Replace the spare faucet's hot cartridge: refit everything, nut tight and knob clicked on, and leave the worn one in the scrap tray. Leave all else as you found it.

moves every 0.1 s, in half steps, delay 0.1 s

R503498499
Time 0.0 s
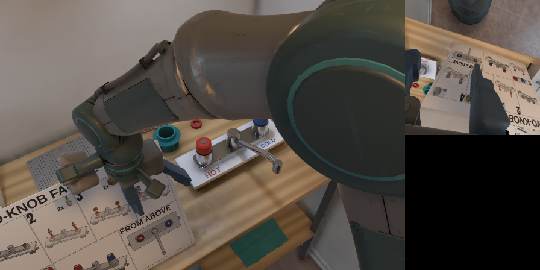C549 R464652331501600500414501448090e525532285

B505500500
B518500500
B533500500
B541501499
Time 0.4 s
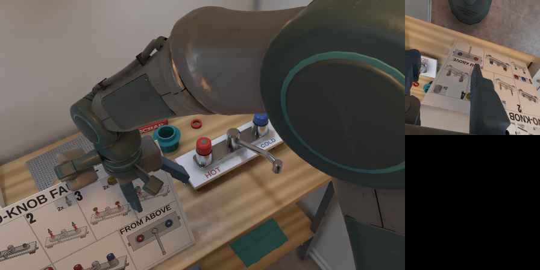C549 R461652337501600500414501448090e522532291

B538501499
B525500499
hold
hold
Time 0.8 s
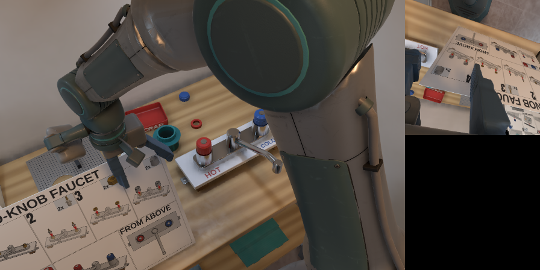C549 R455653347501600499414501449090e517532300

hold
hold
hold
hold
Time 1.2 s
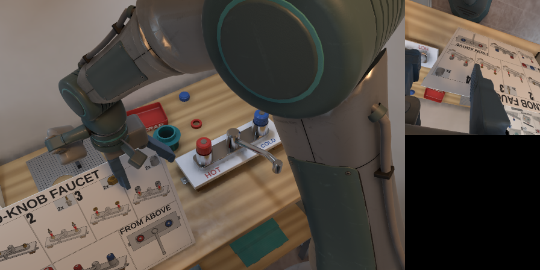C549 R455653347501600499414501449090e516532300

hold
R508480507500504500500
R515462521500510500500
R533456550500520500500
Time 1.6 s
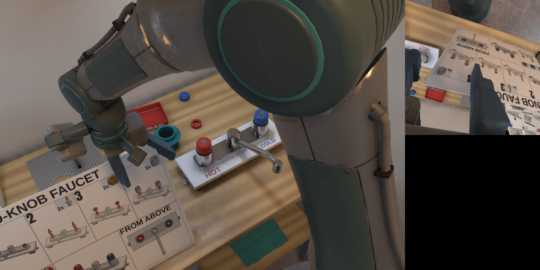C549 R456649349501600499413501451090e518532300

R549460576502532501467
R560472595502540501500
R563482603500544500500
R567496604500544500500
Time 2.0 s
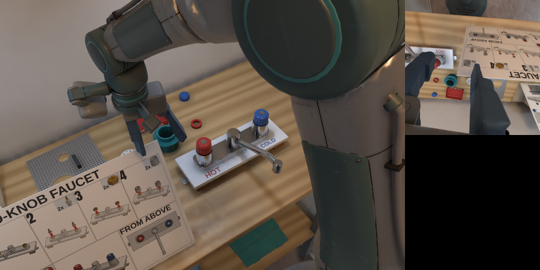C549 R467643367500600499403500476057e522532305

R565506604502544500500
R565522599502544500500
R561540595502542498500
R553566582502536498500
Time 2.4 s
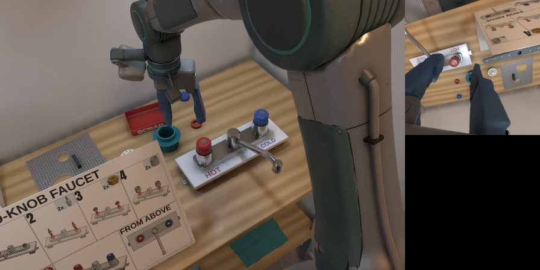C549 R480648388500600499400500507057e523536317

R541588567502528500500
R528602545502520500500
R517604527504512499500
R508584510504506499500
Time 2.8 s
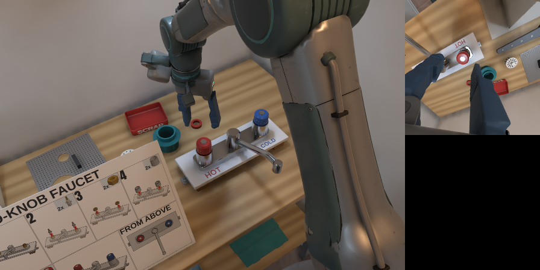C549 R486667399500600499403500522057e521545331

R504560501
R501528498
R500510498
R500498498
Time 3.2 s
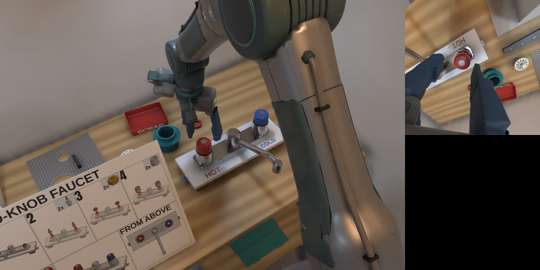C549 R486676399500600500403500523057e519548335

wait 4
R501496496
hold
hold
hold
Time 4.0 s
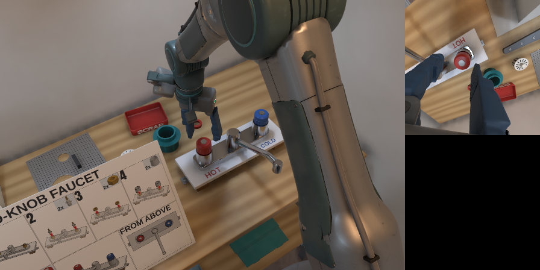C549 R486675399500600500403500523057e519548334

R502506500
R502516501
R502528501
R502536500
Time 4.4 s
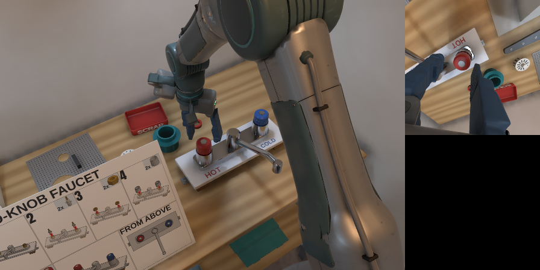C549 R487679399500600500403500523057e518550336

R503548497
R503552497500500500500
R507540496
R507518496
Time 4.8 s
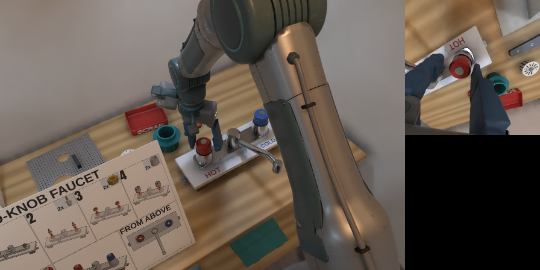C549 R487689399500600499403500523057e516554341

R505502497
hold
R501498498
R501498498500500500476
hold
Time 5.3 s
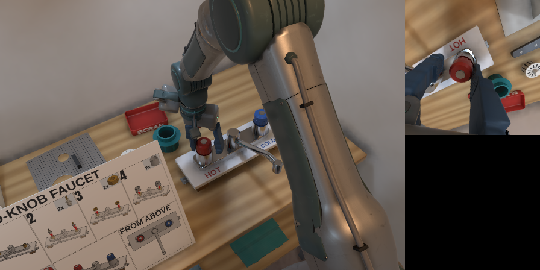C549 R488690399500600500403500523057e517554341

hold
hold
R501496498
R501492498
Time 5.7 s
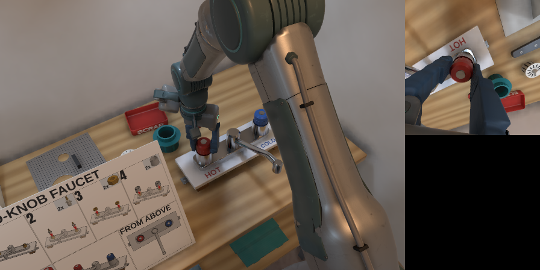C549 R488690399500600500403500523041e517554341

R501488498
R501482498
R500480498
R500476500
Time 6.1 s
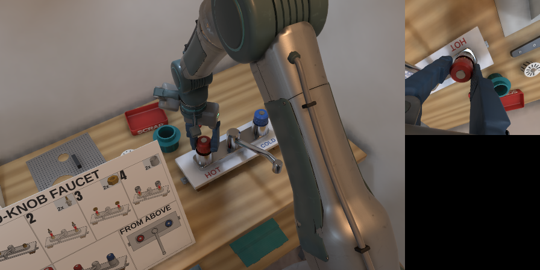C549 R488687399500600500403500523041e517553340

R500472500
R501468498
R500474498
R500486498
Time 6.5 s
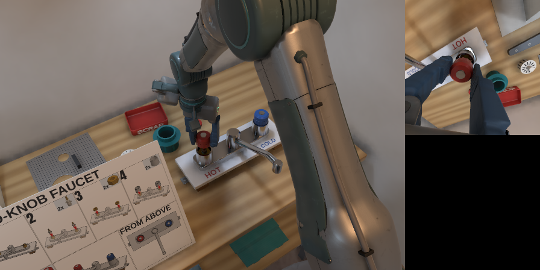C549 R488682399500600500403500523041e518550338

hold
R501498498
hold
hold
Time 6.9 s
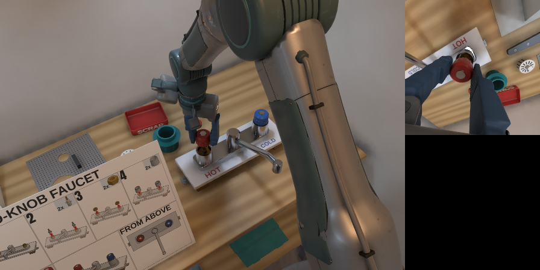C549 R488681399500600500403500523041e518550337

R510498483500484500500
R524498465500466500500
R541498440502442500500
R555502424502424498500
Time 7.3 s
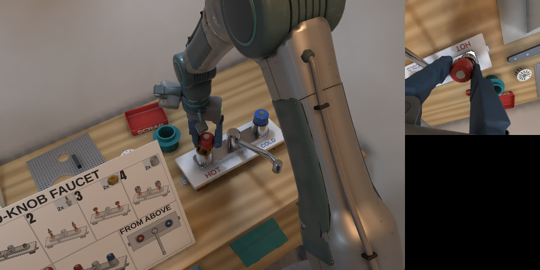C549 R492682393500600500400500500041e521547334

R559530419500416498500
R553564427498424498500
R536600452498450499500
R517614477498476499508
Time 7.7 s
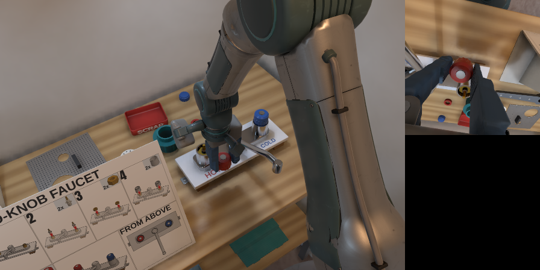C549 R503694379500600500413500451041e522547335

R505608491
R500588496
R500558496
R501532498503498502515
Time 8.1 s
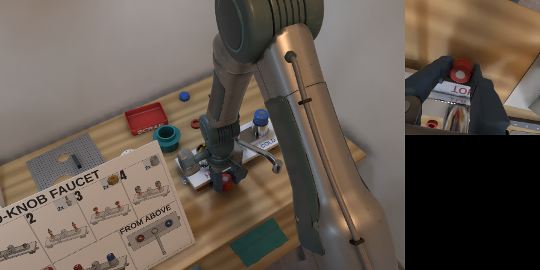C549 R503713378500600499414500448042e517560347

R501512498
hold
hold
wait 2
R497492498
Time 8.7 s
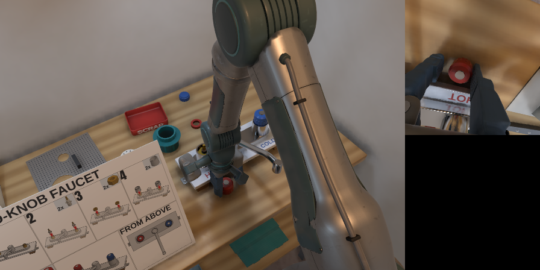C549 R504715378500600500415500448057e517561348

R495486497
R496468495
R499446495
R499414497500502500500
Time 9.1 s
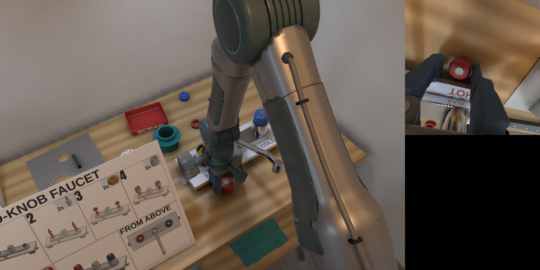C549 R503709378500600500415500448057e518556344

R498392503498506499500
R487382518498526499500
R473392538500550500505
R461428559500576500500
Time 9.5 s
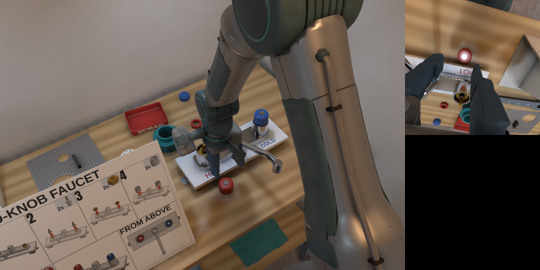C549 R500687381500600501407500464057e523544331

R453466572497592501500
R448490577498596502500
R453496570500590500500
R465500551500570500500
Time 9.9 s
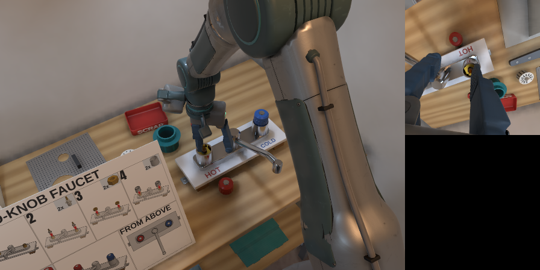C549 R490683397501600499404501528062e519550337

R476504532501546502500
R489504515503524501500
R497500504503508501500
hold
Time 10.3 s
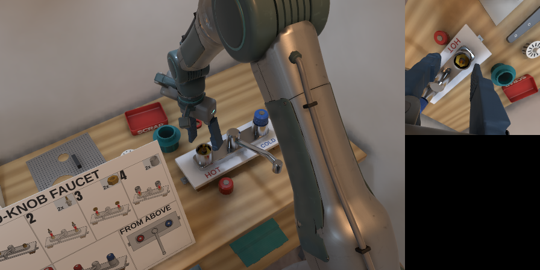C549 R487684401500600500413500549062e517553340

hold
R500506500
R499516498
R501528497
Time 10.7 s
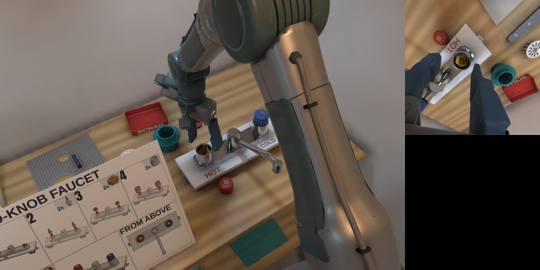C549 R487685401500600500413500549062e517554340

R501538497
R502552499
R502560496
R504544495
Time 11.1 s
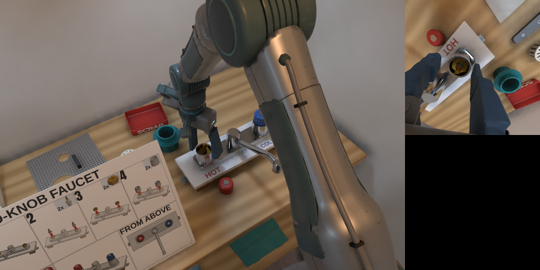C549 R487696401500600500413500549062e515559345

R506520494
R506502494
hold
hold
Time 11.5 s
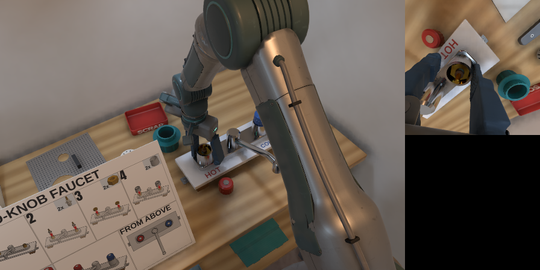C549 R488699401500600500413500549062e515560346

R500498500500500500479
hold
hold
R501498497
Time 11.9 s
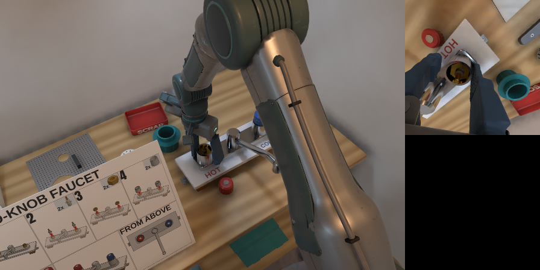C549 R488699401500600500413500549048e515560346

hold
hold
R501496497
R501490497500500500490
R501480497
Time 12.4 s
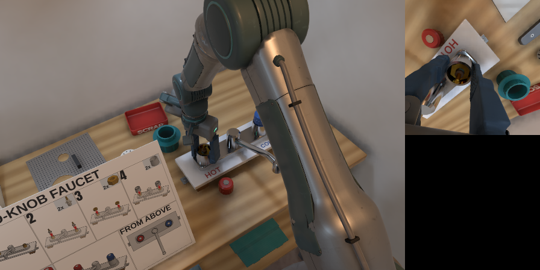C549 R488698401500600500413500549047e515560346

R501458497
R501440497
R501432497
R501436497
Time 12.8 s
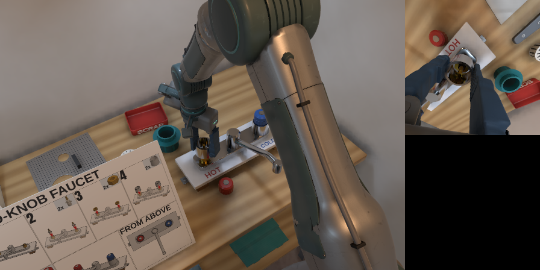C549 R488688401500600500413500549047e517554341

R500452500
R500470500
R499486498
hold
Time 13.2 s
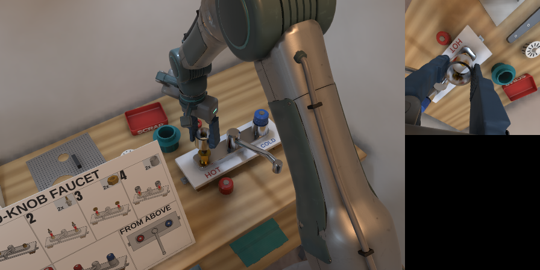C549 R488681401500600500413500549047e518551338

R501498497
hold
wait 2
R511498482502488499500
R524498461502474499500
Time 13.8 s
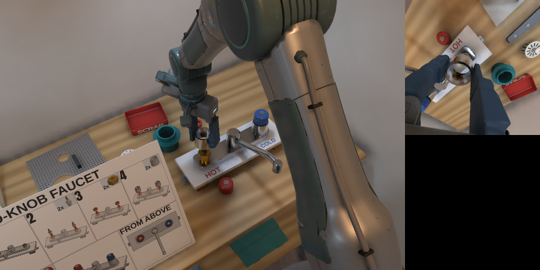C549 R488682400500600500411500546047e519551338

R540496434500458500500
R553496414500446500500
R562496401500436500500
R567498395500432498500
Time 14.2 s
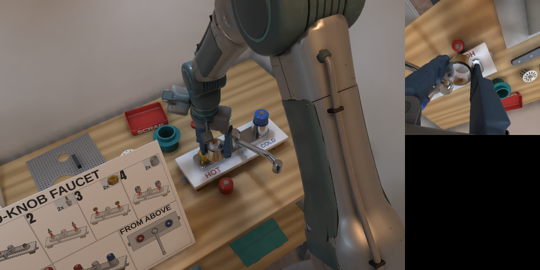C549 R499681384499600501401499511047e524542329

R570500393498430498500
R567508395498430498500
R560532405498436498500
R551564421499448498500
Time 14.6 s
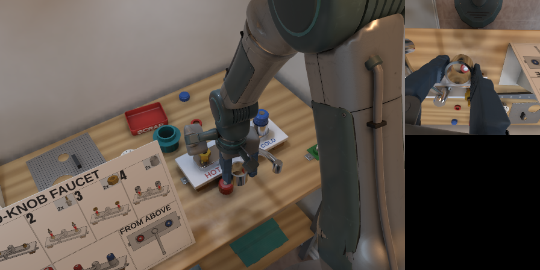C549 R512684363499600501407500462047e530536320

R531596450499466497500
R514610476501484498509
R505602491500494500500
R503580495
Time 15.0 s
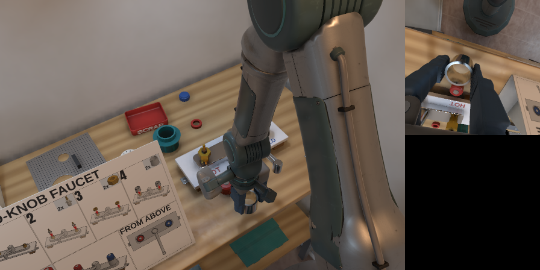C549 R516706356500600500415500448047e524548337

R502552497
R502530497502500501515
hold
hold
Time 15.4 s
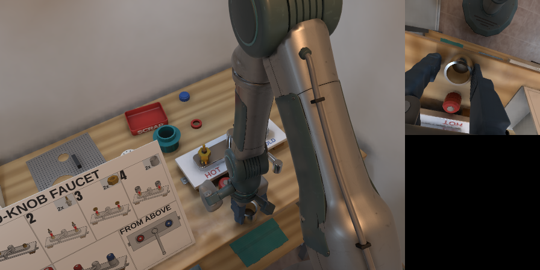C549 R517714356500600500415500447063e522555344

R498498499
hold
hold
R501498498
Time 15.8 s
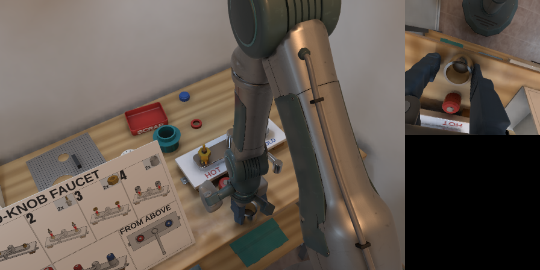C549 R517714356500600500415500447063e522555344

hold
hold
R498494496
R494486494
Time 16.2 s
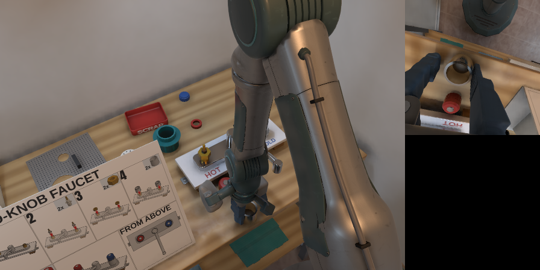C549 R516713356500600500415500447063e522555344

R496466495
R499442497
R501410498500502500500
R498386503500508500500
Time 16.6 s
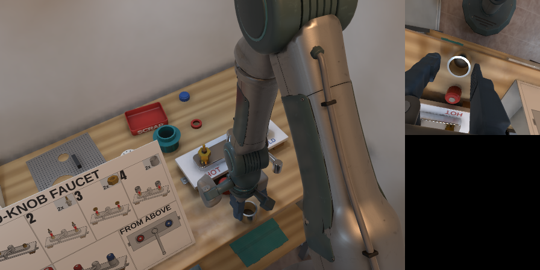C549 R516702356500600500415500448063e525545334

R486380522500532500500
R477394544498558499483
R467432566497584501500
R462470580497598501500
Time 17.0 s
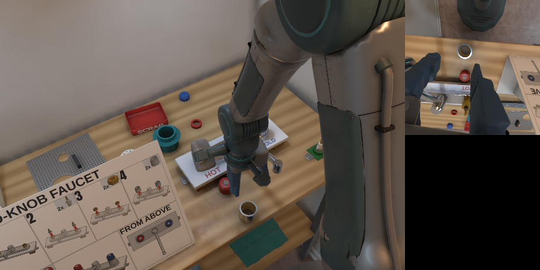C549 R512682364500600501402500483053e531535319

R459492584498606502500
R458496585500606500500
R460496582502606500500
R461498582503606501500
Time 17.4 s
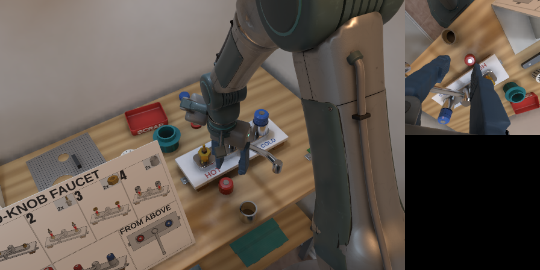C549 R503681382501600499417501555046e526541328

R461498582501606502500
R460500579501604501500
R463516572502594501500
R470536559502578501500
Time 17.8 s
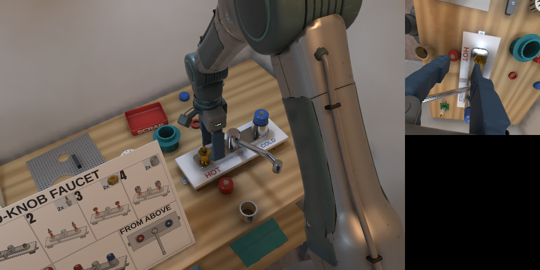C549 R495682398500600499476501597046e522549337

R483550535502546500500
R495550511502518500500
R500530498
hold
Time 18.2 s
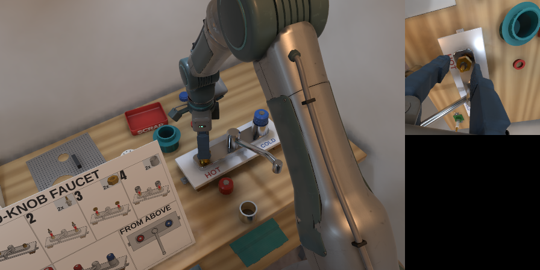C549 R493692403501600499497501600046e519556344

hold
hold
hold
R508502500500538502500
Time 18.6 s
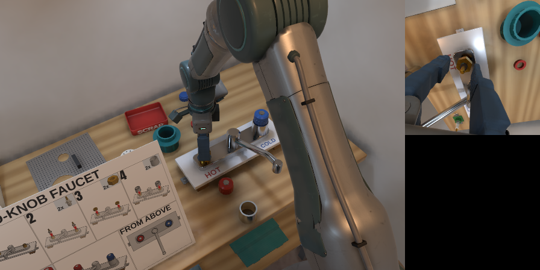C549 R493692403500600500496500600046e519556344

R516506498500580502500
R522512495500604502500
R520514489500606500500
R511514486500594500500
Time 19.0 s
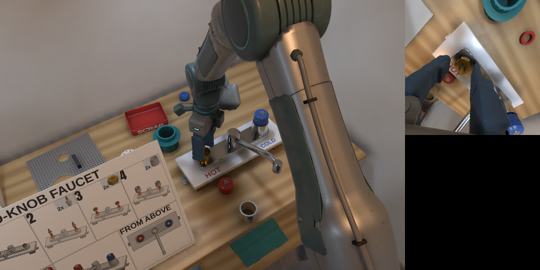C549 R496694402500600500558500581046e520557345

R505512486500576500500
R499510487500544500500
R495508491500516500477
hold
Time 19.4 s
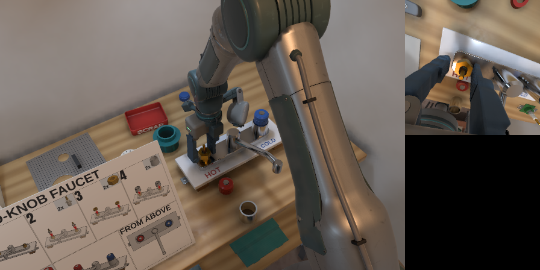C549 R496697400500600500583500556043e519557345

hold
hold
R498500499500490500500
R494498501500450500500
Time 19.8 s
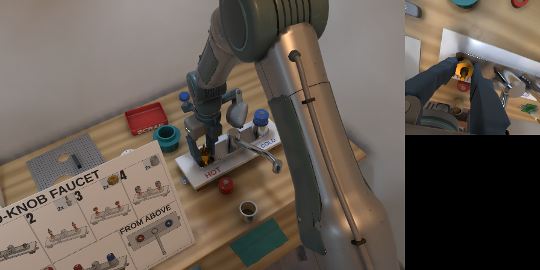C549 R496697400500600501582500557031e519557345

R489498505500404500500
R486498504500380500500
R486498501502376499500
R484498499502376499500
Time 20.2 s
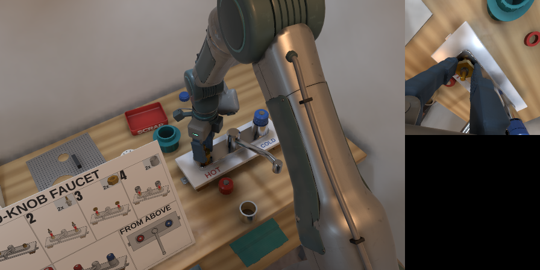C549 R494697402500600500520500598031e518558346

R485498495502376498500
R484498490502376498500
R486498489500376498500
R489498486500376500500
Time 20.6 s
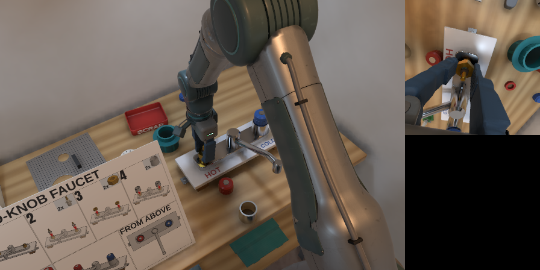C549 R490697401500600501436500577031e516558345

R491498482500376500500
R495498481499376498500
R498498481501376497500
R502498481502376498500
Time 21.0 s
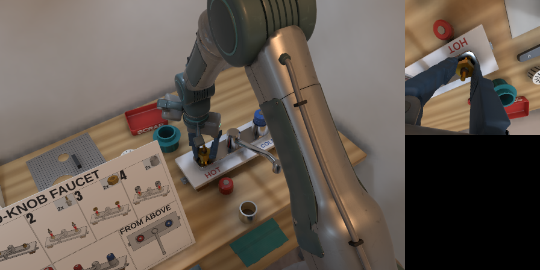C549 R489697398499600500400499498031e516557344

R506498482500376498500
R508498483500378498500
R512498486501386498500
R507498491502426497500
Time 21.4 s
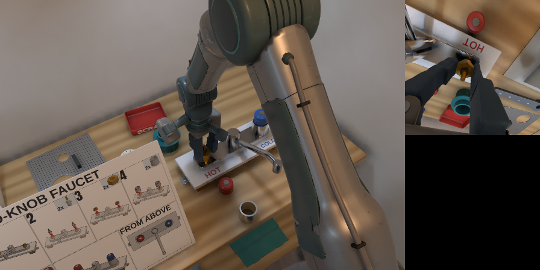C549 R491697395499600500437499423031e517556343

hold
R501498497502494499500
hold
hold
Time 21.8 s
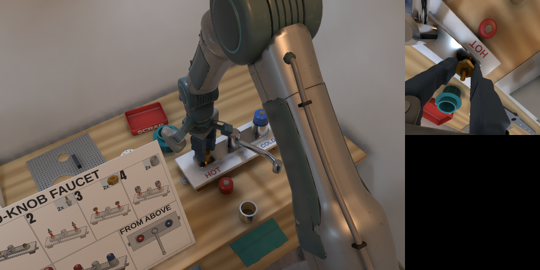C549 R491697395499600500448499415031e517556343

R499498498502502499516
hold
hold
hold
hold
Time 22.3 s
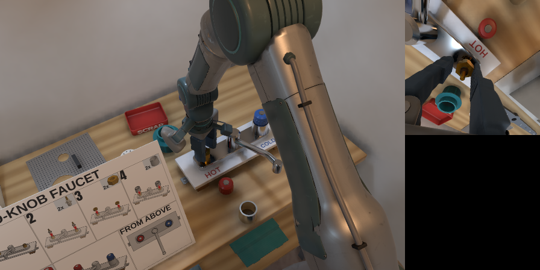C549 R491697395500600500447500415047e516556343

R501498497500500500500
R501498497500508500500
R492498498500550500500
R482498502500594500500
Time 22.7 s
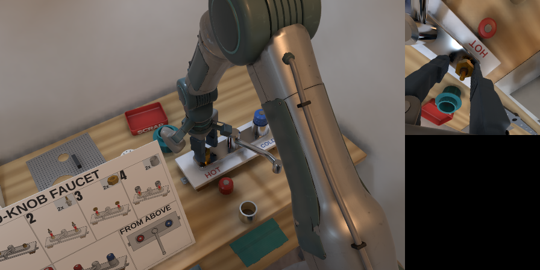C549 R491697395500600500442500418047e516556343

R482496510498618501500
R488496518499624502500
R497498521499626502500
R503498521502626502500
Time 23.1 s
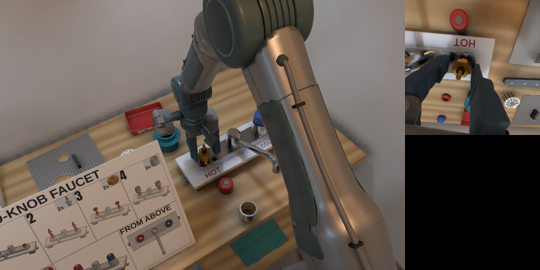C549 R487697397500600499401500488047e515558344

R508498522502624502500
R511496520500624500500
R516498514500624500500
R520498512500624500500
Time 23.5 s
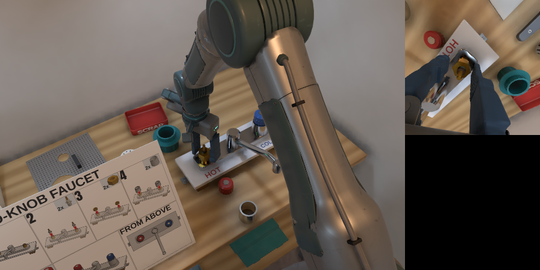C549 R489697402500600500429500571047e516559346

R522496507500624500500
R523496502499624502500
R520498492500624502500
R518498484500616500476
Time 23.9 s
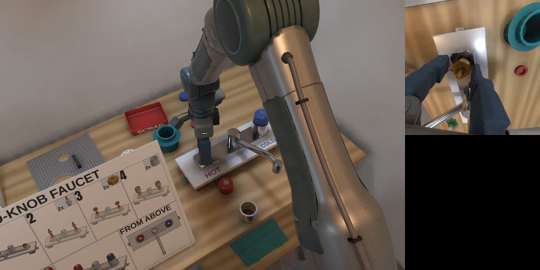C549 R494697403499600500511500599047e519559347

R511498487500574500500
R504498494500528500500
hold
R498498501502492499500
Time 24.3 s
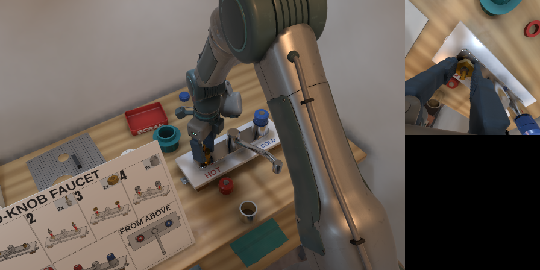C549 R495697401499600500553500585031e519558346

R494498502502450499500
R487498501501404497490
R482498499501378497500
R483498496502374500500
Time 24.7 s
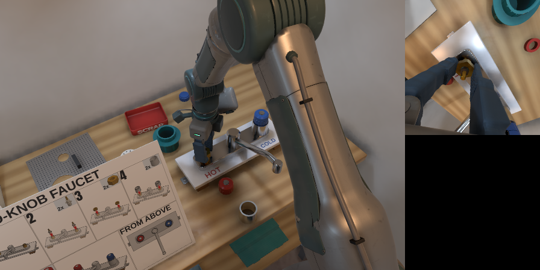C549 R494697402500600500511500599031e518558346

R482498492502374500500
R484498488500376498500
R487498485501376498500
R489498481501376498500
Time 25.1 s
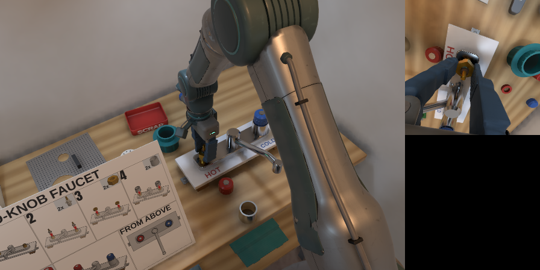C549 R490697401500600500429500570031e516558345

R494498479502376499500
R497498479502376499500
R501498479500376498500
R506498480500376498500
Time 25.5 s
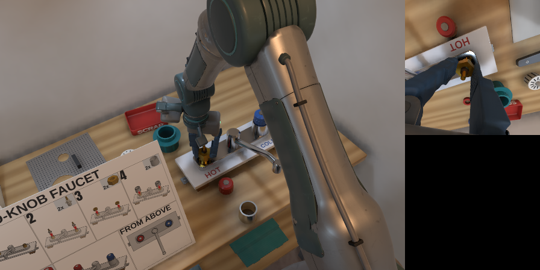C549 R489697398500600500401500488031e516557344

R508498481500376498500
R512498484501384498500
R509498489501426498500
R505498493502472499500
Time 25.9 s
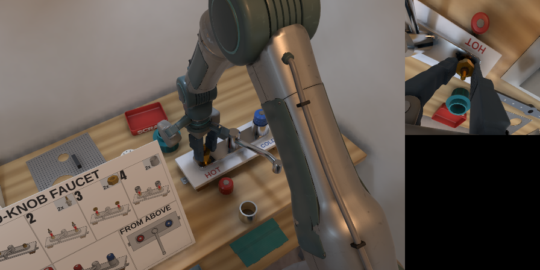C549 R491697395499600499443499418031e517556343

R502498496
hold
R502498496502500499516
hold
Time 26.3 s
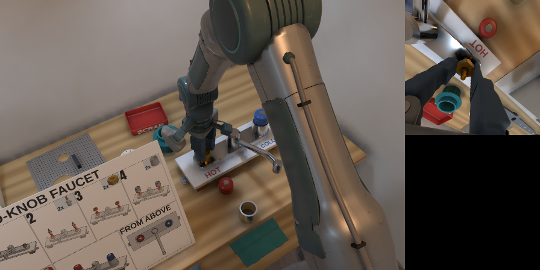C549 R491697395499600500448499415031e517556343

hold
hold
R497498499500510500500
R488498500500552500500
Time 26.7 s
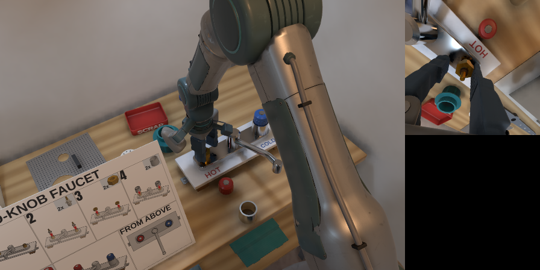C549 R491697395499600500446500416047e516556343

R482498502500596500500
R482498510500620500500
R489496517500624500500
R497496521499624502500
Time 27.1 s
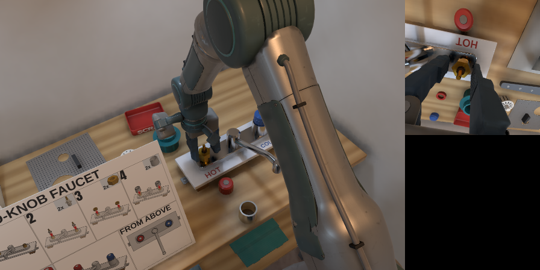C549 R487697397500600500403500478047e514557343

R503498521500624502500
R508498522500624502500
R511498520500624502500
R516496514500624500500
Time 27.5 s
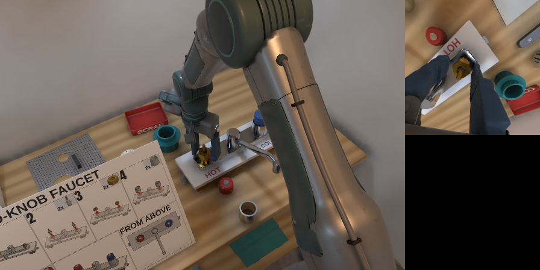C549 R489697402499600500422500562047e516559346

R520498512500624500500
R522498507500624500500
R523498502500624500500
R520496492500624500500
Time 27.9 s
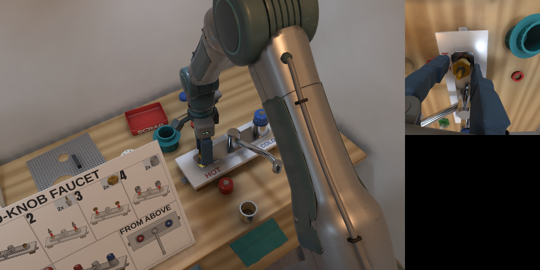C549 R493697404500600500500500600047e518559347

R518496484500616500476
R511498485500574500500
R504498494500530500500
hold
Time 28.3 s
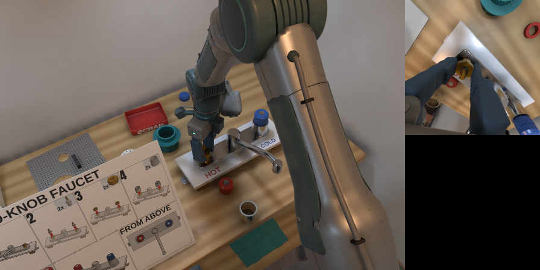C549 R495697401500600500553500585031e519558346

R498498501500490500500
R492498503500448500500
R485498502502404499500
R482498499502380499500
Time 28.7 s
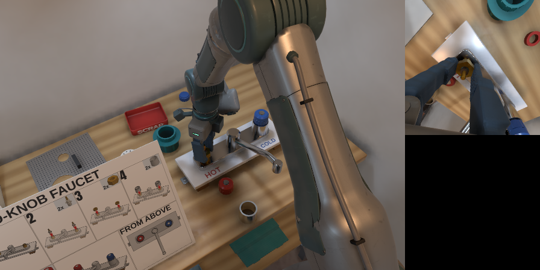C549 R494697402500600500522500598031e518558346

R481498496501374498500
R482498492502374498500
R484498488502374498500
R487498485500374500500
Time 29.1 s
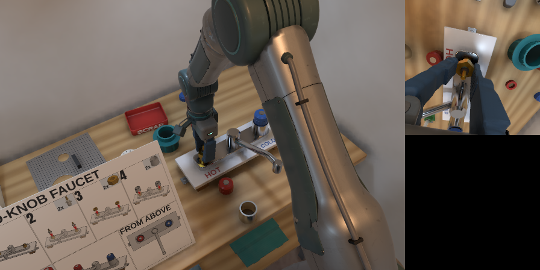C549 R491697401500600500438500578031e516558345

R488498483500374500500
R492498481502374499500
R497498479502376499500
R501498479500376498500
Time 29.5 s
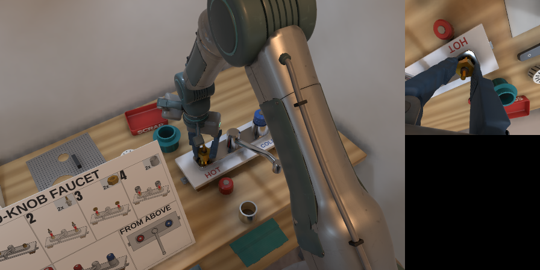C549 R489696398500600501400500499031e516557344

R504498480500376498500
R508498481500376498500
R510498485501384498500
R509498489501426498500
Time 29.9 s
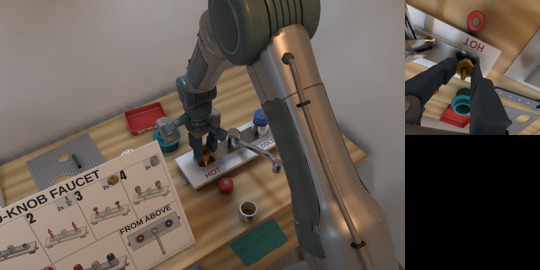C549 R490696395499600500437499422031e516556343

R503498495500472497500
R502498496501496497500
hold
R501498497502500499516
hold
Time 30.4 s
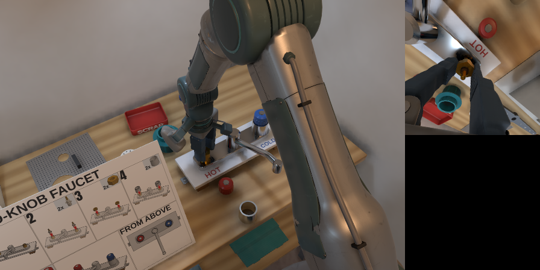C549 R491696395499600500447499415031e517556343

hold
hold
R499500498500508500500
R491498501500550500500
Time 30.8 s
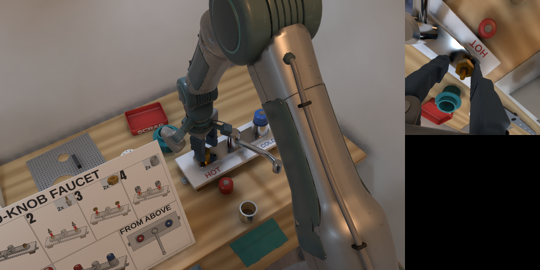C549 R491697395500600500447500415047e516556343

R482496502500596500500
R482496510500620500500
R489498517499624502500
R497498521499624502500
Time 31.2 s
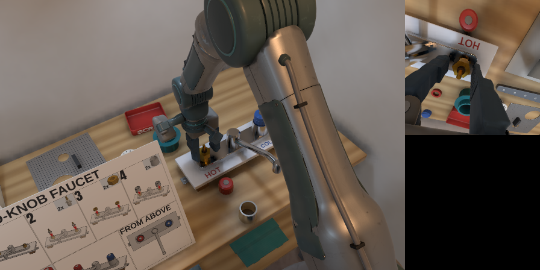C549 R488696396500600500406500467047e515557343

R501498523500626502500
R508498522502626502500
R513496520500624500500
R516496514500624500500
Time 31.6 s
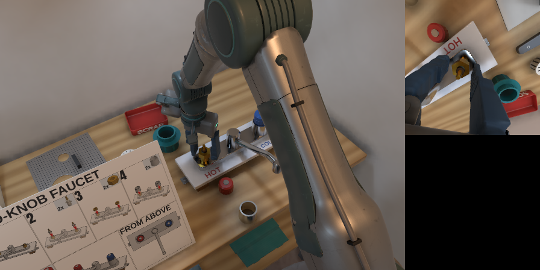C549 R488697401500600500416500554047e516559346

R519498510500624500500
R522498507502624501500
R523498502500624500500
R522496492500624500500
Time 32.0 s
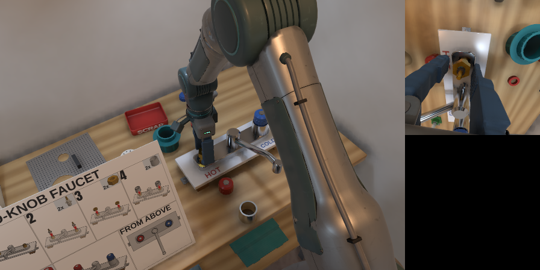C549 R492697404500600500489500599047e518559347

R518498484500616500476
R509496487500574500500
R504498494500528500500
R501498497500504500500
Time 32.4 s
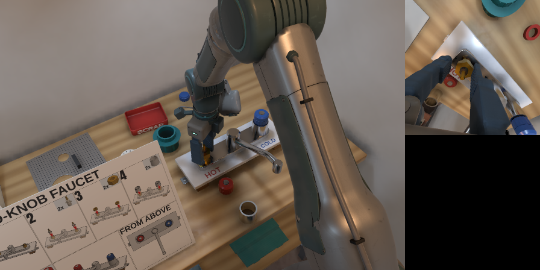C549 R495696401500600500553500585032e519558346

R500498500
hold
R500498500500490500500
R494498502500450500490
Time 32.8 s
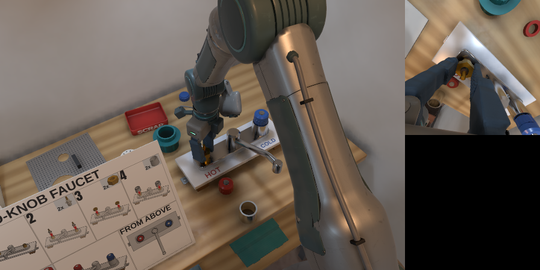C549 R495696401500600500552500586031e519558346

R487498501500404500500
R482498499502380499500
R483498498502376500500
R484498494500376500500
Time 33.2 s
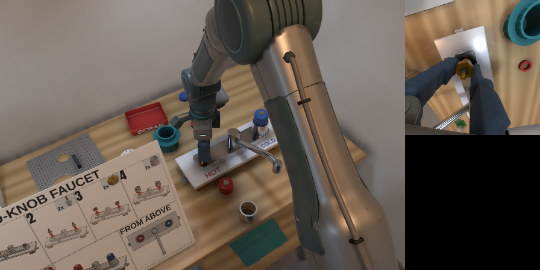C549 R492696402500600500477500597031e517558346

R486498491502374498500
R488498488503374499500
R490498484501376498500
R493498482502376499500
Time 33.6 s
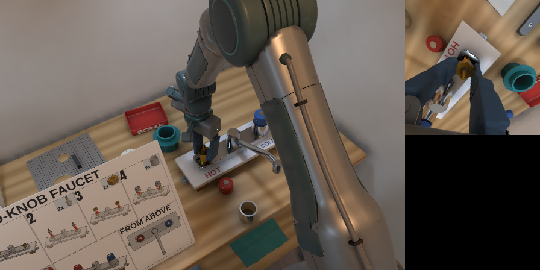C549 R489696400500600500410500543031e516558345

R498498481502376499500
R500498482501376498500
R504498482502376498500
R508498483502376498500
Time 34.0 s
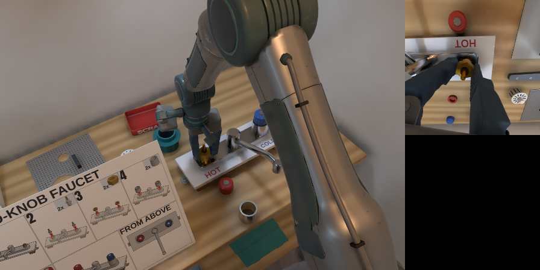C549 R489696396499600500410499456031e516557343

R511498487501384498500
R506498492501424498500
hold
hold
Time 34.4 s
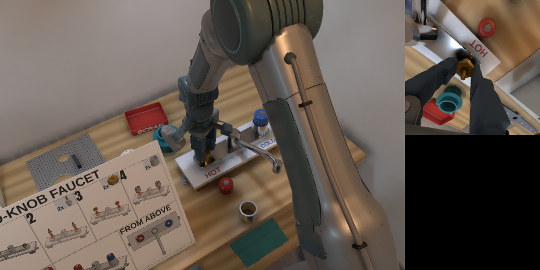C549 R491696395499600499447499415031e517556343

R499498498
R499498498502500499516
hold
hold
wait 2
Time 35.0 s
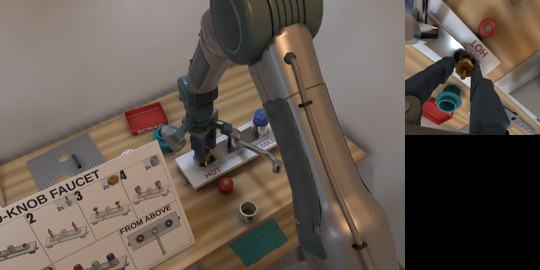C549 R491696395499600500447500415047e516556343

hold
R501496497500508500500
R490498499500550500500
R482498502500596500500
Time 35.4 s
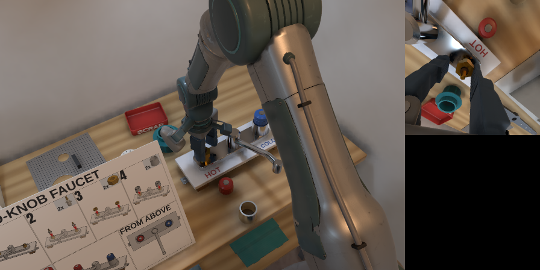C549 R491696395500600500443500418047e516556343

R482498510500620500500
R489496517499624502500
R497498521499624502500
R503498521500624502500
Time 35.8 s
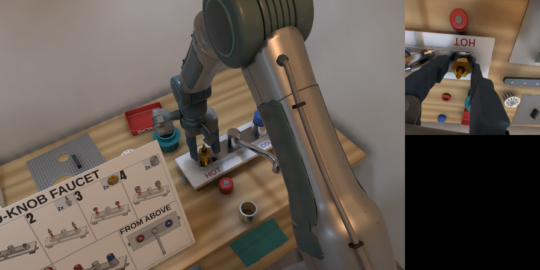C549 R487696398500600499401500489047e515558344

R508498520500624500500
R513496520500624500500
R515498517500624500500
R518498513501624502500
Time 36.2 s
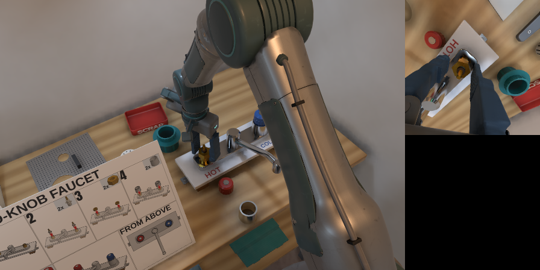C549 R489696402500600499429500571047e516559346

R523498506502624501500
R524496500500624500500
R520496492500624500500
R516498486500616500476
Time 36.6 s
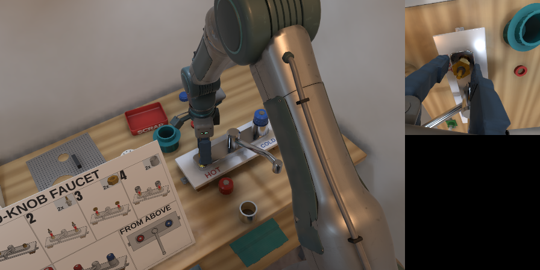C549 R493696404500600500511500599047e519559346

R511498485500574500500
R504498494500530500500
R501498497
hold
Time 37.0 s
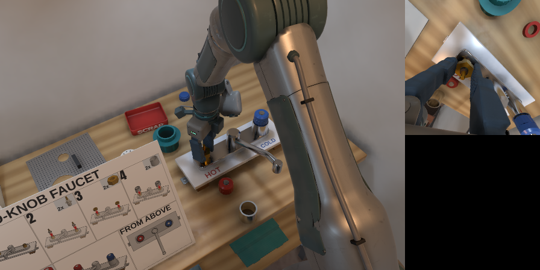C549 R495696401500600500553500585031e519558346

hold
R498498501500490500500
R494498502500448500500
R488498503499404498500
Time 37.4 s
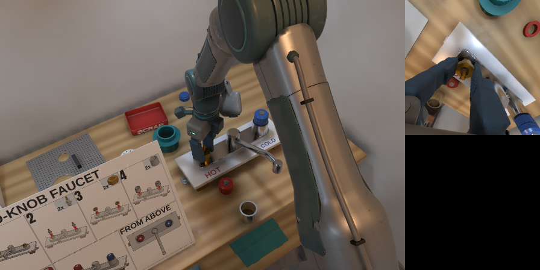C549 R495696402500600500548500588031e519558346

R483498501501380497500
R483498498502376500500
R484498494502376500500
R486498491502376498500
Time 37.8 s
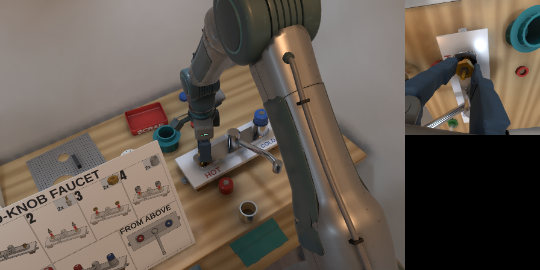C549 R492696402500600500466500594031e517558346

R486498487501376498500
R490498484501376498500
R493498482500376500500
R496498482500376500500
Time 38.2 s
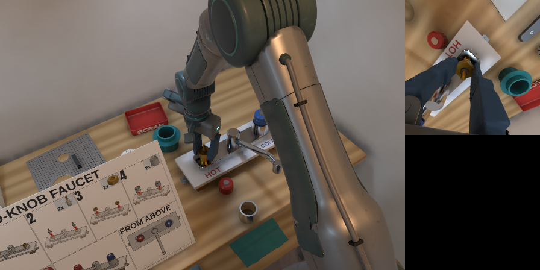C549 R489696399500600500405500533031e516558344

R500498484502374500500
R504498484502374498500
R507498485500376498500
R509498486501384498500
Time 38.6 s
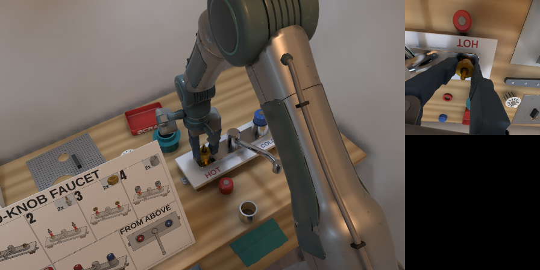C549 R490696396499600500416499446031e516556343

R506498492501426498500
R503498497502470499500
hold
hold
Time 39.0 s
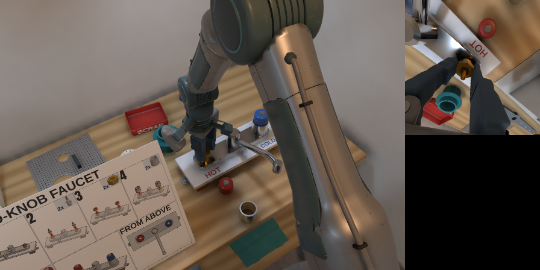C549 R491696395499600500447499415031e517556343

R499498498502502499516
hold
hold
R500498500502500499500
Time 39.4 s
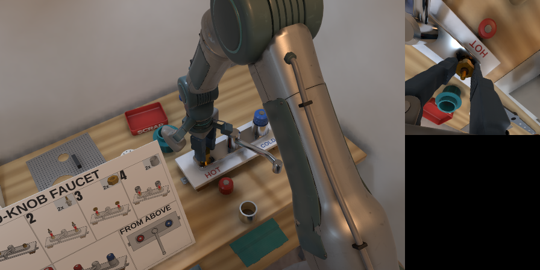C549 R491696394499600500447500415043e516556342

R500498500500508500500
R491498501500550500500
R482498502500596500500
R482498510500620500500
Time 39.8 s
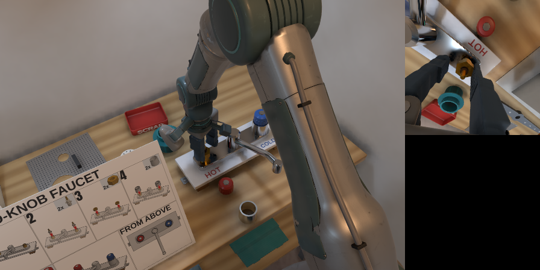C549 R489696395500600500429500429047e515556343

R489496517499624502500
R497496521499624502500
R503498521500624502500
R508498520500624500500
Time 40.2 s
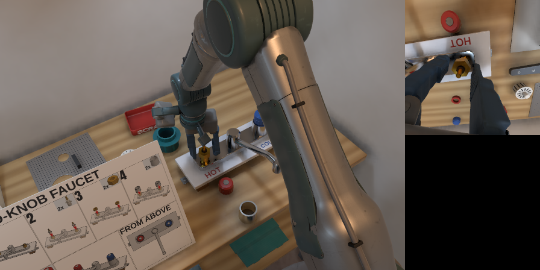C549 R487696399500600500401500511047e515558345

R512498518500626500500
R514496515501624502500
R518498513501624502500
R524498509500624500500
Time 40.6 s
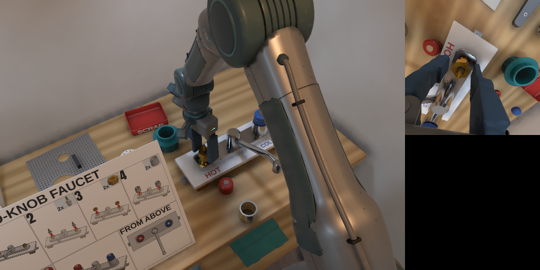C549 R490696403499600500447500585047e517559346

R524498500500624500500
R521496490500624500500
R516496484500616500476
R509498488500574500500
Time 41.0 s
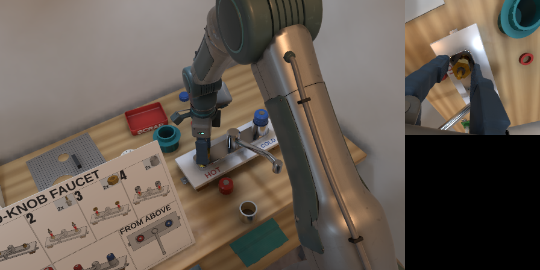C549 R494696403500600500533500595047e519558346

R504498494500528500500
R502498499500504500500
R500498500500492500500
R494498502500452500500
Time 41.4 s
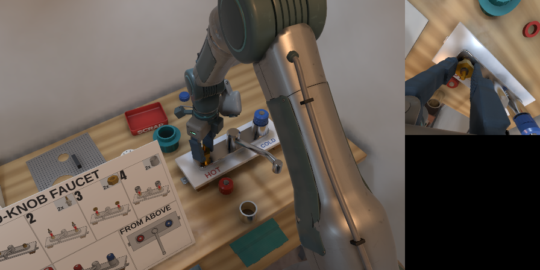C549 R495696402500600500553500585031e519558346

R488498503500410500500
R485498501500388500500
R485498498501384498500
R486498495502384498500
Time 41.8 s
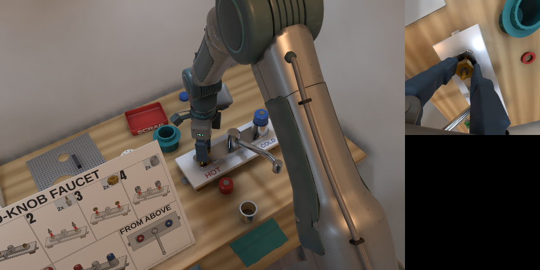C549 R493696402500600500493500600031e517558346

R487498494500384498500
R488498491500384500500
R491498489501384498500
R493498487501384499500
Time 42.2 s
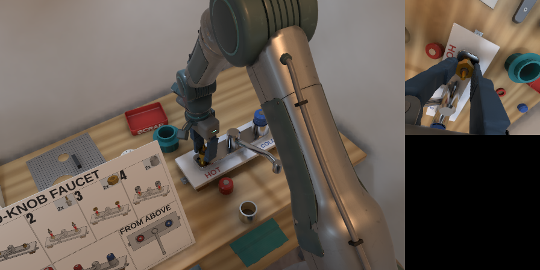C549 R490696400500600500421500561031e516558345

R496498486502384499500
R499498485502384499500
R502498486502384498500
R505498486500384498500
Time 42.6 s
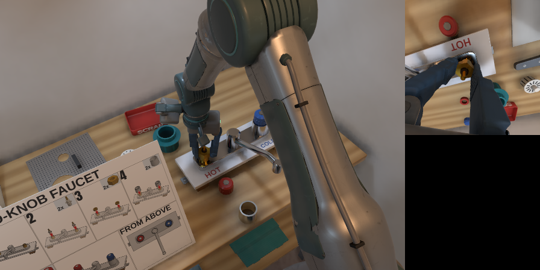C549 R489696397499600500402499483031e516557343

R507498489501392498500
R505494494501430498500
R501490498501472498500
hold
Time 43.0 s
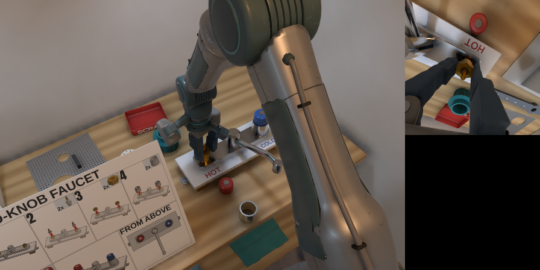C549 R490696395500600500430500429031e516556343

hold
hold
R500470500
R501446496
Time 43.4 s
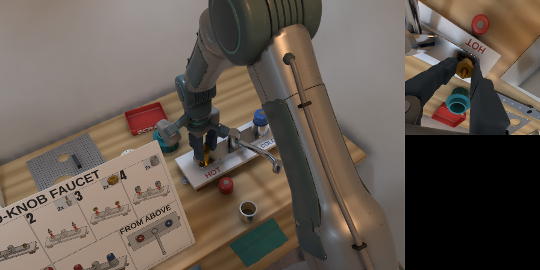C549 R490695395500600500430500428031e517555342

R517432475501506501500
R539438445500514500500
R561460420500522500500
R572490403499526499500
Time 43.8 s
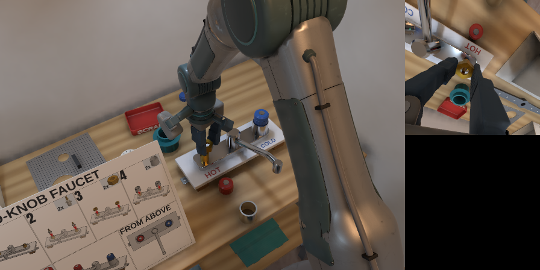C549 R495683389500600501426500433031e523544330

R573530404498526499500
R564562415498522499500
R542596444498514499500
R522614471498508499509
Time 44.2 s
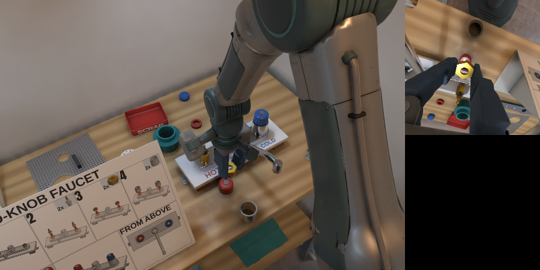C549 R509691370500600500416500446031e526544331

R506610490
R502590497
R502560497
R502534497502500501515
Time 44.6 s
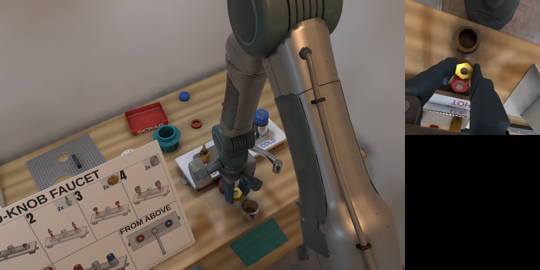C549 R511713368500600499415500448032e520557346

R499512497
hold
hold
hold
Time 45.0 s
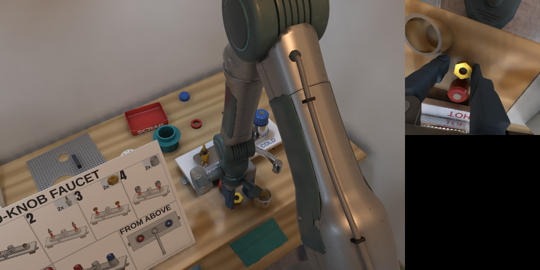C549 R511715368500600500415500448047e520558347

hold
R497496498
R493488496
R494470494
R498448496
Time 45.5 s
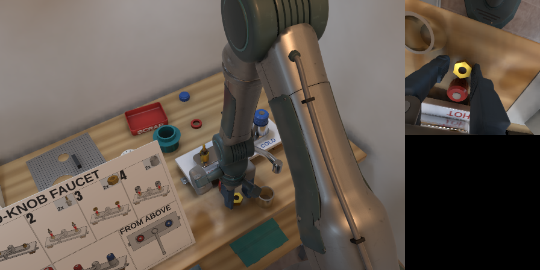C549 R510714368500600500415500448047e520556345

R501418498
R499394502
R487386518
R474394538500500500477
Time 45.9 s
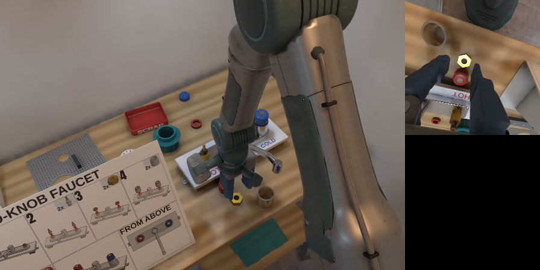C549 R510697368500600500415500448047e525543331

R456424569
R443454589
R435482599
R438494594
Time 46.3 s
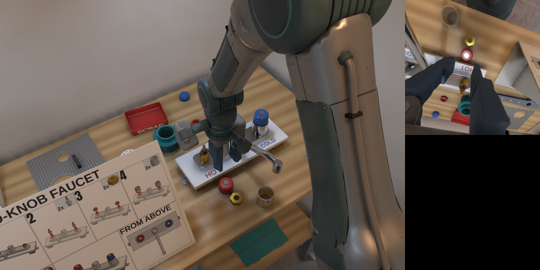C549 R500683384500600500415500448024e523544331

R454502568
R471506543
R488504520
hold
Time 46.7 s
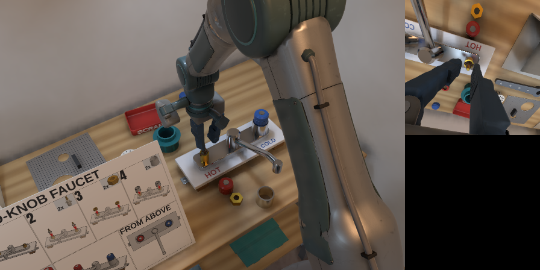C549 R491684397500600500415500448024e519550338

hold
R499498497
R499500497
R500504496
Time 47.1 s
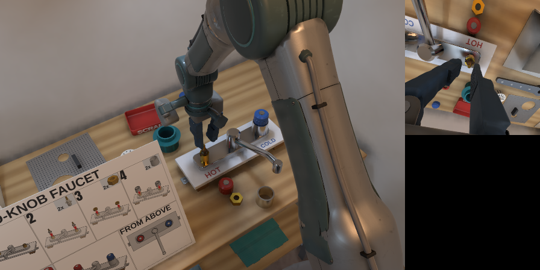C549 R491684397500600500415500448024e519550338

R503510495
R502522497
R503532499
R504528500
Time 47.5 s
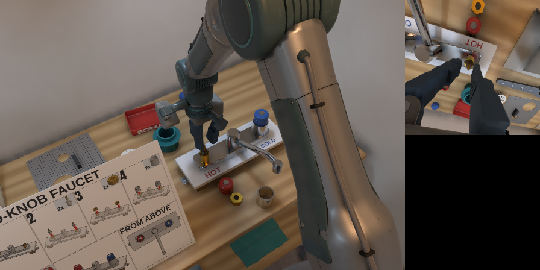C549 R491688397500600500415500448024e518552340

R506514501
R505504499
R504500498
hold
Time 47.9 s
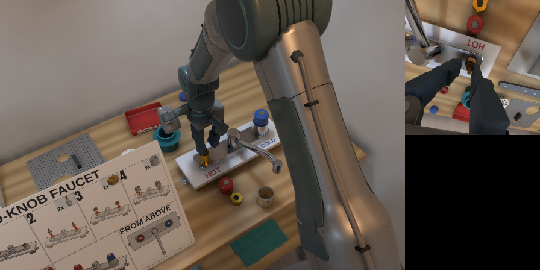C549 R492691397500600500415500448024e518553341

R503500499500500500476
hold
R502500497
hold
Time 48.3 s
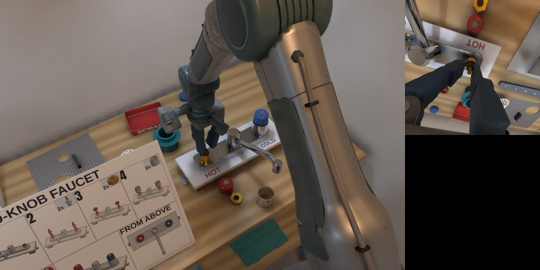C549 R492691398500600500415500448007e518553341

hold
R502496497
R502486497
R502466497
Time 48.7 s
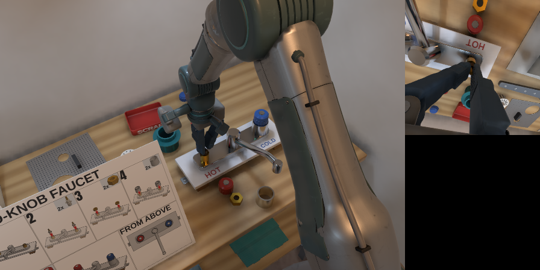C549 R492690397500600500415500448006e519553340

R502448497
R503446499
R501458498
R500476500
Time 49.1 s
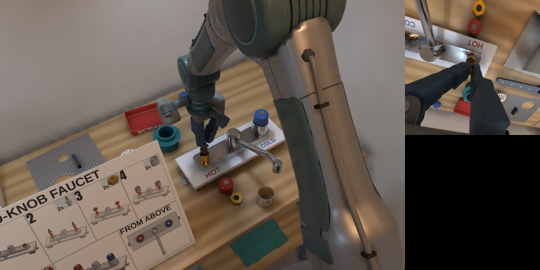C549 R492681397500600501415500448006e521548336

R499490497
R501496498
hold
R497496501
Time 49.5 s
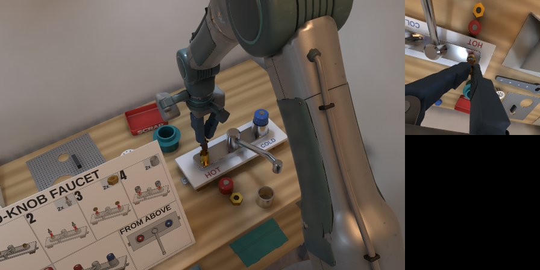C549 R492680397500600500415500448006e521548335

R486490512
R469486528
R446486551502500501500
R425490569503500502500
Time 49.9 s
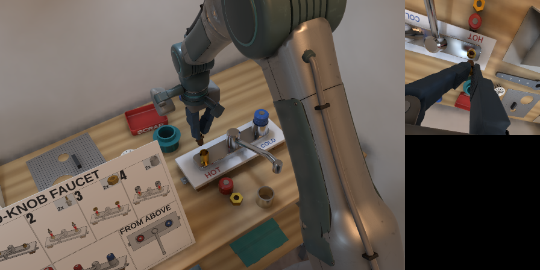C549 R486678403500600500415500448006e518551338

R412492580505500503500
R411494581
R410496583505500503500
R411502584
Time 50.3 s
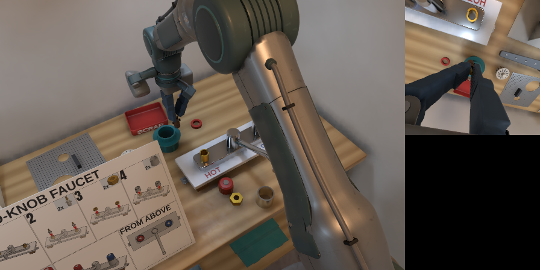C549 R468677421499600502415500448006e509564347

R411512584504500505500
R413524581506498506500
R424544571
R437560558505500503500
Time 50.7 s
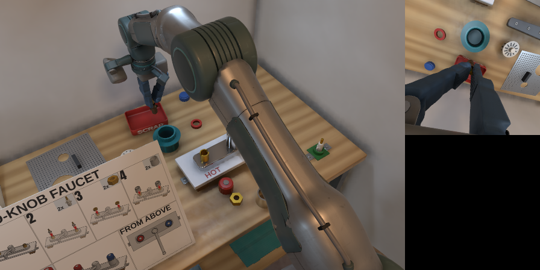C549 R450682438497600504415500447006e499588357

R462562535
R483550516
R498526503
hold
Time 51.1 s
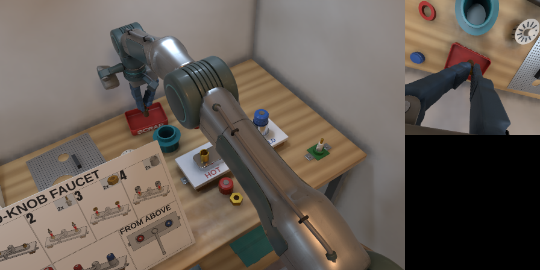C549 R444693443496600505415500448006e496604361

hold
R504498498
hold
hold
hold
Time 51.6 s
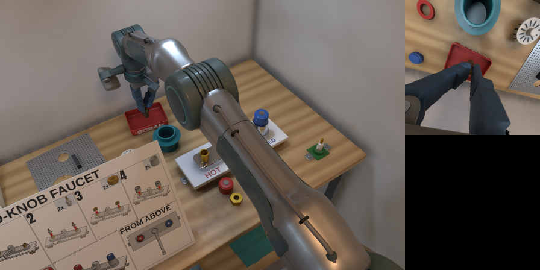C549 R444693443496600506415500448006e496604361

R505498496
hold
R503496495
hold
R502496497
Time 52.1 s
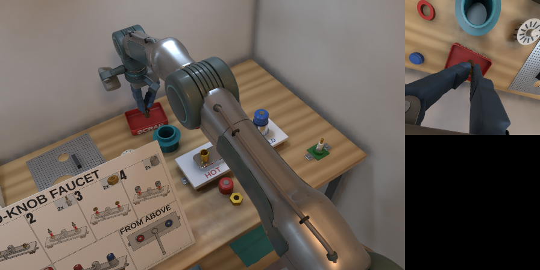C549 R444693443496600506415500448006e496603361

R504506498
R505522499
R505536499
R504542498
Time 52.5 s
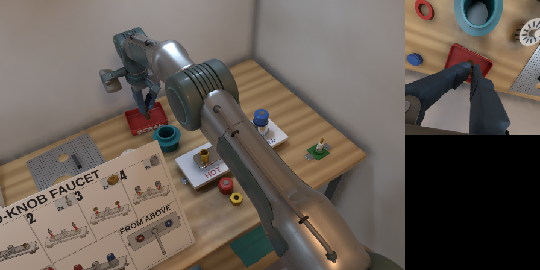C549 R445697443496600506415500448006e496606361

R504540498
R502528497
R502514497502500501514
R502502497502500501504
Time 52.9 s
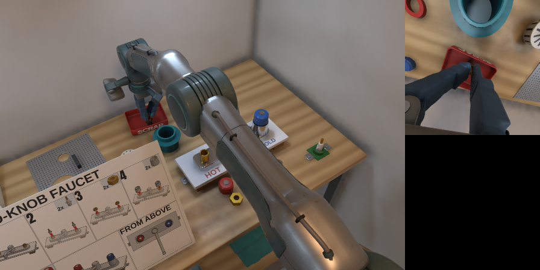C549 R445704443496600506415500448006e496610362

R502496497500500500518
hold
hold
hold
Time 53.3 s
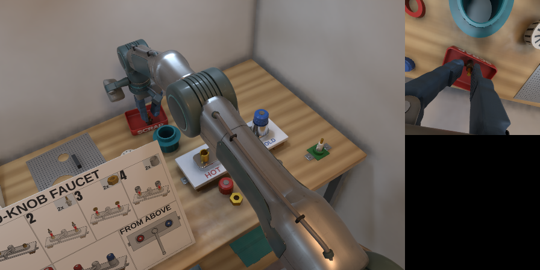C549 R445704443496600506415500448024e496610362

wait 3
R499494495
R498486492
R504468493502502501500
R519448495500506500500
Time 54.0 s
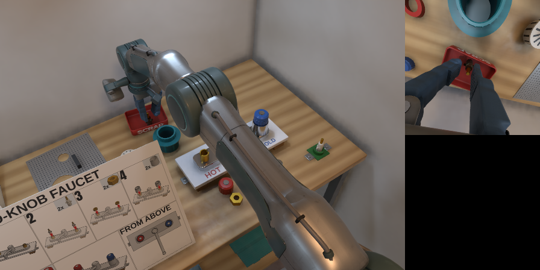C549 R444703443496600506415500448024e496607361

R555434498500514500500
R588434500497524501500
R614444501497532501500
R626464500497536501500
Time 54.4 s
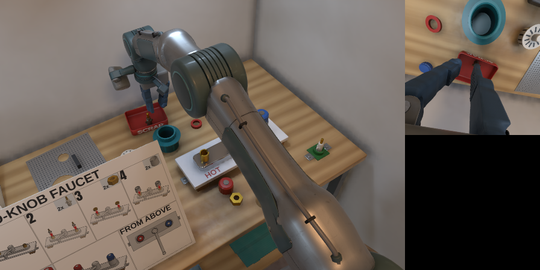C549 R457691443496600506409499459024e504589360

R631480500497538501500
R632488500496540501500
R633492501496540499500
R634496500496538499500
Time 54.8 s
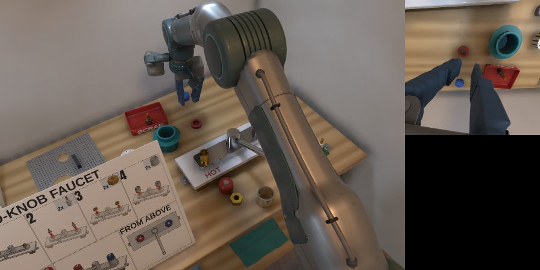C549 R484687443497600505401497486024e518578361

R632498500498538500500
R632498499498538500500
R630496500498538498500
R631496500496538499500
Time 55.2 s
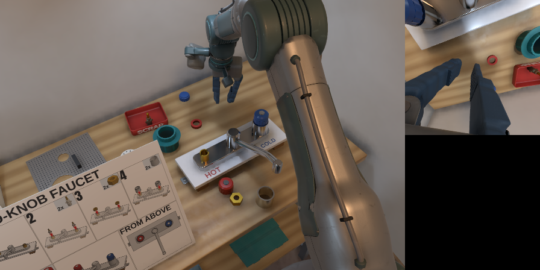C549 R512687444497600504401497513024e532573361

R631498500496540499500
R632498497498540499500
R631496491499540498500
R628496483499540498500
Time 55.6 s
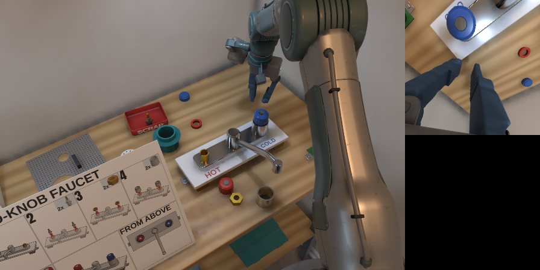C549 R539687445498600502409497541024e546571362

R624498466497542499500
R618498447497544499500
R602498422499542498500
R585500402499540498500
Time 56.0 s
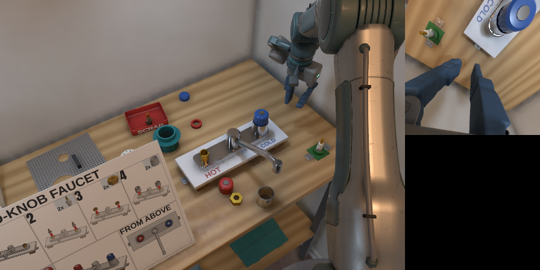C549 R565687437498600501426498567024e559565357

R570514395497538497500
R559528403497534497500
R539540434498522499500
R520542463498510499500
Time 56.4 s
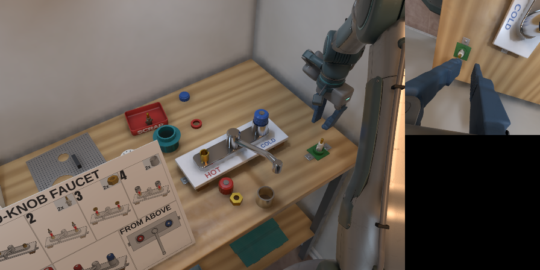C549 R579691417499600501445499584024e566559351

R505528484
hold
hold
hold
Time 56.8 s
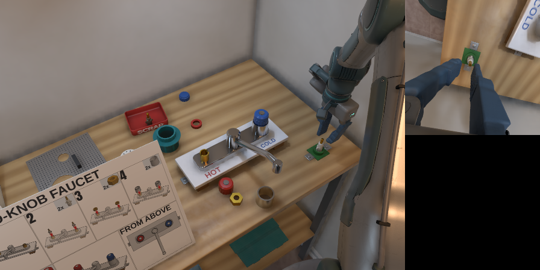C549 R580697415500600500447500585024e566561352

hold
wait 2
R497496498
hold
hold
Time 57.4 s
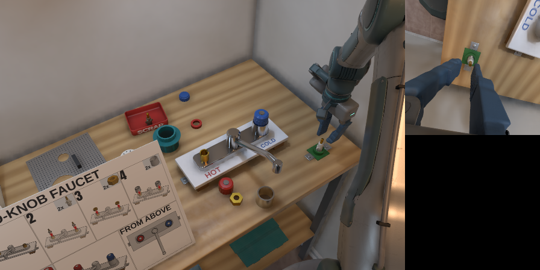C549 R580696415500600500447500585024e566561352

hold
R495508497
R493520496
R494532494
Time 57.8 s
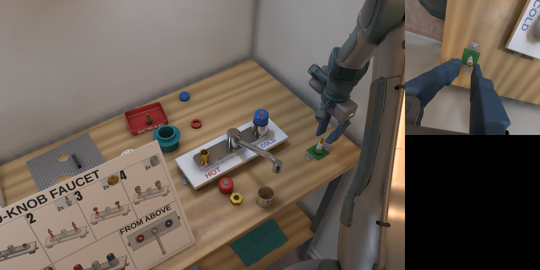C549 R579699414500600500447500585024e566562353

R500534496
R501526494
R502514492
hold
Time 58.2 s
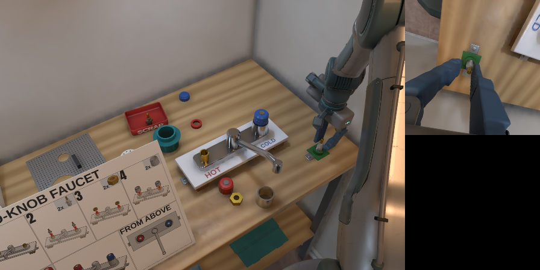C549 R579704414500600500447500585024e567565355

hold
R499498497500500500476
hold
hold
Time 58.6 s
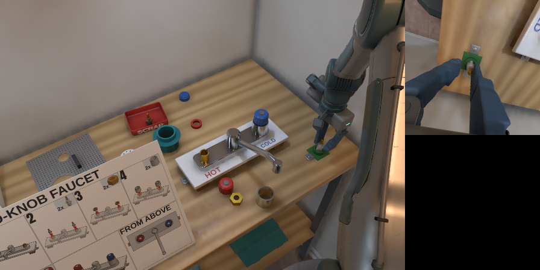C549 R579704414500600500447500585016e567565355

hold
hold
hold
R500496496
R500490496
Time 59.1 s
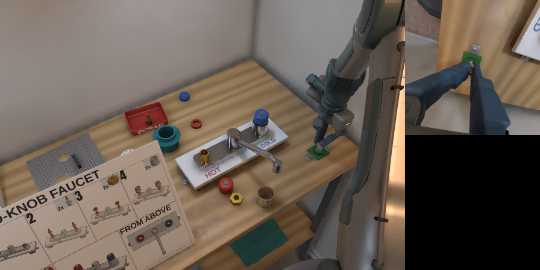C549 R579704414500600500447500585006e567565355

R500476496
R499458497
R499458497
R499476497
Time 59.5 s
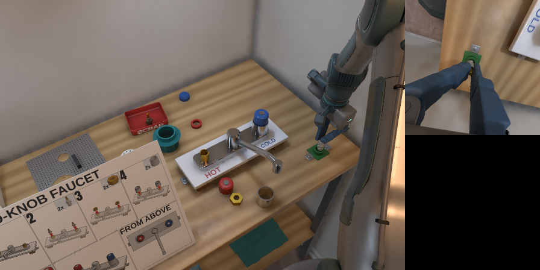C549 R580698413500600500447500585006e566561352

R500492500
hold
hold
R498474496
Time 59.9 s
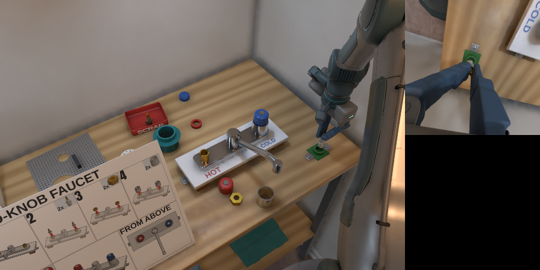C549 R580698414500600500447500585006e566561352

R494448494501502498500
R483416494
R466398491500500500500
R442394489
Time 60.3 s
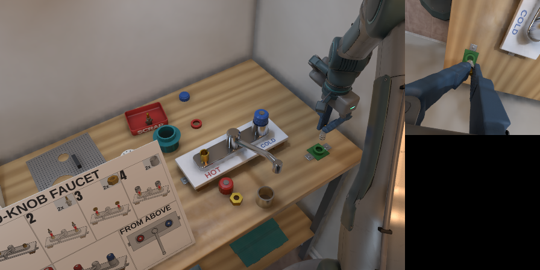C549 R576683413500600501448500585006e562552344

R420406482501500503500
R400426480
R389446479503498502500
R380464479
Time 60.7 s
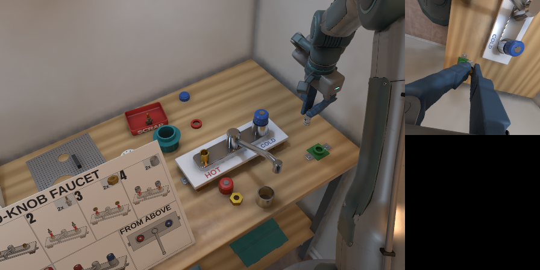C549 R557667410500600502447498585006e552542334

R376478478502500504500
R374488477
R372496477502500504500
R373502476502498504500
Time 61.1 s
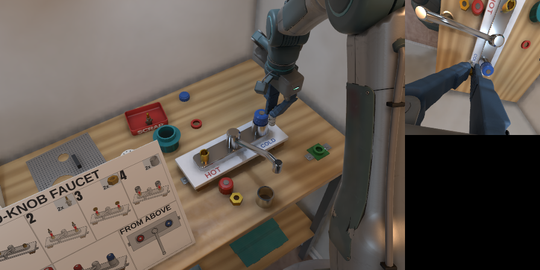C549 R532664405499600504447496585006e542539329

R373508476502500504500
R375516478503500504500
R377526478503500504500
R388544479503498504500
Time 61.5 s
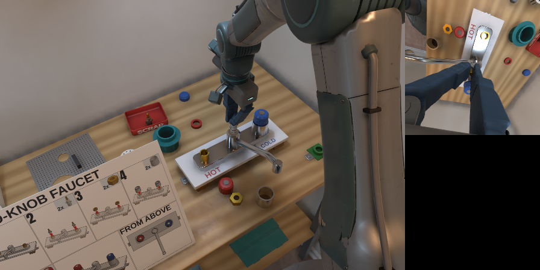C549 R506668401498600506447494585006e531541329

R405558482503498504500
R440562490
R472552494
R493530496
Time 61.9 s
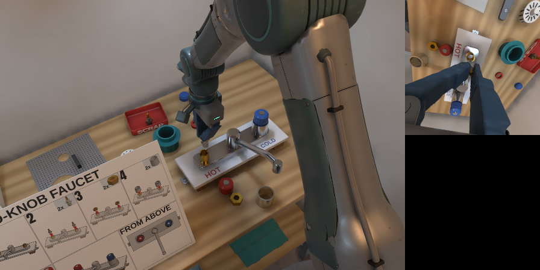C549 R492680399497600507447493584006e522546334

hold
hold
hold
hold
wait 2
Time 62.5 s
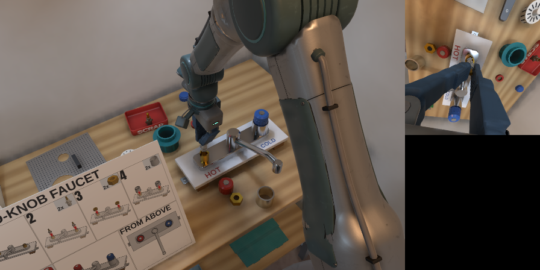C549 R492681399497600507447493584006e522547334

R501498498
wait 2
R501506498502502501500
R501514498
R501518498
R498516499
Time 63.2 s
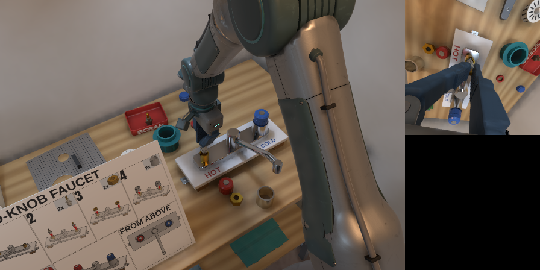C549 R492684399497600507447492585006e521548336

R499520497
R501524498
R501522498
R501516498
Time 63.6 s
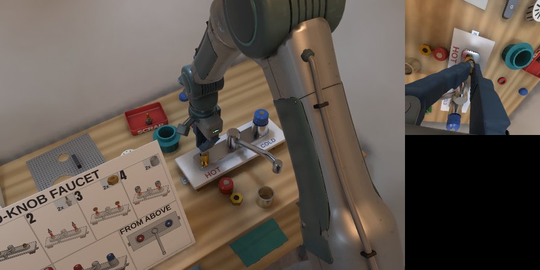C549 R492689399497600507447492585006e520551338

R501512498
R501508498
R501502498
hold
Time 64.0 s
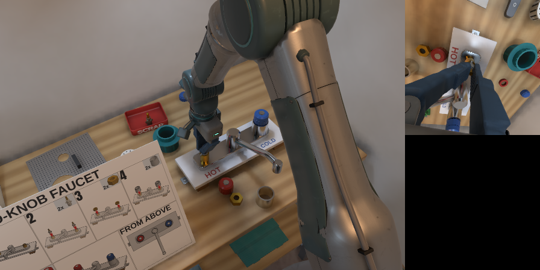C549 R492691399496600508447492585006e520552340

hold
R501500498500500500518
hold
hold
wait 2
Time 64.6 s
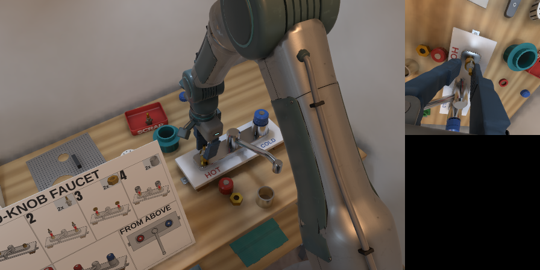C549 R492691399496600507447492585024e520552340

hold
R499498497
R497494501
R497480501501498498500
R501458498501496498500
R510452481499474497522
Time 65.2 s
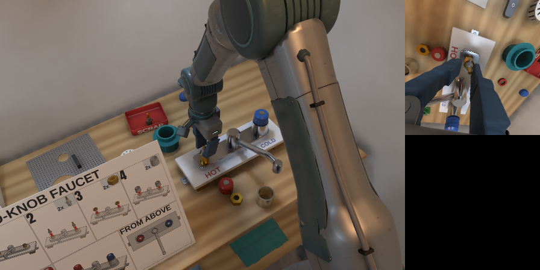C549 R492687399497600508446492584024e520550338

R528466453498438495500
R539486435498410492500
R544496427499400492500
R544498426497396493500
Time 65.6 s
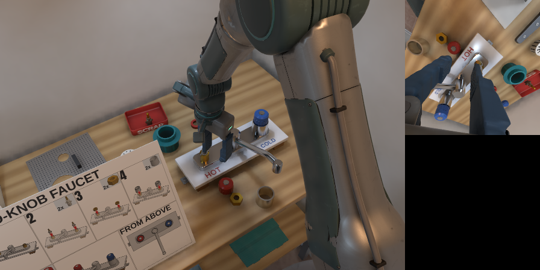C549 R499683388498600506410496543046e524543330

R544498425496396493500
R543514427496398493500
R542540428496400494500
R534572445494420495500
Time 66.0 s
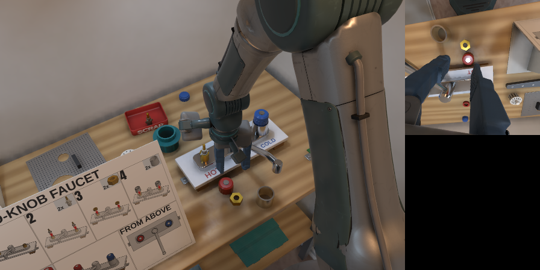C549 R508686373499600502405500470046e527540327

R521600467497450497500
R509602484498478499500
R502580492
R502546497
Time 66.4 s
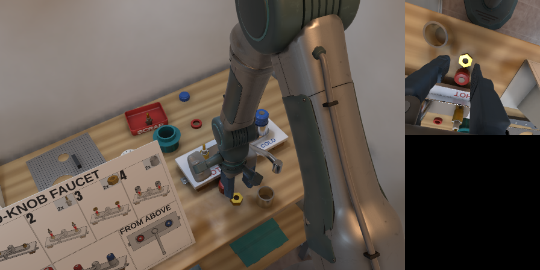C549 R511706369500600500414500449046e523551340

R502518497
R501502498
hold
R499498497
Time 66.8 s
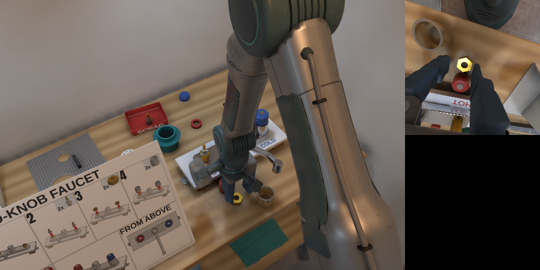C549 R511709369500600500414500449046e522553342

hold
R499498497500498500500
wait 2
R499504497
R500512496
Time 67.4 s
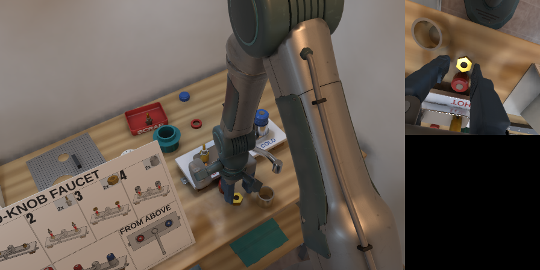C549 R511709368500600500414500449046e522553342

R502522497
R503526499
R504520500
R506512501
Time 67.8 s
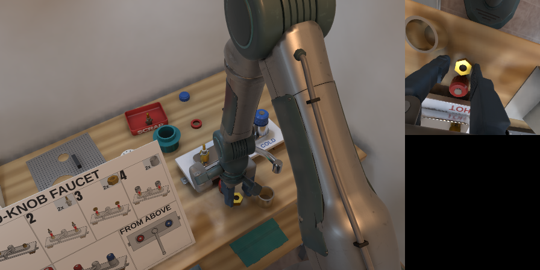C549 R511714368500600500414500449046e520557346

hold
hold
hold
R501498498501500498477
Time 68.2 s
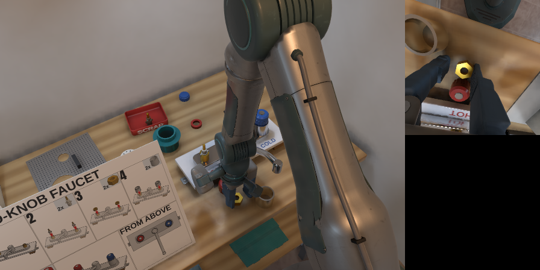C549 R511715369500600500414500449046e521558347

hold
hold
hold
hold
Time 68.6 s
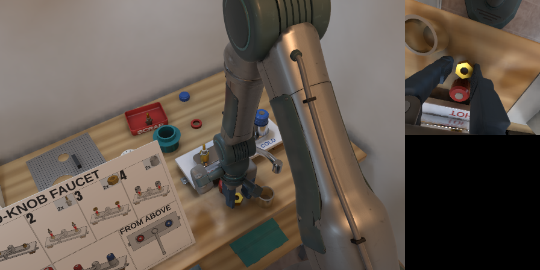C549 R512715369500600500414501449031e520558347

hold
R501492498
R501486498
R499472497
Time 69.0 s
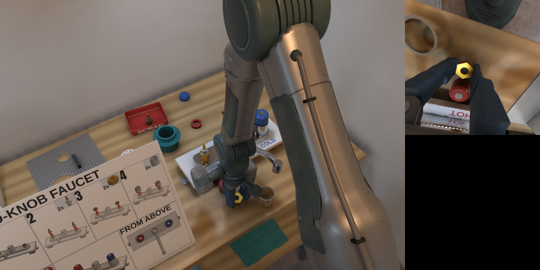C549 R512714369500600500414501449031e521557346

R499458497
R499458497
R501476498
hold
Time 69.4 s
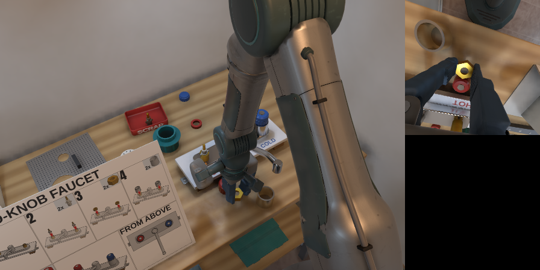C549 R512707368500600501414501449031e522552341

hold
hold
R499476497
R499452497
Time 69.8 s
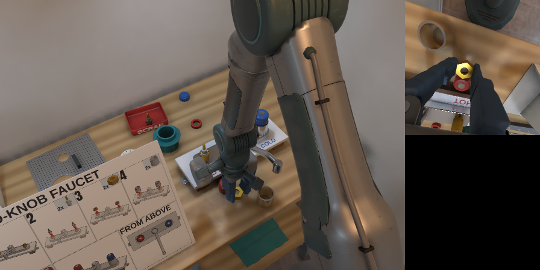C549 R512707369501600500414501449031e523551340

R498420499499502502500
R496400507499508502500
R483394525500530500500
R467408546498554499500
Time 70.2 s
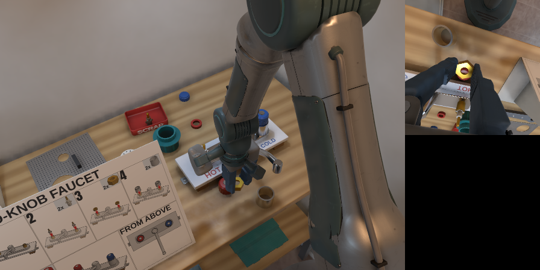C549 R511690370500600501412500453031e528540327

R453442566497576501500
R447474579499590502500
R446494582500596500500
R445498580500596500500
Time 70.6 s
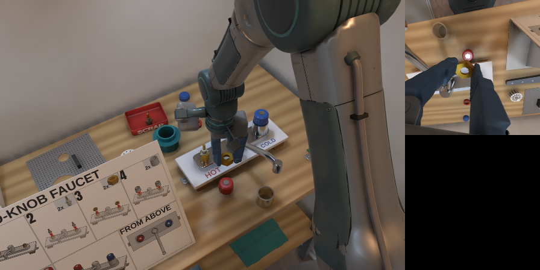C549 R501680384500600499400500507031e525543330

R448502576502590502500
R453510567503580501500
R471530543503552501500
R489550518501522502500
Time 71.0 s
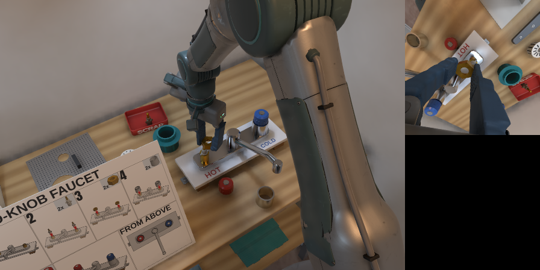C549 R491682399501600499423501563031e519551339

R498552501
R500542497501494501500
R498528491503452500500
R495518486501408499500
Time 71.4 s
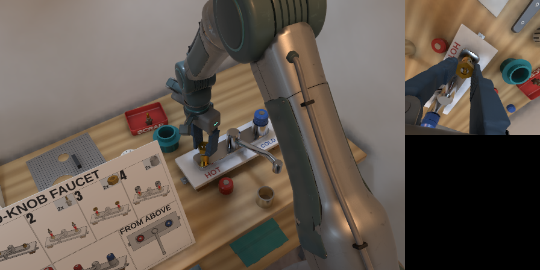C549 R490692400500600500423500563031e517556343

R496508483502384499500
R499504483500380500500
R503502483500380500500
R506498484500380500500
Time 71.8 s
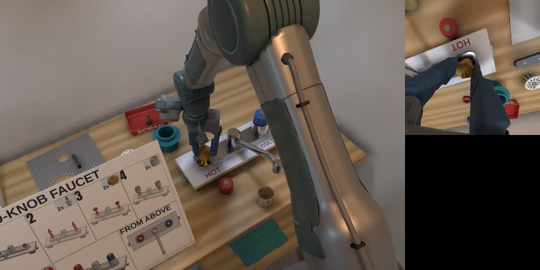C549 R489695397500600500401500486031e516556343

R510498484500380498500
R511498487501388498500
R506498492498428499500
R505498496499472498500
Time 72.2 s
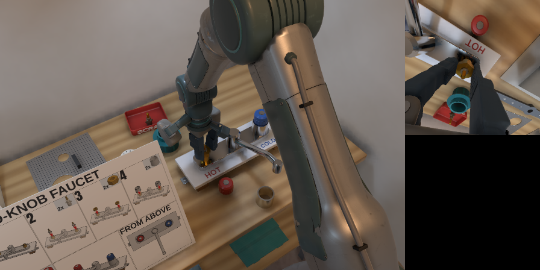C549 R491695395500600500442500418031e517555342

hold
R501498497
R499498498501500502500
R499500498
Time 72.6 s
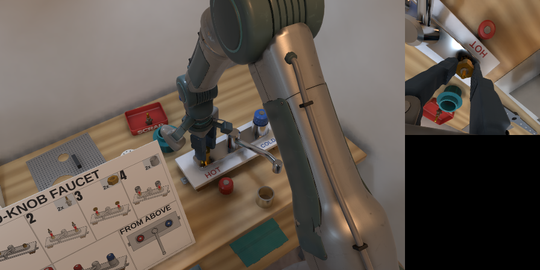C549 R491695395500600500446500416031e517555342

R501504497
R501504497
R499504498500506500500
R495502503500548500500
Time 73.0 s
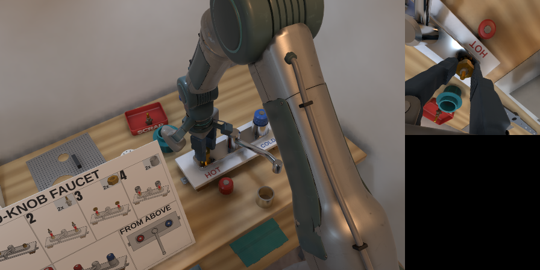C549 R491696395500600500445500416031e517555342

R493500507500594500500
R492500512498618501500
R494500513499622502500
R497500514499622502500
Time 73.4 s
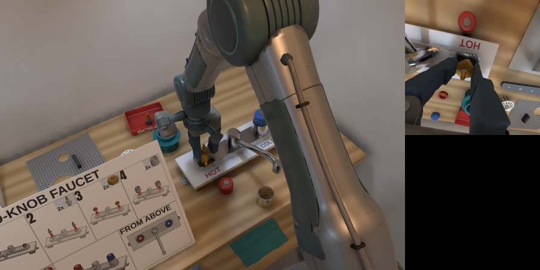C549 R489696397501600500403501476031e516557343

R501500515501622502500
R506500514500622502500
R509498513500624502500
R511498510501624502500
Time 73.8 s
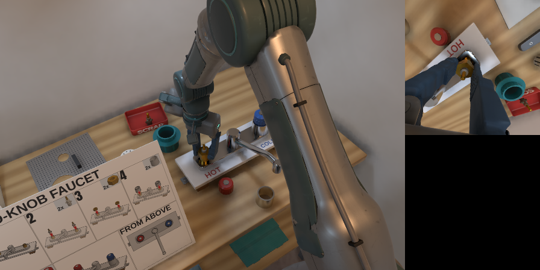C549 R490696400501600499419501559031e516558345

R514498509501622502500
R517498504502622501500
R518498500502622501500
R518498497501622502500
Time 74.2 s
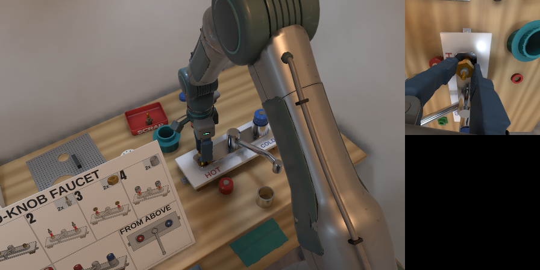C549 R492696402500600499495501600031e518558346

R518498495502620502500
R517498491500620500500
R514498488500612500500
R509498489500574500500
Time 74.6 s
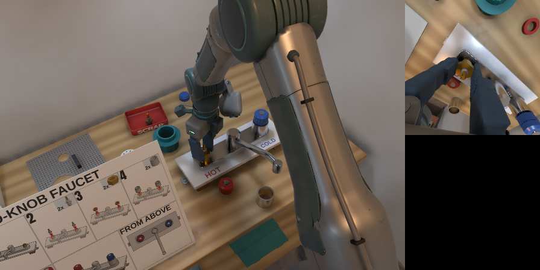C549 R496696401500600500572500570031e519557345

hold
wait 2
R501498496500498500516
hold
hold
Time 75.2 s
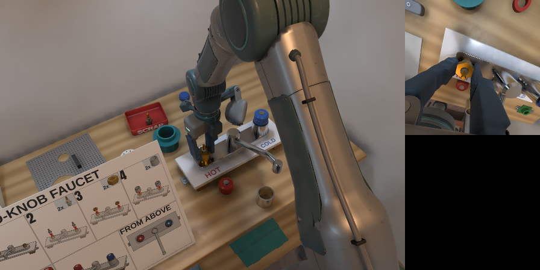C549 R496696401500600500580500560031e519557345

hold
R500498497
hold
R498498503500472500500
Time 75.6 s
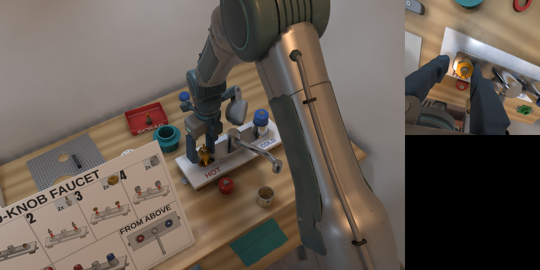C549 R496696400500600500580500560047e520557345

R498498513500426500500
R493500518500390500500
R486500512502378499500
R479498502502376499500
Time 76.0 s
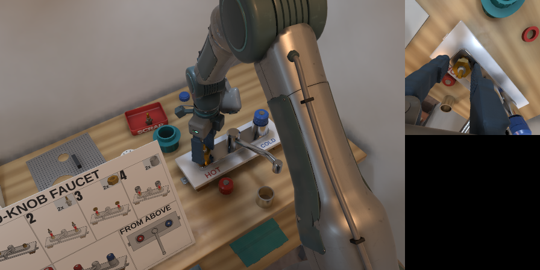C549 R495696404500600500525500597047e519559347

R476496496502374499500
R476496493502374500500
R478498488500376498500
R481498483501376498500
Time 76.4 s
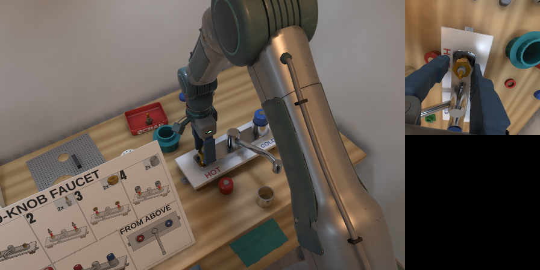C549 R490696402500600500440500580047e516559346

R486498479500376500500
R491496477500376500500
R496496475500376500500
R504498476500376500500
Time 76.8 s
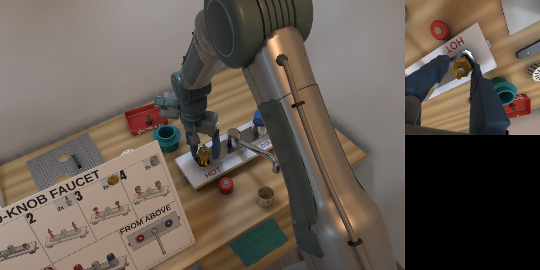C549 R487696398500600500400500502047e515558344

R513498480500376500500
R515498485500404500476
R510496493500450500500
hold
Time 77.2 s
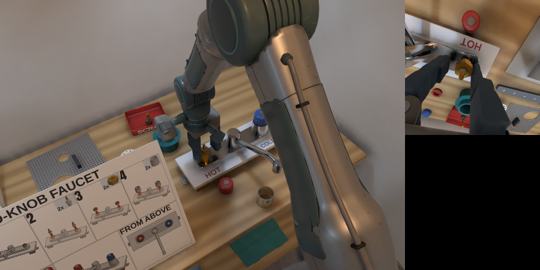C549 R490696395500600500420500440032e516556343

R498498499
hold
hold
R496498502500528500500
R496498509500576500500
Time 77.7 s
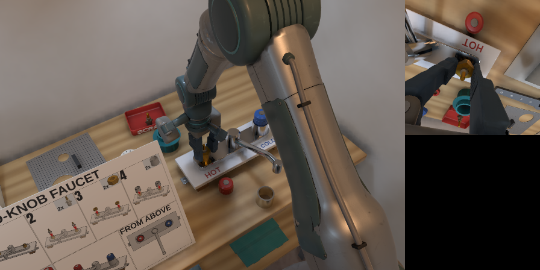C549 R490696395500600500419500441031e516556343

R496498514500612500500
R497498516500624500500
R503498517500624502500
R507498516500624502500
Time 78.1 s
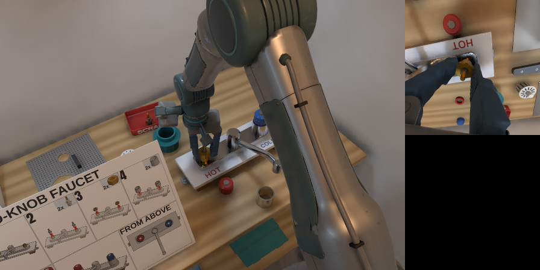C549 R489696398500600500401500515031e516558344

R510498514501624502500
R513498511501624502500
R517498507500624500500
R519498504500626500500
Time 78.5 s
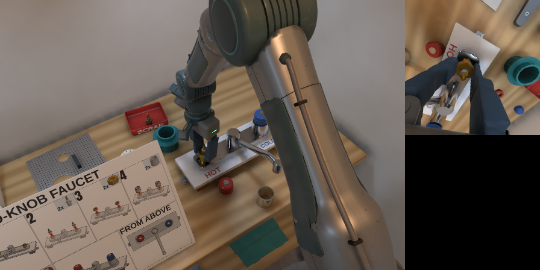C549 R491696401500600500449500586031e517558345

R520498500499626502500
R519498495500624502500
R520498491500624502500
R517498487498624501500
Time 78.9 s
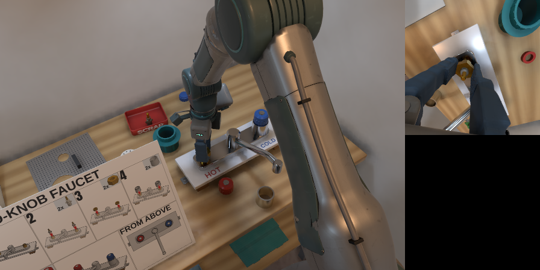C549 R494696402500600500536500593031e519557345

R514498488498598501500
R508498491498550501500
hold
hold
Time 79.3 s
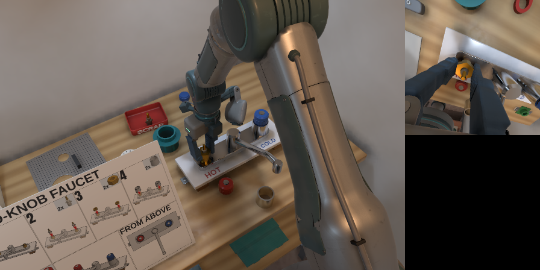C549 R496696401500600501580499560031e519557345

R502498497499500502516
hold
hold
hold
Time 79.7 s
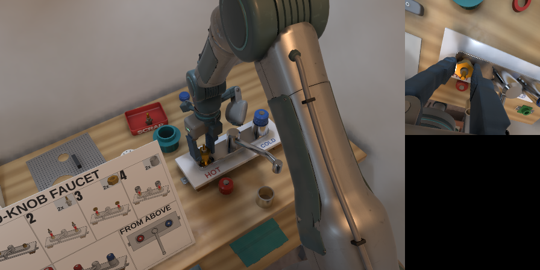C549 R496696401500600500581500559047e520557345

R498498499500490500500
R497498508501450498500
R495498516501404498500
R489498514500380500500
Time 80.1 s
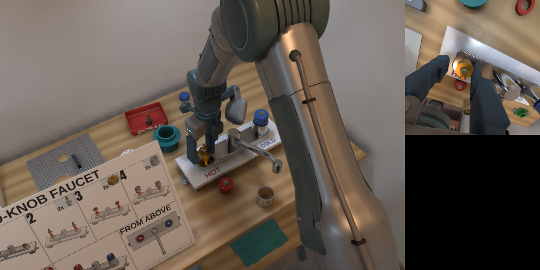C549 R496696402500600501564500577047e519558346

R481498508500376500500
R477496501502376499500
R477496495502376498500
R479496488502376498500
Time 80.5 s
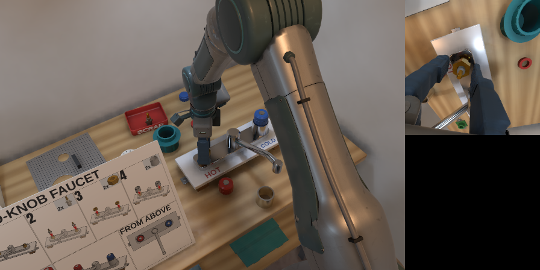C549 R492696404500600500481500598047e517559346

R480498483500374500500
R483498481500376500500
R488498478500376500500
R493496476500376500500
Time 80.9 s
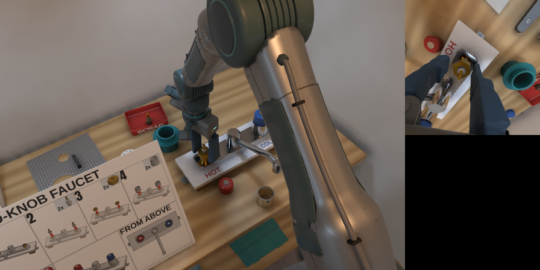C549 R488696401500600500411500546047e515559345

R499496475500376500500
R509498478502376500500
R515498483500384500476
R514498490500426500500
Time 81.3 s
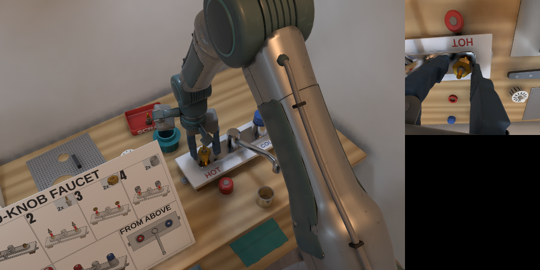C549 R489696396500600501409500459047e515556343

R505498496500472500500
hold
hold
R501498498500500500500
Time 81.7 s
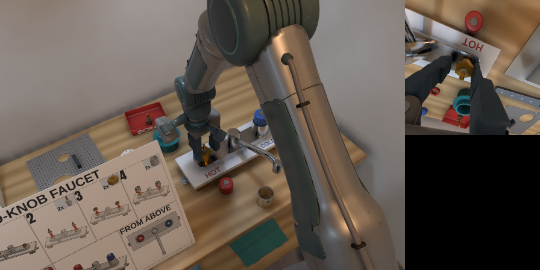C549 R490696396500600500420500440032e516556343

hold
hold
R500496497500508500500
R498496503500550500490
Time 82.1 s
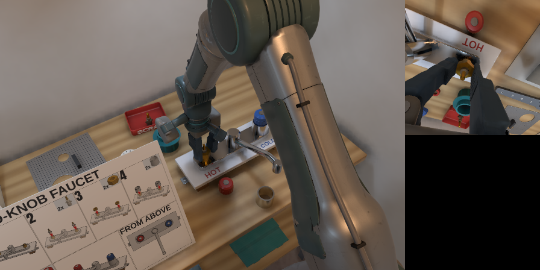C549 R490696396500600500420500440031e516556343

R496496509500596500500
R498496512500620500500
R500496515499624502500
R505496514500624502500
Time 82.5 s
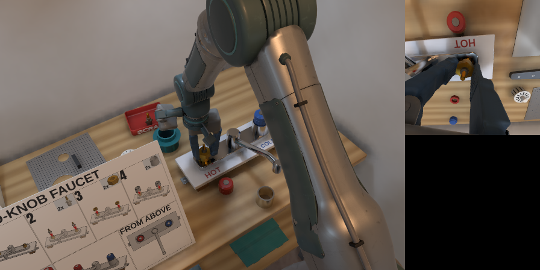C549 R489696398500600500400500504031e516558344

R508496513500624502500
R511496511501624502500
R513496508499624503500
R514496505500624503500
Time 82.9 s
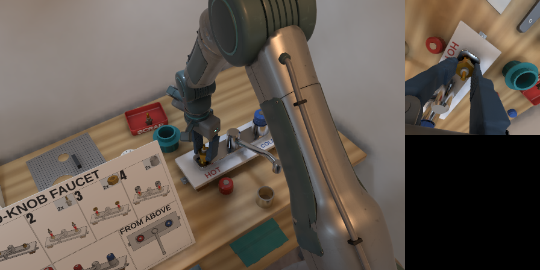C549 R491696401500600500440500580031e517558345

R515496502499624502500
R518496497499624502500
R516496495500624502500
R515498492498624502500
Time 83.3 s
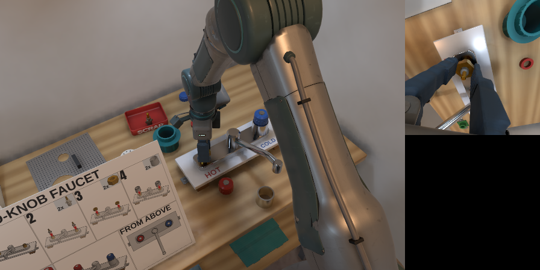C549 R494696402500600500525500597031e519558346

R513498489499616503500
R509496492498576501500
R503496494499530501500
R501496498
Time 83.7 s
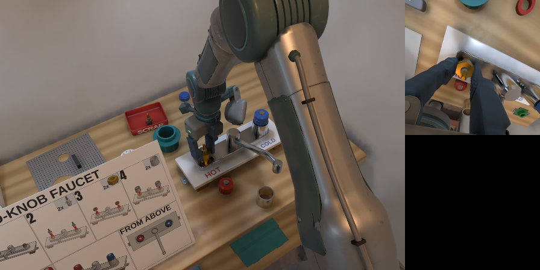C549 R496697400500600500580499560031e519557345

hold
R501496498500500500516
hold
hold
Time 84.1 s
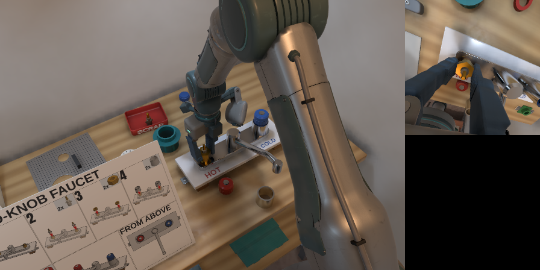C549 R496696401500600501580499560034e519557345

R500498497
R498498499500492500500
R497498508500450500500
R495498516500404500500
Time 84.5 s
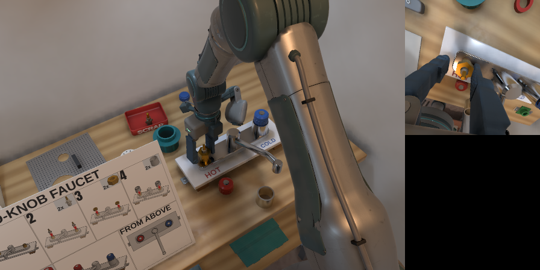C549 R496696401500600500571500570047e519557346

R487498516500380500500
R481498508502376499500
R477498500502376499500
R477496495502376500500
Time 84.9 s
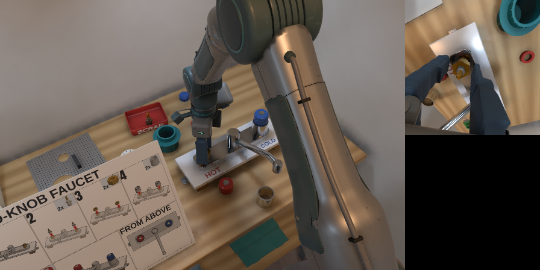C549 R493697404500600500492500600047e518559347

R479496490502376500500
R480498483501376498500
R484498479501376498500
R488498478500376500500
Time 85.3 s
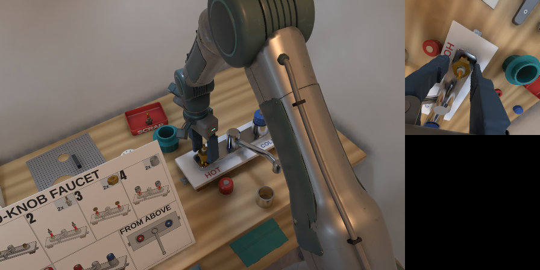C549 R488697401501600500417500556047e515559345

R493496476500376500500
R499498475500376500500
R507498479500376500500
R515498483500384500476
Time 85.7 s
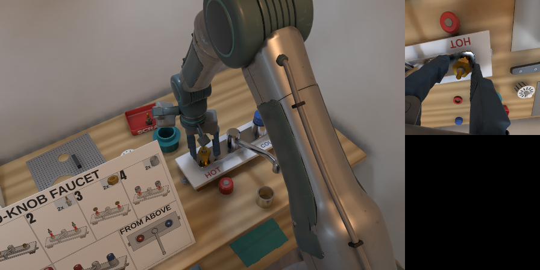C549 R488696397500600500405500470047e515557343

R514498490500426500500
R507498495500470500500
R501498498
hold
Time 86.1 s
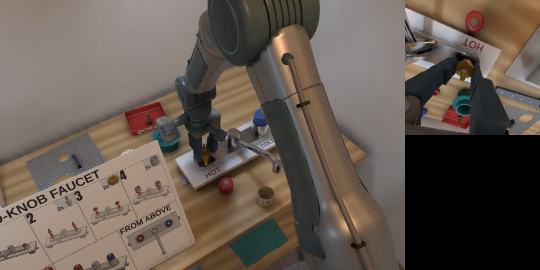C549 R490697396500600500420500440031e516556343

hold
R498496499501510498500
R496496505500552500500
R495496511500596500500
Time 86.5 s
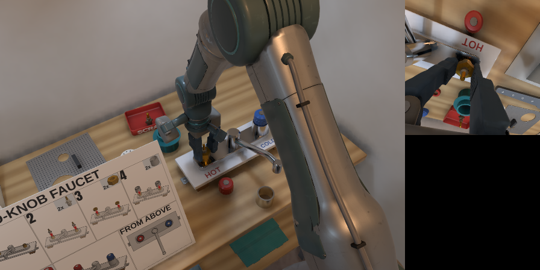C549 R490697396500600500412500452031e516557343

R497496514500620500500
R500496515500624500500
R503496514500624500500
R506496513500624502500
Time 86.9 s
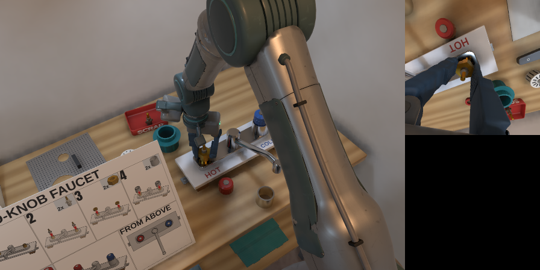C549 R489697400500600500407500536031e516558345

R511496511501624502500
R514496510499624503500
R516496506499624501500
R517496503499624502500
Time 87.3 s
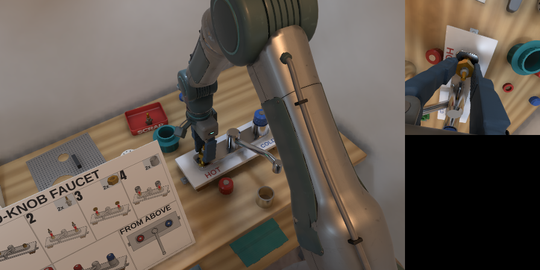C549 R492697402500600500470500595031e517559346

R517498499500624500500
R516498495500624500500
R515498492500624502500
R513498490499616503500
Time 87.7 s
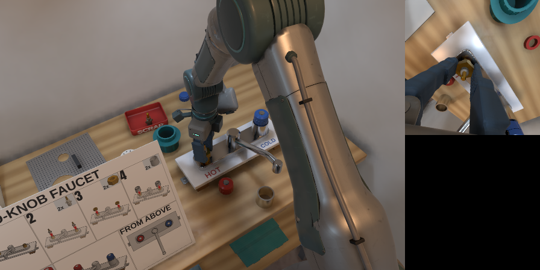C549 R495697401500600501556499583031e519558346

R507498493498576501500
hold
hold
hold
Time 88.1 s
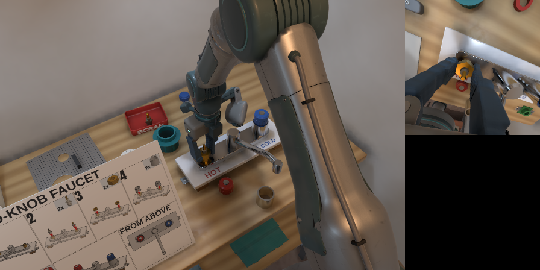C549 R496697400500600500580500560031e519557345

R500496500500500500516
hold
hold
hold
R501498496
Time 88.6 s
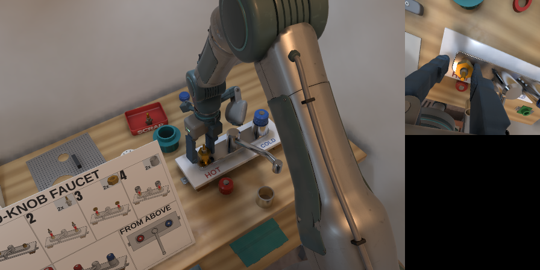C549 R496697401500600500580500560047e519557345

hold
R499498502500472500500
R498498513500426500500
R492498519500390500500
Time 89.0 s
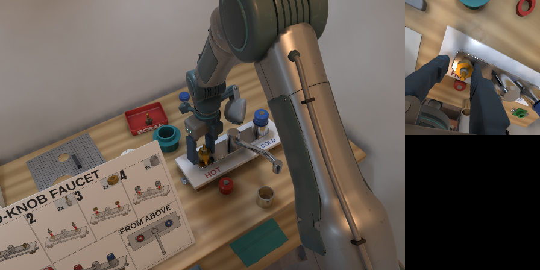C549 R496697402500600500564500577047e519558346

R485498513502378499500
R477496503502376499500
R476496496502374499500
R478496493500374500500
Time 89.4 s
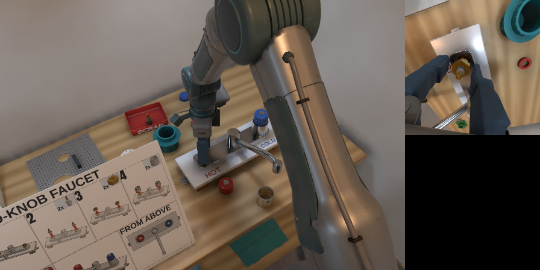C549 R492697404500600500480500598047e517559347

R478498488500376500500
R481498483501376498500
R487498478503376500500
R491496477500376500500
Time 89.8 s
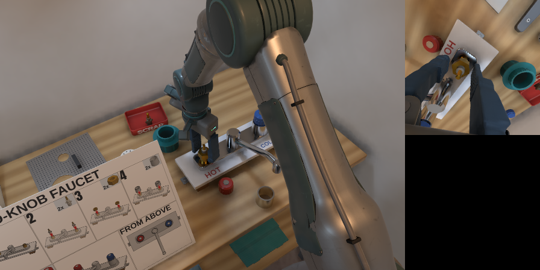C549 R488697401500600500411500546047e515559345

R496496475500376500500
R502498477500376500500
R513498480500376500500
R515498485500404500476
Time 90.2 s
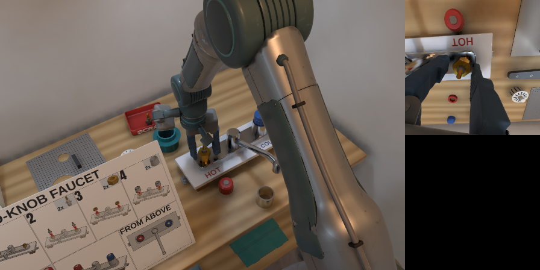C549 R488697396500600500409500459047e515557343

R510498493500450500500
hold
hold
hold
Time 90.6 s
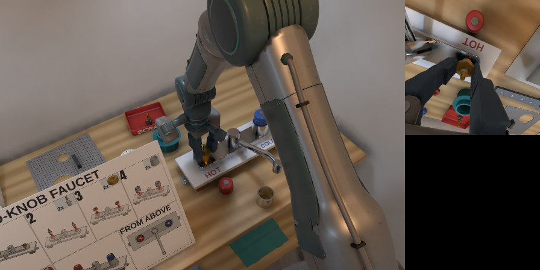C549 R490697396500600500420500440031e516556343

hold
R497498500500528500500
R497498508500576500490
R497498512500612500500
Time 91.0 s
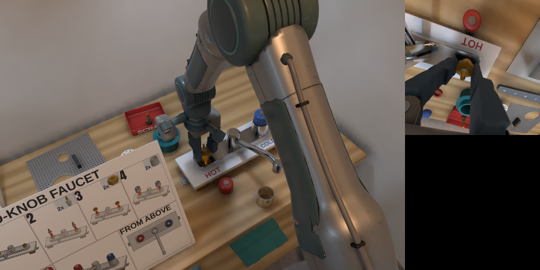C549 R489697397500600500408500460031e516557343

R498498514500624500500
R501498514500624502500
R505498514500624502500
R508498512501624502500
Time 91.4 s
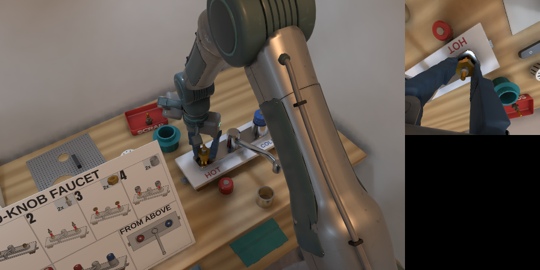C549 R490697400500600500412500547031e516558345

R510498510499624503500
R511498506500624503500
R514498505500624503500
R513498501501626503500
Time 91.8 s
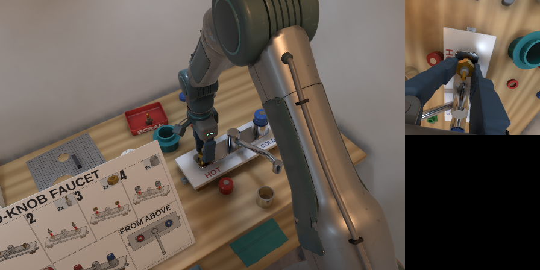C549 R493697402500600500481500598031e517559346

R514498499500626502500
R512498496500624502500
R511498493501624502500
R508498494501598502500
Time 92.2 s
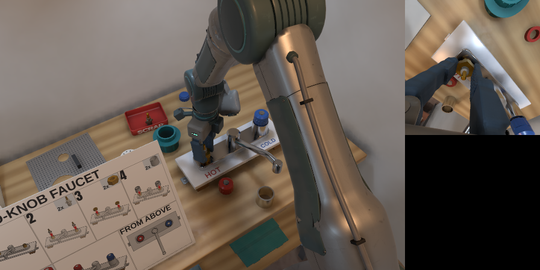C549 R496697401501600500564500576031e519558346

R502498496501552502500
hold
hold
hold
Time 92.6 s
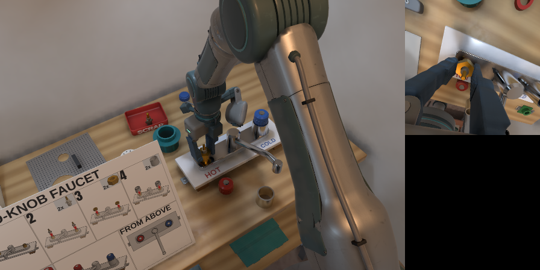C549 R496697400501600500580500560031e519557346

R498498503502500501516
hold
hold
hold
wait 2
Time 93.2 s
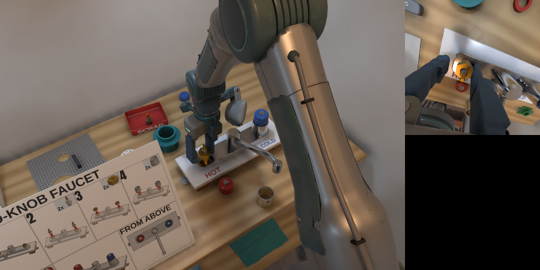C549 R496697401500600500580500560047e519558346

R500496500500472500500
R498496513500426500500
R491496516500390500500
R485498513502378499500
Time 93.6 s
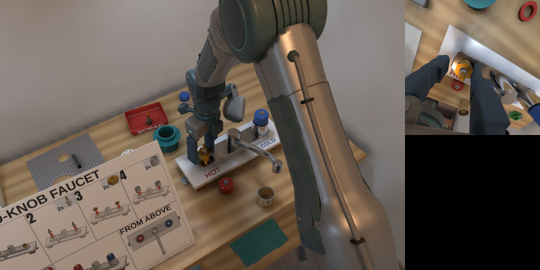C549 R496697403500600500556500583047e519559347

R478498505502374499500
R477496498502374499500
R478496491500376500500
R478498486500376500500
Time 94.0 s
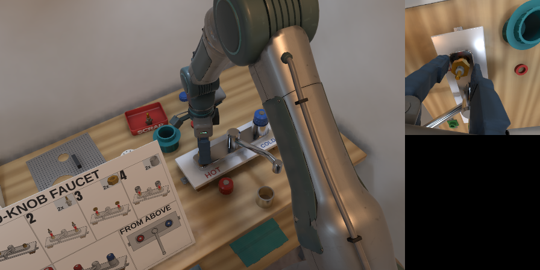C549 R491697404500600500469500595047e517560347

R481498483503376499500
R486498479503376500500
R490496477500376500500
R496496475500376500500
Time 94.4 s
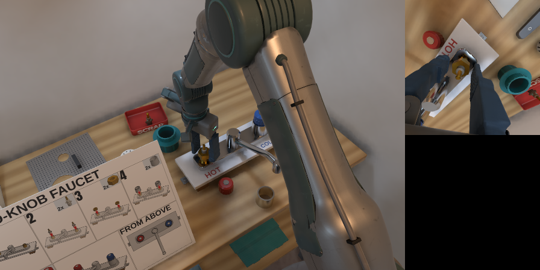C549 R488697400500600500406500535047e515559345

R504498476500376500500
R513498480500376498500
R515498487500404498476
R510498493500450500500
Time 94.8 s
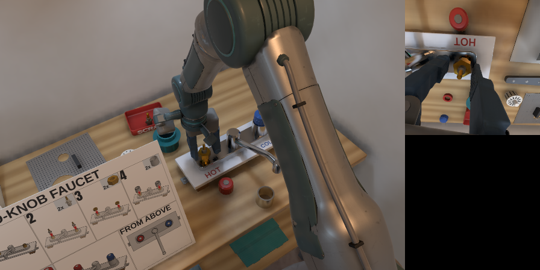C549 R489697396500600500413500450047e515557343

R502498497
hold
hold
hold
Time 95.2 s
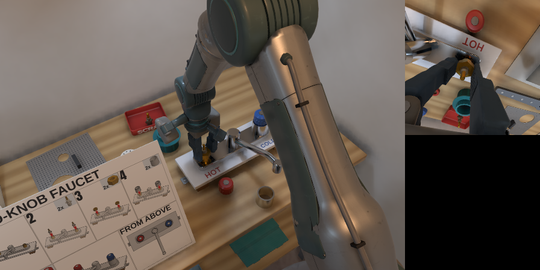C549 R490697396500600500420500440031e516557343

R497496500500526500500
R497498508500568500500
R497498512500600500500
R498498514499612502500
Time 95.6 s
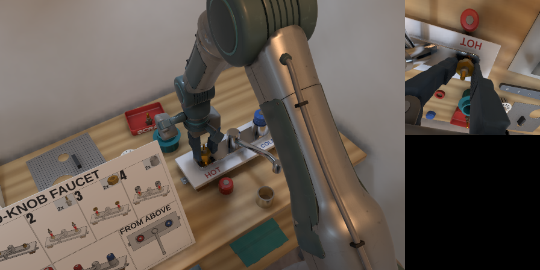C549 R489697397500600500406500467031e515557344

R501498513500612502500
R502498512500612502500
R504498511500612502500
R506498510501614502500
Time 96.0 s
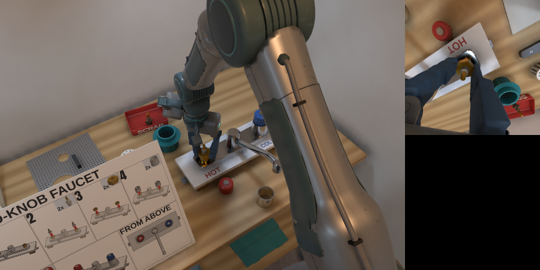C549 R490697400501600500411501546031e516559345

R508498509501614502500
R510498507501612501500
R511498505501612503500
R512498503501614503500
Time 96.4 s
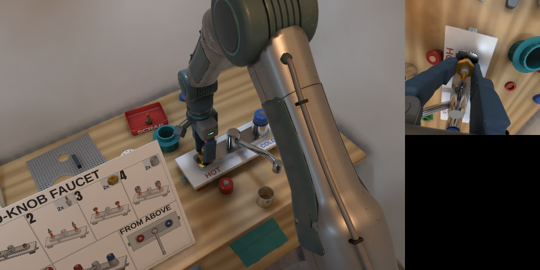C549 R492697402501600500472501596031e517559346

R511498498502614502500
R510498496502612502500
R509498496500604502500
R506496495501590502500
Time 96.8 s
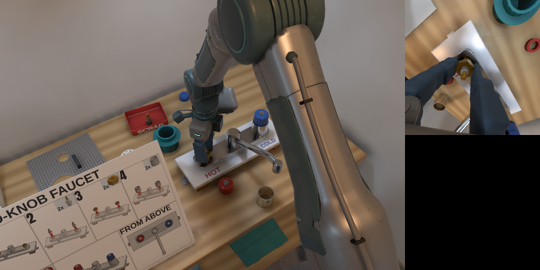C549 R495697401500600500550500587031e519558346

R503496498501562502500
R500496500501530501500
hold
R497496503502502501500
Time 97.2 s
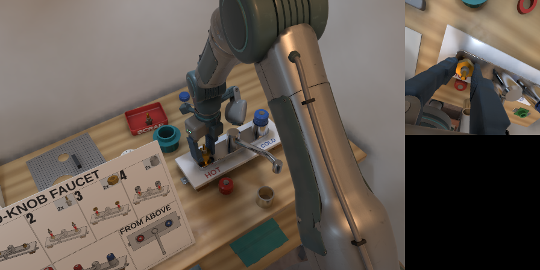C549 R496697400500600500578500563031e519558346

hold
hold
R498496503502500501516
hold
hold
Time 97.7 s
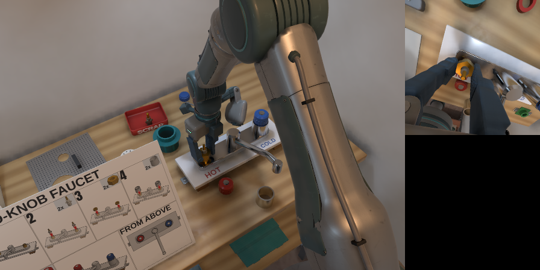C549 R496697400500600500578500563031e519558346

hold
R500500497
hold
R500496503500476500500
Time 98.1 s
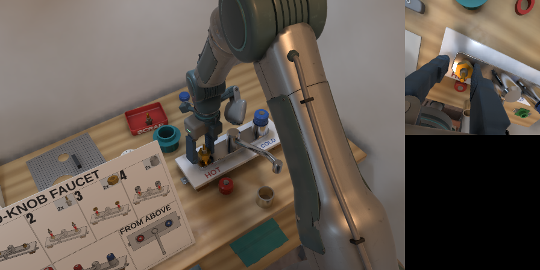C549 R496697401500600500578500563047e519558346

R498496512500430500500
R494498516501396499500
R484498513502386499500
R479498504502384499500
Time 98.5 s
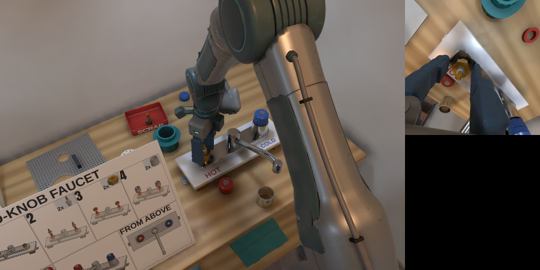C549 R494697404500600500526500597047e518559347

R477498498502384499500
R478498493502384500500
R479496489500384500500
R485496484501384498500
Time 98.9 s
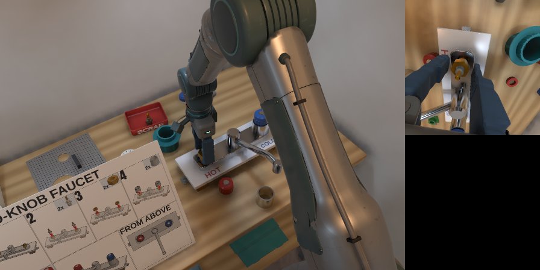C549 R490697403500600500445500584047e516560346

R492498479501384498500
R498498479500410500476
R502496489500454500500
hold
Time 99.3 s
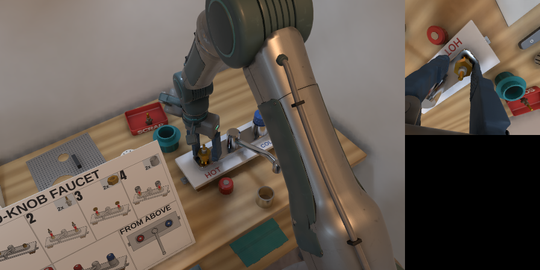C549 R489697400500600500407500536046e515559345

hold
R497498499501500502500
hold
R496498501501504502500
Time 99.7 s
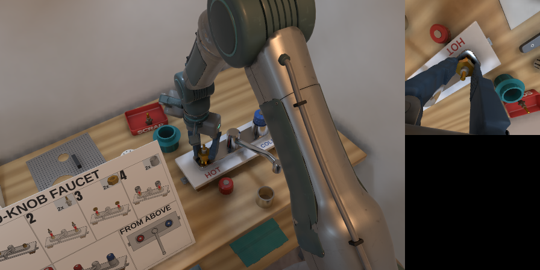C549 R489697400501600500407501536031e515559345

R498498501501512502500
R499498503501530502490
R502498506501554502500
R503498505501558502500
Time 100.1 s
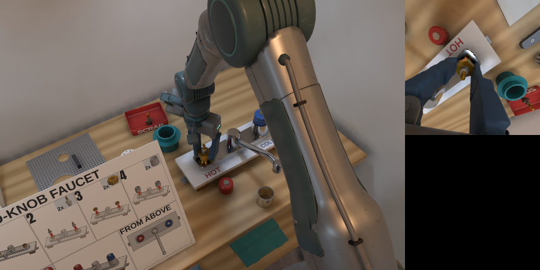C549 R490697401500600500414500551033e516559345

R502498499501538502490
R499500496
R499500496500510500500
hold
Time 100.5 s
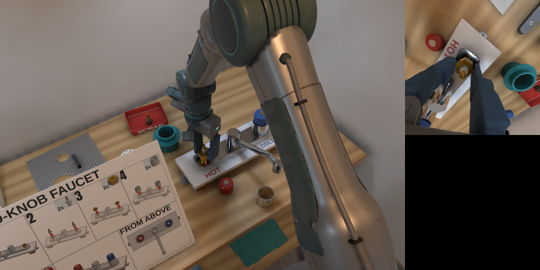C549 R490697401500600500421500562034e516559346

hold
hold
R499500496500508500515
R499500496500508500512
hold
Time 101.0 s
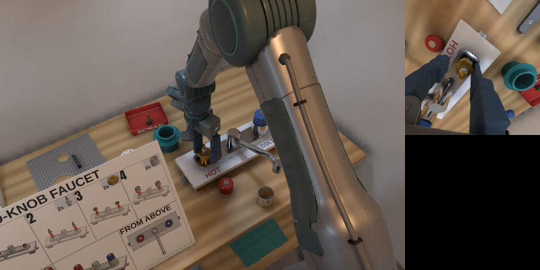C549 R490697401500600500423500563049e516559346

hold
R499496498
R497492500
R496476501
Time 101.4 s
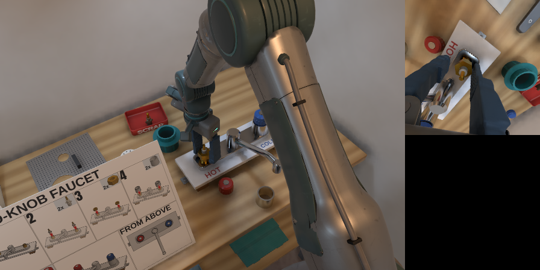C549 R489697401500600500423500564046e516559345

R498450501
R503434495504502507500
R511434482506506519500
R523450466507508526520
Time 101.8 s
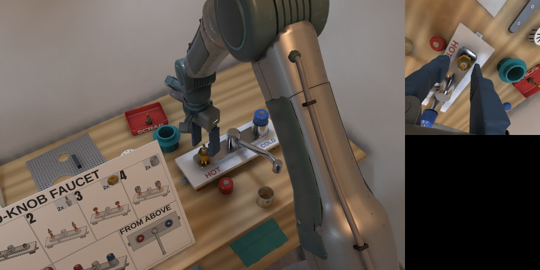C549 R490685400494600502425494566046e520551339

R539472451511512526500
R549496439515514519500
R555508434521518512500
R558516436523516502500
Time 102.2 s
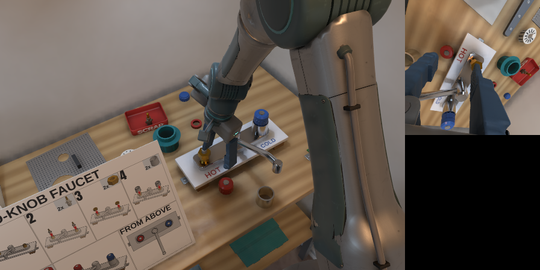C549 R499683389480597514434476571066e530541329

R562522438525510487500
R560530442526504475500
R558540447525500470500
R554544455521498468500
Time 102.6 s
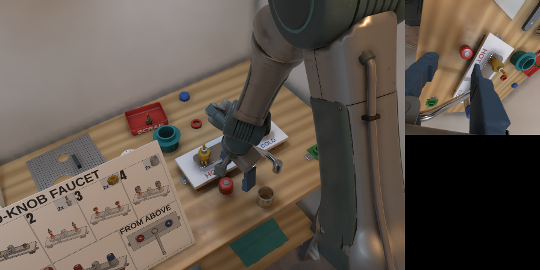C549 R511689378493594533433471569066e528539325

R547542467516496466500
R540536477513494464500
R533532483511494463500
R531528489511496463500
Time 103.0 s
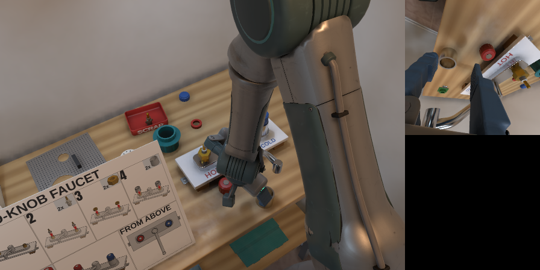C549 R520696373514589543425482564066e519545330

R526522494509496464500
R521518497509496468500
R516512499505498472500
R511508499505498478500
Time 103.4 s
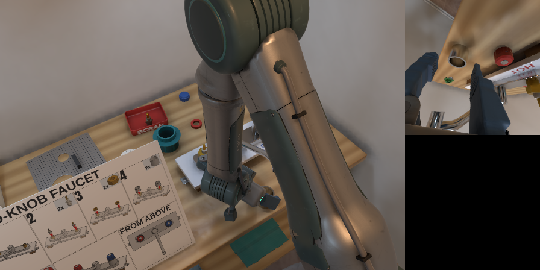C549 R525701372533581548421496561066e508553335

hold
R503500497502500496500
hold
hold
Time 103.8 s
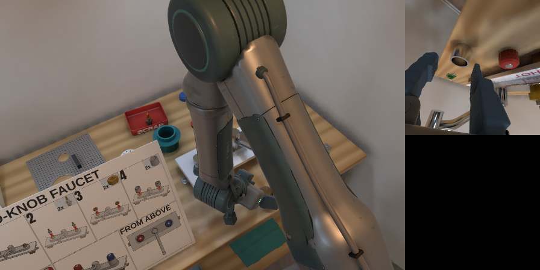C549 R526701372537578549420500560066e505556336

R500498500
hold
R507510505
R515528513
R523540520
R524540521
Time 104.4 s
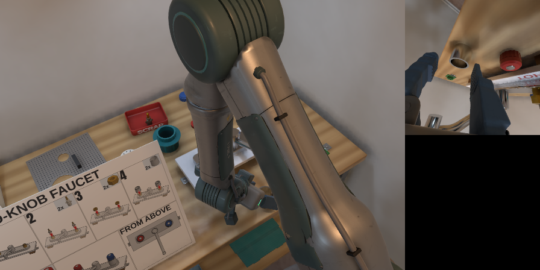C549 R527705374537579549420500560066e505561341

R521530514
R518518507
R510506500
hold
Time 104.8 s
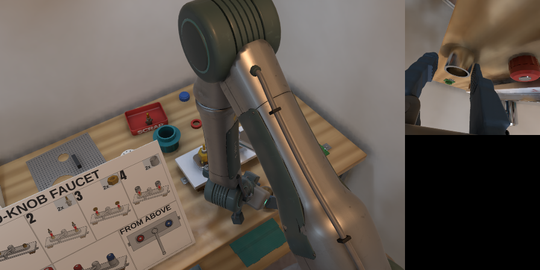C549 R531711377537579549420500560066e507565347

R500498497
R502498499500500500474
hold
hold
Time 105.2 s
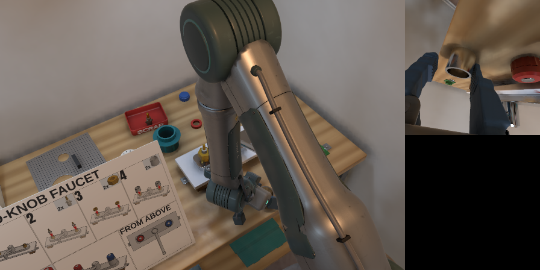C549 R532711377537579549420500560062e507565347

R500498497
hold
hold
R500496497
R496488495500498500490
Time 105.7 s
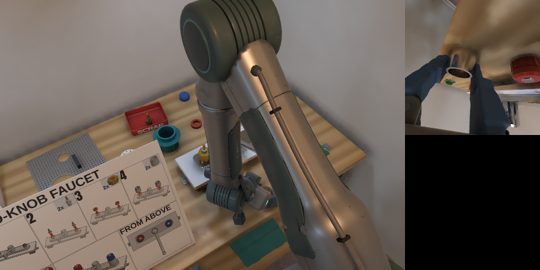C549 R531711377537579549420500560047e507565347

R487482487500496500500
R465482471500488500500
R446488458500484500500
R441498456500482500500
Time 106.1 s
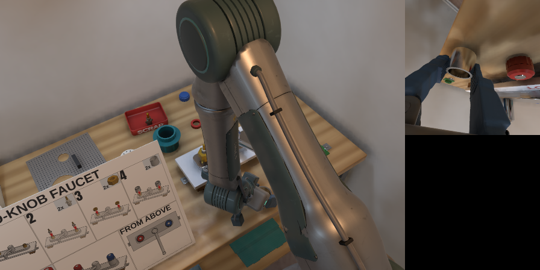C549 R527708373534579551417500556047e502563341

R452504465500486500500
R476504480498492501500
hold
hold
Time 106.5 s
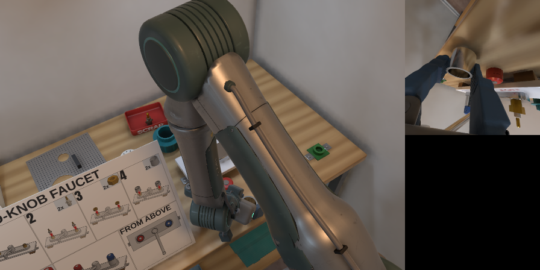C549 R518709367530579554413500549047e496563337

hold
hold
hold
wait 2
R503506498
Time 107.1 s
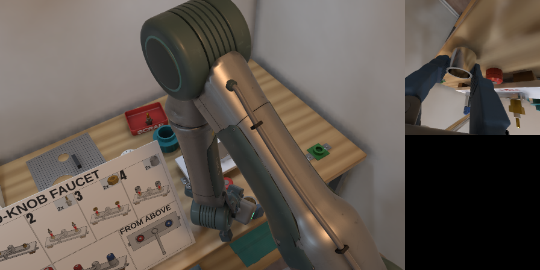C549 R519709368530579553413500549047e496563337

R503512498500500500509
R502510499
R502504499500498500519
hold
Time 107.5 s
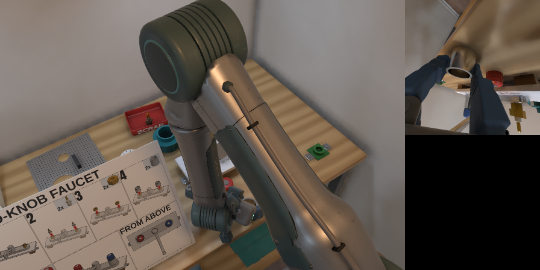C549 R519711368530579554413500549061e495566339

hold
R502500499
R499498498
R496494500495502503500
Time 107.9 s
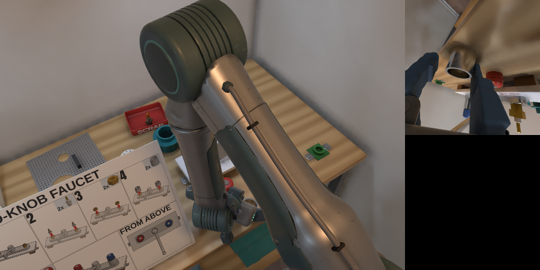C549 R519711368530579554412500548066e495566339

R489486501487502510500
R493482499485506518500
R496482498484512528500
R499482496481514532500
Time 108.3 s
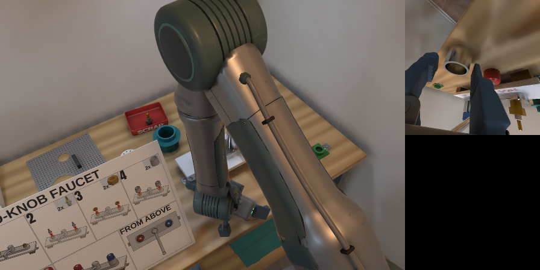C549 R517709368522587544415495553066e504558337

R497482497480510535500
R496480496479504533500
R497482494477502530500
R497482494476496524500
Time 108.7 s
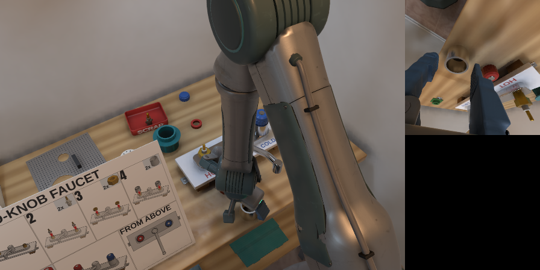C549 R516705367503596529420485558066e519549337

R497486495474492517500
R501488493472488507500
R504490493470486499496
R502494493473484494500
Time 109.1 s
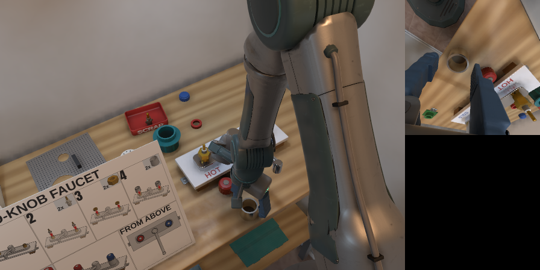C549 R516703366496599510417491555066e527547336

R501498494480484491500
R499498496488488494506
hold
hold
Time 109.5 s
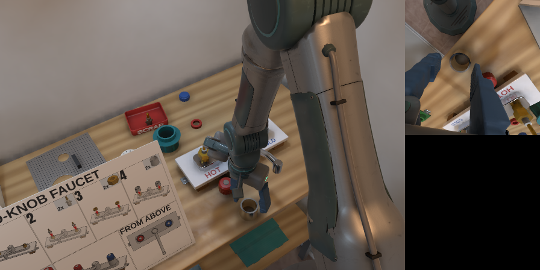C549 R516703365500600500413500548062e527548338

hold
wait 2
R500506496
R501516493
R501538493
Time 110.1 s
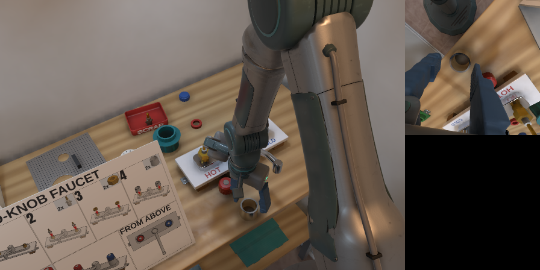C549 R516704365500600500413500549062e526549339

R501554495
R505546497
R507522496
hold
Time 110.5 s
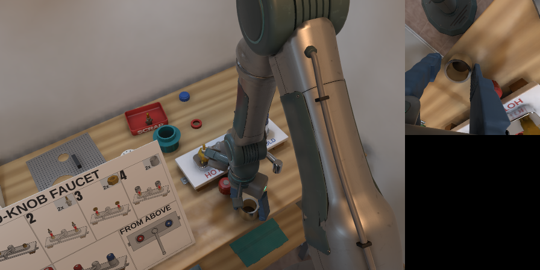C549 R517713365500600500413500549062e524556346

hold
hold
R501498497500500500479
hold
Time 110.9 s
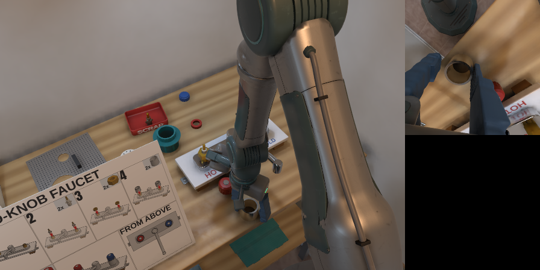C549 R517713364500600500413500549062e524556346

R501498497
hold
hold
hold
R499494498500500500491
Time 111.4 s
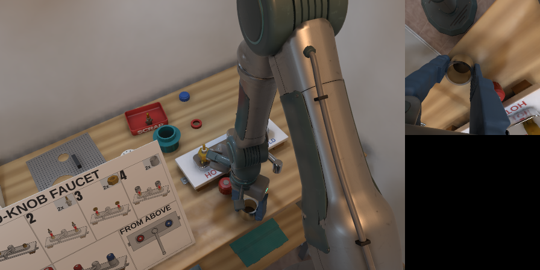C549 R517713364500600500413500549047e524556346

R499486498
R501474497
R501458497
R501458497
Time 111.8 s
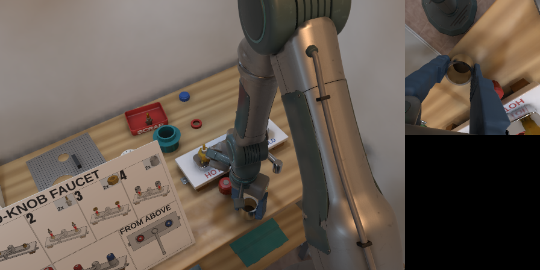C549 R517710364500600500413500549047e526552342

hold
R500494500
hold
hold
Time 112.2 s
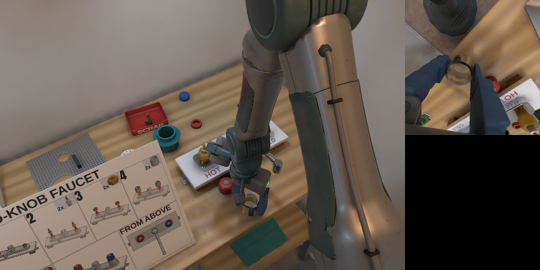C549 R517706364500600500413500549047e526550340

R501474497
R499448498502500499500
R497416502
R491398508
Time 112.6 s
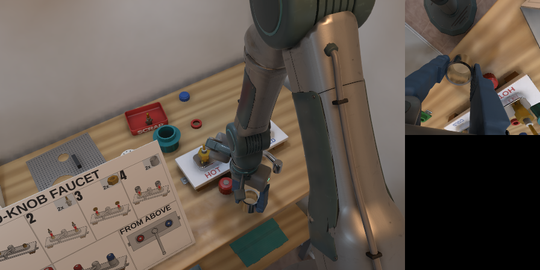C549 R517699364500600501413500549047e529543332

R472398532
R450416558
R432450583
R425478594
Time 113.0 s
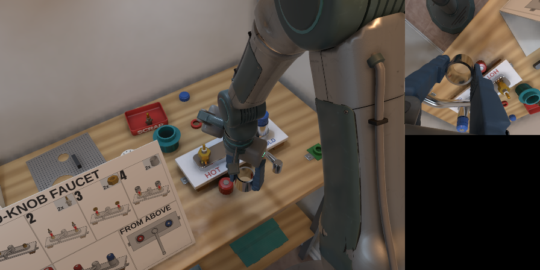C549 R510680373500600501413500549047e529538324

R422494597
R423498596
R431512586501500502500
R442532573
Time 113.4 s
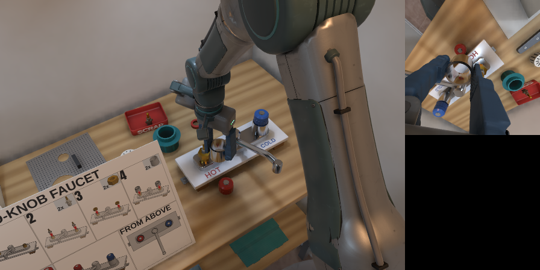C549 R494679393501600500413501549047e521548335

R465552545
R486564517
R499562498
R503556496503500501509
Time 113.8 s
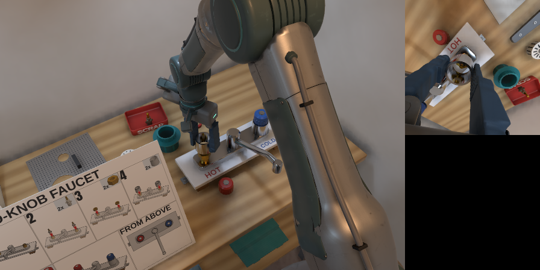C549 R488691401501600500413501549047e516557344

R501542497
R501530497
R501512497
hold
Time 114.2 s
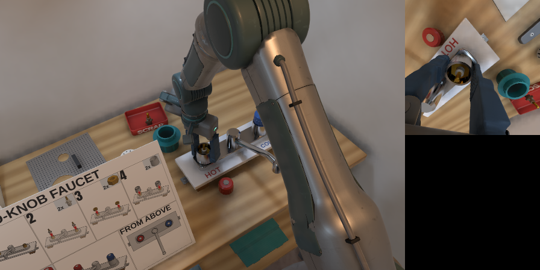C549 R488699401500600500413500549048e514560346

R501500497500500500507
hold
hold
hold
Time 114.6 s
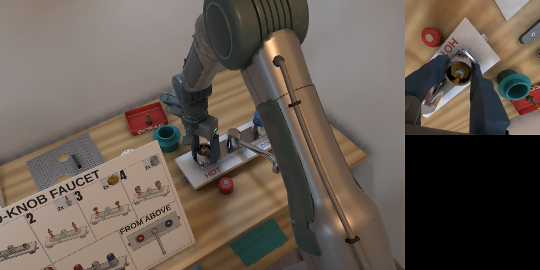C549 R488699401500600500413500549048e514560346

hold
R502500499500500500515
hold
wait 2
R499494498
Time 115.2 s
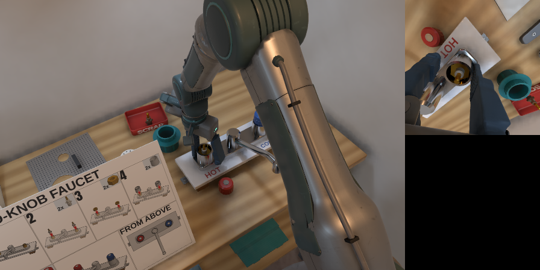C549 R488700401500600500413500549063e514561347

R496492500
R494478501
R497456499
R506432490500490500500
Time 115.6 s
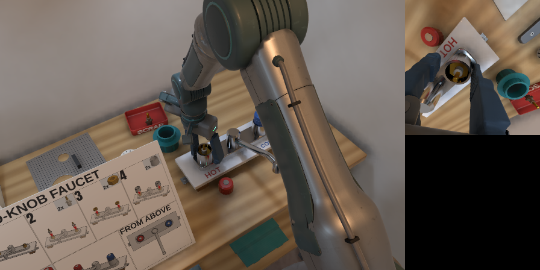C549 R487697402500600500413500549063e515559345

R514418476500474500500
R527430456500448500494
R540462433500420500500
R551498420499402498500
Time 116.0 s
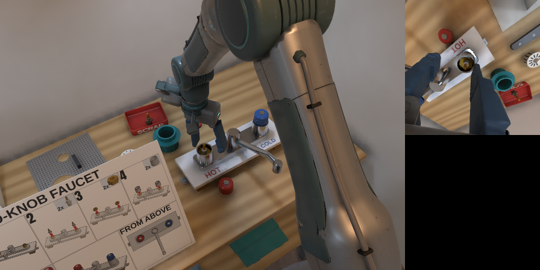C549 R491683396500600501403500524063e520547335

R555520414500396498505
R546548427498410498500
R532584448498436498500
R518598471499462497500
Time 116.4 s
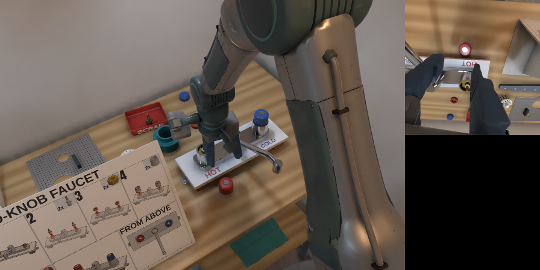C549 R501689380500600501409500458057e522546334

R509582487
R503548495
hold
hold
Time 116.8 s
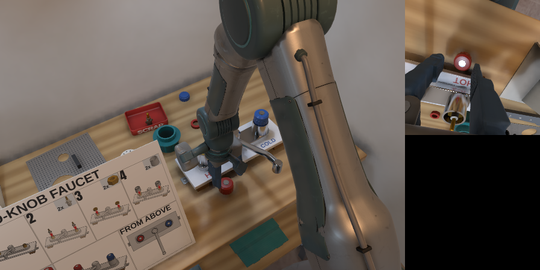C549 R503705378500600500415500448057e519553341

hold
R501500498
R501504498
R502512497
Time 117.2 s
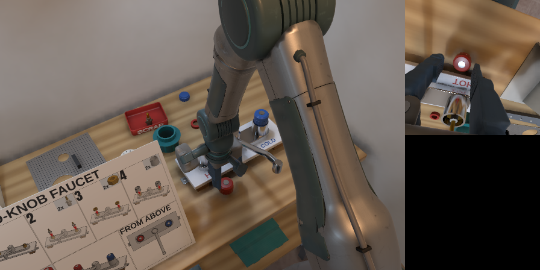C549 R503705378500600500415501448057e519554341

R502526497
R501546498
R502546501
R505530503
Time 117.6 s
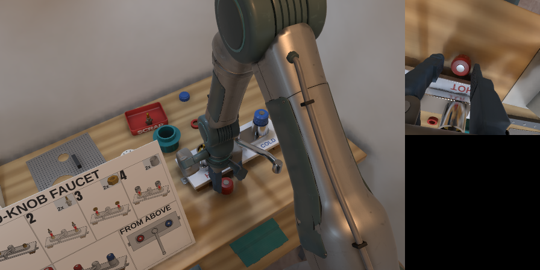C549 R503712377501600500415500448057e517559347

R506508501
R504500498
hold
hold
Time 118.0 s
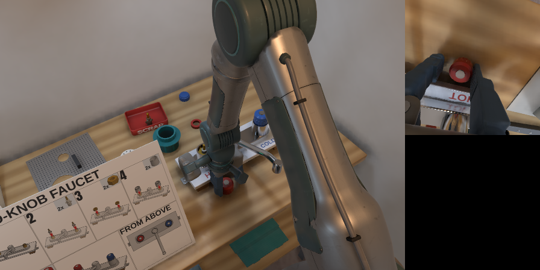C549 R504715378500600500415500448057e517561348

R501498498500500500476
R501498498
hold
hold
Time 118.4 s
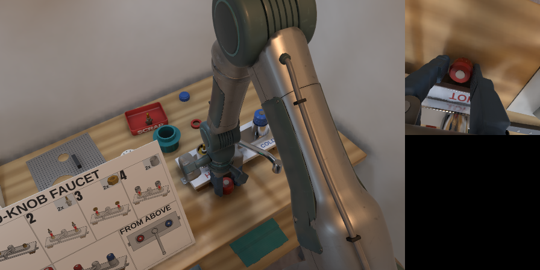C549 R504715378500600500414500448042e517561348

hold
hold
R501494498
R501486498
R501472498
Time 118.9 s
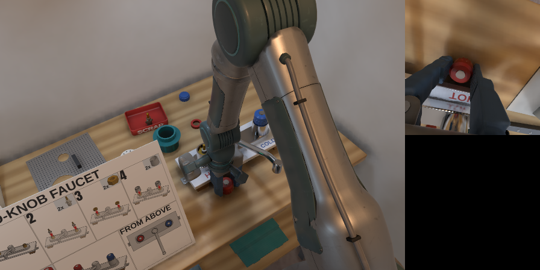C549 R504714378500600500415500448041e517560347

R499458497
R499458497
R499476497
hold
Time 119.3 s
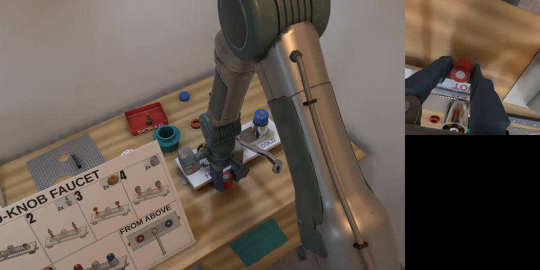C549 R504707378500600500414500448041e519555343

hold
hold
R501472498
R501442498
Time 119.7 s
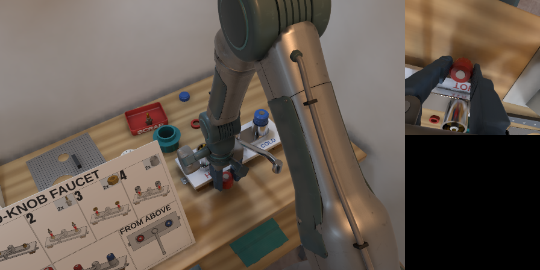C549 R504706378500600500415500448041e519554342

R498408503499504502500
R490390513499516502500
R469396540499544502500
R450420564498570499500
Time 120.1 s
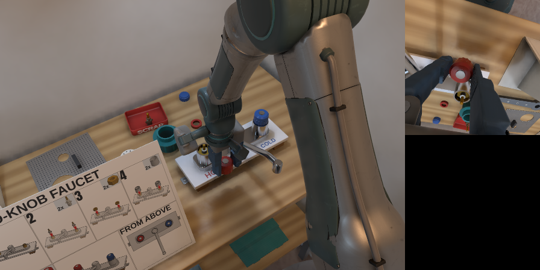C549 R501686382499600501408500461041e524544331

R438456582498586499500
R440486581500586500500
R456512558500564502500
R474522534502538502500
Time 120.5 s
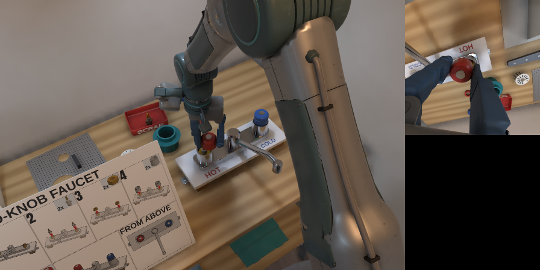C549 R489682397501600499401501516041e519550337

R490516512502518502500
R497504503
hold
hold
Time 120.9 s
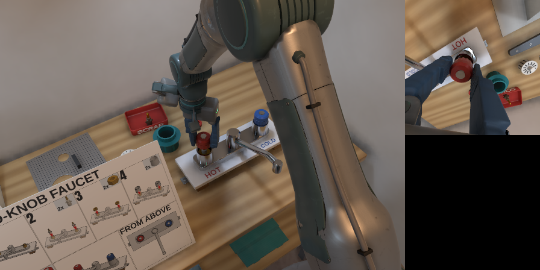C549 R488684399500600500403500523041e518552339

R500504498
R500510498
R500516498
R501518498
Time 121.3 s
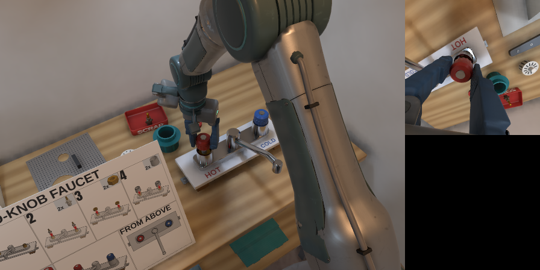C549 R488686399500600500403500523041e517553340

R501518498
R501518498
R500514500
R500510498
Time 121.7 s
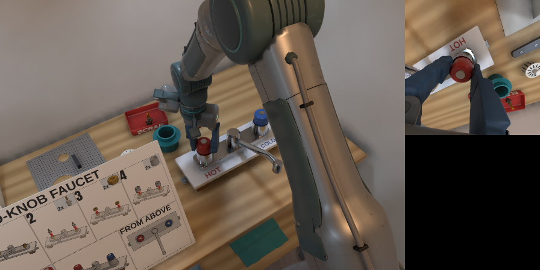C549 R488690399501600500403501523041e516555341

R500510500
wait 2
R500504500
R500498500
R500496500
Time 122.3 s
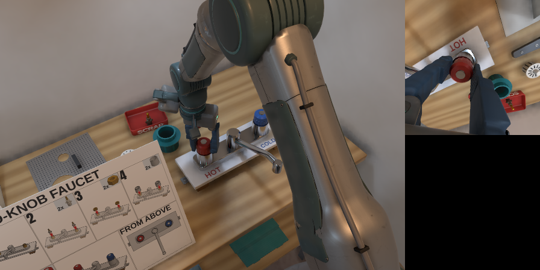C549 R488690399501600500403501523041e516555341

hold
hold
R500496500500500502516
hold
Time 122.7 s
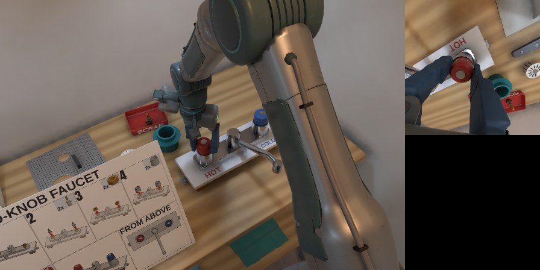C549 R488690399500600500403500524041e516555341

hold
hold
R499494496
R495490497
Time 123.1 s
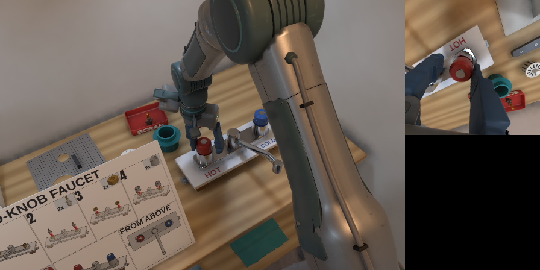C549 R488689399500600500403500524057e517554341

R496478499
R498456499
R504428493500500500513
R512402481
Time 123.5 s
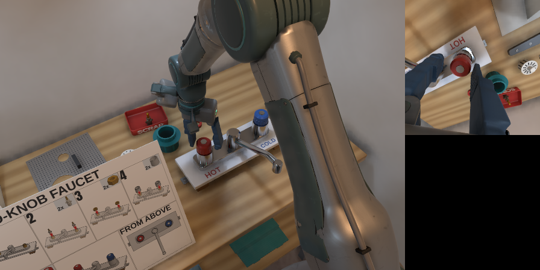C549 R487681399500600500403500524057e518550337

R516402473
R517422471
R513454478
R506480490
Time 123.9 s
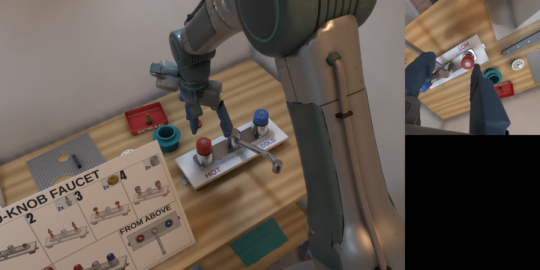C549 R490665394499600500403499524070e524541327

hold
hold
hold
hold
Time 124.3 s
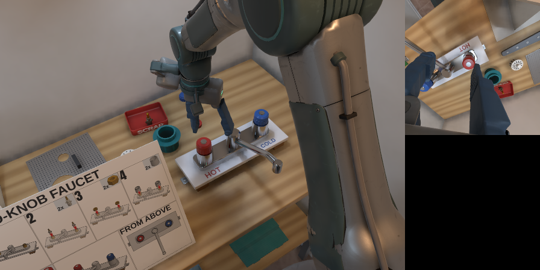C549 R490665394500600500403500524070e524541327

R501496496
hold
hold
R500498498
hold
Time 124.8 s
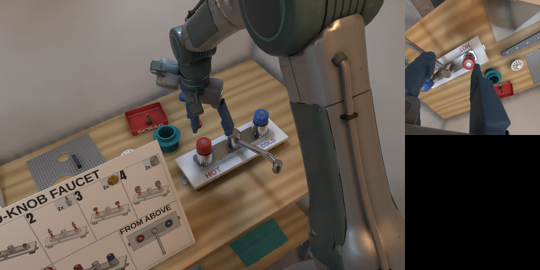C549 R490665394500600500403500524070e524541326

hold
hold
hold
hold
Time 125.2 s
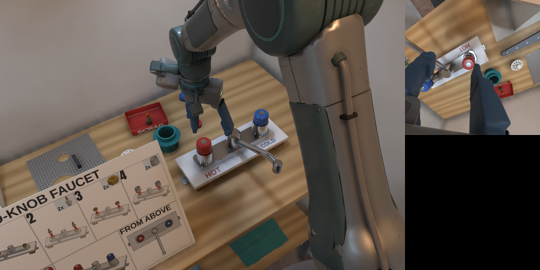C549 R490665394500600500403500524070e524541326

hold
hold
hold
hold
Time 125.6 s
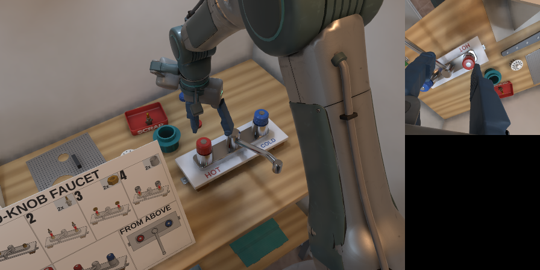C549 R490665394500600500403500524070e524541326

done
